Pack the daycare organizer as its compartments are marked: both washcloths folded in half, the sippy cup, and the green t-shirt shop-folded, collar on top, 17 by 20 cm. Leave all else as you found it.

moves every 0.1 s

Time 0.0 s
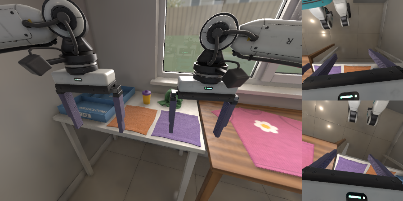C530 R535566314500600500401500511128e598510274 L463561312500600500401500511128e397507279 E507529

hold
E491501
E467504
E435508
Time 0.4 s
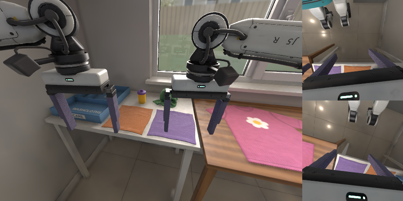C530 R531566315500600500400500507128e596510278 L459561310500600500400500506128e395507274 E505529

E402511
E379514
E370515
E376515
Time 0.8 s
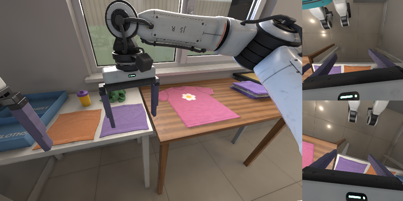C534 R481565317500600500411500454128e556508319 L422559276500600500411500454128e386505211 E473533

E396512
E428508
hold
hold
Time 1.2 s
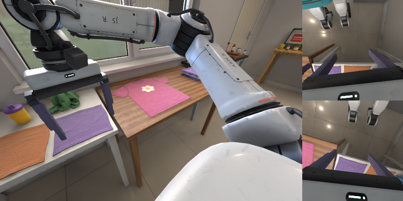C536 R455564307500600500429500429128e525507331 L411559249500600500430500429128e396505177 E456535

hold
hold
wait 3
R500498500 L500498500
R500492500e500492500 L500492500e500492500
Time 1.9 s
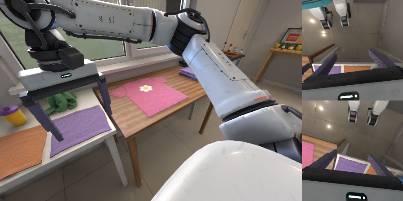C536 R454564306500600500430500429128e524507331 L410559248500600500430500428128e396505176 E455535

R500485500e500484500 L500485500e500484500
R500478500e500479500 L500479500e500479500
R500474500e500478499 L500474500e501478501
R500477500e500479499 L500476500e501479500
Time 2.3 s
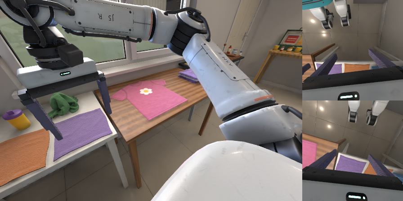C536 R454562306500600500430500429128e524507331 L410557248500600500430500428128e397504176 E455535

R500481500e500481500 L500480500e500481500
R500481500e500481500 L500481500e500481500
R500482500e500481500 L500482500e500481500
R500481499e500481500 L500482500e500481500
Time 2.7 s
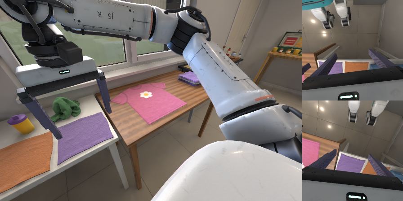C536 R454562306500600500430500429128e524507331 L410557248500600500430500428128e397504176 E455535

R500481500e500481500 L500482500e500481500
R500484500e500482501 L500484500e499482500
R500491500e500486502 L500490500e498486499
hold
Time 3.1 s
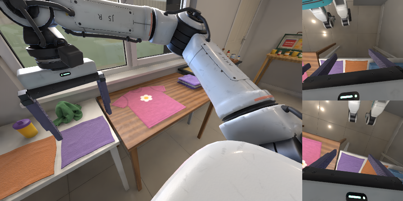C536 R454564306500600500430500428128e524507332 L410558248500600500430500428128e396505176 E455535

hold
L500500500
hold
hold
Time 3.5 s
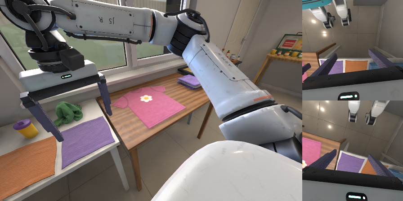C536 R454564306500600500430500429128e524508332 L410559248500600500430500428128e396505176 E455535

R500499500 B500500502
B502500508
B505500517
B508500528
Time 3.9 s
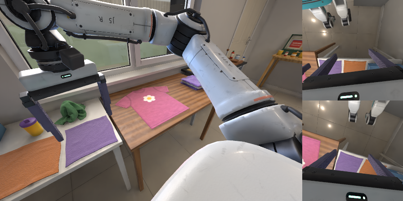C536 R454564306500600500430500429128e525507331 L410559248500600500430500428128e396505177 E455535

R499500500 B510500537
L499500499 B512501546
R499500499 B515501553
B517501560
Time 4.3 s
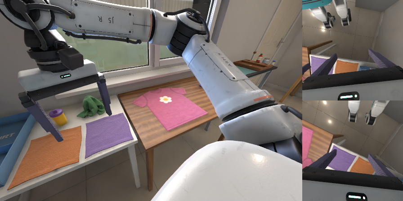C536 R454564306500600500430500429128e523507332 L410559248500600500430500428128e396505176 E455535

B518501566
B519501571
L500500499 B520501575
B521502578
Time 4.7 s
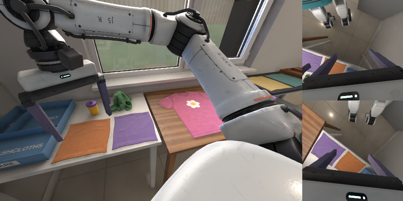C536 R454564306500600500430500429128e528507330 L410559248500600500430500428128e396505178 E455535

B521502579
B521502579
B521501577
B520501575
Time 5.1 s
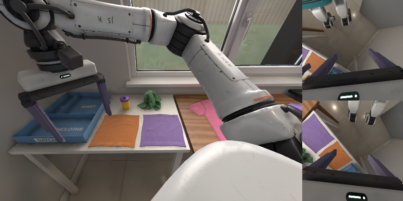C536 R454564306500600500430500429128e528507330 L410559248500600500430500428128e396505178 E455535

B519501571
B518501566
B516501560
B514501554
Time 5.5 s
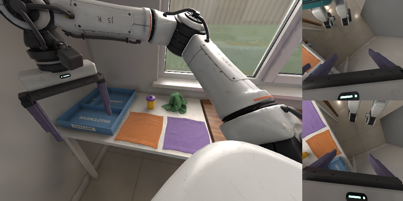C536 R454564306500600500430500429128e527507331 L410559248500600500430500428128e396505177 E455535

B513501546
B510500537
B508500528
L501499501 B505500519
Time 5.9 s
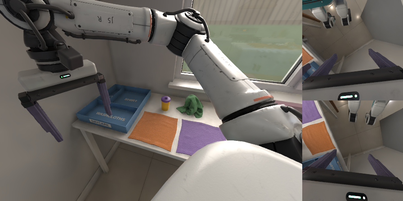C536 R454564306500600500430500429128e525507331 L410559248500600500430500428128e396505176 E455535

R501500501 B502500509
B502500498
B506500487
B511500477
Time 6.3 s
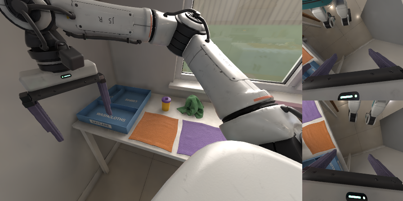C536 R454564306500600500430500429128e523508332 L410559248500600500430500428128e397505174 E455535

L500501502 B516500467
R501500501 B521499457
B525499448
B528498440
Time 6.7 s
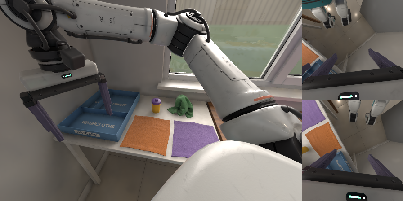C536 R454564306500600500430500429128e522508331 L410559248500600500430500428128e398505172 E455535

L500500501 B531498434
B534498429
B536498425
B537497423
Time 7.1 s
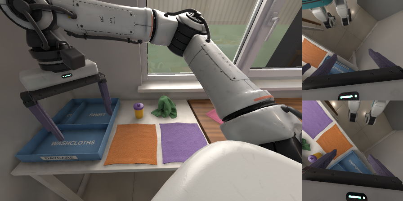C536 R454564306500600500430500429128e522508331 L411559249500600500430500428128e399505171 E455535

B537497423
R501500501 B536497424
B535498426
B533498430
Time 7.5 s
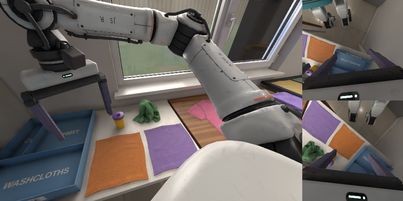C536 R454564306500600500430500429128e523508331 L411559249500600500430500428128e399505172 E455535

B530498436
B527498443
B523499450
R500500499 B519499459
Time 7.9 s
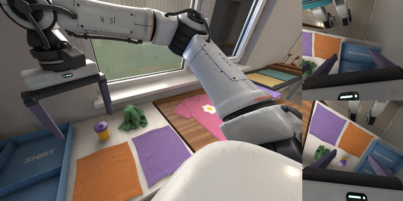C536 R454564306500600500430500429128e523508331 L411559249500600500430500428128e398505173 E455535

L500500499 B515500469
B510500480
R499499499 B504500491
R499499498 L500499498
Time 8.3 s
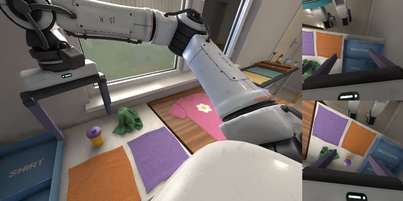C536 R454564306500600500430500429128e524508332 L411559248500600500430500428128e396505176 E455535

L500499498
R500500500
hold
hold
hold
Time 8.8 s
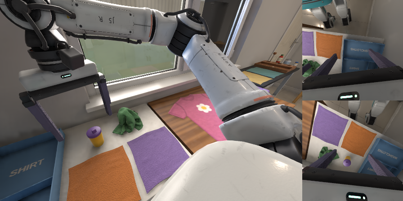C536 R454564306500600500430500429128e524508332 L410559248500600500430500428128e396505176 E455535

hold
E512507
E538522
E572541
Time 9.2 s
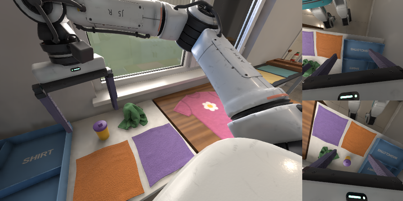C539 R461563311500600500424500435128e533506330 L413557257500600500424500435128e392504186 E460538

E599557
E611563
E603559
E577543
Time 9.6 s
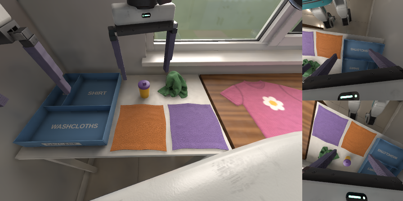C554 R502557323500600500403500475128e575501309 L435552296500600500403500475128e385498242 E486553

hold
hold
hold
hold
hold
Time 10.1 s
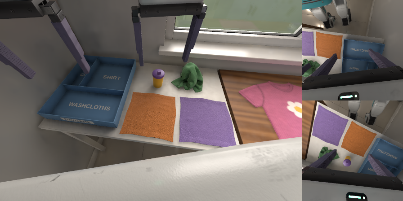C557 R512556323500600500401500485128e583500301 L442551304500600500401500485128e387497255 E492556

hold
hold
R501503499500504500497 L502504501500497500497
R503507498500508500491 L505508502500494500491
R505511497500512500500 L507512503500492500500
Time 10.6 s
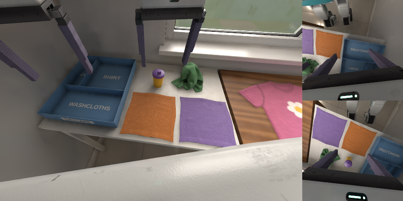C557 R512557323500600500400500491119e584500301 L443553304500600500402500481128e387497255 E492556

R505514496499515501494 L509515504500490499485
R506516495499516501500 L510517505499488499500
R506516496500517500494 L510517505499488500494
R506515496500517500500 L510517505500488500500
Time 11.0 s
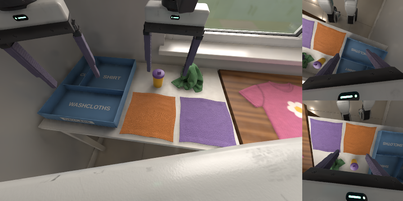C557 R515565321499600500402499519107e587502301 L448561306500600499407500462107e389498259 E492556

R506515495499516501494 L510517504500488499494
R506515495499516501500 L510517504500488499500
R506515496500517500494e507500497 L510517504500488500494e506499507
R506515496500517500500e506499497 L510516505500489500500e507498507
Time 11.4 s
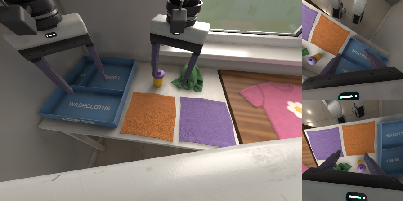C557 R518572319498600500410499544095e591503300 L452568308501600499416500446095e392499262 E492556

R506514496499516500494 L510516505500489499494
R506515496499516500500 L510517505500488499500
R505516496500517501494 L510517504500488499494
R506515495500517501500 L510516504500488499500
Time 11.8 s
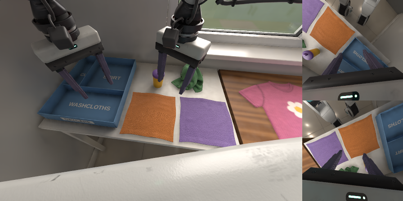C557 R520579317497600500424498565083e594505299 L457576310502600499427501431083e395500266 E492556

R506515495499517500495 L510517505500488500495
R506515496499516500500 L509517505500488500500
R506515496500516501494 L510517505500489499494
R506515496500517501500 L510516504500489499500
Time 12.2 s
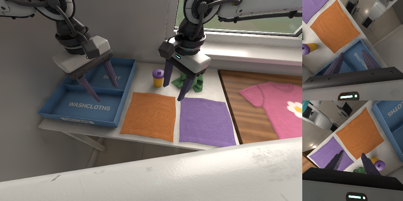C557 R523585315496600499443498582072e598507299 L461583313503600499441501419072e398502271 E492556

R506515496499517500494e504501498 L510516504500488500494e510501508
R506515496499516500500 L510517505499488499500e510501508
R506514496500516500494 L510517505499488499494
R506515496500517500500 L510517505500488500500
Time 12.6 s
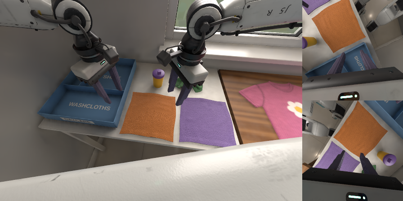C557 R526592314496600500466499594060e600508298 L465591315504600498457500410060e402503275 E492556

R506516495500517501494 L510516504500489500494
R506515496500517501500 L510516504500489499500
R506515496499516500494 L509517505500488499494
R505516496499516500500 L509518505500488499500
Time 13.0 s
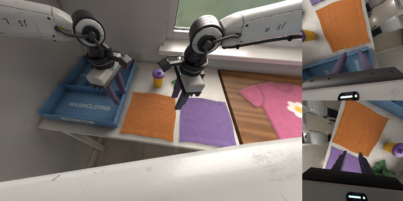C557 R528599312495600500492500600048e602511297 L470598317505600499474500403048e407505279 E492556

R505518496500516501496 L510519504500488500496
R503522497500514501500e499506502 L510523504500490500500
R501526498500511500500 L508528503500492500500
R499529499500506500500 L506530501
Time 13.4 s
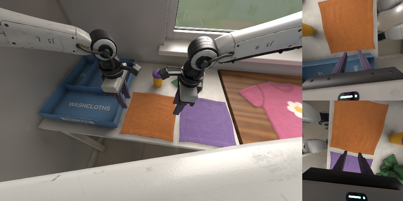C557 R530609310495600501511500599044e602514299 L473609318505600499488499401044e411510283 E492556

R498529499500502500500 L505529500
R498524500 L504524500
R498517501 L503517500
R499509501 L501509500
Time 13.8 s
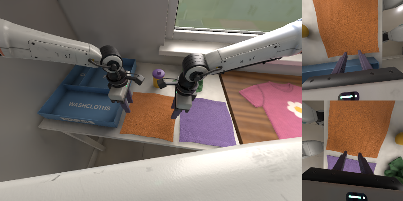C557 R529619310495600501512500599044e600519301 L475619318505600499488500401044e414515286 E492556

hold
hold
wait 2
R500502500 L500502500e501498500
R500505500 L500506500e502500501
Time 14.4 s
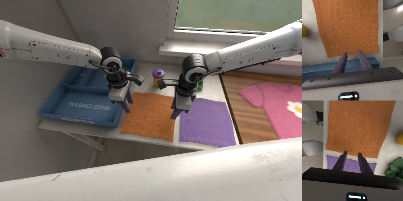C557 R529619311495600501512500599044e599520302 L475619318505600499488500401044e414516286 E492556

R500509500 L500509500e502504502
R500512499 L500512500e502506502
R500513499 L500512500
R500512500 L501512499
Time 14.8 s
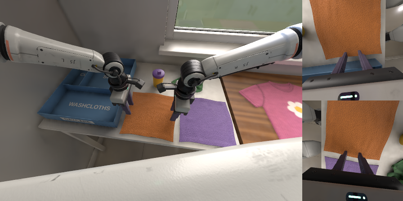C557 R529624310495600501512500599044e598522303 L475624318505600499488500401044e415518287 E492556

R500510501 L500511500
R500509500 L500510500
R500507500e496501502 L500507500
R500505500 L500505500
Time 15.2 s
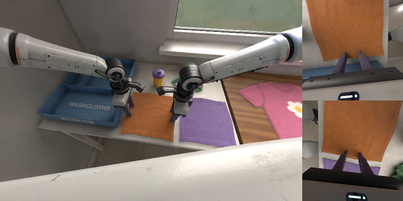C557 R529628310495600501512500599044e597524304 L475628318505600499488500401044e416520288 E492556

hold
hold
R500503500500500500490 L500503500500500499490
R500502500500500500490 L500502500500500499490
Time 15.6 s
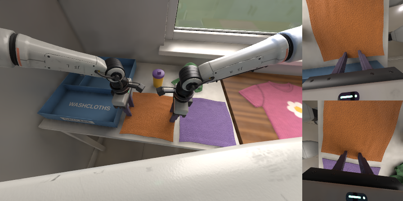C557 R529628311495600501512499599044e597524304 L475628318505600500488500401044e416520289 E492556

R500502500499500500490 L500502500500500500490
hold
L499502500500500500490
R500502500500500500490 L499502500500500500490
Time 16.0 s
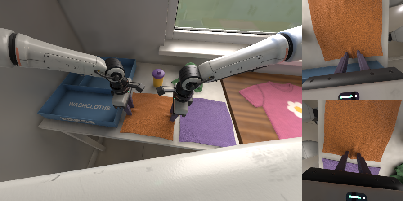C557 R529628311495600500512500599034e597524304 L475628318505600500488500401034e416520288 E492556

R500502500500500500490 L499502500500500500490
R500502499500500500503
hold
L499502500500500500503
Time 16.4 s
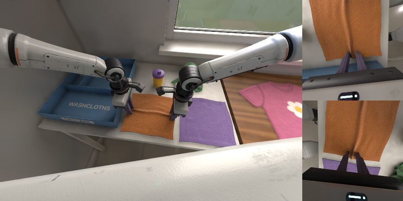C557 R528628311495600501512500599027e597524304 L475628318506600500488500401024e416520288 E492556

hold
hold
R500502500500500500490 L499502500499500500492
R500502500500500500490 L499502499499500500490
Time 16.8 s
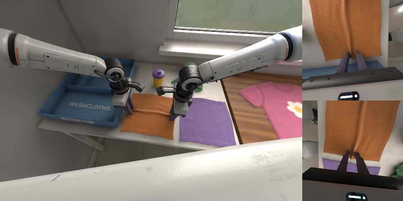C557 R528628311495600501512500599027e597524304 L475628318506600499488500401027e416520288 E492556

R500502500499500501490 L499502499500500501490
hold
R501502500500500500503 L500502500
L500502500500500500503
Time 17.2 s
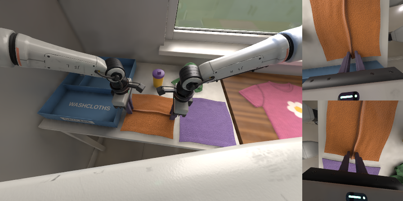C557 R529628311495600501512500599021e597524304 L475628318505600500488500401018e416520288 E492556

hold
hold
R500502499500500500490 L499502500500500500495
R500502499500500500490
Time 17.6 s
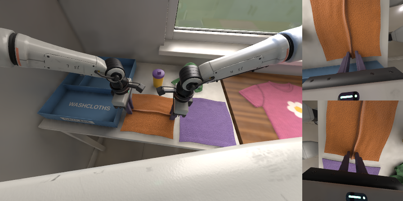C557 R528628311495600501512500599021e597524304 L475628318505600500488501401019e416520288 E492556

R500502499500500500490
hold
hold
hold
R501502500499500500494 L500502500499500500493
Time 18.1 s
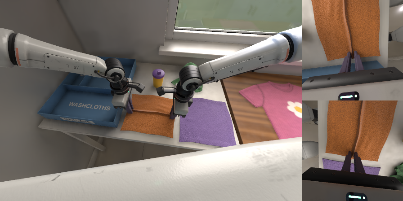C557 R528628311495600501512499599012e597524304 L475628318505600500488501401013e416520288 E492556

R501502500499500500494 L500502500499500500493
R500503500500500500494
hold
hold
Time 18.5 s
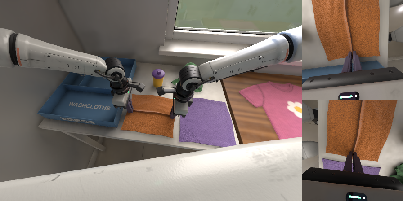C557 R528628311495600501512500599005e597524304 L475628318505600500488500401006e416520288 E492556

L499502499500500500490
R500502500500500500490
hold
hold
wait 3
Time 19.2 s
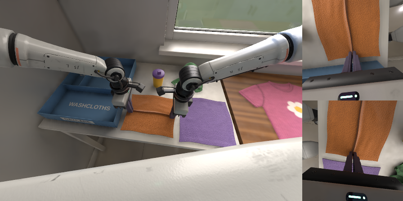C557 R528628311495600501512500599004e597524304 L475628318505600500488500401004e416520288 E492556

R500496500 L499496499
R500489500 L499489499
R500480500 L500480500
R501474500 L500473500
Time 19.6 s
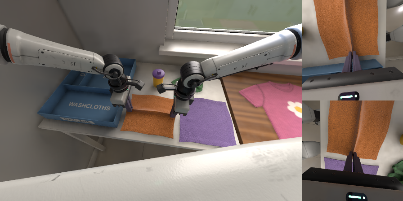C557 R528623310495600501512500599004e598521303 L475623318505600500488500401004e415518287 E492556

R501471500 L500471499
R500471500 L500472499
R500472500e503484494 L500472500
R500472500e502485494 L500471500
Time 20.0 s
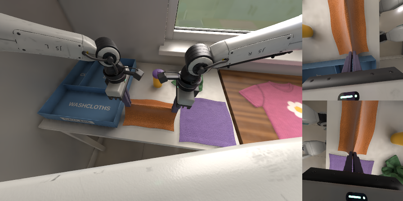C557 R528612310495600501512500599004e601515300 L475612318505600500488500401004e413511284 E492556

R500472501e502487494 L499471500
R499472501e502488494 L499472500
R499472500e502488494 L499472500
R499472500e502488494 L499472500
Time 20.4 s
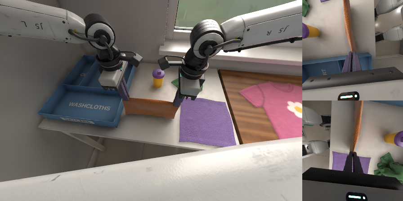C557 R528598311495600501512500599004e603509297 L475598318505600500488500401004e411505281 E492556

R499472500e501488494 L498472500
R498472500 L498473500
R498475501 L499475501
R499479501 L499478500e501489494
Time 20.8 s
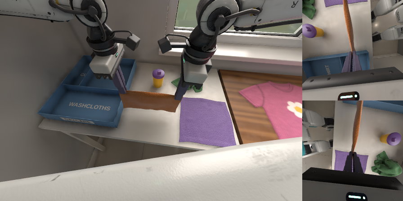C557 R528586311495600501512500599004e603504294 L474586318505600500488500401004e410500278 E492556

R499484500 L499483500e501491495
R500489500 L499489500e500495497
R500494500
hold
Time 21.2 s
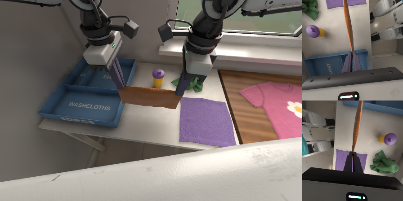C557 R527580311495600501512500599004e603502293 L474580318505600499488500401004e410497276 E492556

L500500500
hold
hold
hold
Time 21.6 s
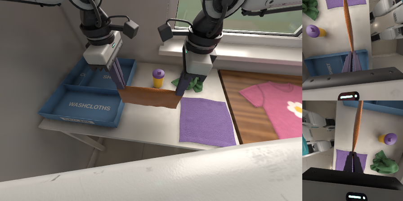C557 R527580311495600501512500599004e603502293 L474580318505600499488500401004e410497276 E492556

hold
hold
hold
hold
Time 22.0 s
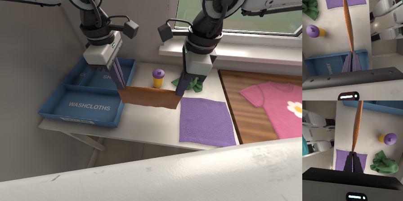C557 R527580311495600501512500599004e603502293 L474580318505600499488500401004e410497276 E492556

hold
hold
R493500503 L493500502
R485500505 L485500505501500500500
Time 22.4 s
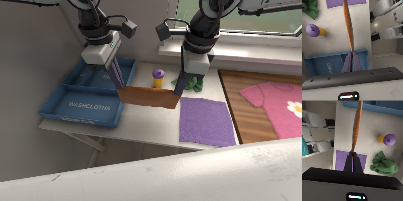C557 R526580311495600501512500599004e602502294 L473580318505600499488500401004e409498276 E492556

R476499507501500500500 L476500508
R471499509502500500500 L470499509502500500500
R469499510502499500500e469492511 L468499509
R468499510502500500500 L468499509502500500500
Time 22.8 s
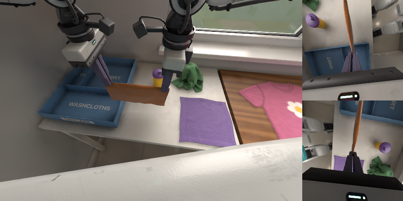C557 R514580315495600502512498599004e590500299 L461580322506600502488502401004e401500272 E492556

R468499510502500500500 L468499510502500500500
R468499510502500500500 L468499510e485502488
R468499510502500500500 L468499510502500500500
R469499510502500500500 L469498510
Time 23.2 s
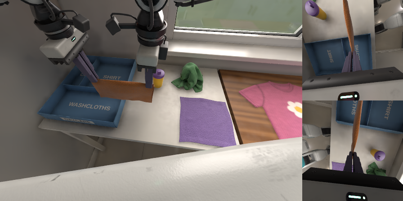C557 R498579320496600505512495599004e575499303 L445579326506600505488505401004e394502267 E492556

R469499510502500500500 L468499510502500501500
R469499511502500501500 L468500511502500501500
R469500512503500501500 L469500511502500500500
R469501512 L470500512502500500500
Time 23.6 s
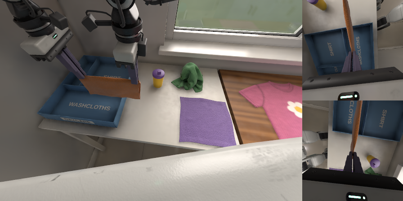C557 R486579324496600508512493599004e562500305 L432579330506600507488507401004e388505263 E492556

R469501513502499500500 L469501513502500500500
R470501514503500500500 L469501514502500500500
R470501514503500500500 L470501514503500500500e495503496
R470501514 L470501513
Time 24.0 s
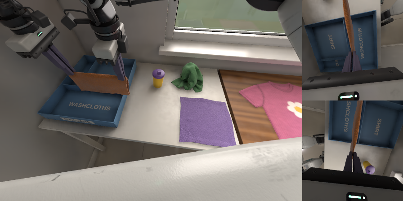C557 R471580330496599510512490599004e547504304 L417580337507599510488511401004e385508261 E492556

R470501514502500500500 L470501514502500500500
R470502513503500500500 L470502514502500500500
R473505512503500500500 L473505512503499501500
R478509510503500500500 L478509510503499501500
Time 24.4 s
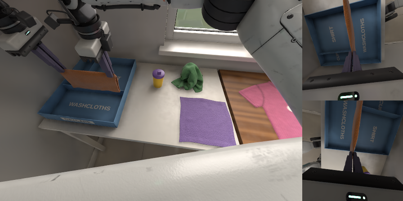C557 R458582335497599513512488599004e532509301 L405582342506599513488513402004e384511260 E492556

R484515509503500500500 L483515509503500500500
R489521507503500500500 L488520507
R494523505 L494523504502500500500
R498523503502500500500 L499523502502500500500
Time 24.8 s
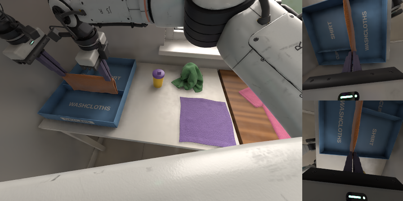C557 R454591338497599516512485598004e526515300 L401591345507599515488516402004e383515261 E492556

R500518502502500500500 L500518501502500500500
R500512501 L500513501
R501506500 L500506501
R501502500501500500500
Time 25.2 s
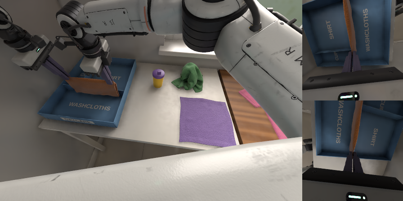C557 R454596338497598517512483598004e526518301 L400595345507598517488517402004e382517261 E492556

L500500500
R500500500
hold
hold
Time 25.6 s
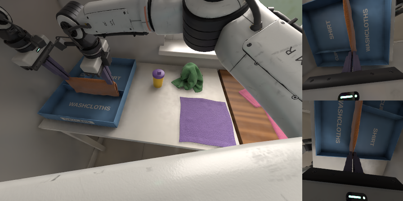C557 R454596338497598518512483598004e526518301 L400595345507598517488517402004e382517261 E492556

hold
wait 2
R500503499 L500503499
R500506497 L500507497
R499509494 L499510494e497500495
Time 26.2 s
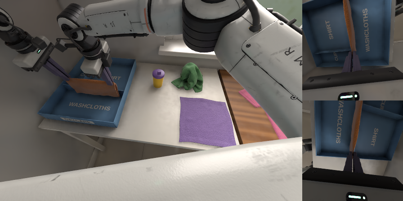C557 R454597338497598518512483598004e526518301 L401597344507598516488517402004e381518260 E492556

R499510491501500500500 L498510491501500500500
R499510488e500496499 L499509489502500499500
R499508488501500500500 L498508487
R498509487501500500500 L498508487501500500500
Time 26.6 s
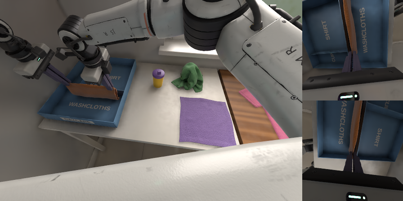C557 R454600334497598519512482598004e526517301 L400601340508598518488519402004e378519256 E492556

R498510488502500500500e501503501 L498509488501500500500
R499510488e501508503 L498511488501500500500
R499511488501500499500e500507501 L499511489502500500500
R498511489 L499511489
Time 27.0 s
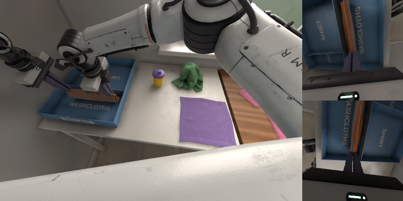C557 R453606328497598521512480597004e526519301 L399606334507598520488521403004e375520251 E492556

R498511489502500500500 L498511489501500499500
R499512488502500500500e500506501 L498512489501500499500e492512487
R499511489e499511502 L498511489502500500500
R499511490501500500500e499512502 L498512489
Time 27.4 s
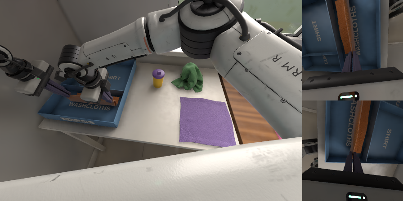C557 R452611323498597523512478597004e525522301 L399611329508597522489523403004e372524245 E492556

R499512490502500500500e498511501 L499512490501500500500
R499512490e498512501 L499512490501500500500
R499513490501500500500e498515501 L499512490502500500500
R499512490502500500500e501518502 L499512490
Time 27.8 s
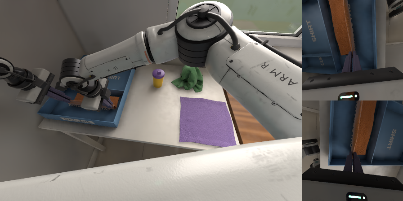C557 R452615319498597524512476596004e525528302 L398615325508597523489524404004e370527241 E492556

R499512490e499518501 L498512490501500499500
R498512490e498518500 L498513490501500499500
R499513490501500499500e499520499 L498513490501500500500e496511489
R499511491e499517499 L499510491e496510491
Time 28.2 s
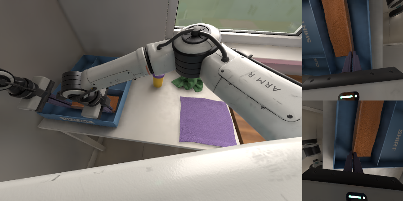C557 R451621314498597526512474596004e525536302 L398621320509596525489526404004e369529237 E492556

R499509492e499513499 L499509491e497504494
R499507493e500511499 L499508494e498502495
R499505495e501510499 L499505497
Re500505499
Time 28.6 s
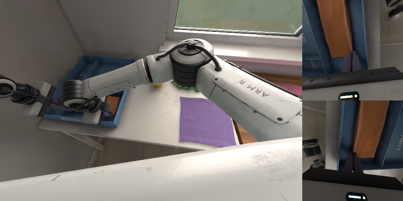C557 R451625311498596526512474596004e524542301 L397625317508596525489526404004e368531235 E492556

L500501499
hold
L500500500
R500500500500500500520 L500500500500500500520
hold
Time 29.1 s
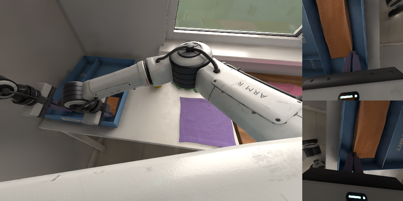C557 R451626311498596526512474596004e524543301 L397626317508596525489526404004e368532235 E492556

hold
hold
hold
hold
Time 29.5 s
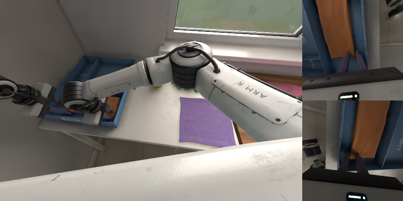C557 R451626311498596526512474596024e524543301 L397626317508596525489526404024e368532235 E492556

R500495500 L500495499
R500489499499500500500 L500489499499500500500
R500483498498500501500 L500482499498500500500
R500480499498500501500 L500479500
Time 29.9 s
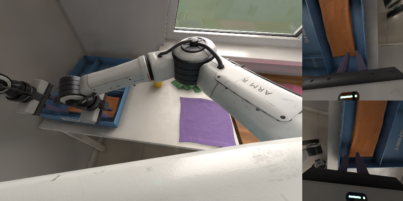C557 R451620310497597525512476596024e525540302 L397620317508597523489524404024e368531234 E492556

R500478501498500500500 L500478501498500501500
R500477501497500500500 L500477501497500501500
R500477502497500500500 L501477502497500500500
R501478503497500500500 L501478503497500500500
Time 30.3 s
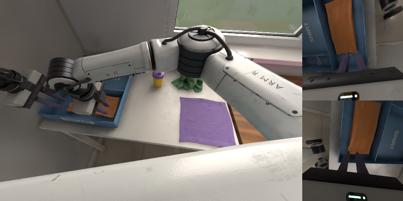C557 R451611311497598521512479597024e527536303 L397611317508598520489521403024e368528234 E492556

R500480503498500500500 L500479503
R500482503498500500500 L500483502498500500500
R501487502498500500500 L500487502498500500500
R500491501 L500491501
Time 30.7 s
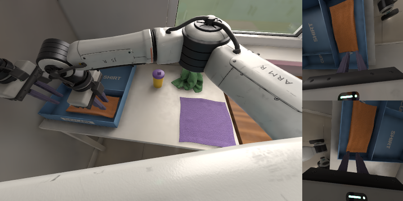C557 R451603312497598518512482598024e528532304 L397603318508598517489518402024e369526236 E492556

R500496500 L500496501
L500499500
R500500500 L500500500
hold
R502500500 L502500500
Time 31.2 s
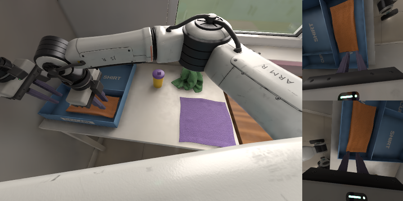C557 R451602312497598518512483598024e528531304 L397602318508598517488518402024e369526236 E492556

R510500499 L510500500499500500500
R520499499499500500504 L520499499499500500504
R533498499498500500500 L533498498498500499500
R542498497498500500506 L542498497498501498506e507492517
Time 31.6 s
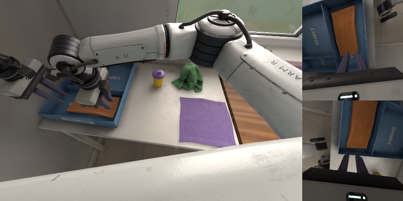C557 R460602311497599517512484598025e536531308 L406602318508598515489516402024e370525240 E492556

R546498497498500500500 L546498497498501498500e509490520
R546497497498500500503 L546497497498500498509e510493522
R545497497498500500500 L546497497498500498500e511493523
R546498496498500500503 L546498497498500498503e513492524
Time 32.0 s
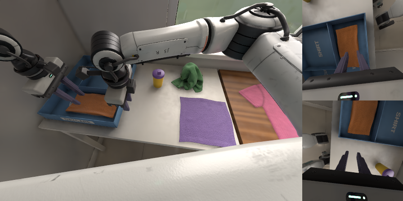C557 R480600310496599515512486598033e557530312 L426600317511599512488514402033e375521249 E492556

R546498496497500500500 L546498497498500497500e515494525
R546498497 L546498497498501497500e517493525
R546498497498500499500 L546498497498501498500
R546498497498500499505 L545497497498500498505
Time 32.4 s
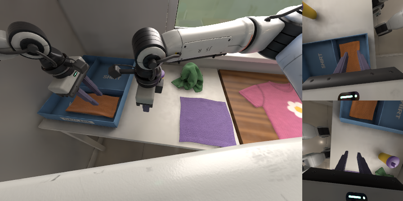C557 R498599309495599512512489599036e578530311 L444599316514599510488511401036e382517261 E492556

R546498497498500499500 L545498497498500497500
R542498497498500500500 L542498497498500497500
R525499498498500500500 L527499498e512508515
R508500499 Le499520505
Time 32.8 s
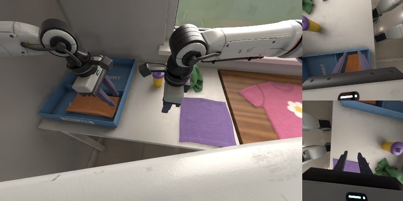C557 R517598308495599509512491599041e595530305 L463598315516598506489508401041e390517271 E492556

Le495526501
L499500500500501500500e494528500
Le497527501
Le498528501
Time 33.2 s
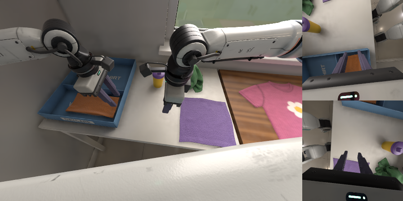C557 R517598308495600509512492599041e595530305 L464598315517598506488508401041e388529271 E492556

R500500500500500500503 L499500501500500500503
R512500499 L511500500e508524507
R532501498499500500500 L531501498499500499500e521523518
R543501498498500500500 L544502497498500499500
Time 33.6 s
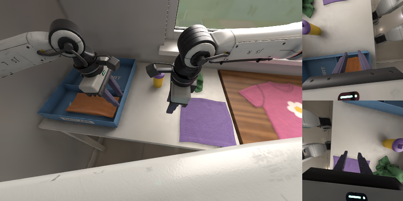C557 R524598307496600508512492599041e602530302 L470598314518598505488508401041e393539275 E492556

R546503496498500500500 L547503497
R545506496 L546506496499500500500
R545507496498500500500 L545507497498500500500
R545507496 L545507497
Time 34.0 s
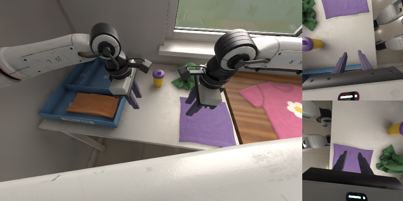C557 R544601306495600506512495599044e621533287 L490601313517598503488505401044e408541286 E492556

R545507497 L545507497499500499500
R545507497499500499500 L545507496499500499500
R545508496498500499500 L545508497499500500500
R545508497498501500500 L545508497499500500500
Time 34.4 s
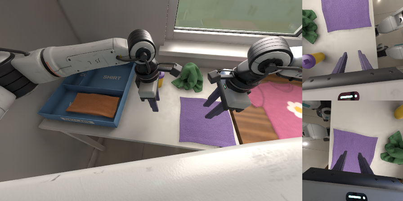C557 R564604304495600504511497599044e634535267 L510604312517599501488503401044e426542292 E492556

R545508497498501500500 L545507497
R544508496 L544508497499500499500
R543509497499500499500 L543510497
R539514497 L539514497499500500500
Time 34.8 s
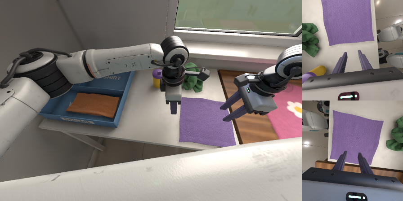C557 R583608303495600502512499599044e639534249 L530608311517598499488501401044e445544294 E492556

R533520497499500500500 L534519497
R526525498e502502487 L526524498
R518527499e501503495 L518527499
R511524499e500502499 L511524499
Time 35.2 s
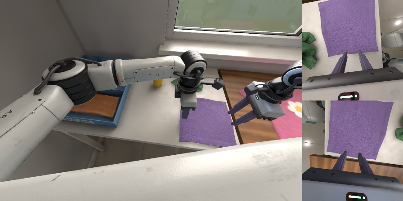C557 R595618302494600500512500599044e640534242 L542617310517599498488500401044e458548292 E492556

R506519499e500500502 L507518499
R503512500e500500503 L503511500
Re500500502 L501505500
hold
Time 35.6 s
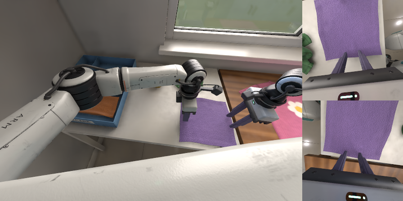C557 R597623302495600501512500599044e640534242 L544623310517599498488500401044e460551291 E492556

hold
R500501500
R500505500 L500504501
R500509500 L500509500
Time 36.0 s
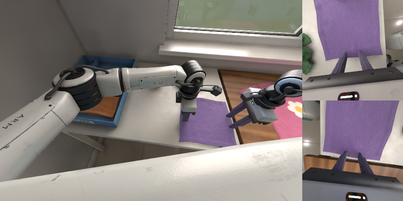C557 R597625302495600501512500599044e640534242 L544624310517599498488500401044e460552291 E492556

R500510500 L500511500
R500510499 L500510500
R500506500 L500506500
R500502500
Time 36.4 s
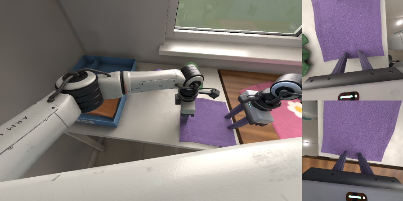C557 R597628302495600501512500599044e640534243 L544627310517598498488501401044e460553290 E492556

hold
hold
R500502500499500500490 L500502500500500500490
R500502500499500500490 L500502500500500500490
R500502500500500500490 L500502500499500500490
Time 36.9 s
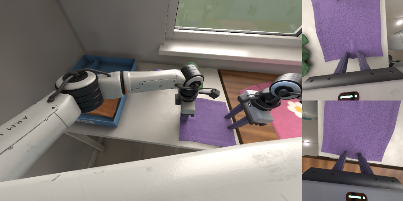C557 R597628302495600500512500599044e640534244 L544627310517598498488501401035e460553290 E492556

hold
hold
hold
R500502499500500500490 L500502500500500500490
R500502499500500500490 L500502500500500500490
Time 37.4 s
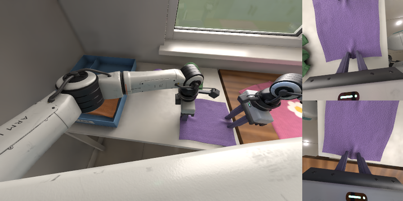C557 R597628302495600501512500599034e640534244 L544627310518598498487500401025e461553290 E492556

R500502500499500500490 L499502500500499500503
hold
R500502500500500500503
hold
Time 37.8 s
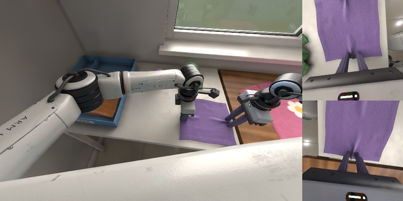C557 R597628302495600501512500599025e640534244 L544627310518598498488500401027e460554290 E492556

R500502500500500500495 L499502500500500501490
L499502500500500501490
L500502500500500500490
hold
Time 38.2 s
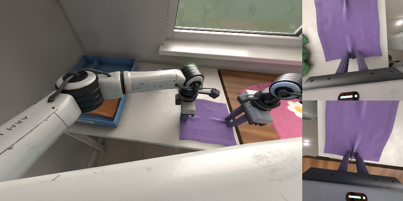C557 R597628302495600501512500599024e640534244 L544627310517598498488500401027e461553290 E492556

L499502500
L499502500500500500503
R500502499500499501491 L499502500500500500495
hold
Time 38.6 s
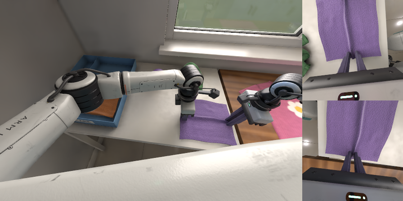C557 R597628302495600501512500599012e640534244 L544627310518598498488501401021e460553291 E492556

hold
hold
R501502500499500500494 L499502500500500501493
R501502500499500500494 L499502500500500501493
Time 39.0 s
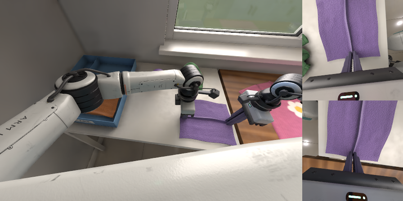C557 R597628302495600501511500599005e640534244 L544627310518598499488501401005e460553291 E492556

hold
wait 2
R501502500500500500490 L500502500499500500490
hold
hold
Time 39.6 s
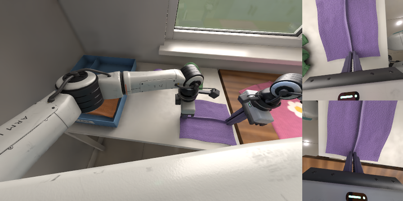C557 R597628302494600501511500599004e640534244 L544627310518598498488500401004e461553290 E492556

hold
hold
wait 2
R500496500 L499496500
R500489500 L499489500
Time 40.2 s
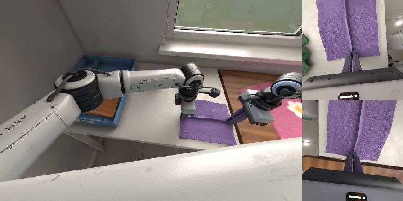C557 R597626302494600500511500599004e640534243 L544626310517598498488500401004e460553290 E492556

R500480501 L500480500
R500473501 L500473500
R500471500 L499471500
R500471500e500502494 L499472500e499492501
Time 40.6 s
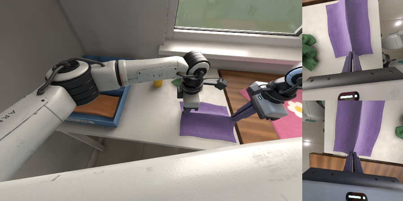C557 R597616302494600501511500599004e640533240 L544616310518598498488500401004e459548292 E492556

R500472500 L499472500e498486502
R498472501 L498473500e498481503
R496474501 L496473500500500501500
R493475502 L492474501
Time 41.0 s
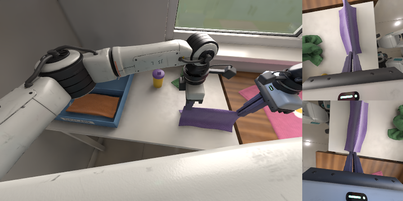C557 R595603303494600501512500599004e641535239 L542603310517599498488500401004e458542293 E492556

R488477503 L488477503500500502500
R485477504 L485478504501500504500
R483479504 L482479503501500504500
R481480504 L480479504500500504500
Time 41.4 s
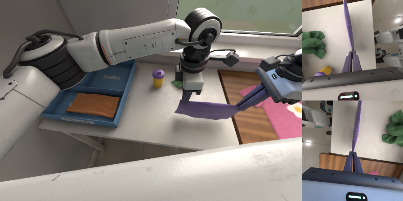C557 R588593304494600501512500599004e640534245 L535593311513599499488501401004e455536294 E492556

R479480505 L480480504500500504500
R480480505 L481481504500500504500
R483482504 L482482504500500504500
R485485503 L484484503500500503500
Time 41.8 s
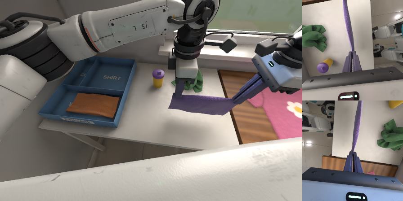C557 R580585306495600501512500599004e638532255 L527585313507600499488500401004e451530294 E492556

R489488503 L488488502501500503500
R492492502 L492492502
R496496501 L496496501
hold
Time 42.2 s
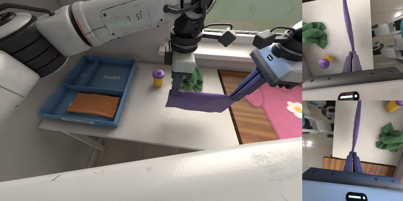C557 R577582307495600500511500599004e637531259 L524582313505600500488500401004e449528294 E492556

hold
hold
hold
hold
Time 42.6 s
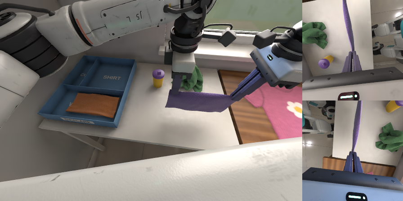C557 R577582307494600500511500599004e637531259 L524582313505600500488500401004e449528294 E492556

hold
hold
hold
hold
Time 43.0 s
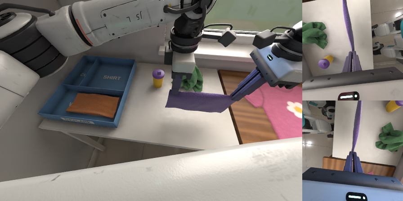C557 R577582307494600500511500599004e637531259 L524582313505600500488500401004e449528294 E492556

R492500501 L492500502
R483500503 L483500503
R472499506501500499500 L472499506
R465499507 L465499507501500500500
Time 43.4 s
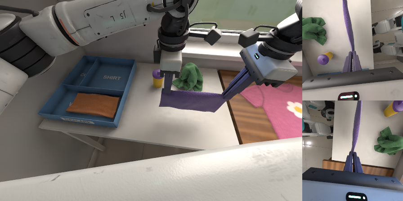C557 R568582309495600501512499599004e634530266 L515582315505600500488501401004e442528294 E492556

R462499507501500500500 L462499507
R462499507 L462499507
R463498507501500500500 L462499507
R462498507e476491531 L462499507501500500500
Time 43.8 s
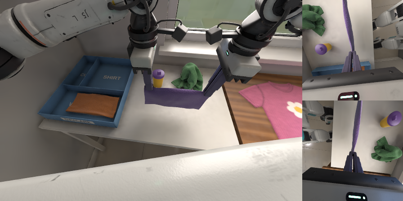C557 R553581311496600502512499599004e624528282 L500581318506600501488502401004e427529293 E492556

R462499507502500501500e474491528 L462499507
R463499507e472494527 L462498507501499501500
R463499507501500500500e470494527 L462498507
R462499508501500500500e468492525 L462499507501500501500
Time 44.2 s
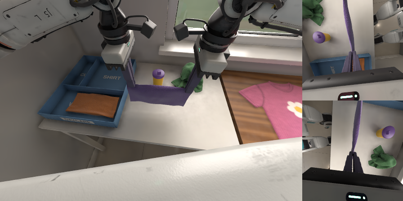C557 R534580315496600504512497599004e611524294 L481580321505600503488503401004e413530288 E492556

R462499508e468493522 L462499508501500500500
R463498507e467496520 L462499507501500500500
R463499507502500500500 L462499507
R462499507 L462499507501500500500
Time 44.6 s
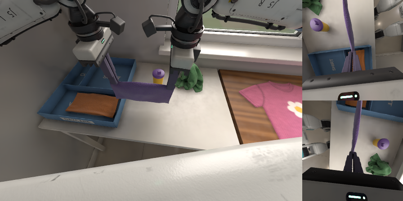C557 R517580318496600505512495599004e596521304 L464579324506600504488505401004e401530282 E492556

R462499507 L462499508
R463499507501500501500 L463499508501500501500
R463499507 L463499508501500501500
R463499508502500500500 L462499508502500500500
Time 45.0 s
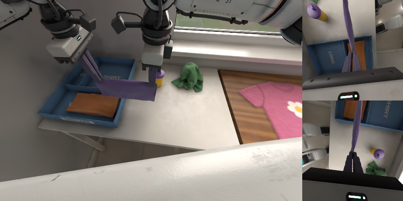C557 R501579321496600506512495599004e580520309 L448579327506600505488506401004e392531275 E492556

R463499509 L462499509
R463499511502500500500 L463500510502499500500
R464500513502500501500 L464500512502500501500
R465501513502500501500 L464500513502500501500
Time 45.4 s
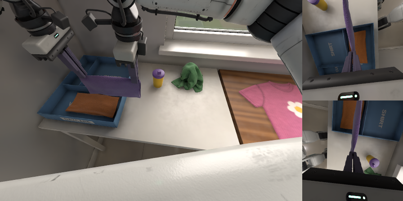C557 R484579325496600508512492599004e563519311 L431579332506600508488508401004e386532268 E492556

R465501514503499500500 L464500514502500500500
R464501515 L464501514503500500500
R464500515503500500500 L464501514
R465501514 L464501514502500500500
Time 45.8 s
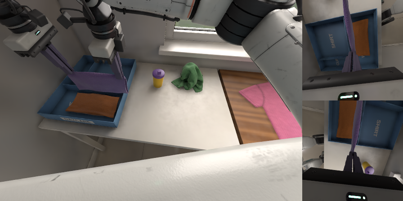C557 R470579330497599510512490599004e546519309 L417579337507599510488511401004e382532265 E492556

R466502514503500501500 L466503514503500500500
R469506514503500500500 L469506513
R476512512503500500500 L475512511503499501500
R482518510503500500500 L482518509503499501500
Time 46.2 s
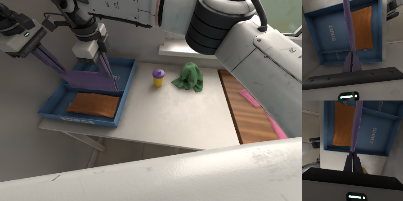C557 R456583336497599514512487598004e530521304 L403583343506599514488515402004e381534263 E492556

R489522507503500500500 L489522506503500500500
R496524505503500500500 L495523504
R499520503 L499520502502500500500
R500515502502500500500 L500514501
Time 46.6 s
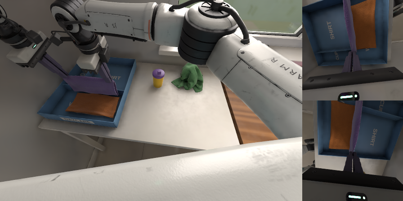C557 R454593338497599517512484598004e527526303 L401593344507598516488517402004e380538261 E492556

R500507501 L500507500501500500500
L500502501
R501500500
hold
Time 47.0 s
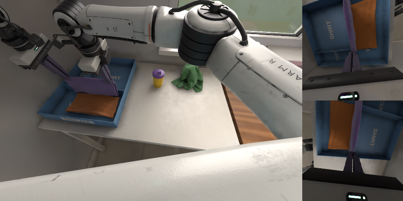C557 R454594338497598518512483598004e527527303 L401594345507598517488518402004e380538261 E492556

hold
R500503498 L500503498
R500507497 L500507496
R499510494 L499510493
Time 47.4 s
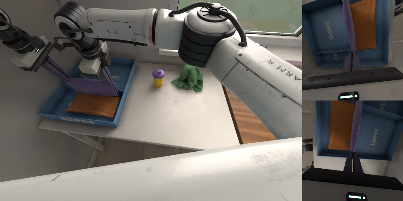C557 R454596337497598518512483598004e527528303 L401596343507598517488518402004e379539260 E492556

R499511490501500500500 L498511490501500499500
R499510487 L498510487
R498509486502500500500 L498509486501500500500
R498510486 L498510487502500500500
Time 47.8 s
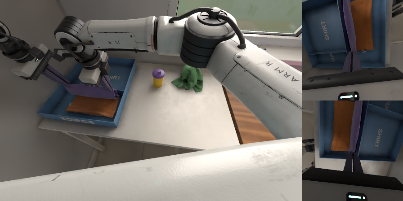C557 R453601331497598520512481597004e528529304 L400600338507598519488519403004e376541254 E492556

R499511487501500500500 L498511487
R499511487501500500500 L498512487501500500500
R498512487502500499500 L498512488501500500500
R498512488 L498512488502500500500
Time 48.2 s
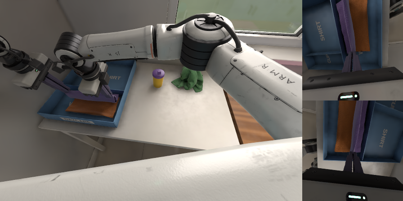C557 R452606325498598522512479597004e528531304 L399606332507598520488521403004e373542247 E492556

R498512488501500500500 L498512488
R499512488501500500500 L499513488501500499500
R499513488502500500500 L499513488502500499500
R499513489 L498513488
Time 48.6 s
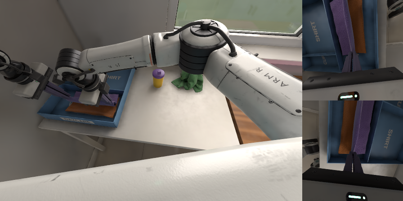C557 R452612320498597524512477597004e527533304 L399611327508597523488524404004e370543241 E492556

R499513489502500500500 L498513489501500500500
R499513489 L498513490502500500500
R498513489501500499500 L498513489
R498513488501500499500 L498513488
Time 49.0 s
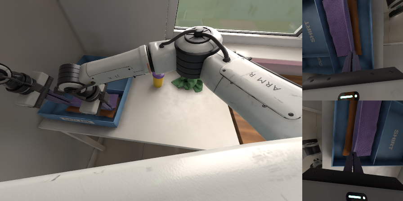C557 R451617315498597525512475596004e526536303 L398617322508597525488526404004e369544235 E492556

R499513489 L499513489
R499511490 L499512490
R499510491e498509498 L499510491501500500500
R499508493e501512499 L499507493
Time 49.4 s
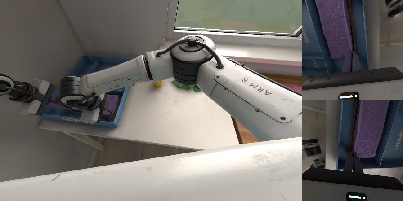C557 R451622311498597526512474596004e524539302 L398622318508596525488526404004e368544231 E492556

R499505495e500509499 L499505496
R500502498e501505500
R500501499
L500500500
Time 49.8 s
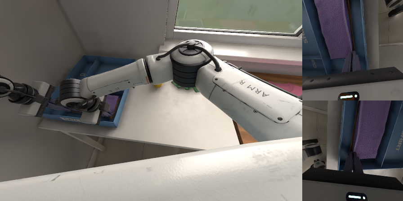C557 R450623310498597526512474596004e524542302 L397623317508596525488526404004e368544230 E492556

hold
R500500500500500500520 L500501500500500500520
hold
L500500500
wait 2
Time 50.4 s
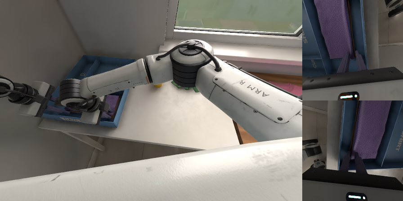C557 R450623310498597526512474596024e524542302 L397623317508596525488526404024e368544230 E492556

hold
hold
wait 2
R500496499 L500496499499500500500
R500490498499500500500 L500490498
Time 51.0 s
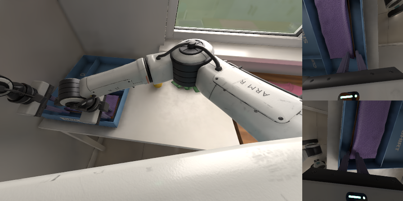C557 R450622310498597526512474596024e524541302 L397622316508597525488525404024e368544230 E492556

R500484499 L500484499499500500500
R500480500498500501500 L499481500498500500500
R500479501497500501500 L499479501497500501500
R500479502497500500500 L501479501497500501500e501493508
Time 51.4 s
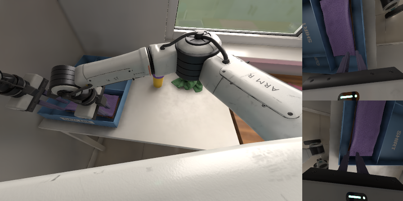C557 R450613310497597523512478597024e526537303 L397613316508597522488523403024e368542230 E492556

R500479502498500500500 L501479502497500500500
R500480502498500500500 L500479503498500500500
R501482503498500500500 L500481503498500500500
R501484503498500500500 L500484502498500500500
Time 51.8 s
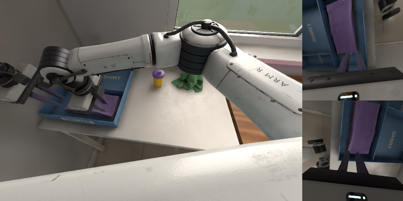C557 R451605311497598520512481597024e527533303 L397605318508598518488519403024e368540234 E492556

R500488502498500500500 L500488502498500500500
R500491501 L501492501
L501496501
R500499500
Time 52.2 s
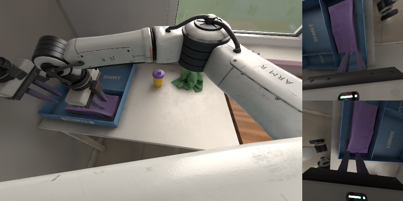C557 R451602311497598518512482598024e527532304 L398602318508598517488518402024e369540235 E492556

hold
hold
B501500496
B505500483
B511500465
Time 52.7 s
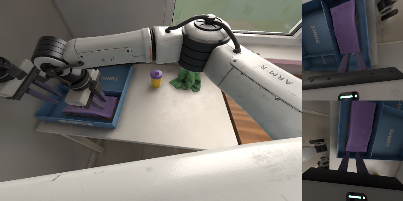C557 R451602312497598518512482598024e526532304 L398602318508598517488518402024e368540233 E492556

R501501502 L501501501499500501500 B517499450
L501501502 B520499441
R501500501 B520499438
B519499442
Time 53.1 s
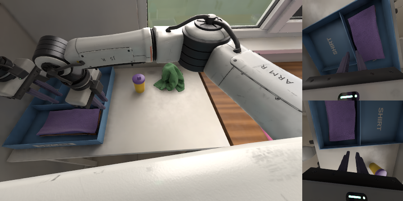C557 R451602312497598518512482598024e528532303 L398602318507598516488517402024e369540236 E492556

B516499452
B511499467
L500499499 B504500484
R499499498500500500500 L499499498
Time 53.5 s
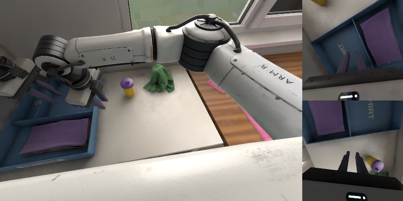C557 R451602312497598518512483598024e528532304 L398602318507598516488517402024e369540236 E492556

hold
hold
hold
hold
hold
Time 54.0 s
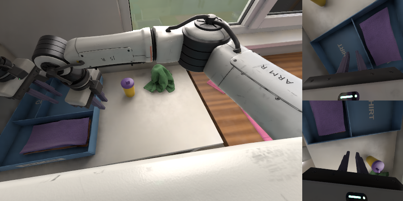C557 R451602311497598518512483598024e528532304 L398602318507598517488517402024e369540236 E492556

R506498501500501500500 L504498500501497499503
R512497502500502501503 L509496500502493497509
R519495503500502501500 L515494501502490496500
R524493504500503501504 L519493501503487495506
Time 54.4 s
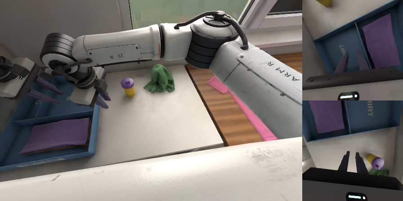C557 R456600312496598518514483597024e533531306 L401600318509598519498520402033e368539235 E492556

R526492505499504502500 L520493501504486494500
R526492505499504502500 L519493500504485494507
R526493505500504501500 L520492501504485494500
R526493504500504501504 L520492501503486494506
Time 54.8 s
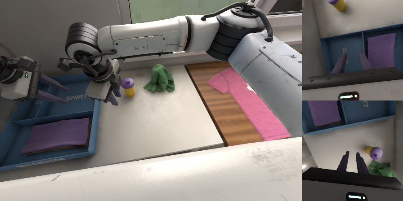C557 R467597315495598518520483596028e545529310 L410597319512595528522525406046e368539233 E492556

R526493504499504501500 L520492501503486494500
R526493505499504501500 L520492501504486494506
R526493505500503501500 L519492501504486494500
R526493505500503501504 L519492501504486494506
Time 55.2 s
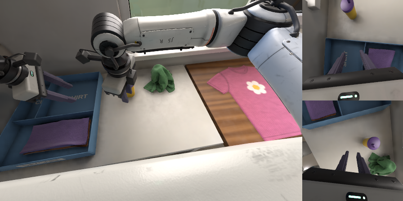C557 R479594317493598518526484595032e558528312 L419593319513592536544527414058e368539233 E492556

R526493505499504501500 L520492501504486494500
R526493505499504501500 L520492501503485494506
R525492504500504501500 L519492501503485494500
R525492504500504501504 L519492501504486494507
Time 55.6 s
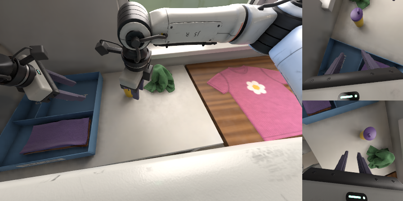C557 R490590319492598518532485594036e570527312 L427590320512589544564527428070e369540235 E492556

R526493505499504501500 L518492501504486494500
R526493505499504501500 L518492501503486494506
R526493505500503501500 L518492501503485494500
R526493505500503501504 L519492501504485494506e506500517
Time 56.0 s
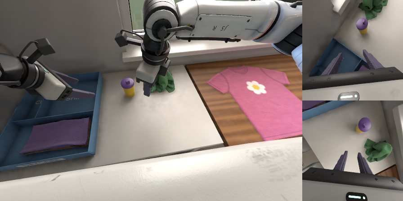C557 R500587321491598518537487592040e583526309 L434586320510586550579524443083e370541241 E492556

R527494506499504502500 L519494502504486495500e507500520
R527495508499505502500 L520498504504486494503
R528496511500508502500 L521503507505488494500
R528496513500512502500 L522506509507490493500
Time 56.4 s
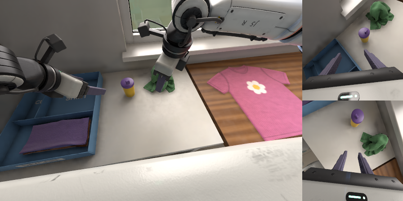C557 R514584325489598518546489588044e595526305 L444585322505581559592519465092e374542250 E492556

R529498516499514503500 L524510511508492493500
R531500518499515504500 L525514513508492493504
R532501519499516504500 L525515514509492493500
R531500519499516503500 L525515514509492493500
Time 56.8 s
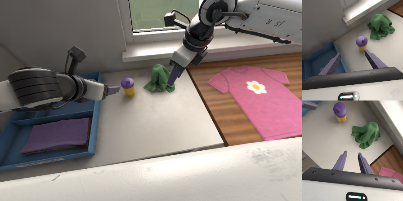C557 R527584332488597520565493576044e607529298 L455590328505572569597513480096e381551259 E492556

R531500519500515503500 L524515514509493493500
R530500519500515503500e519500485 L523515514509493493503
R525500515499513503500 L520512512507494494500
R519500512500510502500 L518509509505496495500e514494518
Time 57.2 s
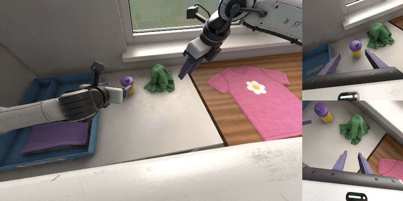C557 R540584340487597521580498559044e615530292 L465597334504563578600505491099e390562265 E492556

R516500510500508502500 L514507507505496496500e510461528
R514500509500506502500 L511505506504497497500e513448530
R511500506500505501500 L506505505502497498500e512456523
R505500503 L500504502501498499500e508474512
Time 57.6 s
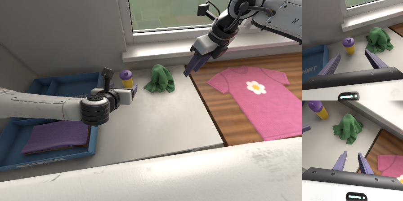C557 R546584344487597522586500551044e618530290 L470599337503557582600500497099e395545277 E492556

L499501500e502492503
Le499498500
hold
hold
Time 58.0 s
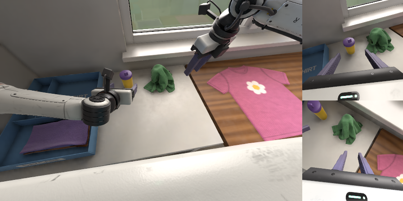C557 R546584344487597522586500550044e618530290 L470599337502557582600500497099e396542278 E492556

L499501505
L497502511
L496503517
L496504521
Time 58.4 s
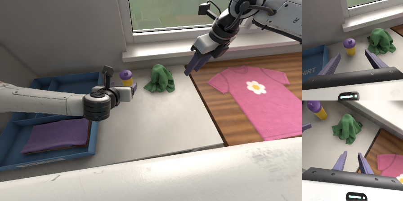C557 R546584344487597522586500550044e618530290 L469600341502557582600500497099e395542277 E492556

L495504523
L495504523
L496505522
L497506522e503497503
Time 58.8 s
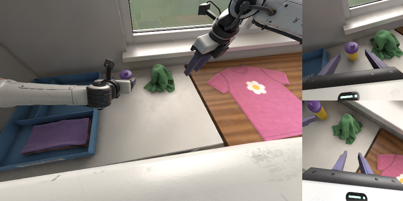C557 R546584344487597522586500550044e618530290 L467602351502557582600500497099e396543277 E492556

L498507522
L499509521
L500512519
L500512519
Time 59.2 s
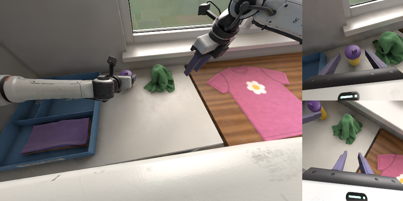C557 R546584344487597522586500550044e618530290 L466607361502557582600500497099e399544279 E492556

L500512517
L500510515
L501507511
L501505507
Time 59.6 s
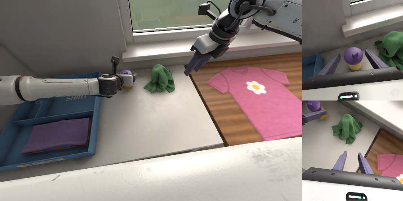C557 R546584344487597522586500550044e618530290 L466611367502557582600500497099e402546281 E492556

L500503504
hold
hold
hold
L500500499500500500495
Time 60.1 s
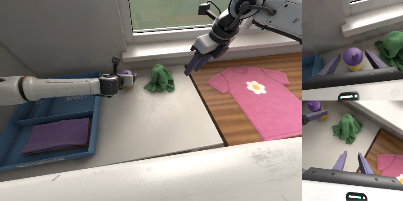C557 R546584344487597522586500550044e618530290 L466612368502557582600500497099e402547281 E492556

hold
L500500500
hold
L500500500500500500495
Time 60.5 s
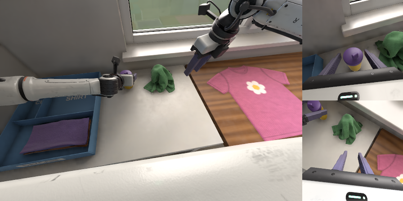C557 R546584344487597522586500550044e618530290 L466612368502557582600500497089e402547281 E492556

hold
L500500500500500500495
hold
L500500500500500500495
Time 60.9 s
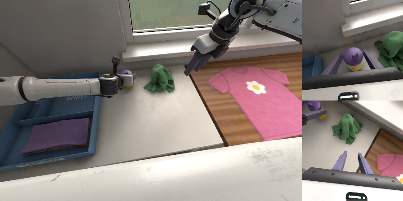C557 R546584344487597522586500550044e618530290 L466612368502557582600500497079e402547281 E492556

hold
L500500500500500500495
hold
L500500500500500500495
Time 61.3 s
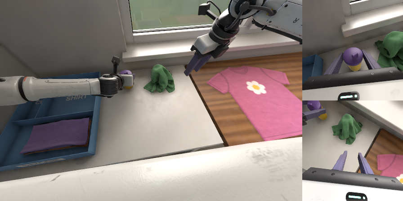C557 R546584344487597522586500550044e618530290 L466612368502557582600500497069e402547281 E492556

hold
L500500500500500500495
hold
L500500500500500500495
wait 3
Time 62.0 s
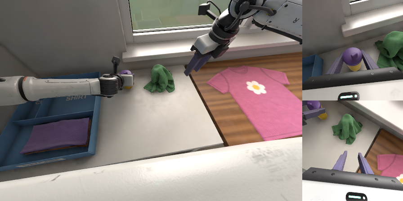C557 R546584344487597522586500550044e618530290 L466612368502557582600500497066e402547281 E492556

L499491500e499491501
L498481499
L495472498
L493466498
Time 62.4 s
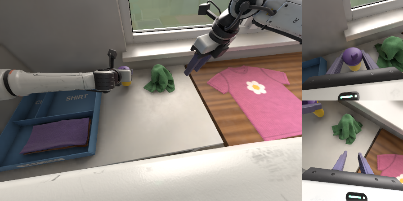C557 R546584344487597522586500551044e618530290 L465603368502557582600500497066e400542281 E492556

L486467497500499500500
L478474495500497500500e484483489
L470480493500495500500e482486486
L464485492500494500500e479490483
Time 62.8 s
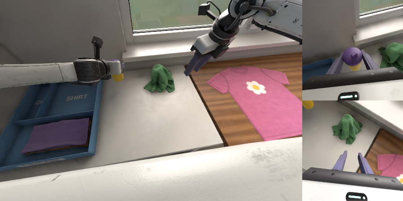C557 R546585344487597522586500551044e618530290 L454592365498557582600500502066e393535276 E492556

L462489492500494500500e479492480
L461492492500494500500e481494480
L460495492500494500500e482497479
L459498492500494500500e481499477
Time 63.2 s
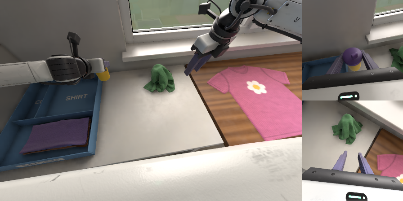C557 R546584344487597522586500550044e618530290 L436588361491557581599500511066e384531266 E492556

L460499492500494500500e484499478
Re500499500 L460500492500494500500
L460501491500494500500
L459499491500494501500
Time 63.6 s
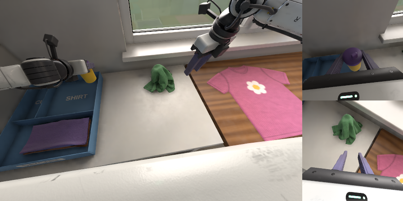C557 R546584344487597522586500551044e618530290 L419588357484557580598500520066e376531255 E492556

L459500491500493501500
L459499492500493500500
L459500492500494500500
L459500491500494500500
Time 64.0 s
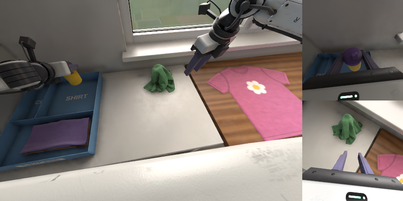C557 R546584344487597522586500551044e618530290 L400588353476557578596500529066e371533245 E492556

L460500491500494500500e492499477
L460500491500494500500e494498480
L460500492500494500500
L459500491500494500500
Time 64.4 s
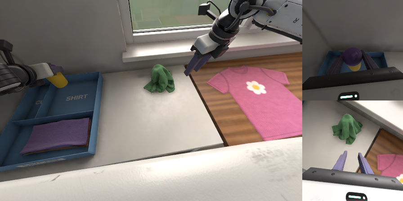C557 R546584344487597522586500550044e618530290 L382589349469557576593500538066e368533235 E492556

L459500491500494500500
L459499491500493501500
L460500491500494501500
L460500491500494500500
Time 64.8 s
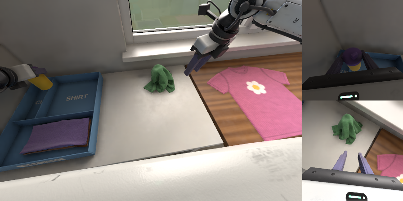C557 R546584344487597522586500550044e618530290 L364589345462557573589500546066e367534227 E492556

L461503492500494500500
L463508492500495500500
L469515494500496500500
L476521495500497500500
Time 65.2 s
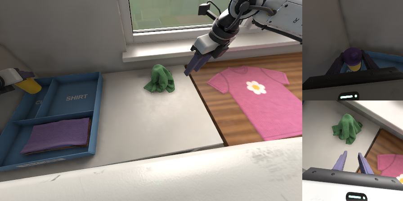C557 R546584344487597522586500550044e618530290 L349594342457557570585500553066e366535223 E492556

L486526497500498500500
L494527499e500502508
L498522499e501501508
L500514500
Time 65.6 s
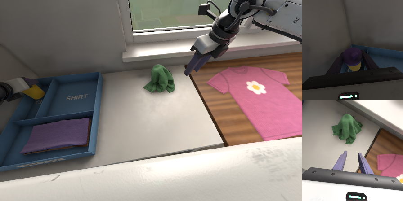C557 R546584344487597522586500550044e618530290 L346603341456557569584500554066e367536226 E492556

L500508499
L501503500
hold
hold
L500501500
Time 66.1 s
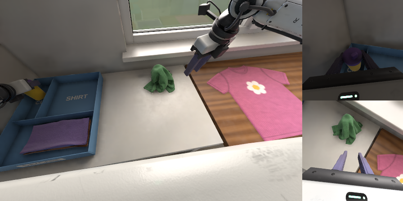C557 R546584344487597522586500550044e618530290 L347606341456557569584500554066e367537227 E492556

L500502500
L500505500
L500507500
L500507500
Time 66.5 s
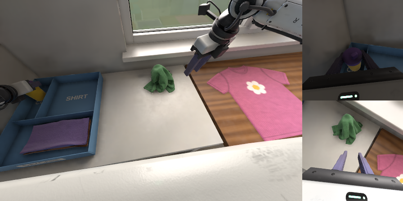C557 R546584344487597522586500550044e618530290 L347608341456557569584500554066e367537227 E492556

L500507500
L500506500
L500505500
L500504500
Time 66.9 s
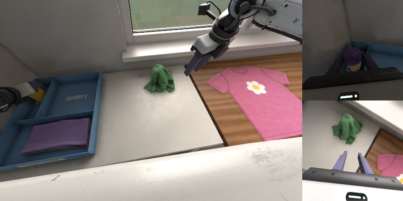C557 R546584344487597522586500551044e618530290 L346611342456557569584500554066e367538228 E492556

L500503500
L500502499
hold
hold
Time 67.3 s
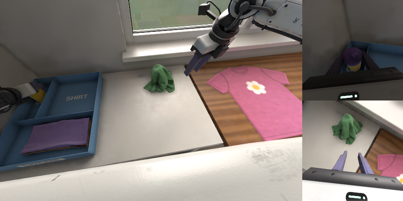C557 R546584344487597522586500550044e618530290 L346611342456557569585500553066e367538229 E492556

L500502500500500500519
L500501500
hold
hold
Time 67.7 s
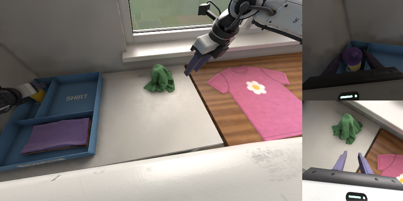C557 R546584344487597522586500550044e618530290 L347611342456557569585500553085e367538229 E492556

hold
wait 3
L502496496
L505492492
L508488487
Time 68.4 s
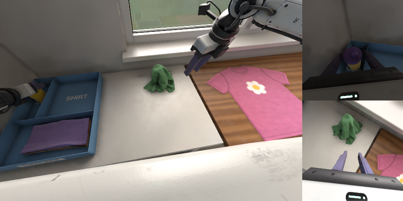C557 R546584344487597522586500550044e618530290 L347610340456557570585500553085e367538226 E492556

L510486484
L510484483
L510484484
L510484484
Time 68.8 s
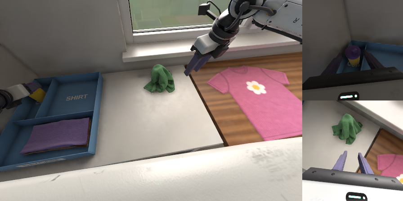C557 R546584344487597522586500550044e618530290 L352603333456557570585500553085e366536218 E492556

L510485483
L509486485
L508488487
L506491491
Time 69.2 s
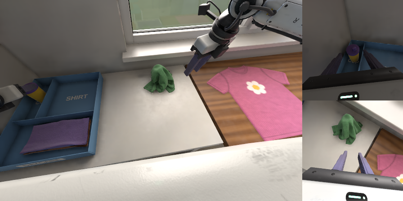C557 R546584344487597522586500550044e618530290 L356597326456557569584500553085e366536210 E492556

L504494494
hold
L500500499
hold
hold
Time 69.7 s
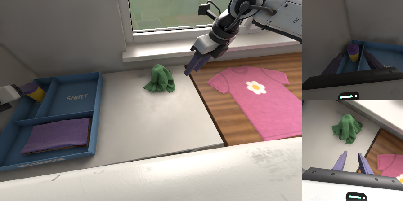C557 R546584344487597522586500550044e618530290 L357595324456557570584500553085e367536208 E492556

B500500495
B500500481
L501500501 B500500465
R502500500 B500500456
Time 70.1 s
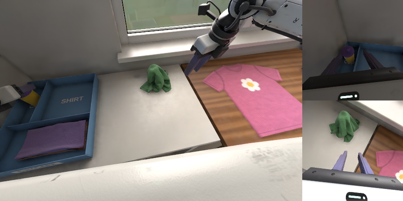C557 R546584344487597522586500550044e618530290 L358595324456557570585500553085e367536208 E492556

B500500459
B500500472
hold
R498500500 L499500499
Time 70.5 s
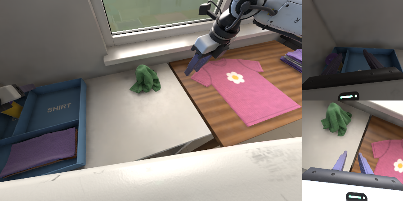C557 R546584344487597523586500550044e618530289 L357595324456557569584500554085e366536208 E492556

hold
hold
hold
R500500501500499500500 L510499499498503500497
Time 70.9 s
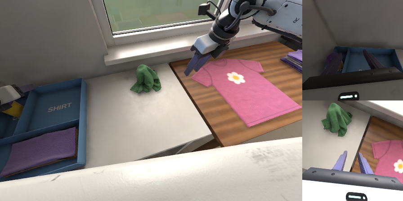C557 R546584344487597522586500551044e618530290 L357595324456557569585500553085e367536208 E492556

R500500502500498500500 L521499498496507500494
R500501504501497501500 L533498498495511499500
R501501505501497501500 L542497498493513499491
R502501506501496500500 L546496497492514499500
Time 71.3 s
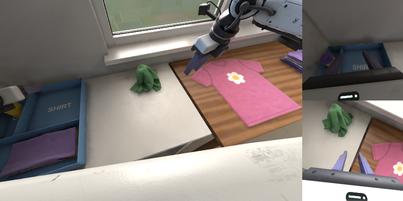C557 R546584346486596523584500554044e618530289 L368594323465562571590502543078e367535207 E492556

R501501506501496500500 L547497497492515499497
R500501505501496501500 L546497496492515498500
R500501505501496501500 L546497496492515498496
R501501506500496501500 L546497496492515499500
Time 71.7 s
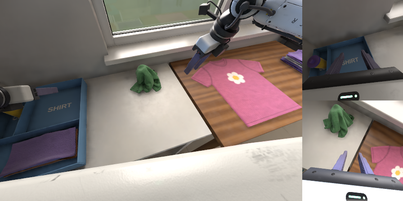C557 R547585348483596523581500559044e618531289 L392592322484572568598505518069e366535211 E492556

R500501506500496501500 L546497496492515499497
R500501505501496500500 L545496495492515499500
R501500505501496500500 L546496495492515499497
R501500505501496501500e500500499 L546497495491515499500e501493527
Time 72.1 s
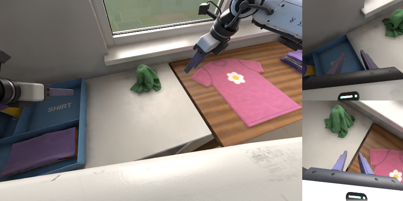C557 R547585351481596522577500564044e618532290 L412591320500580560600504494063e366534220 E492556

R501501506501496501500 L545497496492515498496
R501502505501496501500 L545498497492514499500
R501502504501496500500 L545500500492514500497e508492539
R502501504501496500500 L545501504493514501500
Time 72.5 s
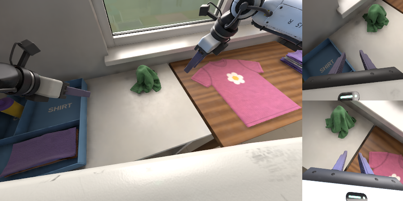C557 R547586353479595523573500569044e618533289 L432590319513587548596501472056e368531235 E492556

R502501504501495501500 L545502507495512502496
R503501503502495501500 L546504509495512503500
R503502502502495501500 L545505511495512503497
R503502502501495501500 L545505512495512503500e528492545
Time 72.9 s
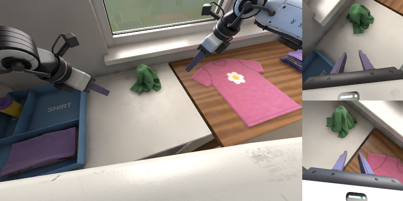C557 R548586354476594523567499574044e619533288 L452591323517591538589502454049e377528257 E492556

R503502502501495501500 L545505512496512503497
R503501503502495501500 L545505512496512503500
R503501503502495500500 L544505511495512503496
R503502502501495500500 L544505512496512503500
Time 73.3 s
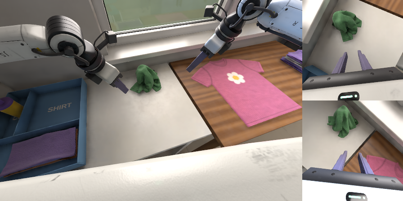C557 R549587355473594523562498579044e620534287 L470594327518594529580502440042e393526275 E492556

R503502502501495501500 L544505512496512503497
R503502502501495501500 L544506512495512503500
R502502502501495501500 L543507513496511502500
R502502503502495501500 L540511515497509502500
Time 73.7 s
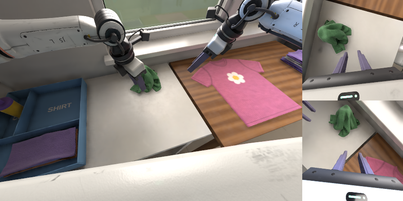C557 R551588356470593522555498584044e621535286 L492597334518597517566500425039e413528288 E492556

R503502504502494500500 L537514518497507502500
R503502504502493501500 L535518521498505502500
R502501505503493501500 L532522523500503502500
R503501505503493501500 L528525524500502501500
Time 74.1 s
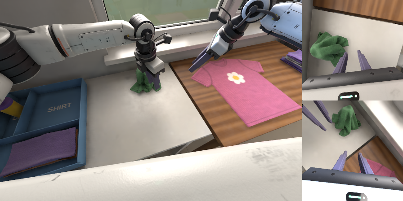C557 R552589358467592523546495589044e622536285 L507605342515598511560499420039e434533294 E492556

R502502504503493501500 L523526525500502501500
R501502503502495501500 L517526523500501501500
R501501502501497501500 L512523519
R501500501500498500500 L503518515
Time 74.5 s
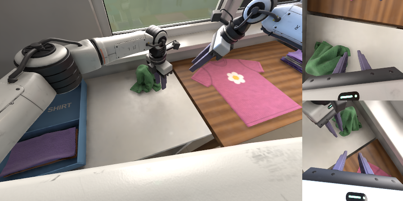C557 R552589360464591523539493592044e622537285 L515614351514599509558499418039e452540294 E492556

L496514512
L496508507501500500500
hold
hold
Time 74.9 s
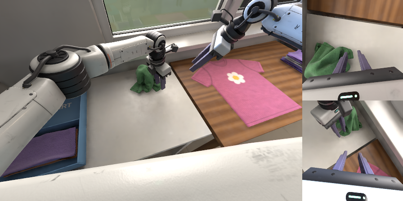C557 R553589360464591522538493592044e622537285 L515619355514598510558499418039e455543293 E492556

hold
hold
hold
L498502500501500501500
L497505501502500503500
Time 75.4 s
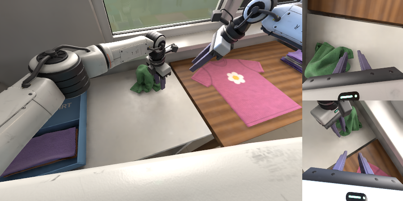C557 R553589360464591522538493592044e622537285 L515620355514598510558501418039e454543293 E492556

L496508502503500504500
L496510501503500505500
L495512501502500504500
L496512501502500503500
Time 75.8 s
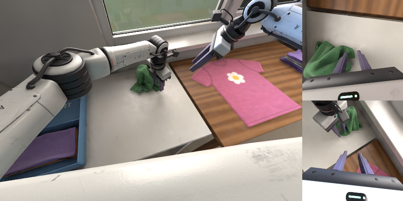C557 R553589360464591522538493592044e622537285 L513623355508599514557507418039e456544293 E492556

L497511500
L498509500500500500500
L498506500
L499504500
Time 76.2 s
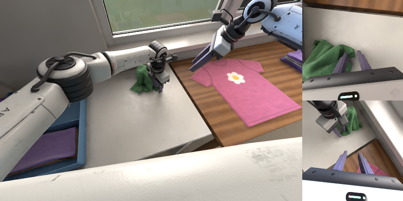C557 R553589360464591522538493592044e622537285 L512628355506599515557509419039e456546293 E492556

L499503500
hold
hold
L500501500500500500493
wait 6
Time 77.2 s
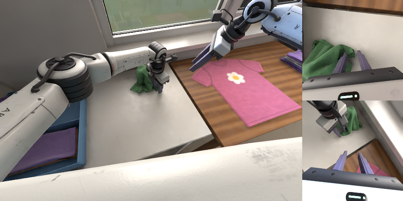C557 R553589360464591522538493592044e622537285 L512628355507599515557509419039e456546293 E492556

hold
hold
hold
L500501500500500500492
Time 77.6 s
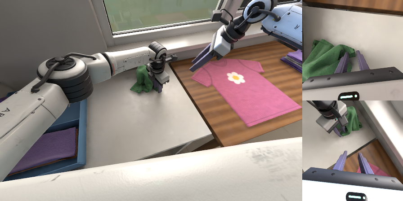C557 R553589360464591522538493592044e622537285 L512628355507599515557509419025e456546293 E492556

hold
hold
hold
L500500500500500500492
hold
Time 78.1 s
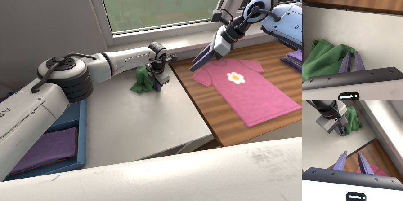C557 R553589360464591522538493592044e622537285 L511628355506599515557509419017e456546293 E492556

hold
hold
L500500500500500500495
hold
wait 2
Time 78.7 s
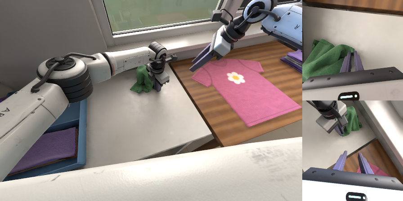C557 R553589360464591522538493592044e622537285 L512628355506599515557509419012e456546293 E492556

L500500500500500500494
L500500500500500500494
hold
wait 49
L501495498
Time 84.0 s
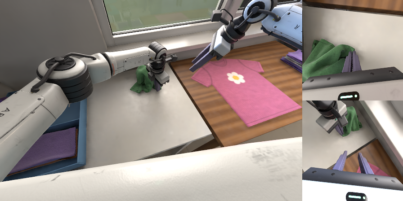C557 R553589360464591522538493592044e622537285 L512628355506599515557509419003e456546293 E492556

L501490495
L501485491
L501482487
L500483483501502501500
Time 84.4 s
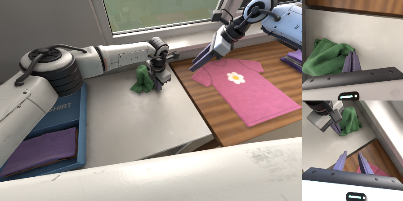C557 R553589360464591522538493592044e622537285 L512621351506599516557509418003e451542294 E492556

L498485481503503502500
L496488478503504502500
L496491477503504502500
L495492476503504503500e485485501
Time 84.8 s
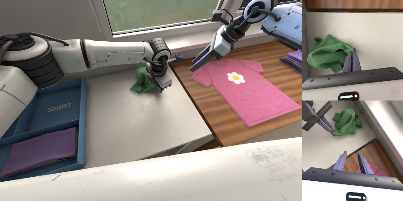C557 R553589360464591522538493592044e622537285 L511617342505598520552515416003e442536295 E492556

Re501498500 L494492476503504503500e487484500
L494493477503505502500
L492494477502505502500
L489495477501504502500
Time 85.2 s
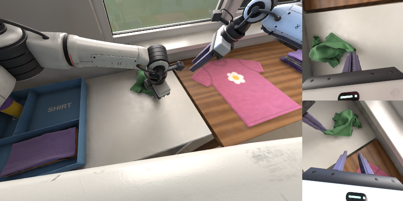C557 R553589360464591522538493592044e622536285 L507613330503597525545521413003e436530294 E492556

L488497477500504502500
L486498478500504502500
L485499478500503502500
L485500478500503502500
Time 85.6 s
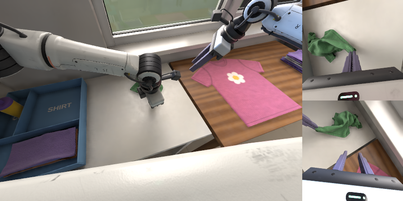C557 R553589360464591522538493592044e622536285 L502612322502597526540523411003e429527293 E492556

L486499478500504502500
L486499478500504502500
L486499478500504502500
L487499480500504502500
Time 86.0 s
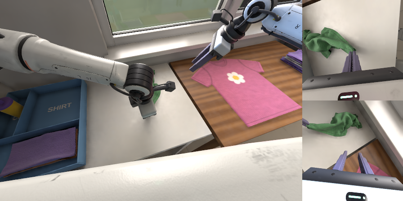C557 R553589360464591522538493592044e622536285 L495612311501596527533525409003e424525291 E492556

L488499483500503501500
L491500487500502501500
L494500492500501501500
L498500496
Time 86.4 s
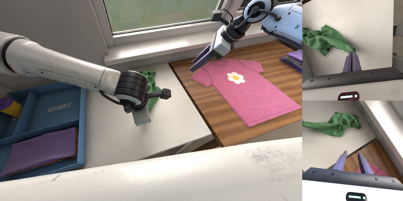C557 R553589360464591522538493592044e622536285 L492612306500596527531526408003e420524290 E492556

hold
L500500499
hold
L500500500
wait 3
R497501500501497500500
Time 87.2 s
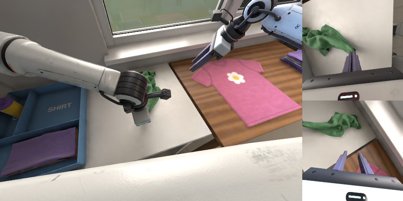C557 R553589360464591522538493592044e622536285 L492612306500596527531526408003e420524290 E492556

R494503499501493499500
R492505498501488498500
R490506497501485498500
R489507497502484498500
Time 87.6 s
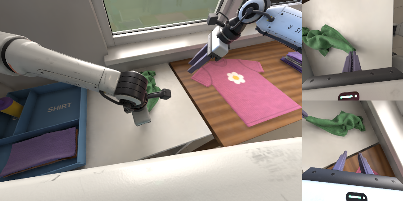C557 R549591359463591518522490597044e620537288 L492612306500596527531526408003e420524290 E492556

R488507496502484498500
R489507496502484498500
R489507497502484497500
R489506497501484497500
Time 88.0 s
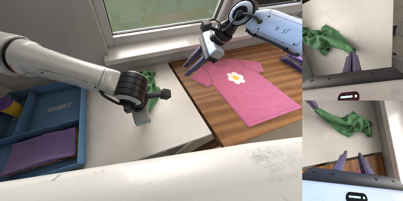C557 R545594357462592512500487599044e616538291 L492612306500596527531526408003e420524290 E492556

R489506497501484498500
R489507497502484498500
R489507497502484498497
R489507497502484497500
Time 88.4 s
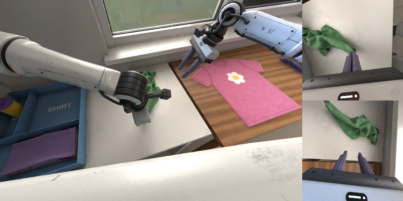C557 R539597356464593504472485595044e611539295 L492612306500596527531526408003e420524290 E492556

R490507497502484497500
R490507497501484498500
R490507497501484498500
R489506497502484498500e487499509
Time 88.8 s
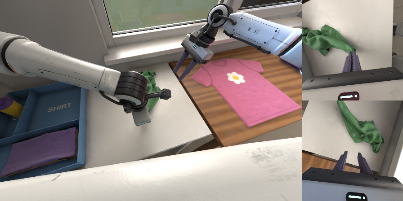C557 R535600355467594497449485585041e606540299 L492612306500596527531526408003e420524290 E492556

R490506497502484497500e487499508
R490506497502484497500e487498508
R490507498502484498500
R490507498502484498500
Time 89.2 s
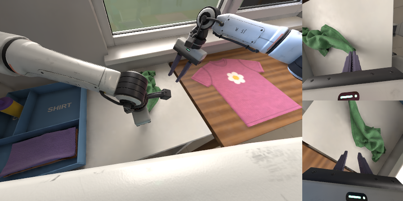C557 R530603353472596493429485569041e600540303 L492612305500596527531526408003e420524290 E492556

R490507497502484498500
R488509497502484498500
R486513497502484497500
R483519495502485496500
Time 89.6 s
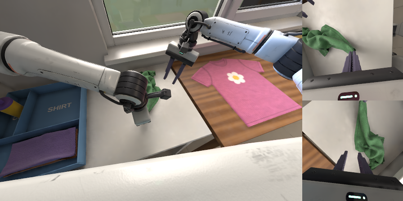C557 R525607352478597489414486548041e593541306 L492612306500596527531526408003e420524290 E492556

R482523495502487496500
R481525495502489496500
R482525495502490497500
R485520496502493498500
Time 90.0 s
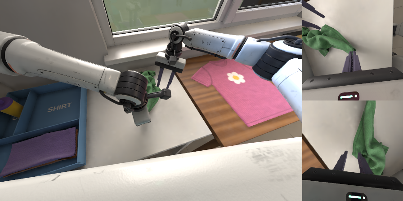C557 R517618350486598488406490531041e583545309 L492612306500596527531526408003e420524290 E492556

R490515497501495498500
R495507499
R498502500
hold
hold
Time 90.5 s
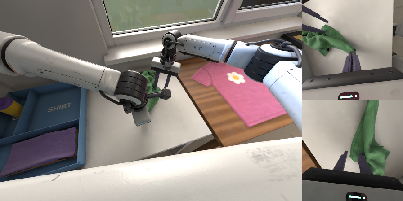C557 R514622349488599489404491527041e580547309 L492612306500596527531526408003e420524290 E492556

hold
hold
R500502500
R499505500
R499508500
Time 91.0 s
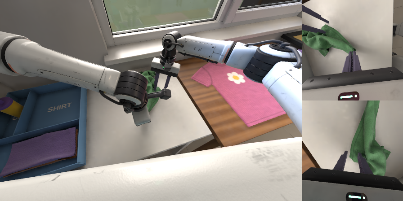C557 R514624349488599489404491527041e580547309 L492612306500596527531526408003e420524290 E492556

R499510500
R499510500
R499509500
R500507500
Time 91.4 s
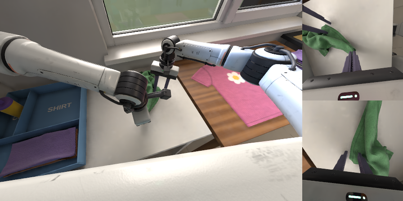C557 R513628349488599488404491527041e579549309 L492612306500596527531526408003e420524290 E492556

R500505500
hold
hold
R500503500500500500492
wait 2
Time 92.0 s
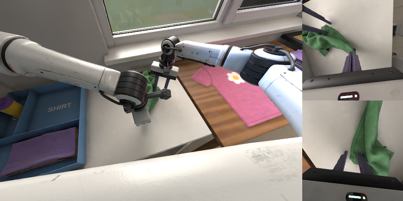C557 R513628349488599489404491527041e578550309 L492612306500596527531526408003e420524290 E492556

hold
R500502500500500500490
R500502500500500500490
R500502500500500500500
hold
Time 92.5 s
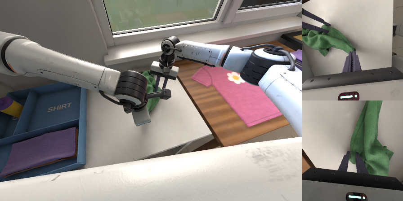C557 R513628349488599489404491527024e578550309 L492612306500596527531526408003e420524290 E492556

hold
R501502499500500500493
hold
hold
hold
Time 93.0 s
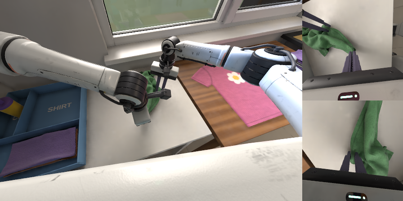C557 R513628349487599489404490527017e579550309 L492612306500596527531526408003e420524290 E492556

R501502499499500499494
hold
hold
R501503499500500500500
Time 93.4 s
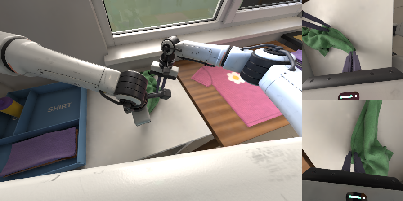C557 R513628349488599489404491527011e579550309 L492612306500596527531526408003e420524290 E492556

R501503500500500500494
R501502499500500499494
R502503499
hold
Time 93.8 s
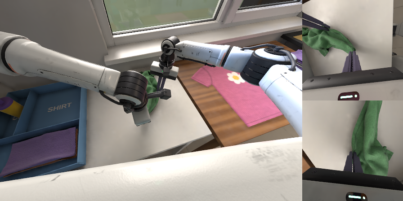C557 R513628349488599490404491527004e579549309 L492612306500596527531526408003e420524290 E492556

R502503499499500500500
hold
hold
hold
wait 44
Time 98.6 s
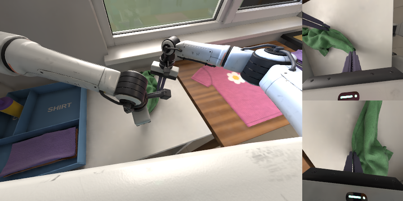C557 R513628349487599489404490527004e579550309 L492612306500596527531526408003e420524290 E492556

R501497498500504500500 L496497503501502500500
R502490497500508501500 L491494506501503500500
R501482497501511502500 L486490509501505499500
R501475497502514503500 L482487511502506498500
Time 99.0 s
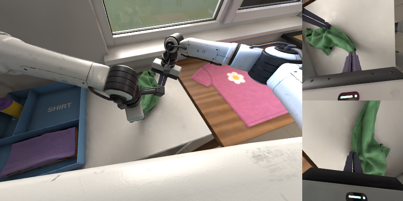C557 R513622348484598493409488539003e583548308 L487608308503596529525527407003e415522288 E492556

R501472497502516504500 L480486512502507499500
R501473497502516504500 L481487512502507499500e474489485
R500474497502516504500 L482487513502506499500
R500474496502516504500 L482486513503506499500
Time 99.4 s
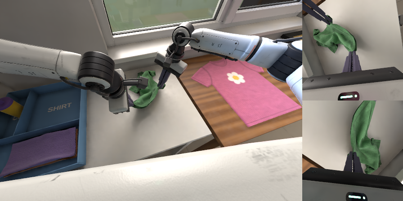C557 R514610346477597501422481560003e592543306 L479602314508595531517530406003e403518281 E492556

R500476496502516503500 L483485513503504499500
R499477497503515503500 L484485513502502500500
R497478496504515503500 L486484513502501501500
R497479496504516503500 L487484514503500501500
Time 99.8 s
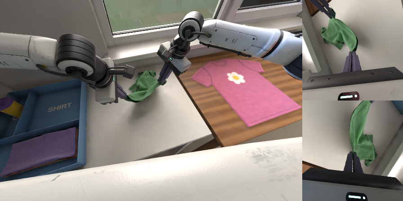C557 R513601345474596511437474573003e598539304 L473596319509594534513533406003e396516276 E492556

R497479496504516502500 L487484514503500501500
R497479496504515502500 L487484515503500501500
R497478496504515503500 L488483514503500500500
R497479495504516503500 L488483513503500500500
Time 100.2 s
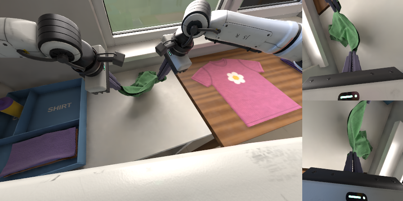C557 R512591343474593525460466585003e600536303 L466588326509592539513538408003e392514272 E492556

R497479495504516502500 L488483514503500501500
R497479496504516502500 L488484515503499501500
R498477498505515502500e495484502 L489482514503500500500
R498476500505514502500 L491479513503500500500
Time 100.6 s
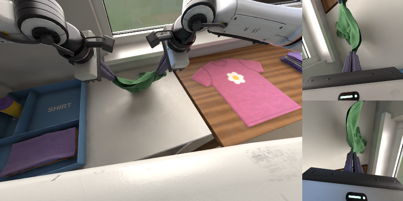C557 R511581342479590538482459589003e599530303 L461580332508590543513542410003e390512268 E492556

R498474502505509502500 L493475512505500501500
R499472505506503501500 L495473511507500501500e499488493
R499469508508500501500 L497470511508500501500
R498467509508500501500 L498469510507500501500
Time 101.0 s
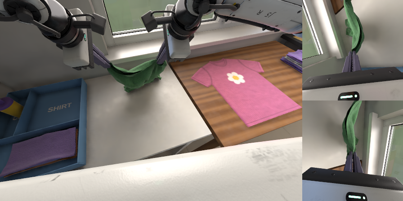C557 R510568344479585548488449585003e598525304 L459568337507585552512551415003e389508266 E492556

R499467510508500501500 L498468510507500501500
R499467510508500501500 L499467511508500501500
R499467510507500501500 L499467510508500501500
R498467510507500501500 L499467509508500501500
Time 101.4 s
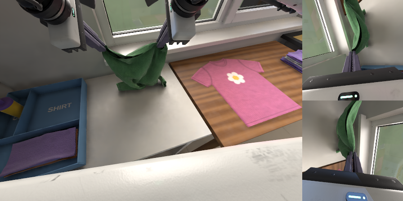C557 R509553348478579557489440579003e597519303 L459553341506579561511560421003e389504264 E492556

R498467509508500501500 L498467509507499501500e502488494
R499467508508500501500 L499466509507500501500e503487494
R500467507507500501500 L500466507507500501500
R499466507506500501500 L499467507507500501500
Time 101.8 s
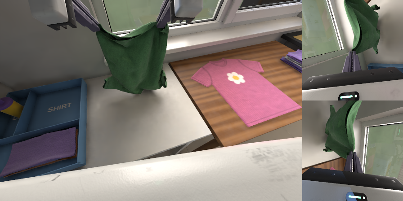C557 R509538352476572565490431572003e596514302 L458538345504572569511568428003e390499261 E492556

R499467507506500501500 L499467507506500501500
R499467506506500501500 L499467506506500501500
R499470505506500501500 L500470505506500501500
R499474504505500501500 L500474504505500501500
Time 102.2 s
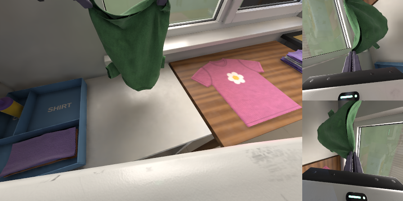C557 R508524354475566571491425566003e594509301 L458524347503566575509575434003e392495260 E492556

R500480504504500500500 L499481504504500500500
R500487503503500500500 L499487503
R500493501 L499493502501500500500
R500498500
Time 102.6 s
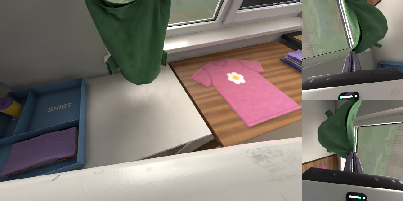C557 R508519355475563573491423563003e594507301 L457519348503564577509576436003e392494259 E492556

hold
hold
hold
hold
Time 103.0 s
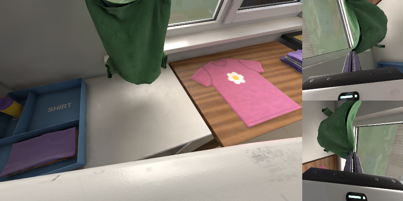C557 R508519355475563573491423563003e594507301 L458519348503564577509576436003e392494259 E492556

hold
hold
hold
hold
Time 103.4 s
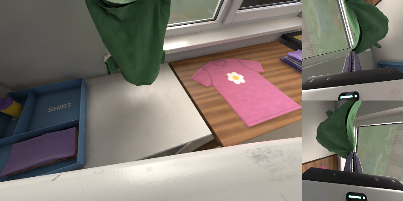C557 R508519355475563573491423563003e594507301 L458520348503564577509576436003e392494259 E492556

hold
hold
hold
hold
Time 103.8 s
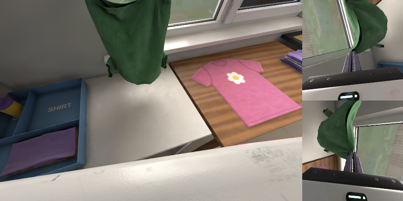C557 R508519355475563573491423563003e594507301 L458520348503564577509576436003e392494259 E492556

hold
hold
hold
hold
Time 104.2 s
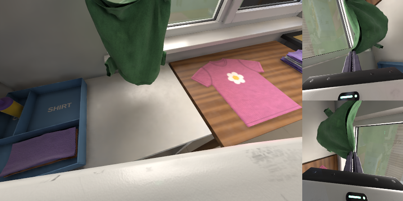C557 R508519355475563573491423563003e594507301 L458520348503564577509576436003e392494259 E492556

hold
hold
hold
hold
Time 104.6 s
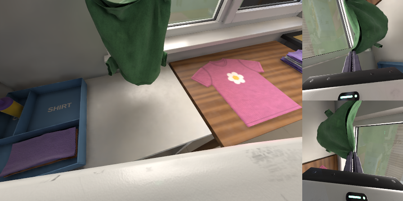C557 R508519355475563573491423563003e594507301 L458520348503564577509576436003e392494259 E492556

hold
hold
hold
hold
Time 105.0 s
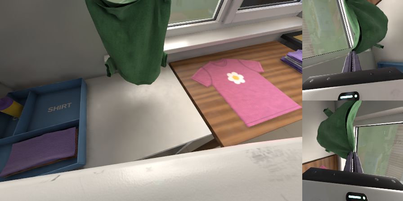C557 R508519355475563573491423563003e594507301 L458520348503564577509576436003e392494259 E492556

hold
hold
hold
hold
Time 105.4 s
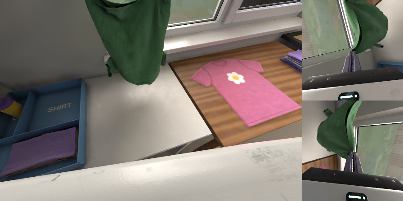C557 R508519355475563573491423563003e594507301 L458520348503564577509576436003e392494259 E492556

hold
hold
hold
hold
hold
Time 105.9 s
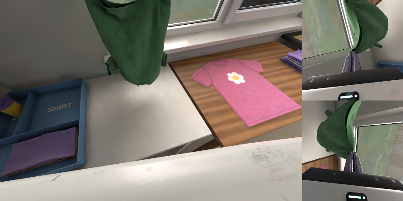C557 R508519355475563573491423563003e594507301 L458520348503564577509576436003e392494259 E492556

hold
hold
hold
hold
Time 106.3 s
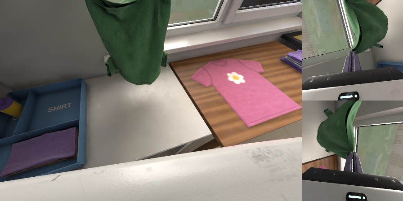C557 R508519355475563573491423563003e594507301 L458520348503564577509576436003e392494259 E492556

hold
hold
hold
hold
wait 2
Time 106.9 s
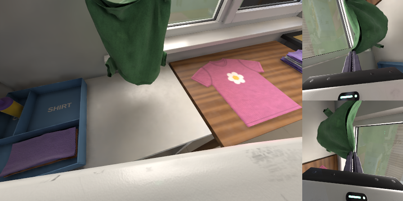C557 R508519355475563573491423563003e594507301 L458520348503564577509576436003e392494259 E492556

hold
hold
hold
hold
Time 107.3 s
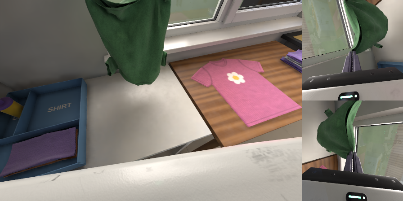C557 R508519355475563573491423563003e594507301 L458520348503564577509576436003e392494259 E492556

hold
hold
hold
hold
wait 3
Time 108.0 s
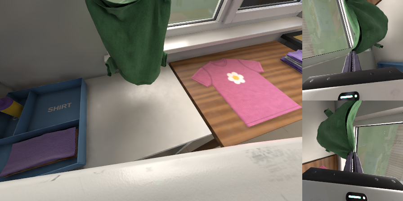C557 R508519355475563573491423563003e594507301 L458520348503564577509576436003e392494259 E492556

hold
hold
hold
hold
R503500493497500500500 L499499492497500500500
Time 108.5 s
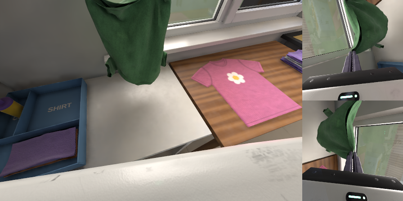C557 R509520355475564573491424564003e594507300 L457520348503564576509576436003e392494259 E492556

R506500485494500499500 L498500484494500499500e499494493
R508500477491500499500 L499500475491500499500
R509501470488500498500 L499502468488500499500
R509503467487500498500e501489494 L501503466487500498500
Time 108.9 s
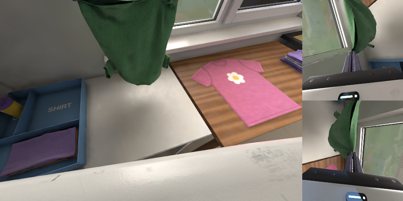C557 R512520344477575562489434575003e595505299 L457520336505575566511565425003e392492256 E492556

R507503466488500498500e501491495 L502504466488500498500
R506504469489500498500e500494497 L503503469489500499500
R504504474490500499500e501491495 L503504473490500499500
R503503481492500499500e502490494 L503503480492500499500
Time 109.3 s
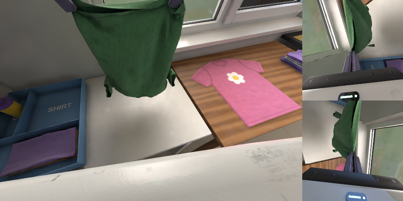C557 R515522331478584550488447584003e595501297 L458522323507584554512553416003e391490254 E492556

R502502486495500499500e501492495 L501502486495500500500
R501501493 L501501493
R500500498499500500500 L500501498499500500500
hold
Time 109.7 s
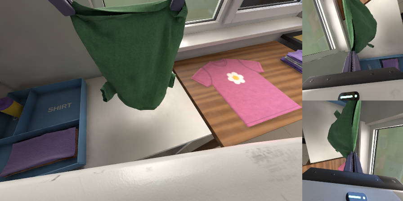C557 R515522328479586547488450586003e596499296 L459522320507586551512550414003e392490254 E492556

hold
hold
hold
hold
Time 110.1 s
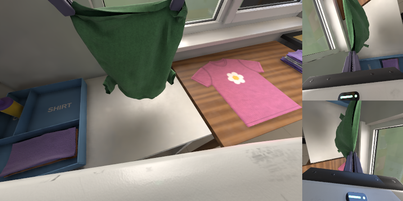C557 R515522328479586547488450586003e596499296 L459522321507586551512550414003e391490254 E492556

hold
hold
hold
hold
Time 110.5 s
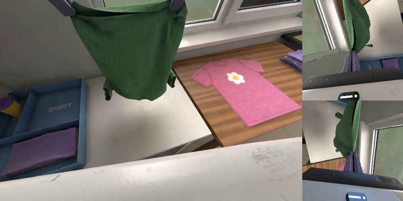C557 R515522328479586547488450586003e596499296 L459522321507586551512550414003e391490254 E492556

hold
hold
hold
hold
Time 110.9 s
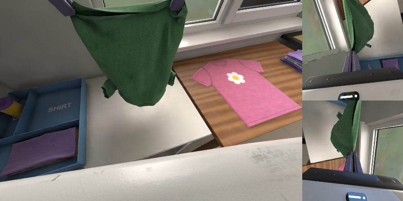C557 R515522328479586547488450586003e596499296 L459522321507586551512550414003e392490254 E492556

hold
hold
hold
hold
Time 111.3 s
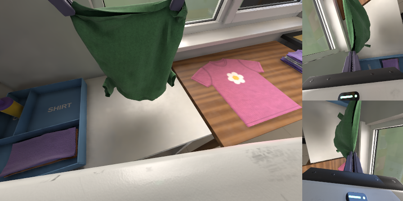C557 R515522328479586547488450586003e596499296 L459522321507586551512550414003e392490254 E492556

hold
hold
hold
hold
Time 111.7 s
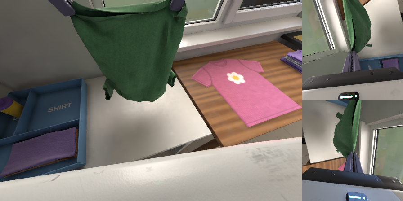C557 R515522328479586547488450586003e596499296 L459522321507586551512550414003e392490254 E492556

hold
hold
hold
hold
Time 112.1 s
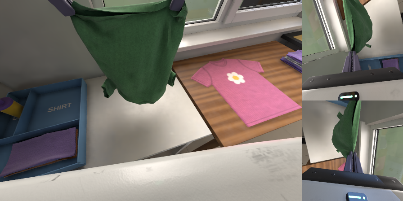C557 R515522328479586547488450586003e596499296 L459522321507586551512550414003e392490254 E492556

hold
hold
hold
hold
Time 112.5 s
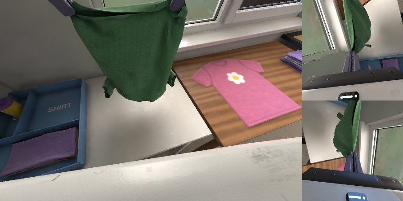C557 R515522328479586547488450586003e596499296 L459522321507586551512550414003e392490254 E492556

hold
hold
hold
hold
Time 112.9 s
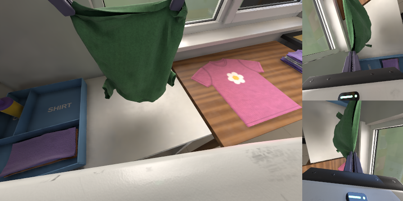C557 R515522328479586547488450586003e596499296 L459522321507586551512550414003e392490254 E492556

hold
hold
hold
hold
R501501495497500499500 L501500495497500499500
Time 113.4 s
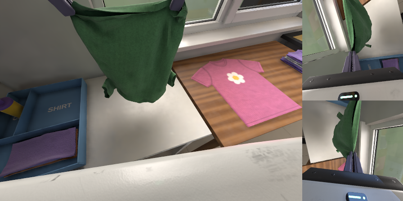C557 R515522328479586547488450586003e596499296 L459522320507586550512549414003e392490254 E492556

R502502488494500499500 L502501488494500499500
R502503482491500499500e500493495 L503503482491500499500
R503504477489500498500e501489492 L503504477489500499500
R504503475488500498500e502488491 L504504475487500498500
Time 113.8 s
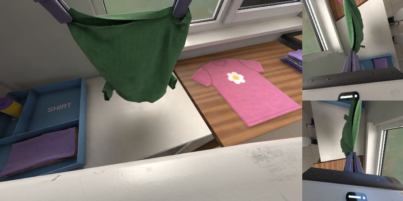C557 R516523320481592534486464592003e596496294 L460523312509592537513536408003e392489254 E492556

R504503475487500498500e502490492 L504504475487500498500
R504504475487501499500e500494496 L503505475487500498500
R503506475487500499500e499499500 L503505475487500498500
R503507476488500498500 L503506476488500499500
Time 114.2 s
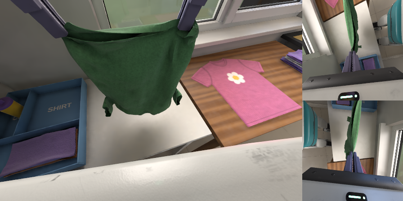C557 R518525308483597515486482597003e596493292 L462525301512598519514517402003e393489255 E492556

R503508477488500498500 L503508476488500499500
R503509476488500499500 L503509477488500499500
R503509477489500499500 L503510477489500498500
R503510478489500498500 L503510477489500498500
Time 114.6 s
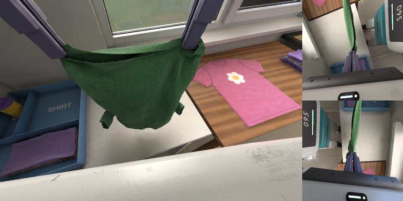C557 R519529298486599499486499599003e596495293 L463529290514599502514500401003e392491256 E492556

R503510478489500498500 L503509478489500499500e498502500
R503509480490500499500 L503509480490500499500
R503507482491500499500 L503508482491500499500
R501505486493500499500 L502505487493500499500
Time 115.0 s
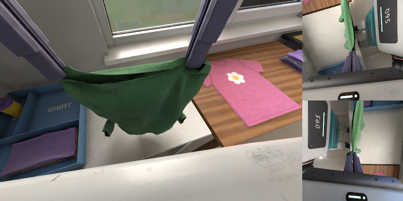C557 R521533290488598484486514598003e597498294 L464533282516598488514486402003e392492257 E492556

R500504491495500499500 L501503492495500499500
R501502496 L500502495
hold
hold
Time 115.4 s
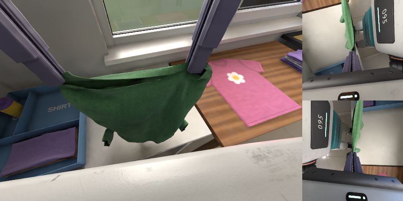C557 R521534288489598481486517598003e597498295 L464534280516597485514482403003e391493257 E492556

hold
hold
hold
hold
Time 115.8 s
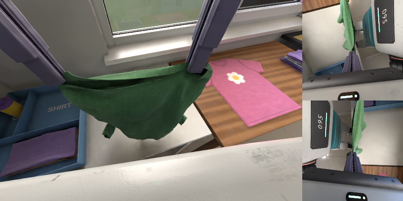C557 R521534288489598481486517598003e597498295 L464534280516597485514482403003e391493257 E492556

hold
hold
hold
hold
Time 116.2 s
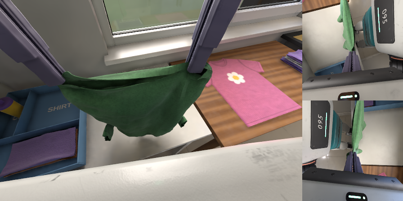C557 R521534288489598481486517598003e597498295 L464534280516597485514482403003e391493257 E492556

hold
hold
hold
hold
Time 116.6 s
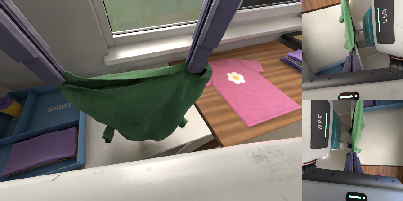C557 R521534288489598481486517598003e597498295 L464534280516597485514482403003e391493257 E492556

R499505504 L500505505
R498512510 L499512510
R498519516 L498519516
R498524519 L497524519
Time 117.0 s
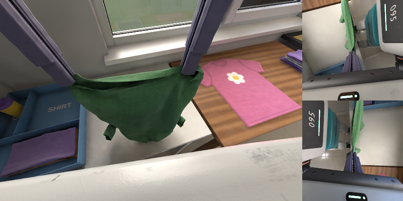C557 R520540293489598481486517598003e597501296 L464540285516597485514482403003e391496259 E492556

R498526520e501511505 L497526520
R497526520 L497526520
R497525521501500500500 L497525521502500500500
R497524523502500501500 L497524523e501507506
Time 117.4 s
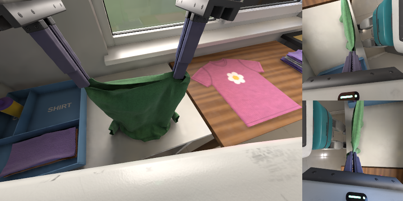C557 R519552302489598482486517598003e597507299 L462551295516598486514483402003e391501263 E492556

R497523523503500501500 L497524523502500501500
R497523523 L497523523503500501500
R497524524502500500500 L497523524
R496524524503500500500 L496523524502499500500
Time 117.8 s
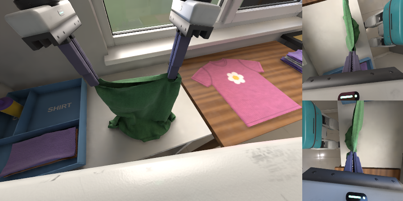C557 R517562313488598485486514598003e596512302 L461562305515598488514486402003e392505267 E492556

R496524524 L497524524503500500500
R497523524502500501500 L497523524503500500500
R497523524503500501500 L497523524502500500500
R497523523503500500500 L497524523503500500500
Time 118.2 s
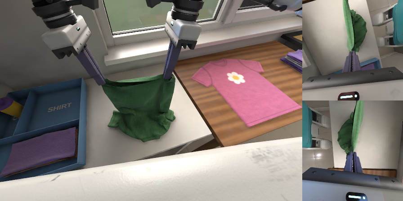C557 R516573324487598488486510598003e593518304 L459572316515598491514489402003e393510271 E492556

R496523523503500500500e495508504 L497524523504500501500
R497524524504500501500e496507503 L496524524504500501500
R497524524505500501500 L497524524504500500500
R497524523505500501500 L497524523505500500500e504508506
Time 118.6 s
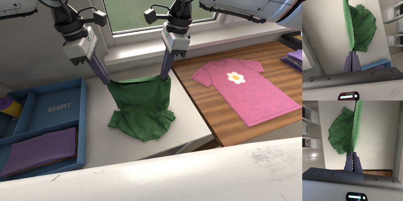C557 R514583334487599493485505599003e591521306 L458583326515599497514495401003e395515274 E492556

R496524523505501501500 L497524523506500501500
R497525523506500501500 L497524523506499501500
R497525524506500501500 L496525523505499501500
R497524524506500501500 L497525523506500501500
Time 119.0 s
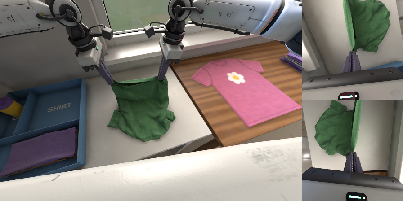C557 R513594344485599501486497599003e589526308 L456594336513599505514503401003e397519277 E492556

R497524523506500500500 L497524524506500501500
R497524523505500500500 L497524523505500500500
R497524523505500501500 L497525523505500500500
R497525523506500501500 L497525523506500501500
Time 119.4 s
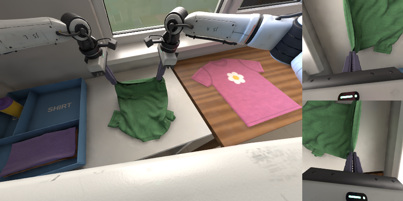C557 R511605355485598508486489598003e585532309 L455605347512599512514510402003e400525280 E492556

R497525523506501501500 L497524523506500501500
R497525522506500501500 L497525522506500501500
R497525522506500501500 L497526522506500501500
R497525522506500501500 L497525521506500500500
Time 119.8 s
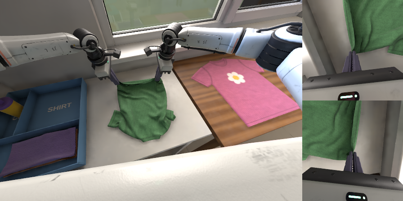C557 R510616365484597517486481597003e582538310 L454617357511597520514519403003e404532283 E492556

R497523520506500501500 L497522519506500500500
R497520516505500501500 L497519517505500501500
R499514512504500501500 L499515513504500501500
R499510509 L499510509
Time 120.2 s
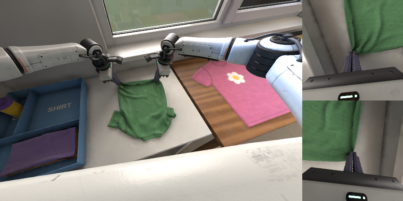C557 R509624371482596523486475596003e578543310 L453625363510596526513525404003e407537285 E492556

L499505504
R500501501501501500500 L500501501501500500500
hold
hold
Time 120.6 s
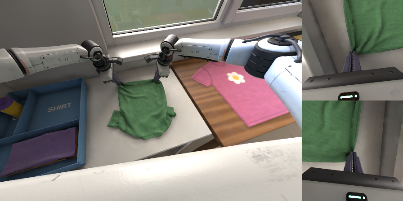C557 R509625372482596524487474596003e578543310 L453625364510596527513526404003e407538285 E492556

hold
R500501500496500499500 L500501500496500499500
R500501499491500499500 L500501500491500499500
R499502499489500499500 L500502499489500499500
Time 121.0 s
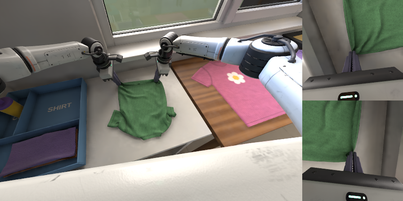C557 R509625372483597517487480597003e575544311 L452625364511597521514519403003e410539287 E492556

R500502499489500498500 L500502499489500499500
R500501499490499498500 L500501499490500498500
R500500499491500499500 L501500499491500499500
R500500499494500499500 L501500499494500499500
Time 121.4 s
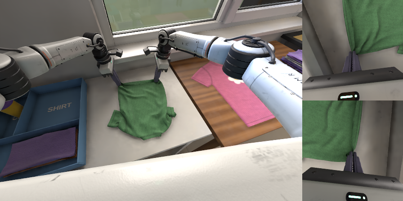C557 R509626371486599501486497599003e564545311 L453626363513599504514502401003e420542290 E492556

L501501499498500500500
hold
hold
hold
hold
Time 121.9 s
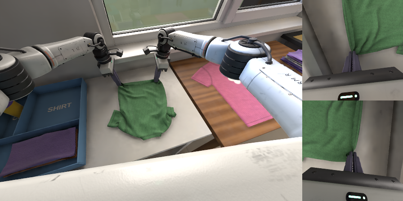C557 R509626371486599500486498599003e562546311 L453626363513599504514502401003e421542291 E492556

R500500500500500500525 L499500500500500500525
hold
L500500500
hold
hold
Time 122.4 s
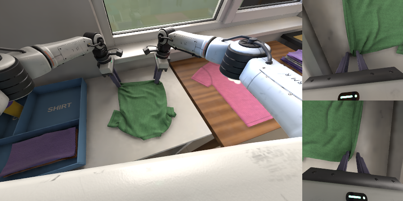C557 R509626371486599500486498599028e562546311 L453626363513599504514502401028e421542291 E492556

hold
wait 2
R499501505503500501500 L499500505503500500500
R499501510507500501500 L498500510507500501500
R499499514512500501500 L498499515512499502500
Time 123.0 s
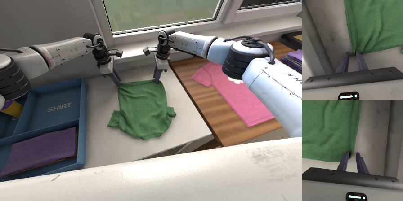C557 R508626374485599507486491599028e563546311 L452626366512599511514509401028e420542290 E492556

R498495516514500502500 L498496516514500502500
R499489509511500502500 L499489509511500501500e483486495
R500484501508500502500 L500483500507500500500
R501481495505500501500 L501480495506500500500
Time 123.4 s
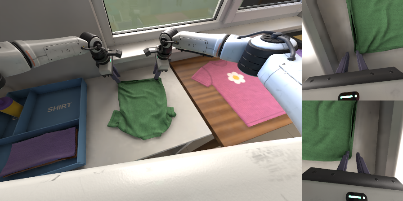C557 R508621377482596523486475596028e573542311 L452620369510596526514524404028e412536288 E492556

R501479492504500500500 L501480492505500501500
R501480489503500500500e514484499 L501480489
R502481487 L502481487
R503482486 L502482486500500500500
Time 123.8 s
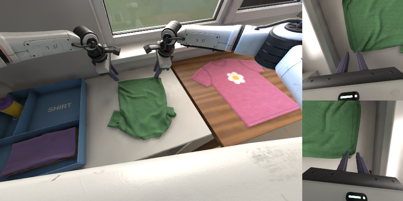C557 R509612372482595526487471595028e580536310 L453612364509595530514528405028e405530284 E492556

R502483485500500500500 L502482485
R501482486 L502482486501500500500
R502482486500500500500 L502482486
R502481486 L502482485
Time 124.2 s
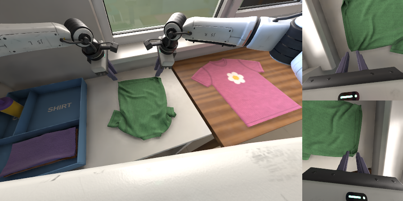C557 R509605366482595527487471595028e585532309 L453605358509595531514530405028e400524281 E492556

R503482485500500500500 L502482486500500500500
R502482486501500500500 L502482486
R502483486 L502482486500500500500
R501484487 L502484487
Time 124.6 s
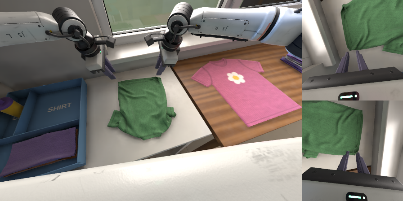C557 R511597360482594528487469594028e590528307 L454597352509594532514530406028e397520277 E492556

R501486489500500500500 L501487489500501500500
R501490492 L501490492
R501493494 L501493494500500500500
hold
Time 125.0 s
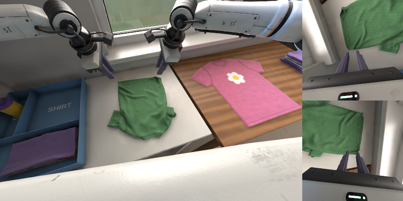C557 R511592356482594528487469594028e592525306 L455592348509594532513531406028e395517275 E492556

hold
L500500500
hold
R500500499 L500500499
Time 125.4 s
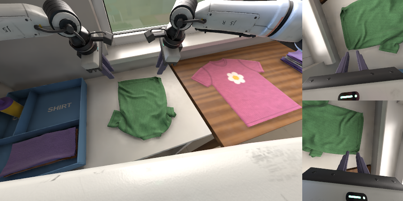C557 R511592356482594528487469594028e592525306 L455592348509594532513531406028e395517275 E492556

R501501497499503501500 L500501497499497500500
R503503495498507501500 L499503494498494499503
R506504491496511501500 L499504490497491498500
R507505489495514501503 L498506488495489498500
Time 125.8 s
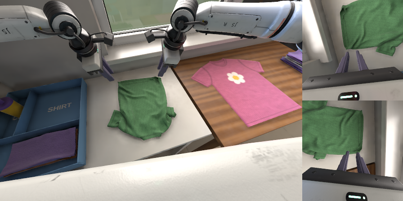C557 R512593353484595527496472596028e593525306 L455593345508595530522528406028e394517274 E492556

R507506488494515501500 L497506487494488498500
R508507487494515500500 L497506486494488499500
R508506487494516501500 L498506486495487499500
R508506487494516501500e502499499 L499506486495487498503
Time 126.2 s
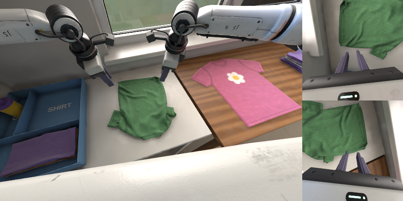C557 R516596347488597521523482596031e594526306 L454596338505597523542518411034e394517275 E492556

R507506488494515501500e502498499 L498506486495488498500
R507505488495515501500 L498506486494488498500
R507505487495515501500 L498505486494488498500
R507506487494515501503 L498505486495488498500
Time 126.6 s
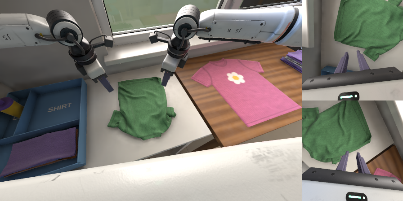C557 R519599342491598515545490589031e595526305 L453599332505599515559510420034e393518274 E492556

R507506487494515501500 L498506486495488498500
R507506487494515501504 L499506486494487498503
R507505487494515501500 L499505486494487499500e500498499
R506505487494515501500 L499505486495488499505e499498498
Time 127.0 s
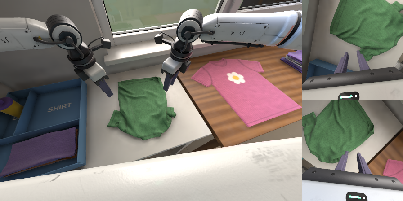C557 R522601336492599509562498578035e598527304 L452601327505599509572503431034e393518273 E492556

R507505487494515501500 L499505486495488498500e497500497
R507506487494515501500 L498506486495488498506
R506507487495515501500 L499507486494488498500
R506508487495515500503 L499509486494488498500
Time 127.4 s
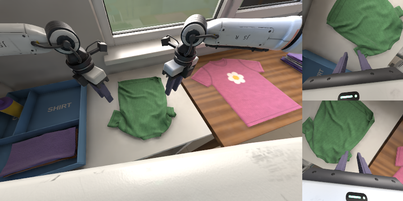C557 R525603330492600502581506559035e601529302 L452603320507600501585494447040e391518272 E492556

R506512487495515500500 L500512486496487499500
R506516486496516501500 L501516486497486499500
R506520486497516501500e509506495 L502520486497486499500
R505524485498516500500 L502523486498486500500
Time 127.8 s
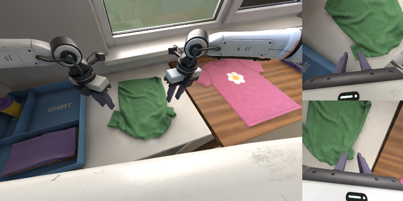C557 R528612324491600498592509537038e604532301 L452612313509600498594491467040e389521271 E492556

R504524486499514499500 L502524487499488501500
R504521488499512499500 L502521488499489500500
R503516492499509500500 L502515491500492500500
R502511494499506500500 L501511494500494500500
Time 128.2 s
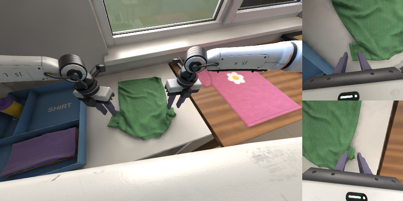C557 R530620319491600498597509521038e606536300 L453620309509600499598491481040e389525271 E492556

R501505497500503500500 L501506497
hold
R500500500
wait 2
R501501498 L499501499
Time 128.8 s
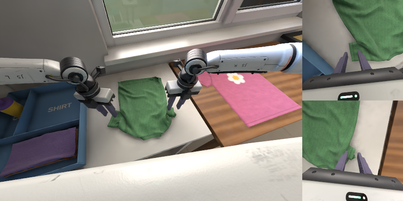C557 R530621319491600499598509519038e606536299 L453621308509600499598491483040e389525271 E492556

R501502496 L499503497
R502504493 L499505494
R503505491500500500497 L499507492
R503506490 L499507491
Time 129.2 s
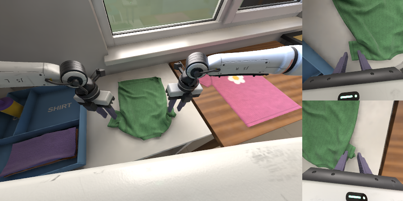C557 R531622316491600499598509519038e607537298 L453622306509600499598491483040e388526271 E492556

R503506491 L499507493
R502508493 L499508495
R501509495 L499509496
R501509497 L499508498
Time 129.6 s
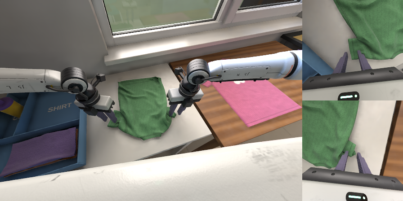C557 R532626313491600499598509520035e608539298 L452626303509600499598491483040e387528270 E492556

R500509498 L500507498
R500507500 L500505499
R500505500 L500503500
hold
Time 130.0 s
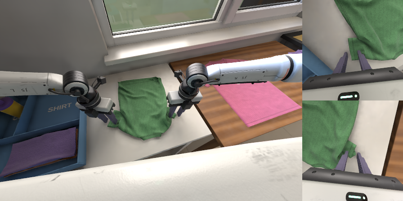C557 R532628312491600499598509520035e608540298 L452629303509600499598491483040e387529270 E492556

L500501500
hold
hold
R501502499499501500496 L500500500500500500491
hold
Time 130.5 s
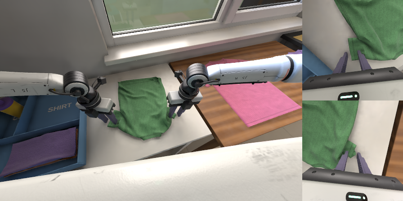C557 R532629312491600498598510519035e608540298 L452629303509600499598491483040e388529270 E492556

hold
R501501500500500499500
R501502500500500499497
hold
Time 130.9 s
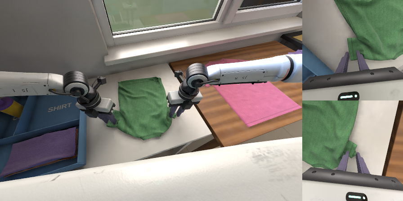C557 R532629312491600499598509519029e608540298 L452629303509600499598491483031e388529270 E492556

hold
R501502500500500499495 L500500500500500500492
hold
hold
hold
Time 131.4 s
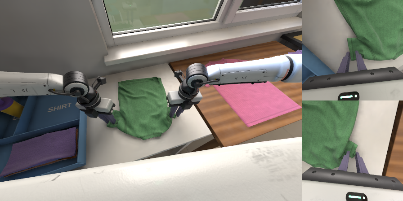C557 R531629312491600499598509519024e608540298 L452629303509600499598491483023e387529270 E492556

R501502500500500500493 L501500501500500500495
hold
hold
hold
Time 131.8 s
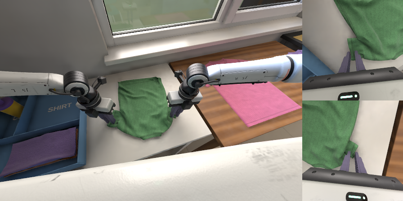C557 R531628312490600499598510519017e608540298 L453629303509600499598491483018e388529271 E492556

R502502499499500499494 L500500500500500500493
hold
R501502500
hold
hold
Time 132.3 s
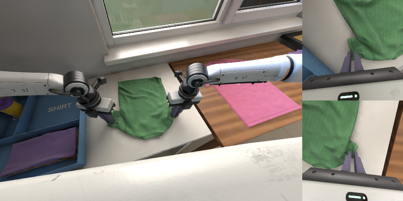C557 R531628312491600498598509519012e608540298 L453629303509600499598491483011e388529270 E492556

R501502500500500499494 L500501500500500500495
R501502500500500499494 L500501500500500500495
hold
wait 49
R501501500 L499498500
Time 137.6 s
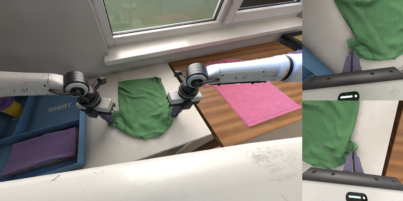C557 R531628312491600499598509519005e608540298 L453629303509600499598491483003e388530270 E492556

R502499500 L499496500
R502496500 L499494500
R502493500500500500500e503492499 L499493500
R502492500500499501500 L499493499e499494498
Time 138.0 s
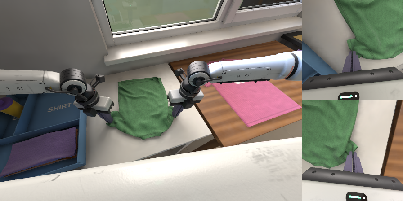C557 R532626312491600499598509519004e609538297 L452626303509600499598491483003e387528269 E492556

R503494499500497501500 L498494497499501499500e498494497
R505496499499495502500 L497495496499502497500
R507497499499493503500 L496497496499503496500
R508497499499492503500 L496498495499503497500
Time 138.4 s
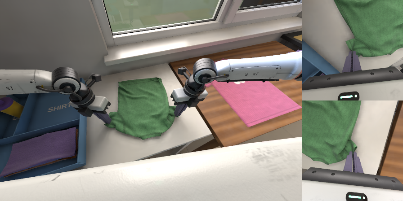C557 R535624312488599496595513528004e612537295 L451624301513599497597487480003e384527266 E492556

R507497498499492504500 L495498495499503497500
R507498499499493504500 L495498495499503497500
R507498498498493503500 L495498495499503497500
R507498499499493502500 L496498496499503497500
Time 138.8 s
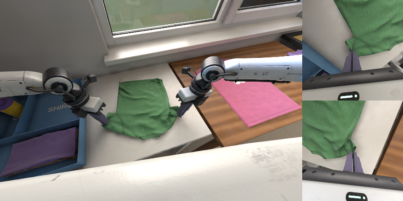C557 R538623311483598493591518538004e617537291 L448623299517598495595482475003e381528262 E492556

R506498499499494502500 L497498496499502497500
R504498499499496502500 L497499497499501498500
R503499499499498501500 L498499498500501499500
R502500500500499501500
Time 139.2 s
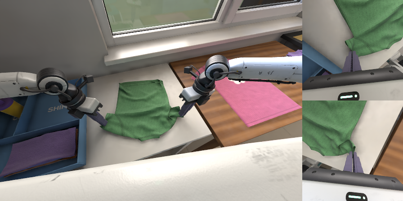C557 R540623311481598491588521542004e619537288 L447622298520598494594479474003e379528259 E492556

hold
hold
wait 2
R500500499500499500500
R501500499 L499500499500501500500
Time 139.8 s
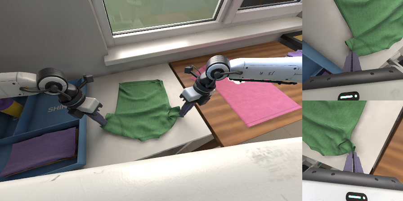C557 R540623311481598491588521543004e619537288 L447622298520598495594480474003e379528259 E492556

R502499499500498500500 L499499498
R504498498500497500500 L499498498500501500500
R506498498500497500500 L499498498
R506498498500496500500 L499498497500501500500
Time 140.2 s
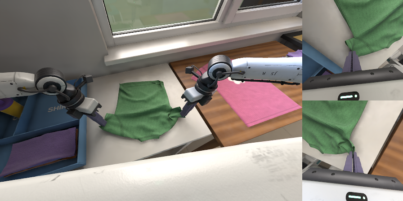C557 R542622310481598490586521546004e621537287 L447622297520598494594479472003e378528258 E492556

R506498498500496500500 L498498497
R506498498500497499500 L498498498500501500500
R505498498500497499500 L499498498
R503499499 L499499498500501500500
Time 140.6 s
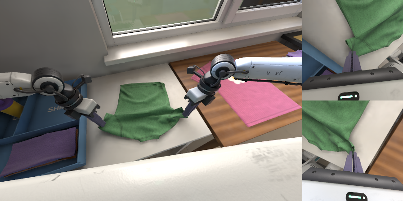C557 R544621309482598489584521551004e622537285 L446621296520598494593479471003e378528257 E492556

R502499499500499500500 L499499499
hold
R501500500
hold
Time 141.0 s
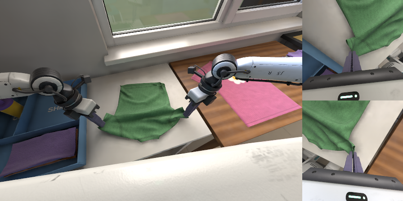C557 R545621309482598489583521552004e622536285 L446621296520598494593480470003e377528257 E492556

hold
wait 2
R500502499 L501502499
R499503498 L501503499
R499504498501499499500 L501505498500500501500
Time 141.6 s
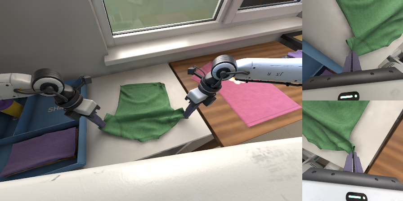C557 R544622309483598489583520552004e622537285 L446622295519598494593480470003e377528257 E492556

R498505498501499498500 L501506497500500502500
R498506497501500498500 L501506497501500502500
R499506497 L502506498501500502500
R499506497501500499500 L502506498501500502500
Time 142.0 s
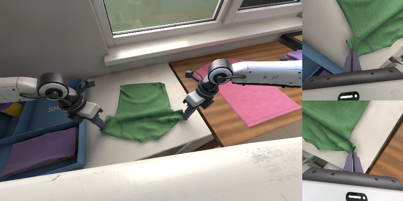C557 R544624307485598491583517552004e621538286 L447624294516599495594483470003e379529259 E492556

R499506498501500498500 L502506497500501502500
R498505498501500498500 L501506498500500502500
R499505498 L501505498
R499504498501500499500 L501504498501500501500
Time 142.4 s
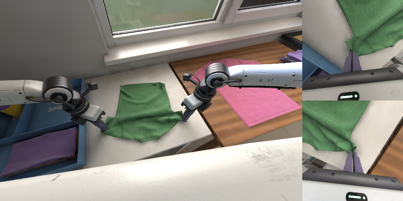C557 R543627306487599492584515552004e620538288 L448627293514599495594485470003e380529261 E492556

R499502499
R500501500 L500501499
L500501500
hold
hold
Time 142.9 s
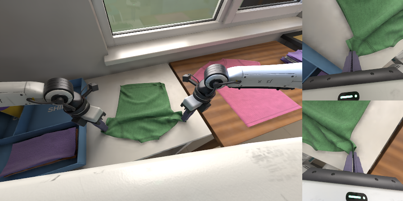C557 R543627306488599493584514553004e619539288 L448627293513599496594486470003e380529261 E492556

R501496499499500501500
R501491499
R502489499499500502500
R502491499499500502500
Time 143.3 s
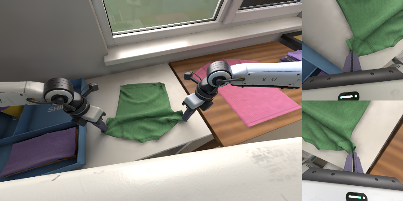C557 R544624306486599492584516552004e621538286 L448627293514599496594486470003e380529261 E492556

R501495500
R500498500
hold
hold
R500500500500500500540
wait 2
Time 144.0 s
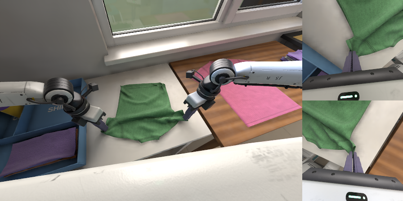C557 R544623306485599491584517552004e622537285 L448627293514599496594486470003e380529261 E492556

hold
hold
hold
hold
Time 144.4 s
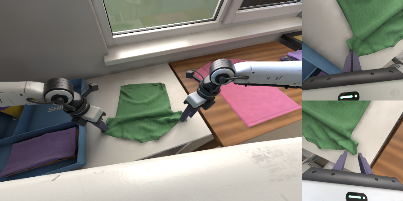C557 R544623306485599491584517552044e622537285 L448627293514599496594486470003e380529261 E492556

hold
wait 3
R499493499500501499503
R497485498500503499510
R491482496501506498500
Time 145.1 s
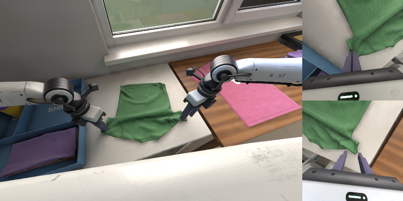C557 R543618305486599492585516549044e622536286 L448627293514599496594486470003e380529261 E492556

R484483493502507497526e489490514
R478486492502507496500
R474491491501508496519
R470495490501508496500
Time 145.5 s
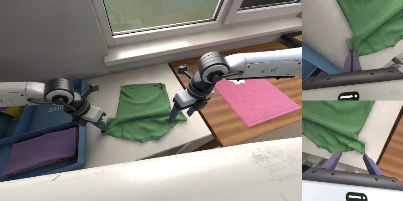C557 R533613301491600496591510539086e614533293 L448628293513599496594486470003e380530261 E492556

R468497489501508496516
R468499489501508496500
R468500489501508497516e459496522
R468501489502508497500 Le500498500
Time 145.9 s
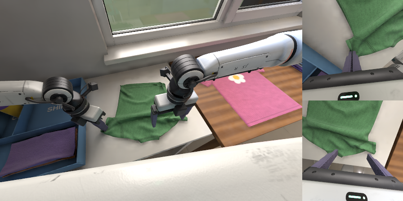C557 R518611296497600499596503528119e596530305 L448626293514599496594486470003e380528261 E492556

R470503489502507497505e458501517
R470508490501506498500e461508513
R472514489500506499503
R475514491500505500500
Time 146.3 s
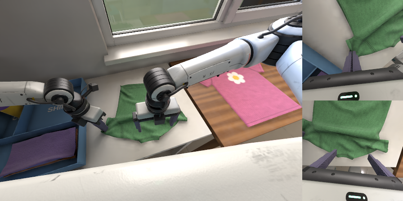C557 R506617291501600500598499519127e578534311 L448627293514599496594486470003e380529261 E492556

R479514492500504501500
R485512494500503501500
R489508496500502501500
R494504498
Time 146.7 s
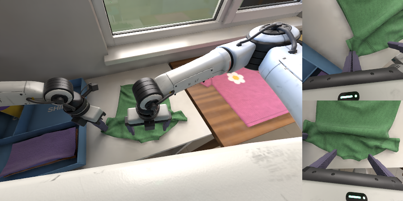C557 R500621289500600500599500515127e570538312 L448627293514599496594486470003e380529261 E492556

hold
R500500500500500500500
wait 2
R500502500
R500504501
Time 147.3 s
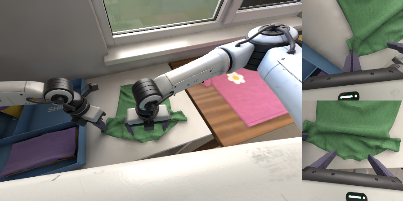C557 R499622289500600500599500514127e569538312 L448627293514599496594486470003e380529261 E492556

R500507501
R500509501
R500509501
R500509501
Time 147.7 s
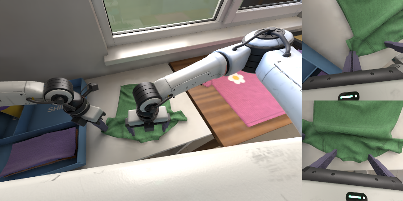C557 R499625290500600500599500514127e569540312 L448627293514599496594486470003e380529261 E492556

R500508501
R500507501
R500505501
R500504501
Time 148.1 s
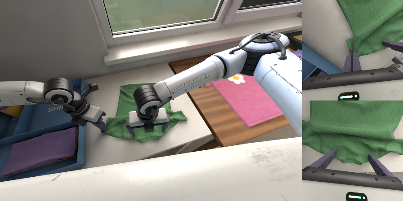C557 R499628290500600500599500514127e569542312 L448627293514599496594486470003e380529261 E492556

hold
hold
hold
R500501499500501500500
R500501497
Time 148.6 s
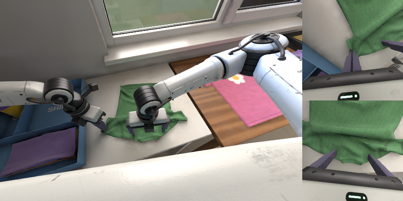C557 R499629290500600500599500514127e569542312 L448627293514599496594486470003e380529261 E492556

R501501494500501500500
R501501493
R501501492500501500500
R501501492500502500500
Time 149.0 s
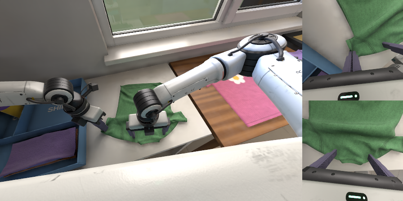C557 R500629287500600501599500512127e568543312 L448627293514599496594486470003e380529261 E492556

R501501492499502500500
R501501492499502500500
R501501493
R502501494500501500500
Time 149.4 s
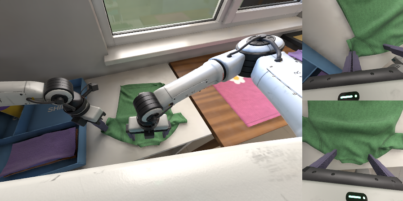C557 R500629284500600500600500510127e568543312 L448627293514599496594486470003e380529261 E492556

R502501495
R501501497
hold
hold
R501493499500500500497
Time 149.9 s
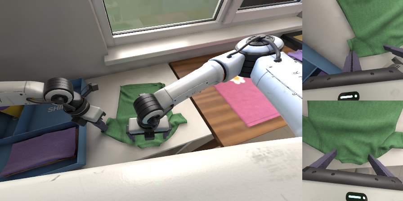C557 R500629284500600500600500509127e568543312 L448627293514599496594486470003e380529261 E492556

R503484500500500500490e503487501
R506477504500499500490
R510474506499498500487
R517479508499496501500
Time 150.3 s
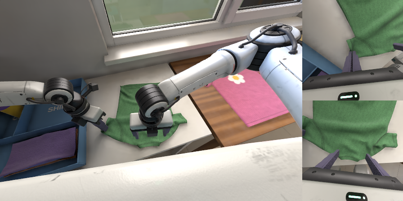C557 R503620285500600500599500511104e572537312 L448627293514599496594486470003e380529261 E492556

R524487512500493502485
R529493514500492502500
R532495515499492501485
R533496515499492501500
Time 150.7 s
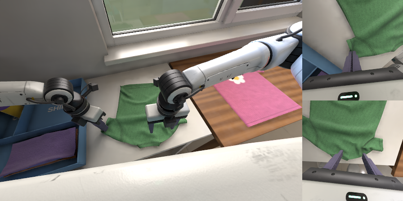C557 R515615291497600499597503522073e589534308 L448627293514599496594486470003e380529261 E492556

R533497515499492502484
R533498514500492502500
R532499515500492501489e536495478
R530503516500492501500
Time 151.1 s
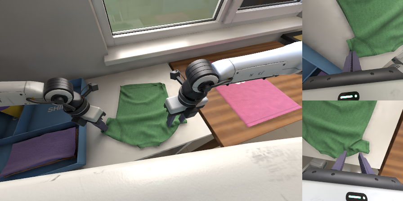C557 R529614297494600498594507534046e607533298 L448627293514599496594486470003e380529261 E492556

R528508516499493501494
R524512514499494501500
R519514512500494501500
R514513509500496500500
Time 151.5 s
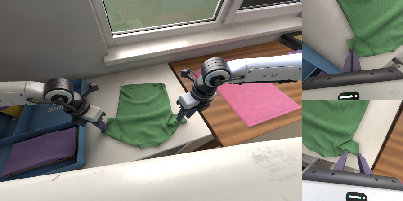C557 R540619304492600496590509543040e617535291 L448627293514599496594486470003e380529261 E492556

R510509506500497500500
R505505503
R501502501500500500497
hold
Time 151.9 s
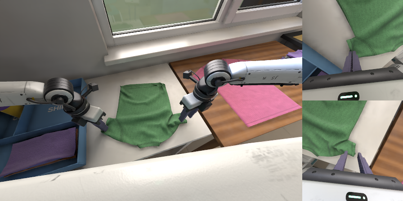C557 R543622305492600496589509545040e618536289 L448627293514599496594486470003e380529261 E492556

hold
hold
hold
hold
R500502500
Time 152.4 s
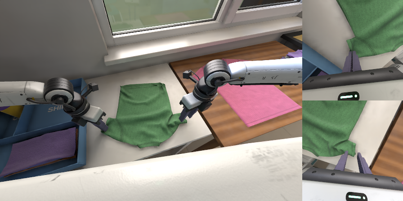C557 R543622305492600496589509545037e618536289 L448627293514599496594486470003e380529261 E492556

R500506500
R501509499
R501511499
R501511500
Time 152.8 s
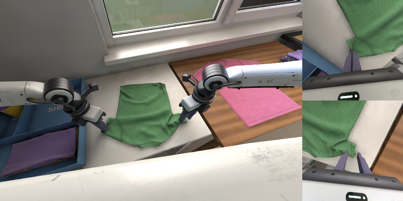C557 R543626305492600496589509545037e618537289 L448627293514599496594486470003e380529261 E492556

R501510500
R501508500
R500505499
R500503499
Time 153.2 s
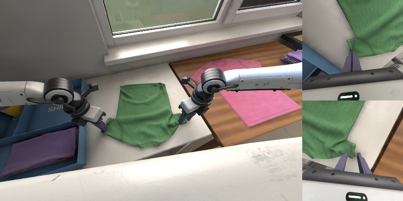C557 R543629305492600496589509545037e618539290 L448627293514599496594486470003e380529261 E492556

hold
R500501500
hold
R500501500500500499494
R499501499
R498501499500500500488
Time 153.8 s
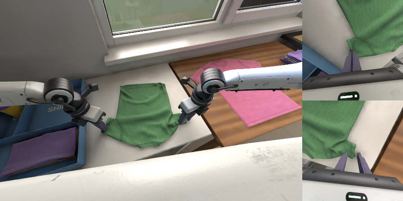C557 R543629305492600496589509545037e617539290 L448627293514599496594486470003e380529261 E492556

R498501499
R498501499500500500490
R498501498500500500490
R498502498500500499496
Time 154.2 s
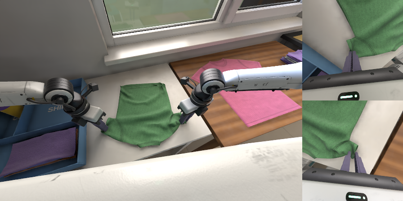C557 R542628305491600496589509545016e617539290 L448627293514599496594486470003e380529261 E492556

R497502498
R498502499500500500494
R497502498500500500494
R497502498e496498504
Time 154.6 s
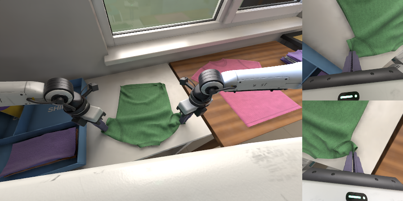C557 R541628304492600496589509545005e616539291 L448627293514599496594486470003e380529261 E492556

hold
hold
hold
R498498500
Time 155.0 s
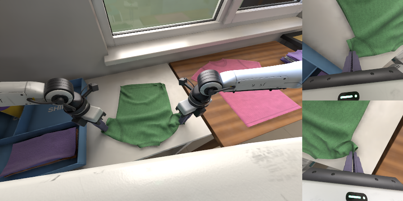C557 R540629304492600496589509545005e616539292 L448628293514599496594486470003e380529261 E492556

R497493501500502500500
R495487502500503499500
R494483503500503499500
R493482503500503499500
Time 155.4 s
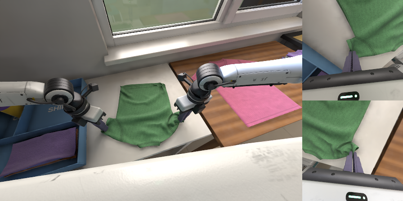C557 R538624304493600497590508542005e614537293 L448627293514599496594486470003e380529261 E492556

R492482502500504499500
R490484501501505498500
R488487499501505497500
R486488499501506497500
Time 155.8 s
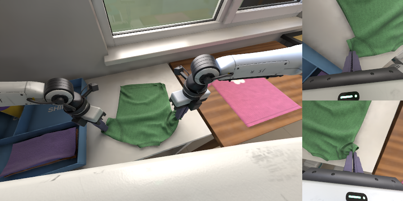C557 R533616305496600498594504535005e610534297 L448627293513599496594486470003e380529261 E492556

R485488498501506497500
R484489498501506498500e481490512
R484490498501506498500
R483493498500507497500
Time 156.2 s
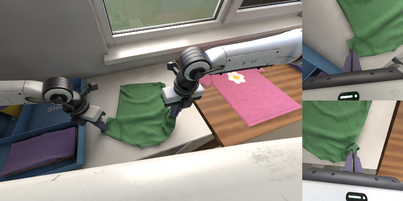C557 R526610304500600500597500526005e601529302 L448626293513599496594486470003e380528261 E492556

R482496498500508497500
R481498497500508498500
R481499497501508498500
R481500498501508498500
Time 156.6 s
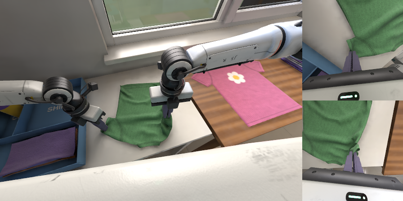C557 R518609302504600501599496513005e590528307 L448626293513599496594486470003e380528261 E492556

R481502498500508498500
R482505497500508498500
R483507497500508498500
R483509498500508498500
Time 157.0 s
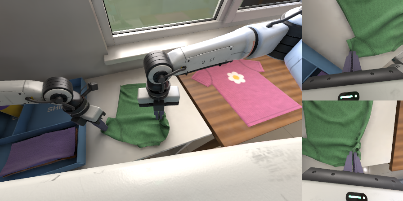C557 R510612301507600500600493501005e579529310 L448626293513599496594486470003e380528261 E492556

R483509498500508498500
R484510498500508498500
R486512498500507498500
R487514498500506498500
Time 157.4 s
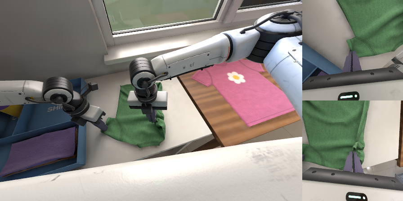C557 R503617300511599499599489489005e569532312 L448626293513599496594486470003e380528261 E492556

R488515498500505499500
R490514499500505499500
R491512500500504499500
R493509499500503499500
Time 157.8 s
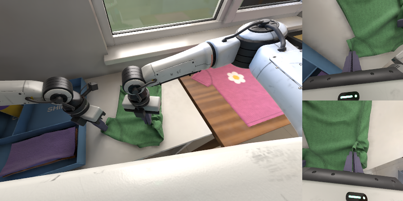C557 R498622300513599497598487483005e562536312 L448626293513599496594486470003e380528261 E492556

R496506499
R498503500501501500500
hold
R500500500
hold
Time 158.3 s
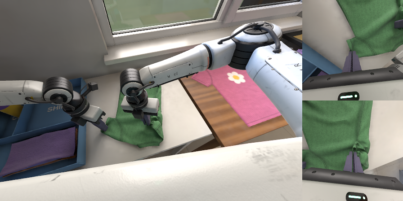C557 R498624300513599498597487481005e560537312 L448626293514599496594486470003e380528261 E492556

R500501500
R501504499500500504500
R501506498501500507500
R501504499501500505500
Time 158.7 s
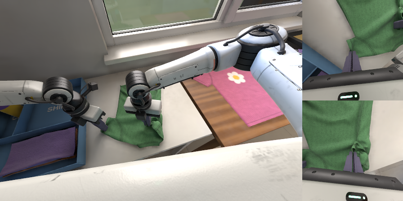C557 R498625299508600499598492481005e564538312 L448626293514599496594486470003e380528261 E492556

hold
hold
R500500500500500500521
hold
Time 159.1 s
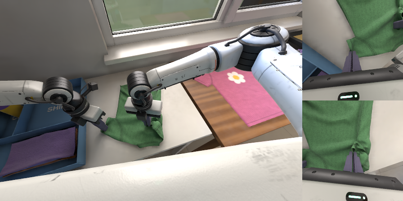C557 R498625299506600499598493481005e565538312 L448626293514599496594486470003e380528261 E492556

hold
hold
hold
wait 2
R495500500500500501500
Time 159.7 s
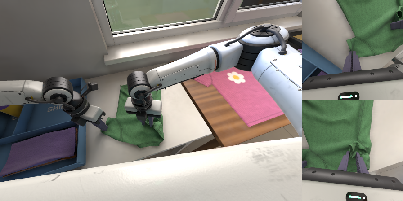C557 R498625299506600499598494481026e565538312 L448626293514599496594486470003e380528261 E492556

R490499501500500503500
R487496501501500504500
R486492501501499505500
R490487500501497504500
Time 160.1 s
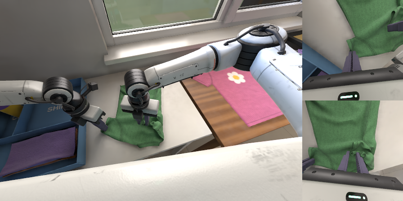C557 R492623299500600500598500482026e564538312 L448626293514599496594486470003e380528261 E492556

R497483499500496501500
R503482497500495500500
R507484496500494500497
R512487496500493500500
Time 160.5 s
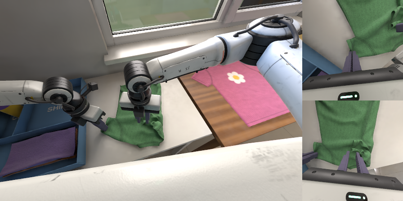C557 R494615298499600500600501491026e566534312 L448626293514599496594486470003e380528261 E492556

R516490495500493500500
R517491495500493500497e515490498
R517491494499492499494
R518492494499492499500
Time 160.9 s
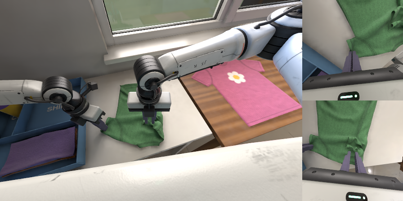C557 R502611296500600500600500502017e573530312 L448626293514599496594486470003e380528261 E492556

R517492495500493500500
R515492496500494500500
R513493496500494500497
R510495497500495500500
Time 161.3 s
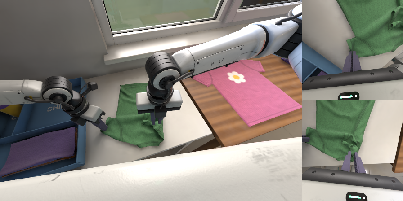C557 R508607294499600500599501512014e580528310 L448626293514599496594486470003e380528261 E492556

R507497498500497499500
R504499499
hold
R500500500
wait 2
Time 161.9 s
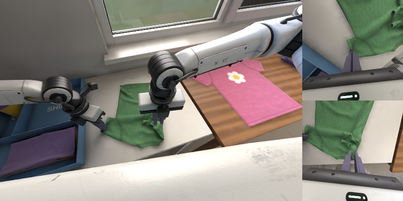C557 R509607294500600500599500514014e582527310 L448626293514599496594486470003e380528261 E492556

R500502500
R500506500
R500509499
R500511499
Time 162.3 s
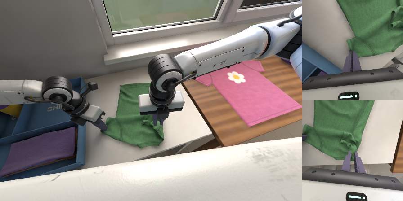C557 R509609294500600500599500514014e581529310 L448626293514599496594486470003e380528261 E492556

R500512500
R500512500
R500512500
R501512499
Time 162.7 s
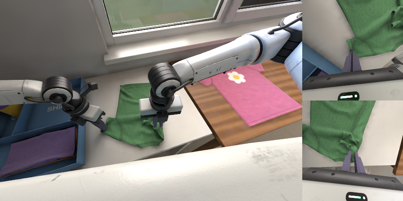C557 R509615293500600500599500514014e581532310 L448626293514599496594486470003e380528261 E492556

R502512499
R503512499
R504511500
R505511500
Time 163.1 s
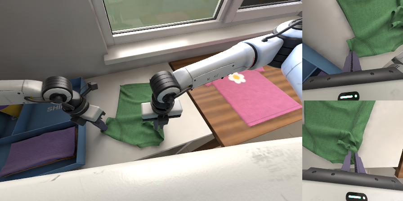C557 R511620293500600500599500514014e582535310 L448626293514599496594486470003e380528261 E492556

R505511499
R505511498
R505509499
R505508499
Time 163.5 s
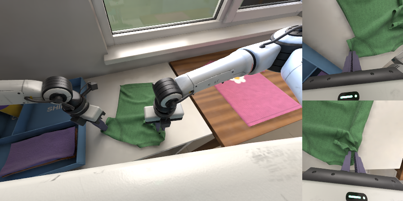C557 R513624293500600500599500514014e583537310 L448626293514599496594486470003e380528261 E492556

R503506499
R502504499
R502502500
hold
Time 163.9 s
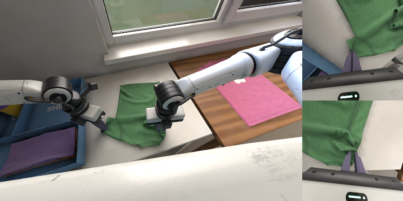C557 R514626293500600500599500514014e584538309 L448626293514599496594486470003e380528261 E492556

hold
R500501500
R500500500
R500495500
R500489501
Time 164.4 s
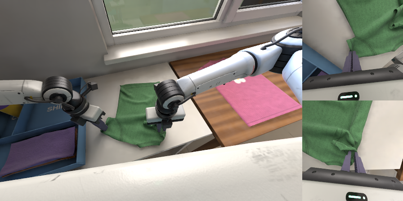C557 R514625293500600500599500514014e584538309 L448626293514599496594486470003e380528261 E492556

R500482503
R499477506e504484499 Le500501500
R500477511e506482499
R500481516
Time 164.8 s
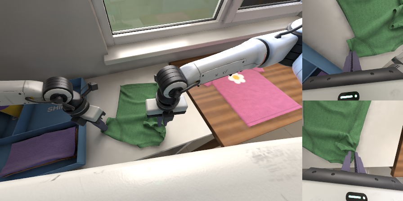C557 R514616296500600500599500514014e586533309 L448627293514599496594486470003e380529261 E492556

R500484517
R500487516
R499490513
R500493508
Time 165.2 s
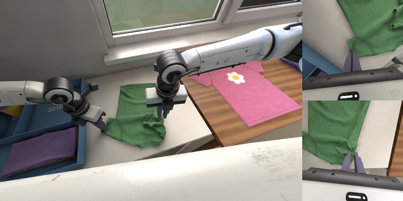C557 R514611303500600500599500514014e587530308 L448627293514599496594486470003e380529261 E492556

R500496504
hold
hold
hold
R497502501500501500503
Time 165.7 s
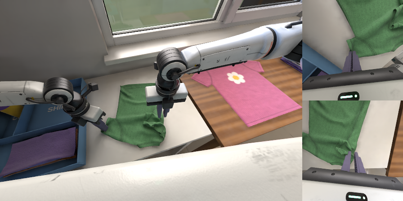C557 R514610303500600500599500514014e587529308 L448627293514599496594486470003e380529261 E492556

R493503502500503500507
R489505504500504500500
R486506505500505501512
R485506505500506501500
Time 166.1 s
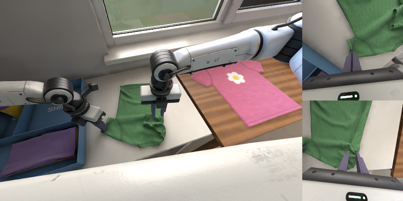C557 R509613305500600500600500507026e583531310 L448627293513599496594486470003e380529261 E492556

R485506505500507500504
R485506505500506500500
R486507505500506500504
R486507505500506500500
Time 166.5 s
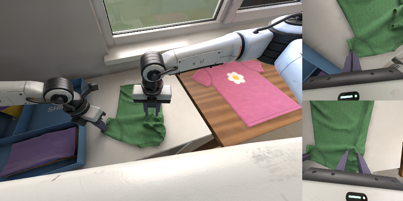C557 R503615307500600500600500498034e576533311 L448627293513599496594486470003e380529261 E492556

R488508504500505500500
R491511502
R495514500
R497516499
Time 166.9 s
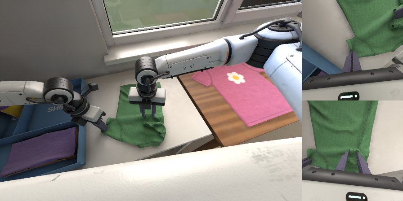C557 R499620308500600500600500494034e572536312 L448627293513599496594486470003e380529261 E492556

R498516498
R500511494
R501506489
R503503486
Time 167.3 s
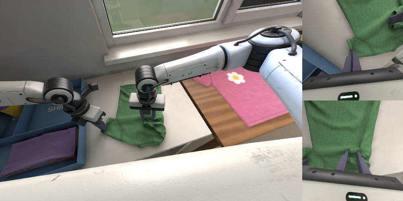C557 R499625304500600500600500494034e571539312 L448627293514599496594486470003e380529261 E492556

R504502484500501500500
R504501483
R504501483
R503501485
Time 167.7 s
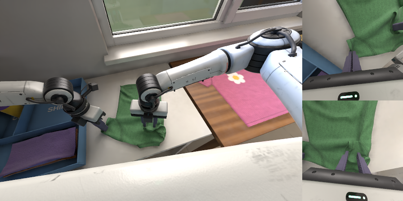C557 R500626297500600500600500493034e572540312 L448627293514599496594486470003e380529261 E492556

R503501488e498498500
R502500490
R501500493
hold
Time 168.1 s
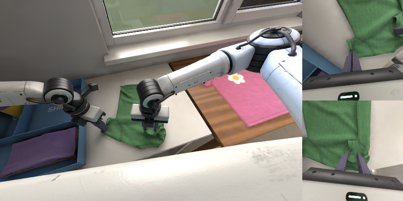C557 R501626293500600500600500493034e572539312 L448627293514599496594486470003e380529261 E492556

R501500499
hold
hold
hold
R500492501
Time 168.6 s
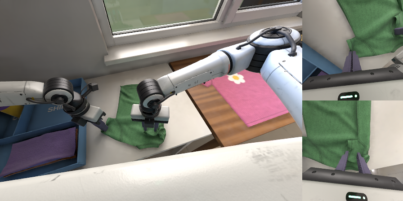C557 R501626293500600500600500493034e572539312 L448627293514599496594486470003e380529261 E492556

R502483502
R507478508501498500500
R512477515502496500503
R517480522503495500503
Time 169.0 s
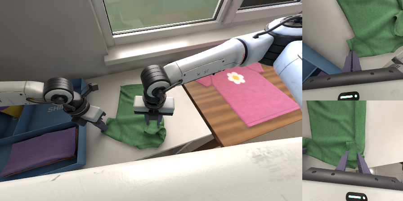C557 R504617297500600502600500496034e576534311 L448627293514599496594486470003e380529261 E492556

R520483527504494500500
R522485530504494500500
R523486531504494500500
R523486530505494500500
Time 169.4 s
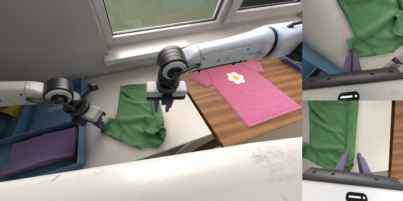C557 R515609311499600508600501506037e588529308 L448627293514599496594486470003e380529261 E492556

R521486530505494500500
R518488532504495500500
R515491534504496500500e513493493
R509495536504497500500
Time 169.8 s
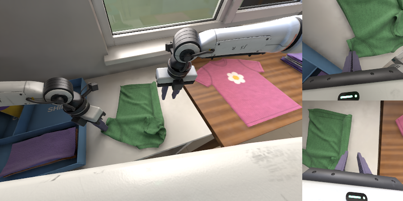C557 R522604326497599514599501514037e597526304 L448627293514599496594486470003e380529261 E492556

R504498538503499500500
R502499540503500500500
R501500540503500500500
R501500536503500500500
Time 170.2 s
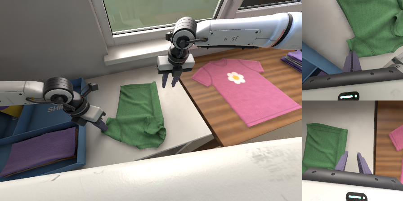C557 R523604343497598518599500514037e595527305 L448627293514599496594486470003e380529261 E492556

R501500530
R500500523502500500500
R500500516
R500500508
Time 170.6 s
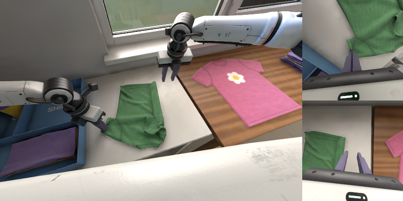C557 R523604352497598520599500514037e592528306 L448627293513599496594486470003e380529261 E492556

R500500502501500501500
hold
hold
L501496500500499501500
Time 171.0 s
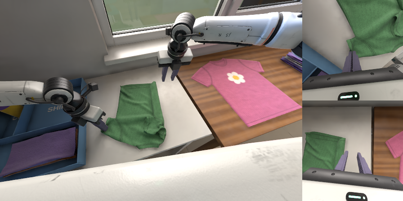C557 R523604352496598520599501514037e593528306 L448627293513599496594486470003e380529261 E492556

L503492500500498501500
L506487501500497502500
L508484501500496502500
L510484501501495502500
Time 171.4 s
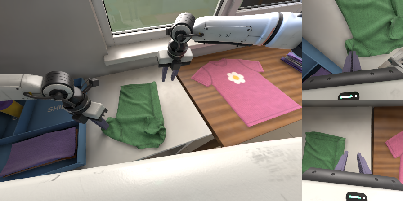C557 R523604352497598521599501514037e593528306 L451621293511599497596489475003e381526263 E492556

L511486501501495503500
L513489502500494503500
L515490502500492504500
L516491502501492504500
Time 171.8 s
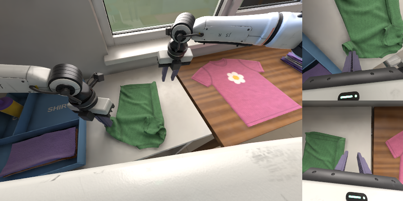C557 R523604352497598521599500514037e593528306 L457616294505600499599494485003e386523268 E492556

L516492501501492504500
L517492502500492504500
L517493502500492503500e521490516
L518495502500491502500
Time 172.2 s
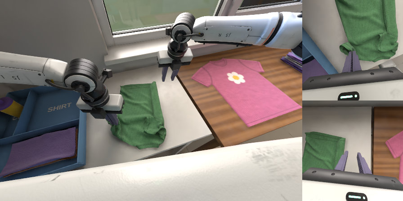C557 R523604352497598521599500514037e593528306 L464612295500600500600500498003e395519276 E492556

L518497502500491501500
L519499502500492500500
L519499503500492499500
L520500502500491499500
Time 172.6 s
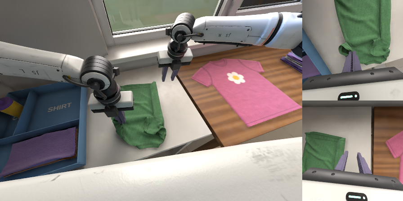C557 R523604352497598521599500514037e593528306 L473612296500600499599500511003e403519281 E492556

L520500502501491500500
L519501502500492501500
L518503503500492501500
L518505503500491501500
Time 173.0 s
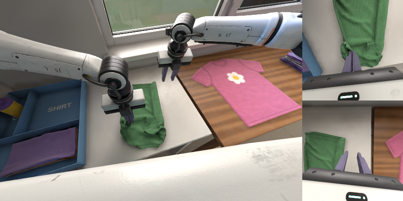C557 R523604352497598521599500514037e593528306 L481613297499600500597501524003e411519286 E492556

L518505502500491501500
L518505502499492501500
L518506503499492502500
L517507503500492502500
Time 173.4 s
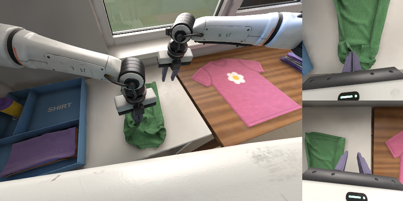C557 R523604352497598521599500514037e593528306 L488615298496600498594504535003e421521290 E492556

L517507502500492501500
L516509502500493501500
L516510502500494501500
L514510502500495501500
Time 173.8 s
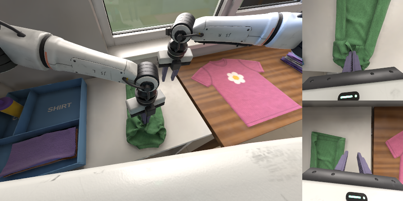C557 R523604352497598521599500514037e593528306 L496619299494600497588507546003e430524293 E492556

L511509502500496500500
L508507501500497500500
L506505500500498500500
hold
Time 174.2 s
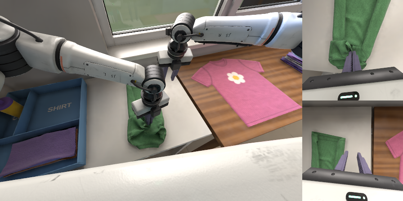C557 R523604352497598521599500514037e593528306 L499622300494600497587507550003e434527294 E492556

L501501500500499500500
hold
L500500500
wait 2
L502500500
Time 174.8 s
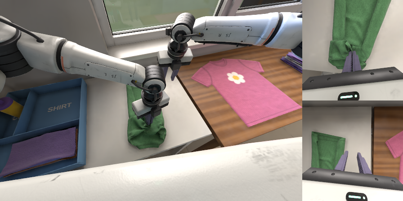C557 R523604352497598521599501514037e593528306 L500622300494600497586507550003e435527294 E492556

L505501500500500499500
L507502500
L508502500501500499500
L508502500501500498500
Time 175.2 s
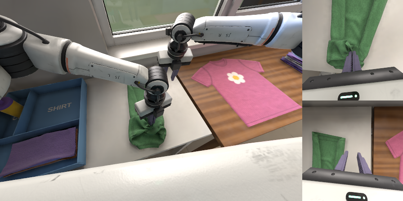C557 R523604352497598521599501514037e593528306 L503623300495600497586505550003e436528294 E492556

L507502500
L505502500501500499500
L504501500
hold
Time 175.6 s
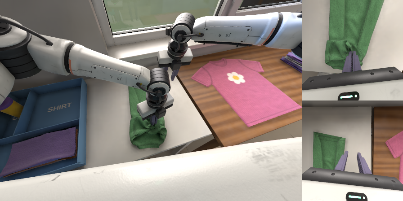C557 R523604352497598521599501514037e593528306 L505624300497600498586504550003e438528294 E492556

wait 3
L500500500500500500521
Le502498500
hold
hold
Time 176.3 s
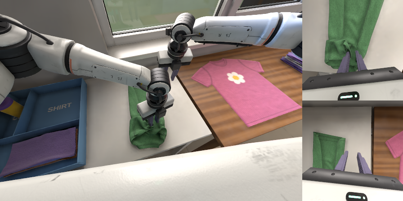C557 R523604352496598521599501514037e593528306 L505624300497600498586504550024e438528294 E492556

hold
hold
hold
L505500502501500498500
L511497504502500495500
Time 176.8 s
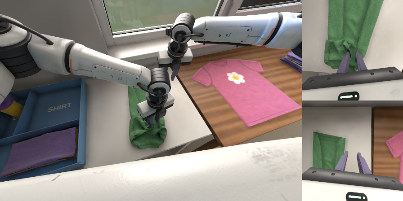C557 R523604352497598521599501514037e593528306 L506624300498600499586502550024e438528294 E492556

L511490505503501495500
L508483504503502496500
L503478502502503497500
L495478499501503498500
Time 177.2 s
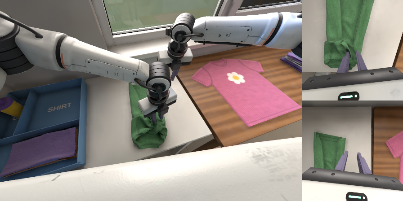C557 R523604352496598521599501514037e593528306 L509618302504600502587495549024e436525294 E492556

L486482496500504499500
L480487495500505500500
L477490495500505500500
L475491494500505499500
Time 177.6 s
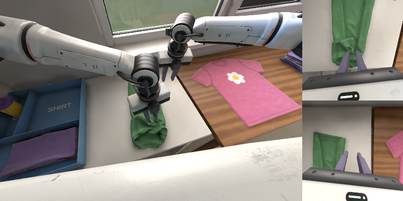C557 R523604352496598521599501514037e593528306 L501610300506600503591494542024e426520291 E492556

L475491494500505499500
L475490494500504500500
L475490494499504500500e477492489
L475491494499505500500e474491487
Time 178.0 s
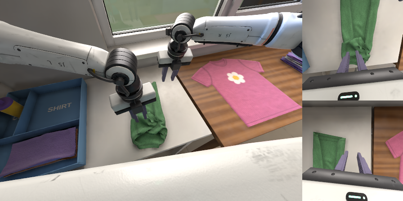C557 R523604352496598521599501514037e593528306 L490606297507600503593492535024e414517287 E492556

L475491494500505499500
L476491494500505499500
L476491495500505500500
L475491496500506499500
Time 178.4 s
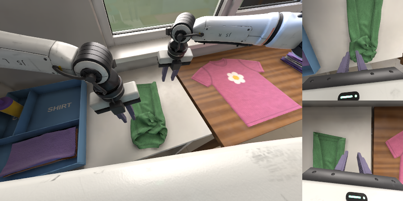C557 R523604352496598520599501514037e593528306 L479602295509600502596491528024e402515280 E492556

L475491496500507498500
L475492496500506498500
L478493497500506498500
L481494498501505499500
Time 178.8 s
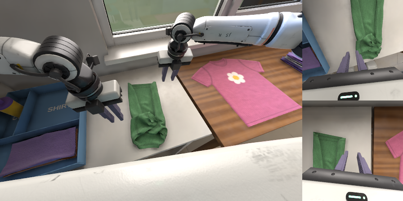C557 R523604352496598521599501514037e593528306 L469598293513599502597487518024e390516270 E492556

L485495498500504499500
L490496498500503499500
hold
L499500500
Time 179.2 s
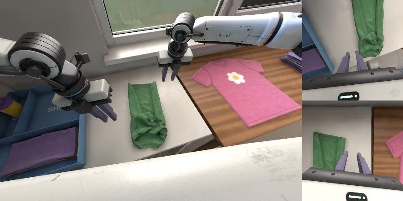C557 R523604352496598521599501514037e593528306 L464596292514599502598486514024e385517265 E492556

hold
hold
R502500502500497500503 L504503500500500501508
R504500503499493500500 L510506499500500502524
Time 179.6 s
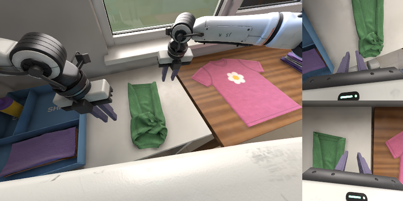C557 R523604352496598521599500515037e593528306 L464597292514599502598486514024e386517266 E492556

R507500504498488500500 L516509499499500503500
R508500505498485500505 L520511499499500504540e525497524
R508500506499484500500 L522511498500500504500e528497524
R508500506498483500500 L522511498500500503516e527498521
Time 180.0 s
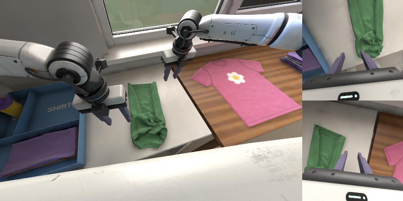C557 R527604355492598517593501537042e596529305 L473602292508600501599492514064e396516276 E492556

R509500506498483500500 L522512498500500503500
R509500506498484500500 L521512498500500503516
R508500506498484500500 L520511498499500504500
R507500506499483500503 L520510499499500504505
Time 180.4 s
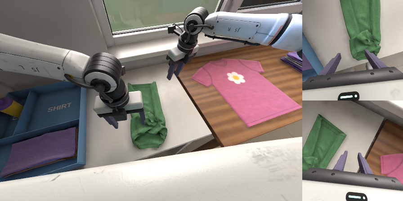C557 R530604358489599511581502559042e597530304 L482607291502600500599498514096e409517284 E492556

R506500506499483500500 L519510498
R505500506499484501500 L517509498
R503500506500484502500e499501501 L514508499500500500500
R503500506500483502500e497500502 L513508499500500500504
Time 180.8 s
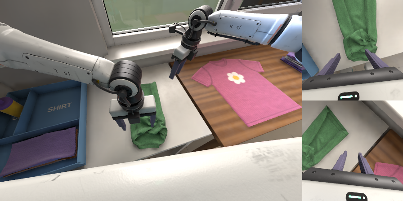C557 R533604360485599507563504577045e597531304 L490611290500600499599500514101e419519289 E492556

R502500506500483501500 L513507499
R501500506500484501500 L513506498
R501500506500484502500 L512506499
R502500506500484502500 L512507499500500500503
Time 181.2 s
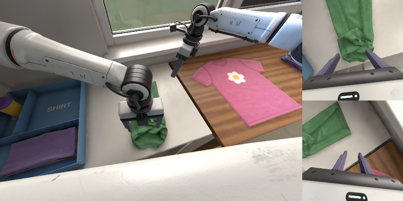C557 R533603363482598502542506591045e595532305 L495613290500600500599500514105e425521291 E492556

R502500505500485502500 L511506499
R501500504500487501500 L509505499
R500500504500490501500 L507504499
R500500503500493501500 L505503499
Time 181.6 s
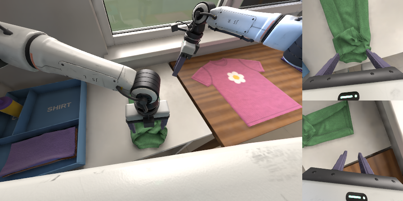C557 R534603365480598498524507597045e593533306 L499615289500600499599500514108e429522292 E492556

hold
hold
L500500500
hold
hold
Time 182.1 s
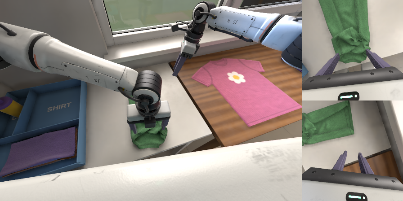C557 R534603365479598497520507598045e593533306 L500616289500600500599500514108e430523292 E492556

L500502500
L500505500
L500512500e504502501
L500518500e505507502
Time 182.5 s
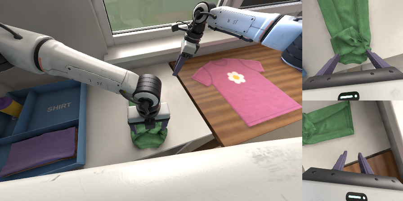C557 R534604365479598498520507598045e593533306 L500620289500600500599500514108e430524293 E492556

L500519500
L500517500
L500512500
L500507500
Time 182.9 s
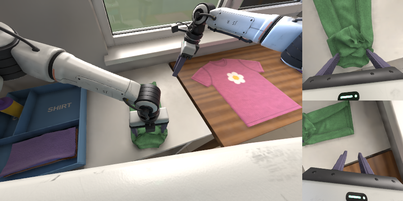C557 R534604365479598498520507598045e593534306 L500627289500600500599500514108e432529293 E492556

hold
L500501500
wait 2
L499499500
L499489501
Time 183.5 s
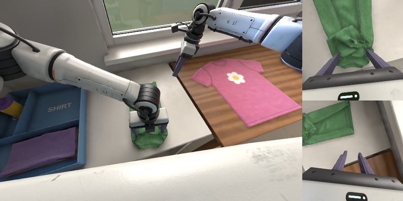C557 R534604365479598498520507598045e593533306 L500627289500600500599500514108e431529293 E492556

L499478503500500500490
L497477508500500500490
L495482514500500500475
L492490520
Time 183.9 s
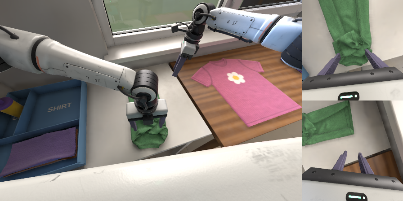C557 R534604365479598498520507598045e593534307 L498618294500600500599500514089e428524292 E492556

L490495525500500500466
L489498526
L489501525
L493510515
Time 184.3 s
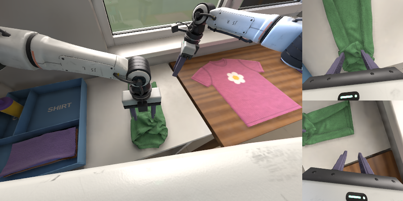C557 R534604365479598498520507598045e593533306 L494618304500600500599500514066e424525291 E492556

L497519505
L500521500
L500518500
L500513500
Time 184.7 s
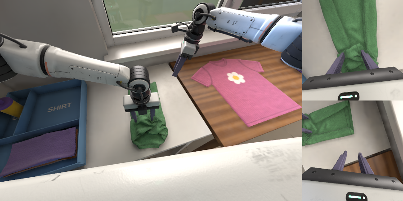C557 R534604365479598498520507598045e593533306 L493625305500600499599500514066e425529292 E492556

L501507500
hold
L500501500
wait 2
L500487501
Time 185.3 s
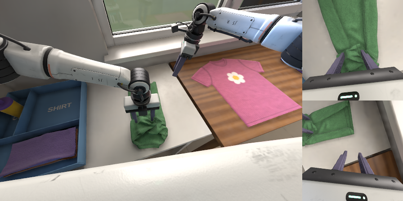C557 R534604365479598498520507598045e593533306 L493627305500600500599500514066e425530292 E492556

L500475504500500500511e497483498
L500476511
L501485518500500500531
L502495526
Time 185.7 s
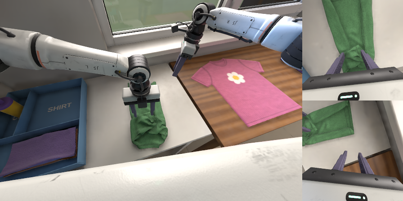C557 R534604365479598498520507598045e593533307 L493618310500600500599500514072e425525292 E492556

L502502531500500500540
L502505533500500501523
L502506531
L502511519
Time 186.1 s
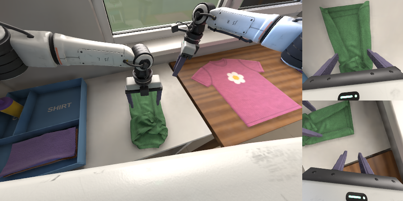C557 R534604365479598498520507598045e593533306 L494619322500600499599500514116e430529293 E492556

L501516506
L500516500
L500514500
L500510500
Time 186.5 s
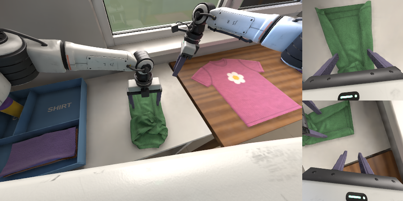C557 R534604365479598498520507598045e593533306 L494626325499600500599501514116e432533294 E492556

L500507500
hold
hold
L500501500500500500500
hold
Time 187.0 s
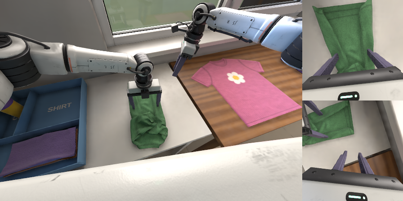C557 R534604365479598498520507598045e593533307 L495628325500600500599500514116e432534294 E492556

hold
L499490502
L498480506
L498481513
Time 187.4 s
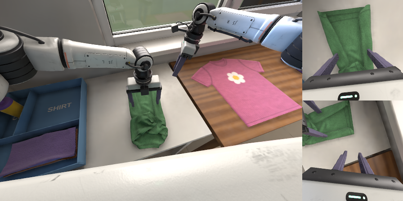C557 R534604365479598498520507598045e593533307 L494622327500600500599500514116e431532294 E492556

L497488519500500500503
L496494525
L495498528
L495500529
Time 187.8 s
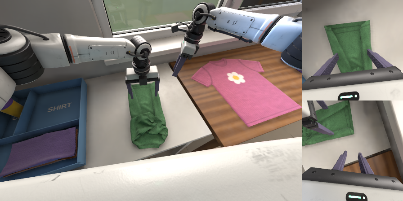C557 R534604365479598498520507598045e593533306 L492620338500600500599500514119e434532294 E492556

L495502527
L497508517
L499514506
L500515501
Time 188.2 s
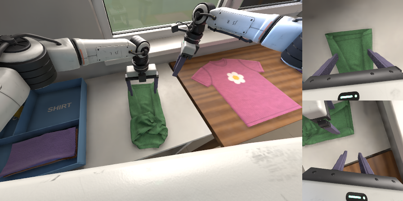C557 R534604365479598498520507598045e593533306 L491624344500600500599500514119e438536294 E492556

L500512500
L500509500
L500507500
hold
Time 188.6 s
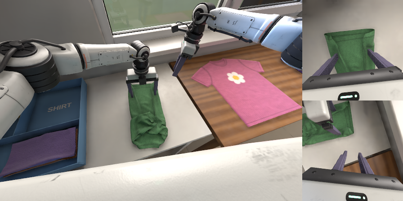C557 R534604365479598498520507598045e593533307 L491628344500600500599500514119e439539294 E492556

hold
hold
hold
L500493501
L499484502500500500495
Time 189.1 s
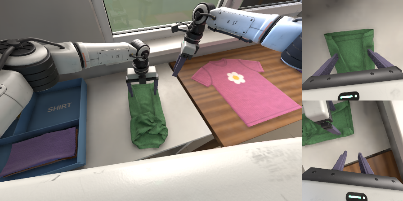C557 R534604365479598498520507598045e593533306 L491626344500600500599500514119e439538294 E492556

L494479502500503499500
L488479502500507499487
L484482503501511499500
L482485503501514498484
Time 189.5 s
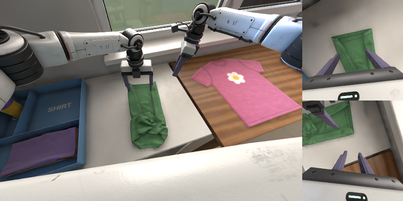C557 R534604365479598498520507598045e593533306 L486618345501600501600499504106e433533294 E492556

L479487503501515497500
L477490502501515497490
L478490503501515498500
L478490503501516498491
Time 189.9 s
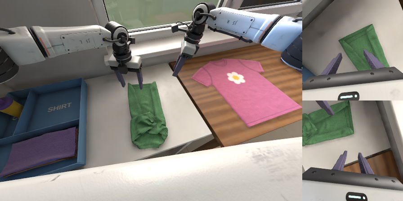C557 R534604365479598498520507598045e593533306 L476612347506600502597495478079e422531292 E492556

L478490503501516498500
L477490502501515497491
L477489502501515497500
L478490502501515498491
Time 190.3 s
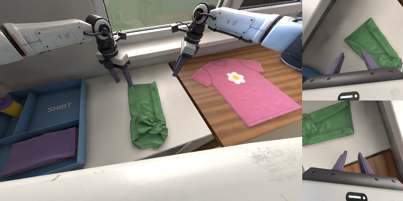C557 R534604365479598498520507598045e593533306 L467608348510599502590492458070e413530288 E492556

L480492503502516498500
L482493504502516498497
L485495504502515498500
L489496504502515498497
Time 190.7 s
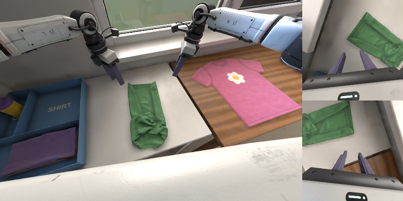C557 R534604365479598498520507598045e593533306 L458605349515599503575490435055e407530285 E492556

L491498505503515498500
L493500506503515498497
L494500506503515498500
L495500506503516498497
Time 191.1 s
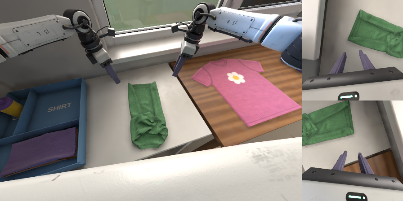C557 R534604365479598498520507598045e593533306 L455604352519598503558492419049e406531284 E492556

L495500506504516498500
L495500506504515498500
L495500506503513498500
L497500505502511498497
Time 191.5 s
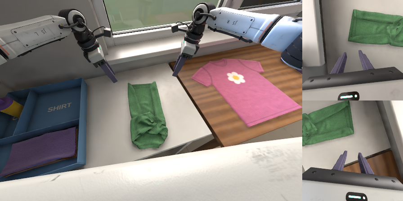C557 R534604365479598498520507598045e593533306 L453604354523597504538494408046e405533284 E492556

L498500503502509499500
L498500502501506499500
L498500501501503499500
hold
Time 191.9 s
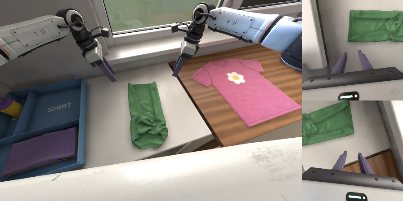C557 R534604365479598498520507598045e593533306 L452604355524597503531496405046e405534284 E492556

hold
hold
R495503500500498500500 L503503502500501501500
R488505500500495500500 L507505503500502500500
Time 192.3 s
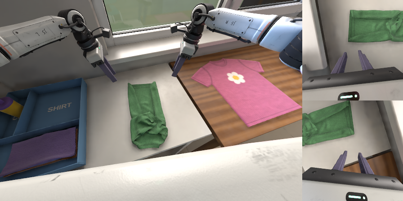C557 R533605365479598497519507598045e592534307 L453605355524597504530496405046e406534285 E492556

R481508499500493501500 L511509504499504500500
R476511499500491501500 L512511505500505500500
R474512500501490501500 L515511505500505500500
R473511499501490502500 L514511505500504500500
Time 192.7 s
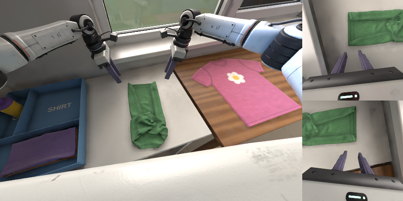C557 R522609365478597495504506600045e584536309 L459610357524597501523495403046e412537288 E492556

R474512499501490502500 L514512505500505500500
R475512499501490501500 L514512506500505500500
R476513499501491501500 L514513505500504500500
R478515499501492502500 L513515504500504500500
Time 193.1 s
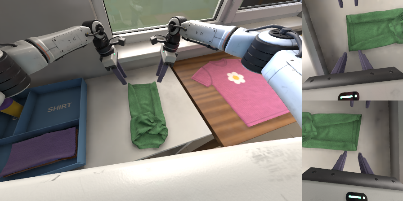C557 R512614364477597492491506599045e574540311 L464614359524597499517495402046e420540291 E492556

R482516500500495501500 L511516504
R486515500500498500500 L509515504500501500500
R491512500 L506512503
R495509500 L505509501
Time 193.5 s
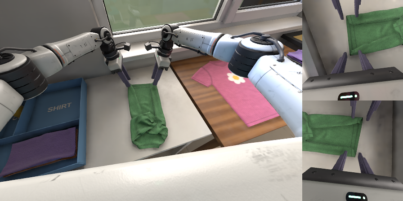C557 R506621364477597491486505599045e567544312 L469621361524597498514494401046e427544292 E492556

R498506500 L502506501
L501502501
hold
hold
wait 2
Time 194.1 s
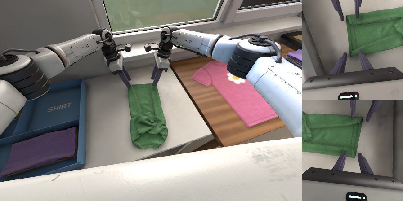C557 R505622364477597492486505599045e567545311 L469622361524597498514495401046e429545292 E492556

R499502500 L500502500
R499504500 L501505500
R498508500 L502508500
R498510500 L503510500
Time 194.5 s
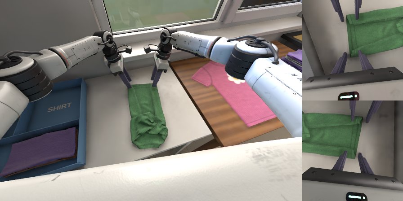C557 R504625364477597492486505599045e566546311 L470625361524597498514495401046e429546292 E492556

R498510499 L503510500
R498508500 L503508500
R498506500 L502506501
R499505500 L501504501
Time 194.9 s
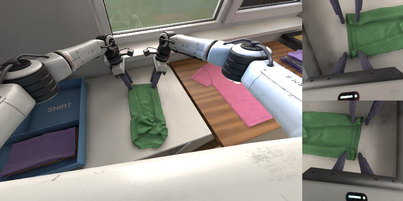C557 R504627364477597491486505599045e564547311 L471628362524597498514494401046e432548293 E492556

hold
L501502500
hold
L500502500
R500503500500500500494 L500502500500500500493
R500503499 L500502499
R500503498500500500488 L501502498500500500487
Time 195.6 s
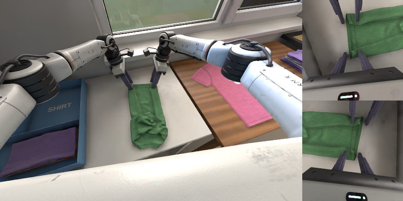C557 R504628364477597491486506599045e564548311 L471628361524597498514494401046e432548293 E492556

R500503498 L500502498
R500503497501500500481 L499502498501500500490
R501503498 L500502498500500500490
R501503498500500500490 L500502498500500500495
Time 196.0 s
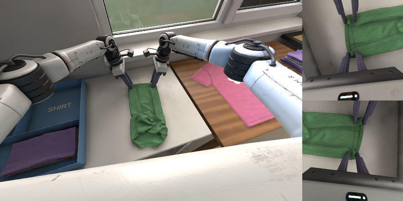C557 R504627363477597492486505599025e566547311 L471628360524597498514495401023e430548292 E492556

R501503497 L500502498
R501504498500500500496 L500503498500500500493
R501504497 L500503497
R501504497500500500494 L500503497500500500494
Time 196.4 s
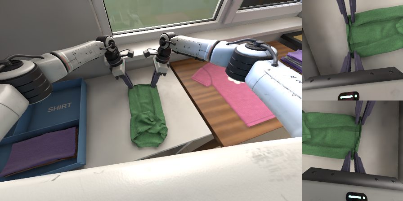C557 R504627362476597492486505599012e567547311 L471628359525597498514495401012e428547292 E492556

R501504497500500500494 L500503497500500500494
R501504497 L500503497
R500504497 L500503497
R500504498
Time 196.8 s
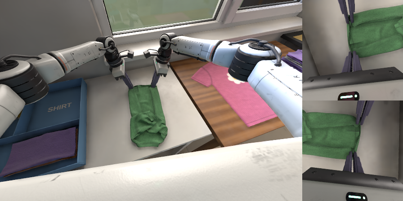C557 R504627361476597492486504599006e569547311 L471628358525597499514495401005e426547292 E492556

R500504498499500500490 L499503499499500500490
hold
hold
hold
R500500497 L500498498
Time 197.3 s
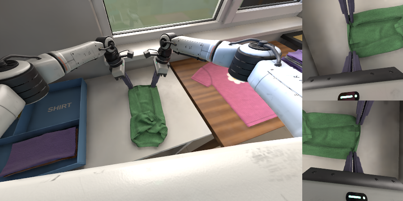C557 R504627361476597492486505599004e569547311 L471628358525597498514495401004e426547292 E492556

R501494496 L500493496
R501487495 L500486495e490488499
R501482494 L500481494
R501480492 L501480492
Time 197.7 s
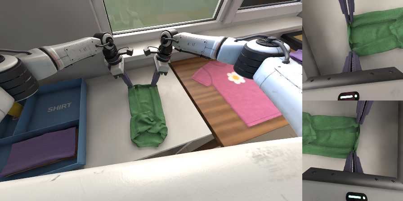C557 R505622359476597492486505599004e572544311 L471622356525597499514495401004e422543291 E492556

R501481490 L502482489
R502483488 L501483487
R502484487 L502484486500500500500
R502486486500500500500 L503486485501500500500
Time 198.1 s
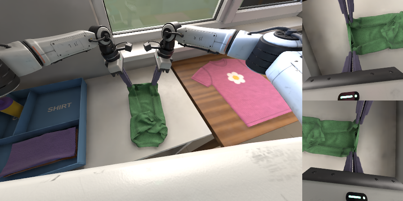C557 R505614354476597492486505599004e578540311 L472614351525597499514495401004e415538289 E492556

R502488484501500500500 L503488483501500500500
R503489483502500500500 L502489482502500500500
R503490483502500500500 L502490482502500500500
R503491483502500500500 L503491482502500500500
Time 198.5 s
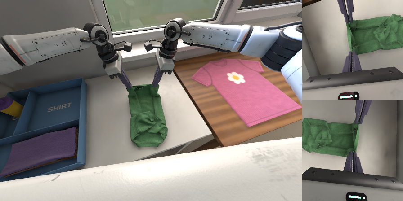C557 R506609347476597495486502599004e585537309 L474609343524597502514499401004e408534286 E492556

R503492483502500500500 L503492482502500500500
R503494482502500501500e514492496 L503493481
R503495481502500501500 L503495481501500500500
R503496481 L504496480502500501500
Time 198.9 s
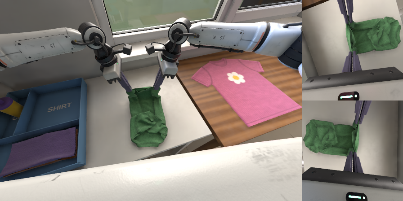C557 R508606339475597499486498599004e592534307 L475606335524597505515501401004e402532283 E492556

R503497481501500500500 L504497479502501501500
R503497481502499500500 L503497479502501500500
R503498481502499500500 L503498480502500500500
R503500481502500500500 L503500480e492494494
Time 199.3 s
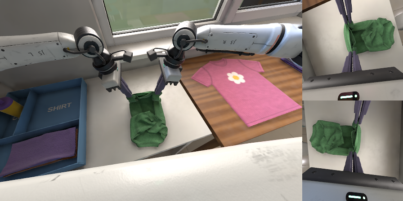C557 R509605330475597502486495599004e597533305 L477605326523597509514505401004e398530280 E492556

R503502481502500500500 L504502480502500500500
R504503481502500500500 L504503480502500500500
R504503481502500501500 L503504480502500501500
R503504481502500501500 L503504480503500501500
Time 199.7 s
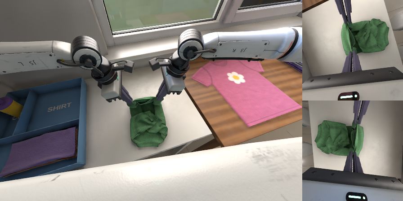C557 R511606322474597505486491599004e601532302 L478606317523597512514509401004e396528278 E492556

R503505481502500500500 L503504480503500500500
R503507481503500500500 L503506481502501500500
R503508482503500500500 L503508481502501500500
R503509483502500500500 L503510482502500501500
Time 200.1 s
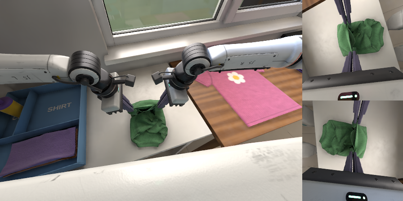C557 R512609313474596509486487598004e604534301 L480608308523596516514513402004e394529276 E492556

R503510484502500500500e503502498 L503511483502500501500e500502501
R503511484502500500500e503503498 L503511483502500500500e502500501
R502511484502500501500e503505498 L503511482503500500500e501505501
R502512484502500501500 L502511483
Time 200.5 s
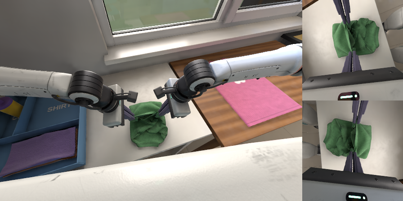C557 R513613306473596512486484598004e605536300 L481613300522596519514517402004e394531277 E492556

R502512485503500500500 L502512484502500500500
R502512486 L502512486502500500500
R501510488502500500500 L502510487502500501500
R501508491 L502508490502500501500
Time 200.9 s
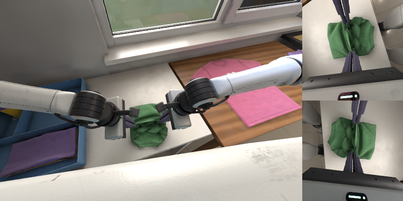C557 R514619300473595516486480597004e605540300 L482619294521595522514519403004e395535277 E492556

R501505494501500500500 L501506494
R501503497
hold
L500500500
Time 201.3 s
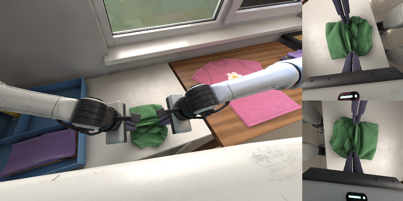C557 R515620298473595516486479597004e605541299 L482620292521595523514520403004e396537278 E492556

hold
hold
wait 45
R500504498497500500500 L500504499497500499500
R500507496493500499500 L500507498493500499500
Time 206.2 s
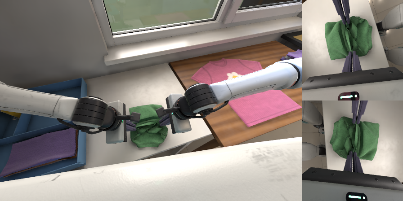C557 R515621298473595513486483598004e605541299 L482621292522596520514517402004e395537278 E492556

R501506497
R500502499498500500500 L500502500
R500500500 L500501499500500500500
hold
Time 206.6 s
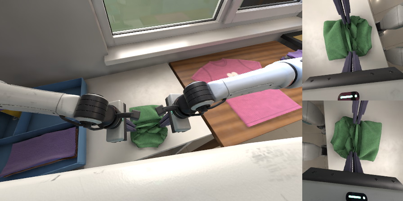C557 R515622297474596510486486598004e605542299 L482622292522596517514514402004e395537278 E492556

L500500500
R500500500500500500522 L500500500500500500522
hold
hold
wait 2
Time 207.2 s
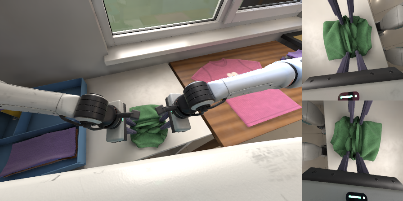C557 R515622297474596510486486598026e605542299 L482622292522596517514514402024e395537277 E492556

hold
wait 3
R501500494497500499500 L501500495497500500500
R502501488493500499500 L501501489493500499500
R503501482490500499500 L502501483489500498500
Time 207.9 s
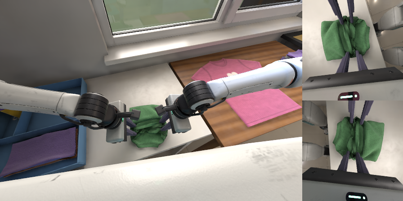C557 R515622296475597507486490598026e605541299 L483622290522597514514511402026e395538277 E492556

R503499478488500498500 L502499479487500498500
R504492483490500499500 L501492483491500499500
R504486491495500500500 L498486490495500499500e496490497
R505482497e506487497 L496481496
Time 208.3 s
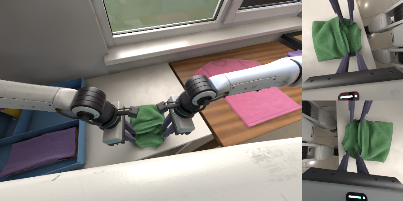C557 R517619288476597492486504599026e607540299 L483619282525597499514495401026e394536276 E492556

R505480501499500499504 L495480501500500500504
R505482507 L494482506
R504485512500500500508 L492485511499500500508
R504487516 L492487516
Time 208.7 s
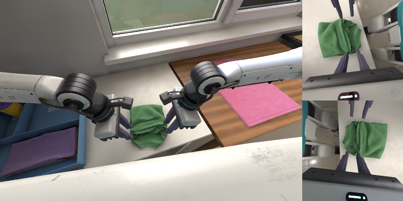C557 R519611291476597492486505599034e609535297 L480611285525597498514495401034e391531273 E492556

R504489517500500500504 L492489517500500500504
R504489517 L491489517
R504489518500500500504 L491489518500500500504
R504491519 L492490519
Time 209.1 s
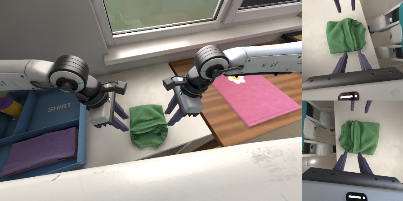C557 R520607297476597492486505599042e611533296 L477607291525597498514494401042e388529271 E492556

R502492520500500500505 L493492519500500501505
R501495520 L493496520
R501498521500500500504 L493498521500500500504
R500499521 L494499522
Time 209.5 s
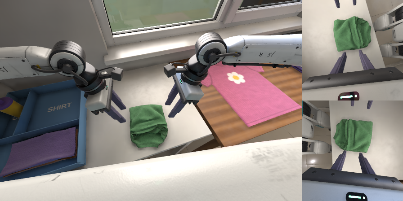C557 R521604307476597491486506599051e610532296 L473604301525597498514494401051e389528271 E492556

R500498521501500500504e495496504 L494499521501500500504e503496502
R500498519 L495499519e502496502
R500499517 L496498517
R501500513 L496499513
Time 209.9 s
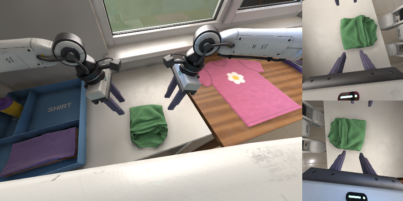C557 R521603316476597492486505599055e608531298 L471603310525597498514495401055e390528273 E492556

R501500508 L497500509
R500500504 L499500504
hold
hold
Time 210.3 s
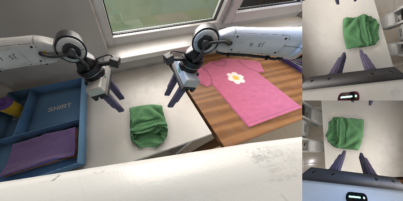C557 R521603318476597492486505599055e608531298 L470603312525597499514495401055e390528273 E492556

hold
R497504501 L502504503
R494509503499500500500 L504509506499500500500
R491514506 L507514508
R489517508 L509518510
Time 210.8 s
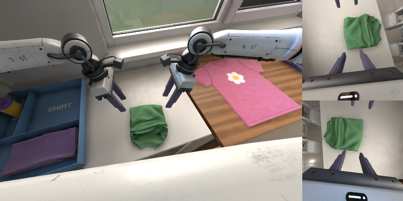C557 R519607319476597491486506599055e605533300 L472607314525597497514494401055e393530275 E492556

R489520507499500499500 L509520510500500500500
R489520507 L509520509499500500500
R490518505 L508518508
R492515504 L507515506
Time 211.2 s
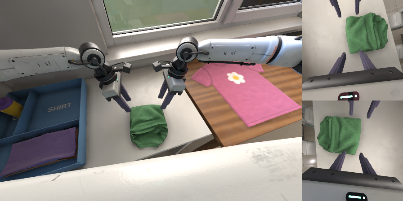C557 R514615322477597490486507599055e599537303 L475615318524597496514493401055e398535280 E492556

R495512502 L505512504
R497509501 L503509502
R499505500
hold
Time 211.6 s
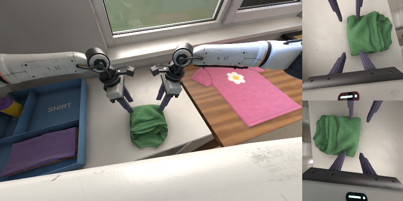C557 R513619323477597490486507599055e597539304 L477619319525597496514493401055e400537281 E492556

hold
hold
R499502500 L500503500
R499505499 L501505499
R499508498 L502508498
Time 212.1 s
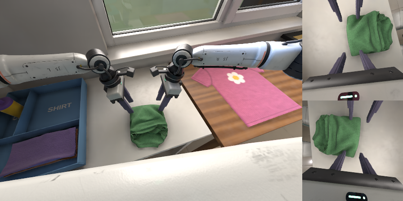C557 R512620323477597490486507599055e597540304 L477620319525597497514493401055e400537281 E492556

R498509498 L502510498
R497510498 L502511499
R497511498 L503510499
R498510498 L503509498
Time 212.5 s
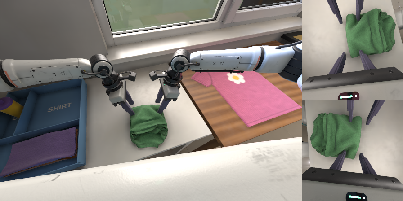C557 R511625322477597490486507599055e596542305 L478625319525597496514493401055e401540281 E492556

R499508498 L502508499
R499506499 L501506499
R499505499 L501504499
L500503500
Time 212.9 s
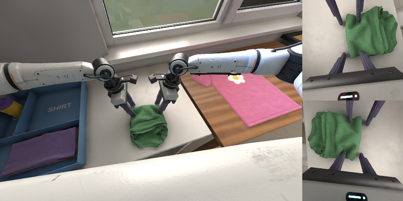C557 R511627321477597490486507599055e595543305 L479627318525597497514493401055e401541282 E492556

L500502500
hold
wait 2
R500502499500500500494 L500501499500500500494
R500502497500500500487 L500501497500500500487
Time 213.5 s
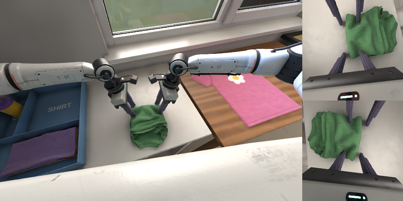C557 R511627321477597490486507599055e595543305 L479628318525597496514493401055e401541282 E492556

R501501496 L500501496
R501501496500500500480 L500501496500500500480
R501502497 L500501497
R501502497500500500490 L500501498500500500490
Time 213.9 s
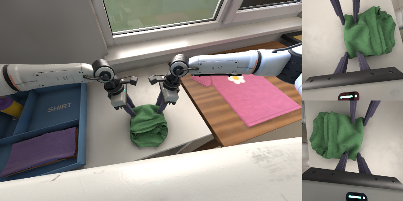C557 R511627319477597490486507599026e596543305 L479627316525597496514493401027e401541281 E492556

R501502496500500500490 L500501497500500500490
R501502497501500500493 L500502497501500500492
R501502497 L500502497
R501502497500500500492 L500502497500500500492
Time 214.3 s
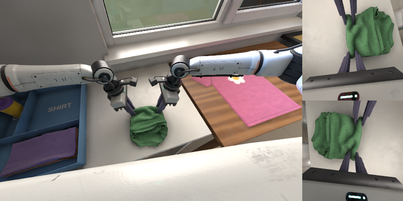C557 R511627318476597491486506599013e597543304 L479627315525597497514493401013e400541281 E492556

R501503496 L500502496
R501503495499500500494 L500502496500500500494
R502503495499500499494 L500502496500500501494
R502503495 L500502495
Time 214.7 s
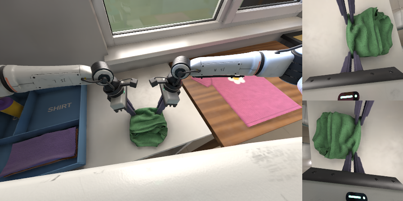C557 R511627317477597490487507599009e597543304 L480627314525597497514494401009e400541281 E492556

hold
R501503498500499500500
hold
L500502499499500500500
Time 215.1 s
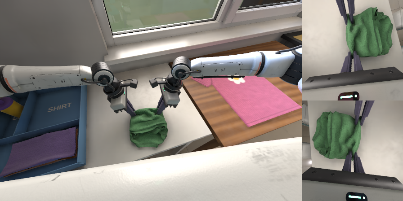C557 R511627317476597490486506599009e597543304 L480627313525597497514493401009e400541281 E492556

hold
hold
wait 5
R501498497 L500498499e499495500
R501492496e502493500 L500492498
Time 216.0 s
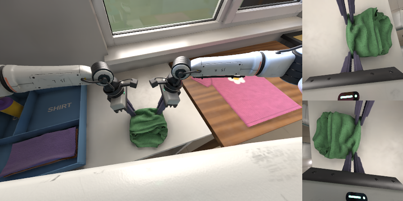C557 R511627316476597490486507599009e598543304 L480627313525597497514493401008e400540281 E492556

R501485496e502490500 L500485496
R501479497e504489499 L500479496
R501477496e503489499 L501477496
R501478496e503488499 L501478496
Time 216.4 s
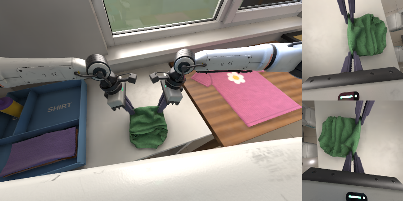C557 R512618314477597490486507599008e599538303 L480618311525597497514493401008e398535280 E492556

R500478496500500500500 L501478496501500500500
R500477497501500500500 L500478496
R501478496501500500500 L500477496501500500500
R501479496501500500500 L501478496
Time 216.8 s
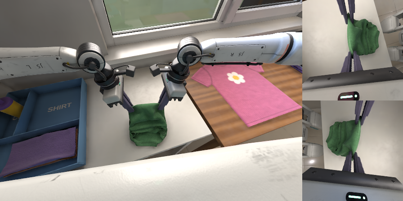C557 R512609313476597491486505599008e601533303 L480608309525597498514494401008e397530278 E492556

R500478496501500500500 L501478496501500500500
R500478497501500500500 L500478496
R500478498501500500500 L500478498501500500500
R500478500501500500500 L500478499501500501500
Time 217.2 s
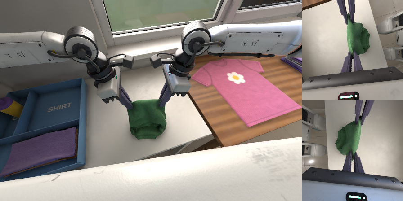C557 R512599311476597493486504599008e602529302 L480599308525597500515496401008e395526277 E492556

R500478501502500500500 L500478500502500501500
R500477502503500500500 L501478501503501500500
R500478503503500500500 L500478502503501500500e500486497
R499478504502500501500 L499477504502500500500
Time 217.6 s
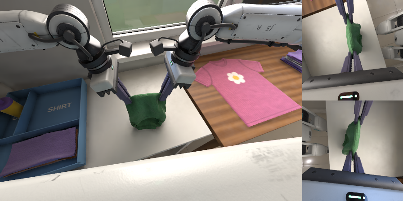C557 R512589312476597497486500599008e602524301 L480589309524597504514500401008e395520276 E492556

R499479506502500501500 L499479505502500501500
R499479508503500500500 L499480507503500501500
R499480509504500500500 L500480509504500500500
R499481512504500500500e499488498 L499481511504500500500
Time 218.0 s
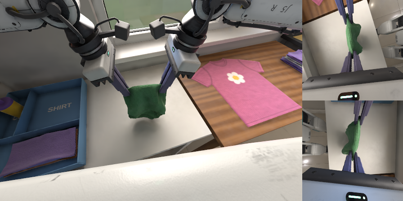C557 R512580315475597501486495599008e602521300 L480580311523597508514505401008e396516275 E492556

R498481514504500501500 L498481513504500501500
R497482515505500501500 L498482514504500501500
R498482515505500501500 L498482515505500501500
R498483515504500500500 L498483515505500500500
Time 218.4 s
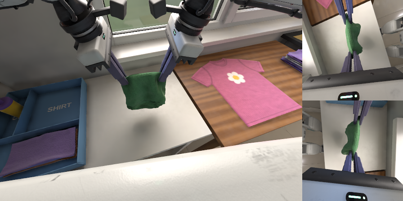C557 R511571322474596508486488598008e601516300 L479571318522596514514511402008e397512275 E492556

R498485514504500500500 L498484514504500500500
R498486512504500501500 L498486512503500501500
R499489509503500501500 L499490508503500501500
R500493506502500500500 L500493506
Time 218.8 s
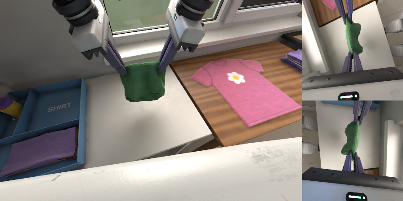C557 R510565327473596512486484598008e600514300 L478565322522596519514516402008e398510275 E492556

R499497503
L500499501501500500500
R500500500
hold
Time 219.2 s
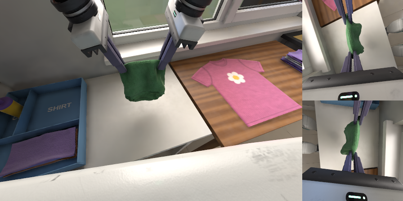C557 R510564328474596513486483598008e599513300 L478564323521596520514518403008e398509275 E492556

hold
hold
hold
hold
hold
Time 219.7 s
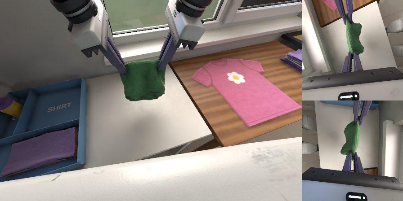C557 R510564328474596513486483598008e599513300 L478564323521596520514518403008e398509275 E492556

hold
hold
hold
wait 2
B500500503
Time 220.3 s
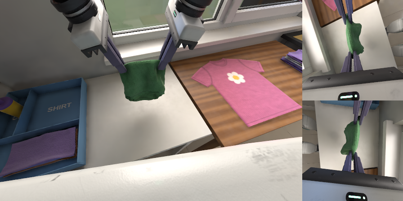C557 R510564328474596513486483598008e599513300 L478564323521596520514518403008e398509275 E492556

B500500513
B500500527
R499500500 L498500500 B500500541
B500500553
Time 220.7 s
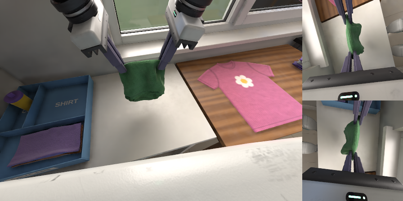C557 R510564328473596513486483598008e597513302 L478564323521596520514518403008e397509273 E492556

R499500500 L499500499 B500500562
R499500500 B500500568
B500500571
B500500572
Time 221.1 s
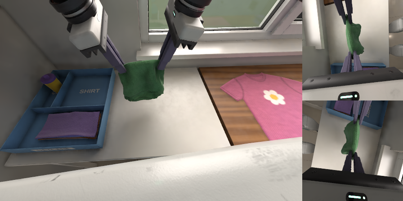C557 R510564328474596513486483598008e596513303 L478564323521596520514518403008e396510271 E492556

L500500500 B500500569
B500500563
B500500555
B500500544
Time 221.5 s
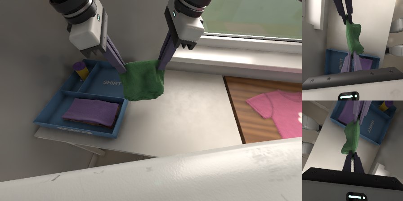C557 R510564328474596513486483598008e599513300 L478564323522595520514518403008e398510274 E492556

B500500531
L501500500 B500500517
R502500500 L502500500
Le502496500
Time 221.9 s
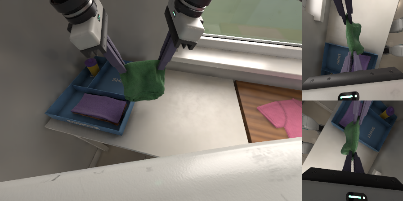C557 R510564328474596513486483598008e599513300 L478564323522595520514518403008e398510275 E492556

hold
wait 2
L500500500
hold
hold
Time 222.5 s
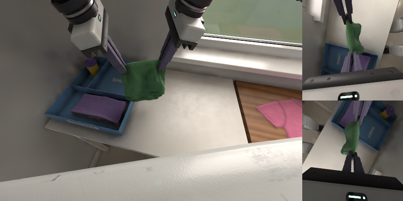C557 R510564328474596513486483598008e599514300 L478564323521596520514518403008e398509274 E492556

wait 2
R497499503501501500500 L497499504501501500500
R493498506502502500500 L493498509502502500500
R490497510502503500500 L490497514502503500500
R488497513503504500500 L488497517503504500500
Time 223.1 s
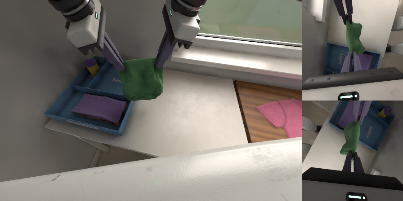C557 R507563330474595516489481598008e597513301 L476563327522595522511520403008e397510274 E492556

R486497514504505500500 L486497519503505500500
R485496514504505500500 L486496519503505499500
R486496513503505500500 L486497519504504499500
R486496514503505500500 L487497519504504500500
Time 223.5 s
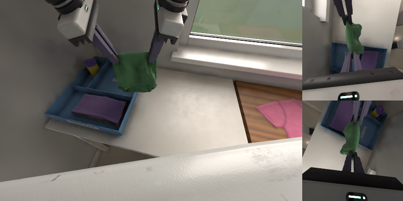C557 R502562336475594522496476597008e590511304 L470562334524594524504524403008e395512273 E492556

R486497514504505500500 L487496519504505500500
R486497513504505500500 L486496519504505500500
R486496513504504500500 L486496519504505500500
R486496514504504500500 L487496519503505500500
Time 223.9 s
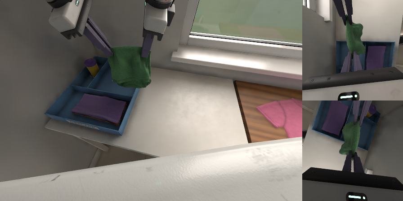C557 R495560342478593529503471596008e582509306 L463560344527592528496530405008e394514273 E492556

R487496514504505500500 L487497519503504500500
R487496513504505500500 L487497519504504500500
R486496513504505500500 L486496519504505500500
R486496514504505500500 L486496519504505500500
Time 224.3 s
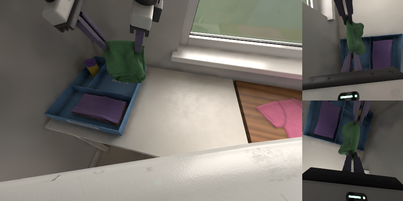C557 R489559348481591536511466593008e574507307 L457559352529591530489534407008e394516274 E492556

R486496513504505500500 L487496519504504500500
R487496513504505500500 L487496519504504500500
R487497515503505500500 L487497519503505500500
R488499516504504500500 L488499519503505500500
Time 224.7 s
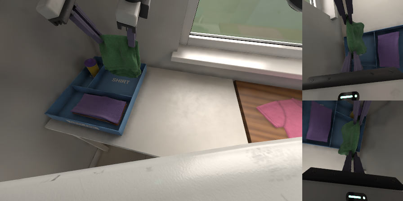C557 R483557354484590541518461591008e565506307 L451557360531589532483539409008e395517275 E492556

R489500518505503500500 L490500521505503500500
R490500519505501499500 L490500522506501499500
R491501521505500499500 L491501522505500499500e504501503
R492503522506500499500 L492503522505500499500
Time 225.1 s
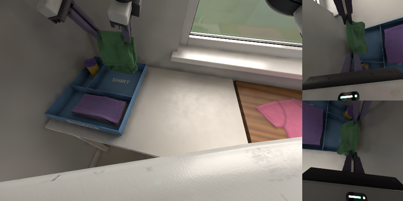C557 R478557363486587548519455587008e558506307 L447558370533587537480545413008e397519277 E492556

R493503523506500499500 L493503523506500499500
R492503523506500499500 L492503523506499499500
R492503523505500499500 L492502523506499499500
R493503522505500499500 L493503523505500499500
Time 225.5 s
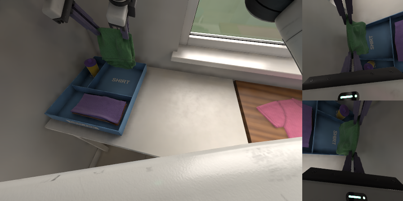C557 R475559372488583554518449584008e552509307 L444559378534583544481551416008e400521280 E492556

R494504522506500499500 L493505523505500499500
R494505522506500499500 L494506522506500499500
R496508520505500499500 L496508520506500499500
R498511518505500499500 L498510518505500499500
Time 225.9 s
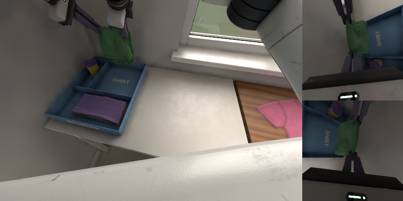C557 R472562382489579560517442579008e546512307 L441562389536578550482559421008e404524283 E492556

R500514516505500500500 L500514517504500499500
R501517515504500500500 L501516515504499499500
R502518513504500499500 L502518513503499499500
R501519510503500499500 L502519511503500499500
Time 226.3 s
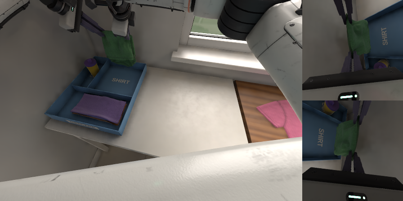C557 R472568388490576565517437576008e545517308 L441568395537576554483563424008e407529285 E492556

R501518508 L502519508
R501516506 L501516506
R501512503 L500512503
R501508501 L501508501
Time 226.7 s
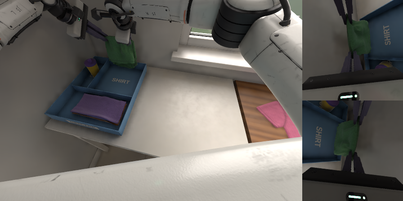C557 R473576392490575566517436575008e544521309 L441576399537574556484564425008e409533286 E492556

R500504501 L500504501
hold
R500500500 L500500500
hold
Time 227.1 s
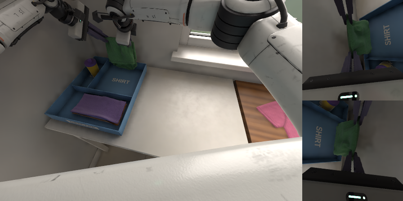C557 R473577392490575566517436575008e544522309 L442577399537574556484564425008e410533287 E492556

hold
hold
hold
hold
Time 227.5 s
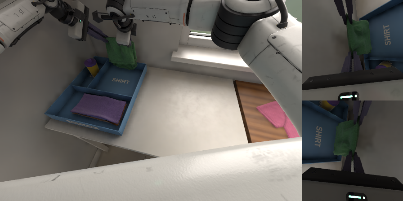C557 R473577392490575566517436575008e544522309 L442577399537574556483564425008e410533287 E492556

hold
hold
hold
hold
R501501502 L501501502
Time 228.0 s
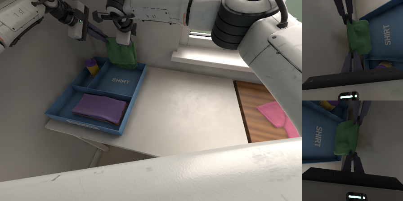C557 R473577392490575566517436575008e544521309 L441577399537574556484564425008e410533287 E492556

R501503505501500500500 L501503505
R501505507 L502505506501500500500
R502506507502500500500 L502507507502500500500
R501508506 L501508507
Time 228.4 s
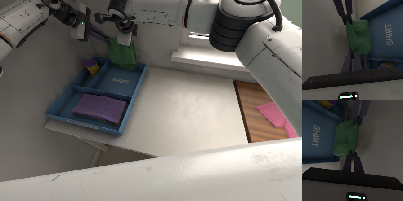C557 R473579394490573567517435574008e543523309 L442579401537574556483565426008e413534288 E492556

R501509505 L501508506
R501510502 L501509503
R500510499 L500510499
R499510495 L499510495
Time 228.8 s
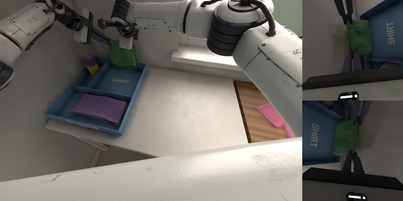C557 R474583395490573567517434574008e543526309 L442583402537573557483566426008e415536289 E492556

R498511492 L497511492
R497513489 L496513489
R497514487 L497515486
R497515484499500500500e500499501 L497515484499500500500
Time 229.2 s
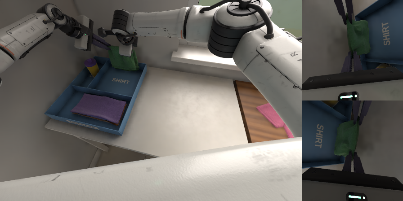C557 R473589391490573567517434574008e544527310 L441589398537573557484566426008e407540285 E492556

R496516482498500500500 L496516483
R495517481 L495517482
R496518481 L495518480499501500500
R496518480499500500500 L496519479498501500500
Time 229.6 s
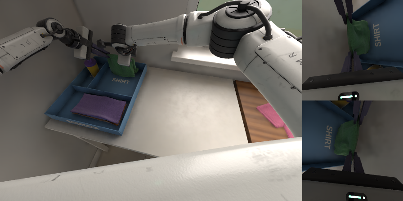C557 R471596383490574566517436575008e545527310 L439597390537574556483564425008e398543279 E492556

R495519479498500500500 L496518479498500500500
R495519479 L495518479
R495518479 L495518479
R495518479499500500500 L495518480499500500500
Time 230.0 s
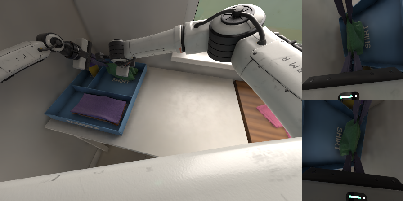C557 R469605373490575565517437576008e544530310 L437604380537575555483563424008e390545272 E492556

R495518480498500501500 L496518479498500500500e488500488
R495517480 L496517480e489500489
R496516480 L495515481499501500500
R496515481499500500500 L495516480
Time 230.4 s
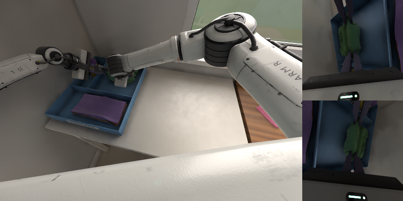C557 R467612364489576564517439577008e543533310 L435612372537576553483562423008e385546266 E492556

R495515482498500500500 L496515481498500501500
R496514483 L496514483
R497512484 L496512485
R497511486499500500500 L497511486499500500500
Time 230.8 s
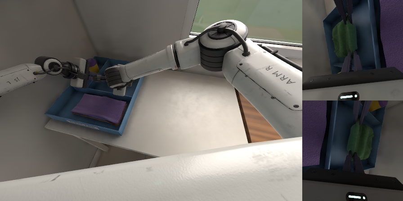C557 R465618357489578562517440578008e541536309 L434618364536577552482560422008e382548261 E492556

R497509487 L497510487498500500500
R497507489499500500500 L498507490
R498505492 L498505492
R499503495 L499503495
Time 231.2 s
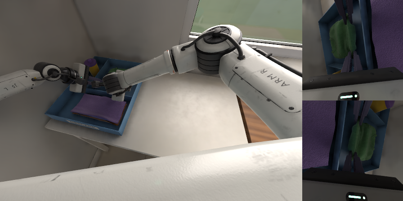C557 R464622352489578561517441579008e540538309 L433622359536578551482559421008e380548259 E492556

R500502497 L499502497
R500501499
hold
hold
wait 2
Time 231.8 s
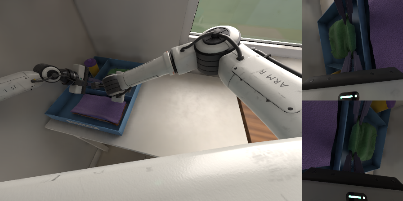C557 R464622351489578561517441579008e539538308 L432622358536578550482559421008e379548258 E492556

R499500498499500501500 L500500498499500500500
R499500496498500501500 L499500496498500501500
R499499495497500501500 L499499495497500501500
R499499495496500501500 L499499495496500501500
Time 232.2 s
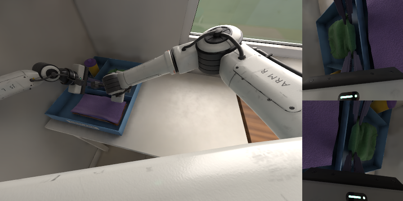C557 R463622350488580559518443580008e540538309 L432622357535580548482556419008e379548258 E492556

R499499495495500501500 L499499495495500501500
R499499495496500501500 L499499495495500501500
R499499497497500501500 L499499497497500501500
R499500498497500500500 L499500498498500501500
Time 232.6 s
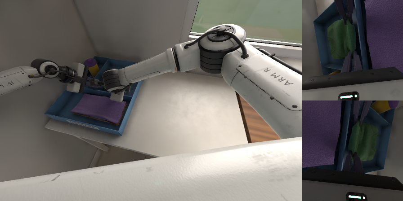C557 R463622348487584553519449584008e541538309 L432622355534584543481551416008e380547259 E492556

hold
hold
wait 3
R500500500500500501505 L500500500500500500505
R500499501500500501512 L501499501500500500512
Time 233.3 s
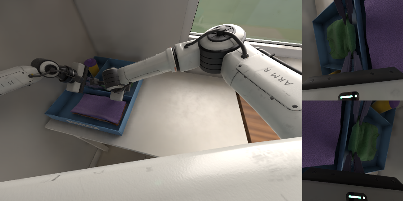C557 R463622348487584553519450585008e542538309 L432622355534584542481550416008e380546259 E492556

R501498502500500500500 L501498503
R501498504500500500506 L501497504500500500512
R501498504 L501498503
R501498503 L501499502
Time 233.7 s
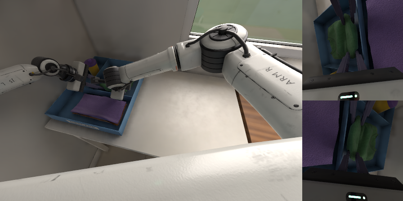C557 R463621349487584553519450585024e542537309 L432621356534584542481550416024e380546260 E492556

L500499502
R500499500 L499499501
R500495497 L498495497
R501490494 L496490494
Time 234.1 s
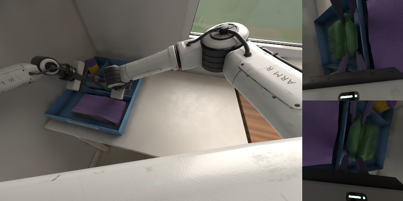C557 R463620349487584553519450585024e543537309 L432620356534584542481550416024e380546260 E492556

R502486491 L494486493
R503483489 L493483492
R503480489498500500500 L493480492498500500500
R504478491496500500504 L493478493496500501504
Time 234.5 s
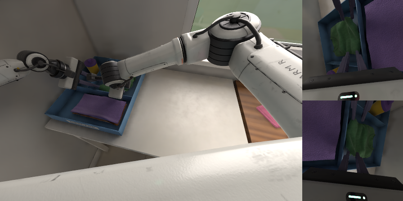C557 R464614345486584552519450585024e545532310 L429614353534584542481550415024e377543256 E492556

R506474495495500501500 L494474497494501501500
R509471500493500501510 L496470503493500501510
R513470506491500502500 L498470510491500502500
R515472511490500502506 L500472515490500503506
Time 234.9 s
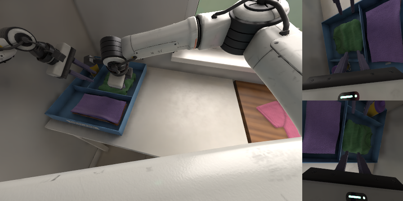C557 R469600344485589543520460590034e553525311 L427600354532589532480540410034e380537261 E492556

R515476515490500502500 L502476518490500503500
R514481516491500502504 L503481519491500502504
R511487515493500502500 L503488516493500502500
R508493511495500501500 L503493512495500502500
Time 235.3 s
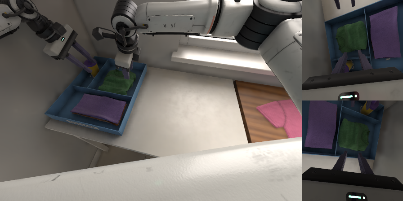C557 R474592350482593532521472594044e560524311 L428592361530593521479528406044e392532275 E492556

R504497505
R501499502 L500499502
R499500500500501500500
hold
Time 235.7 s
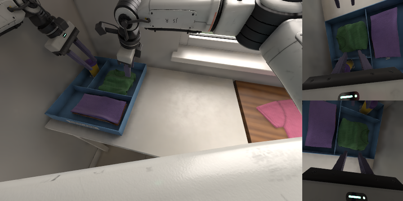C557 R475590352481594528521476595044e560524312 L428590363529594518479524405044e395531277 E492556

R500501501 L500502500
R498506502 L501506501
R494513503 L502513502
R490520506 L505520503
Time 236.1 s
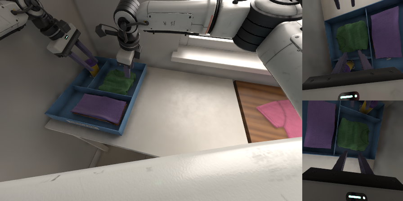C557 R475592353482594528522476595044e558525312 L429592363529594518479524405044e395533278 E492556

R487526508 L507526504
R486529509 L508530504
R486531509 L508530504
R488530508 L507529503
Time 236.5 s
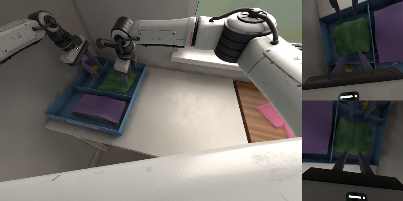C557 R468606357482594528521476595044e550533311 L432606365529594518479524405044e398538279 E492556

R491528507 L506528503e507509505
R495524505 L504525502
R498520502 L502521501
R499517501 L501517501
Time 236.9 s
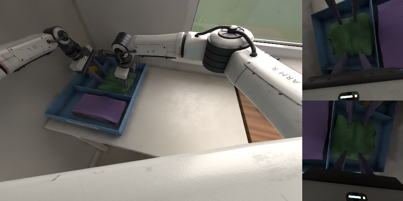C557 R466616359482594528521476595044e546539310 L434617366529594518479524405044e400542281 E492556

R500514500 L501514500
R500512499 L500511500
R500509499 L499509499
R500506499 L500507499
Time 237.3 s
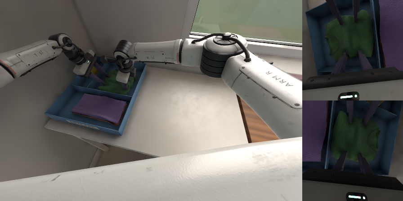C557 R466621359482594528521476595044e545542310 L434621366529594518479524405044e401545281 E492556

R499504499 L500504498
R499502497 L500502497
R499501496 L499501496
R499500495 L498500495
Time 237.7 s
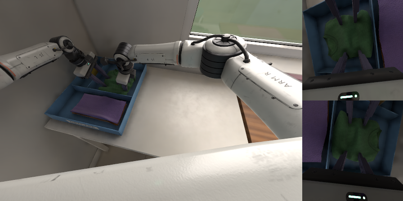C557 R465623358482594528521476595044e545542310 L434623365529594518479525405044e400545280 E492556

R499500495 L498500495
R499501495 L498500495
R499501495 L499500496
R499500497 L499500497
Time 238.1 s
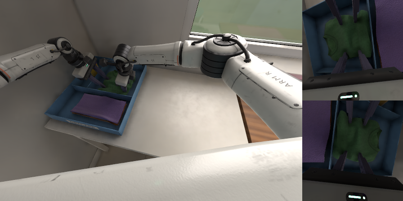C557 R465623355482594528522476595044e545542310 L433623363529594518479525405044e398545278 E492556

hold
hold
hold
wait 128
R499500498 L501500499
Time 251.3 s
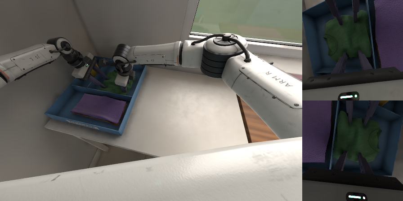C557 R465623355482594528522476595044e545542310 L433623362529594518479524405044e397545278 E492556

R498500496 L501500498
R497501495 L501500498
R497501496e499496499 L501500498
R499500497
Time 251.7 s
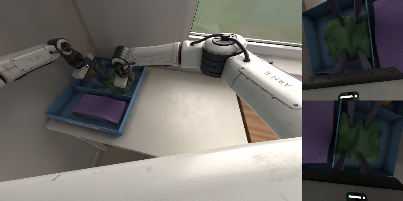C557 R464624353482594529521476595044e545542310 L434623361529594518479524405044e397545278 E492556

hold
L500501500
hold
R499500500
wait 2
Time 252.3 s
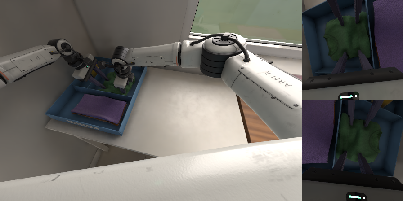C557 R464624353482594528521476595044e545542310 L434624361529594518479524405044e397545278 E492556

R500497500 L500497500
R500493500 L500493500
R501488500 L499488500
R502485500 L499485500500500500503
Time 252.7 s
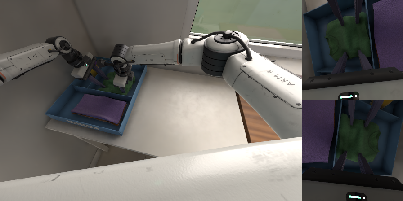C557 R464621353482594528521476595044e545540310 L434621361529594518479525405044e396544277 E492556

R504480499 L498480500
R507476500500500500506 L497475501500500500506
R510470500 L495470502
R514466499500500500512 L494466503500500500506
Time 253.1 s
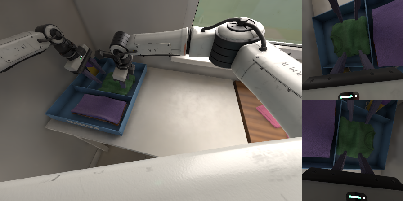C557 R467610353481594529521475595050e550534311 L432610362529594518479525405050e395539277 E492556

R517464499 L493464503
R517465499499500500504 L493464503499500500504
R514469499 L493468502
R511474500500500499500 L494474501500500500500
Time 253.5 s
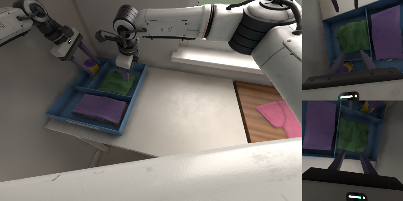C557 R473595352481594528522476595060e558526312 L429594363529594517479524405060e395533277 E492556

R507482500 L496483501
R503489499 L499490501
L500496500
hold
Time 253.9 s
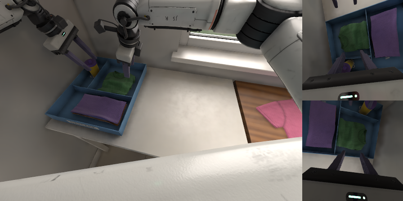C557 R475589352482594528521476595060e560523311 L428589363529594518479524405060e395530277 E492556

L500500500
hold
hold
hold
R507496496500498500506 L503505500500500501495
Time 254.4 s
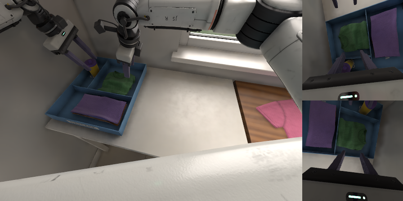C557 R476589352482594528521476595060e560523311 L428589363528594518479524405060e395530277 E492556

R515492492499496500514 L507511500500500502481
R525488487499494501500 L511516501501499503500
R531486483498492501509 L513520501501499503472
R533485481498492500500 L513523500501499504500
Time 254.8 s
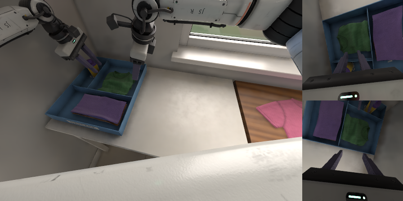C557 R487583346478594525512477597081e573521311 L433597363524595519479524405032e396532278 E492556

R533486481498493499506 L511523500501499504487
R534487480498493500500 L510522500501499503500
R534486480498493500507 L509522500501499503492
R535487480498493500500 L508520501501499504500
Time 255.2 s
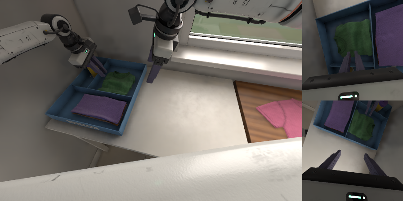C557 R502577337476595521501479598094e589519306 L437607363518596521479524405016e398536279 E492556

R535488481498493499503 L507519501501499504500
R536490482498493499500e534497481 L506518500
R535490482498493500500 L505515500
R532491483498494500500 L503512500
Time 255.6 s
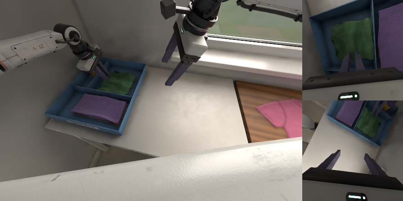C557 R518572329473595516491481598097e605518298 L440614364516597521479524405016e400538281 E492556

R528493486498495499500 L502510500
R521496490499496499500 L501508500
R514497494499498499503 L501506500
R507498497 L500508500
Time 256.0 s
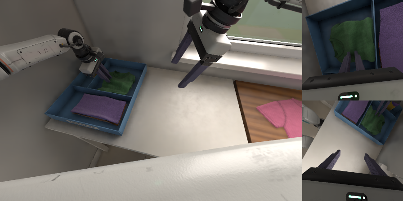C557 R526570325474595514486482597097e614520292 L440617364516596521479524405016e400540281 E492556

L500511500
L500513500
R500501500500499500500 L500512500
L500510500
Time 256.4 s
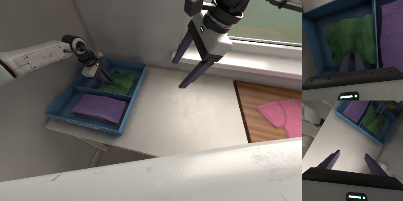C557 R526570325474596513485482597100e614520292 L440622364516596521479524405016e401543281 E492556

R500500500 L500507500
L500504500
hold
hold
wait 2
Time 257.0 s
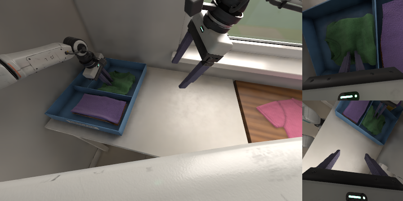C557 R526570325474596513485482597100e614520292 L440624364516596521479524405016e401544281 E492556

L500497500
L500493500
L500487500e498490500
L500481500500500500510
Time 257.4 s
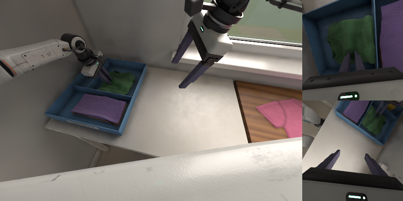C557 R526570325474596513485482597100e614520292 L440619363516596521479524405016e401541281 E492556

L500474500
L499469499500500500529
L497464498499501497500
L496462497498501494523
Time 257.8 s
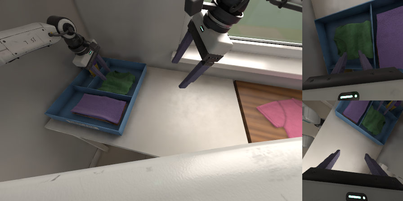C557 R526570325474596513485482597100e614520292 L439605363519596521479524405055e398535280 E492556

L495462496498502494500
L494464495499502494510
L495470495499501494500
L497477496499501495503
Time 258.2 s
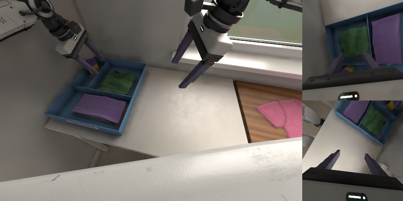C557 R526570325474596513485482597100e614520292 L437591361528594519479525405075e395531277 E492556

L498485498499501498500
L499492498
hold
L500500500
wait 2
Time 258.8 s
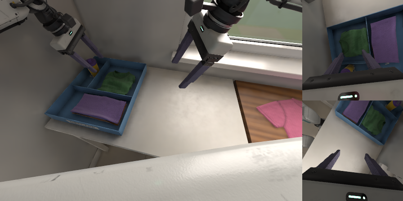C557 R526570325474596513485482597100e614520292 L437587360529594518479524405075e395529277 E492556

hold
L504494494500498500504
L509487487499496500512
L514480480498493500500
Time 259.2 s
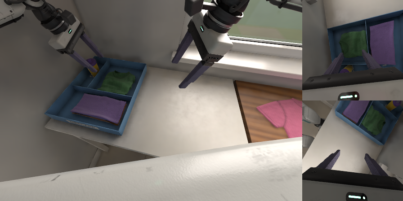C557 R526570325474596513485482597100e614520292 L440583356528594518483523404077e393528275 E492556

L518476475498491500518
L520477471498491500500
L520480469498492500500e491485488
L520483468498492500500
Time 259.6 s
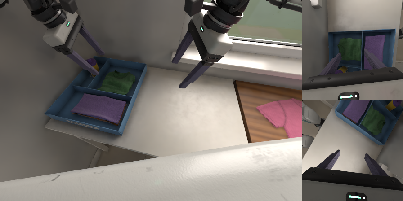C557 R526570325474596513485482597100e614520292 L448574344525595520496522402093e389522270 E492556

L521486466497492499504
L522489464498492499500
L521490464498492500500
L519491468498493500500
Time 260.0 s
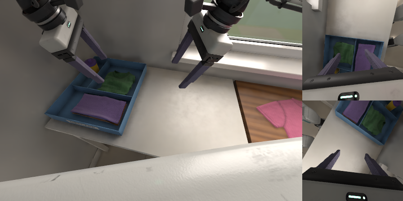C557 R526570325474596513485482597100e614520292 L458569328522595521508519402097e386517266 E492556

L516493473498494500503
L512495479498496499500
L509496485499498499500
L505498492499499500500
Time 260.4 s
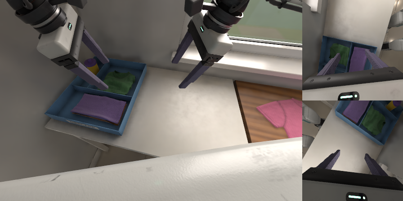C557 R526570325474596513485482597100e614520292 L463567320521595521514518403100e386515265 E492556

hold
L500500501
hold
hold
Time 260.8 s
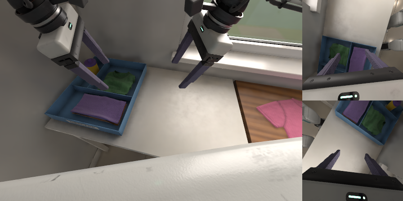C557 R526570325474596513485482597100e614520292 L463567320521596520514517403100e386515266 E492556

hold
hold
hold
hold
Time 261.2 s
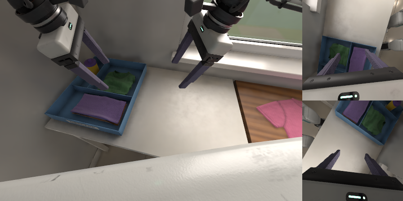C557 R526570325474596513485482597100e614520292 L463567320521596520514517403100e386515266 E492556

hold
hold
hold
hold
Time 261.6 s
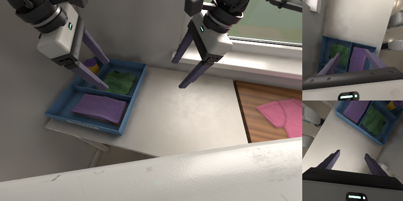C557 R526570325474596513485482597100e614520292 L463567320521596520514517402100e386515266 E492556

done
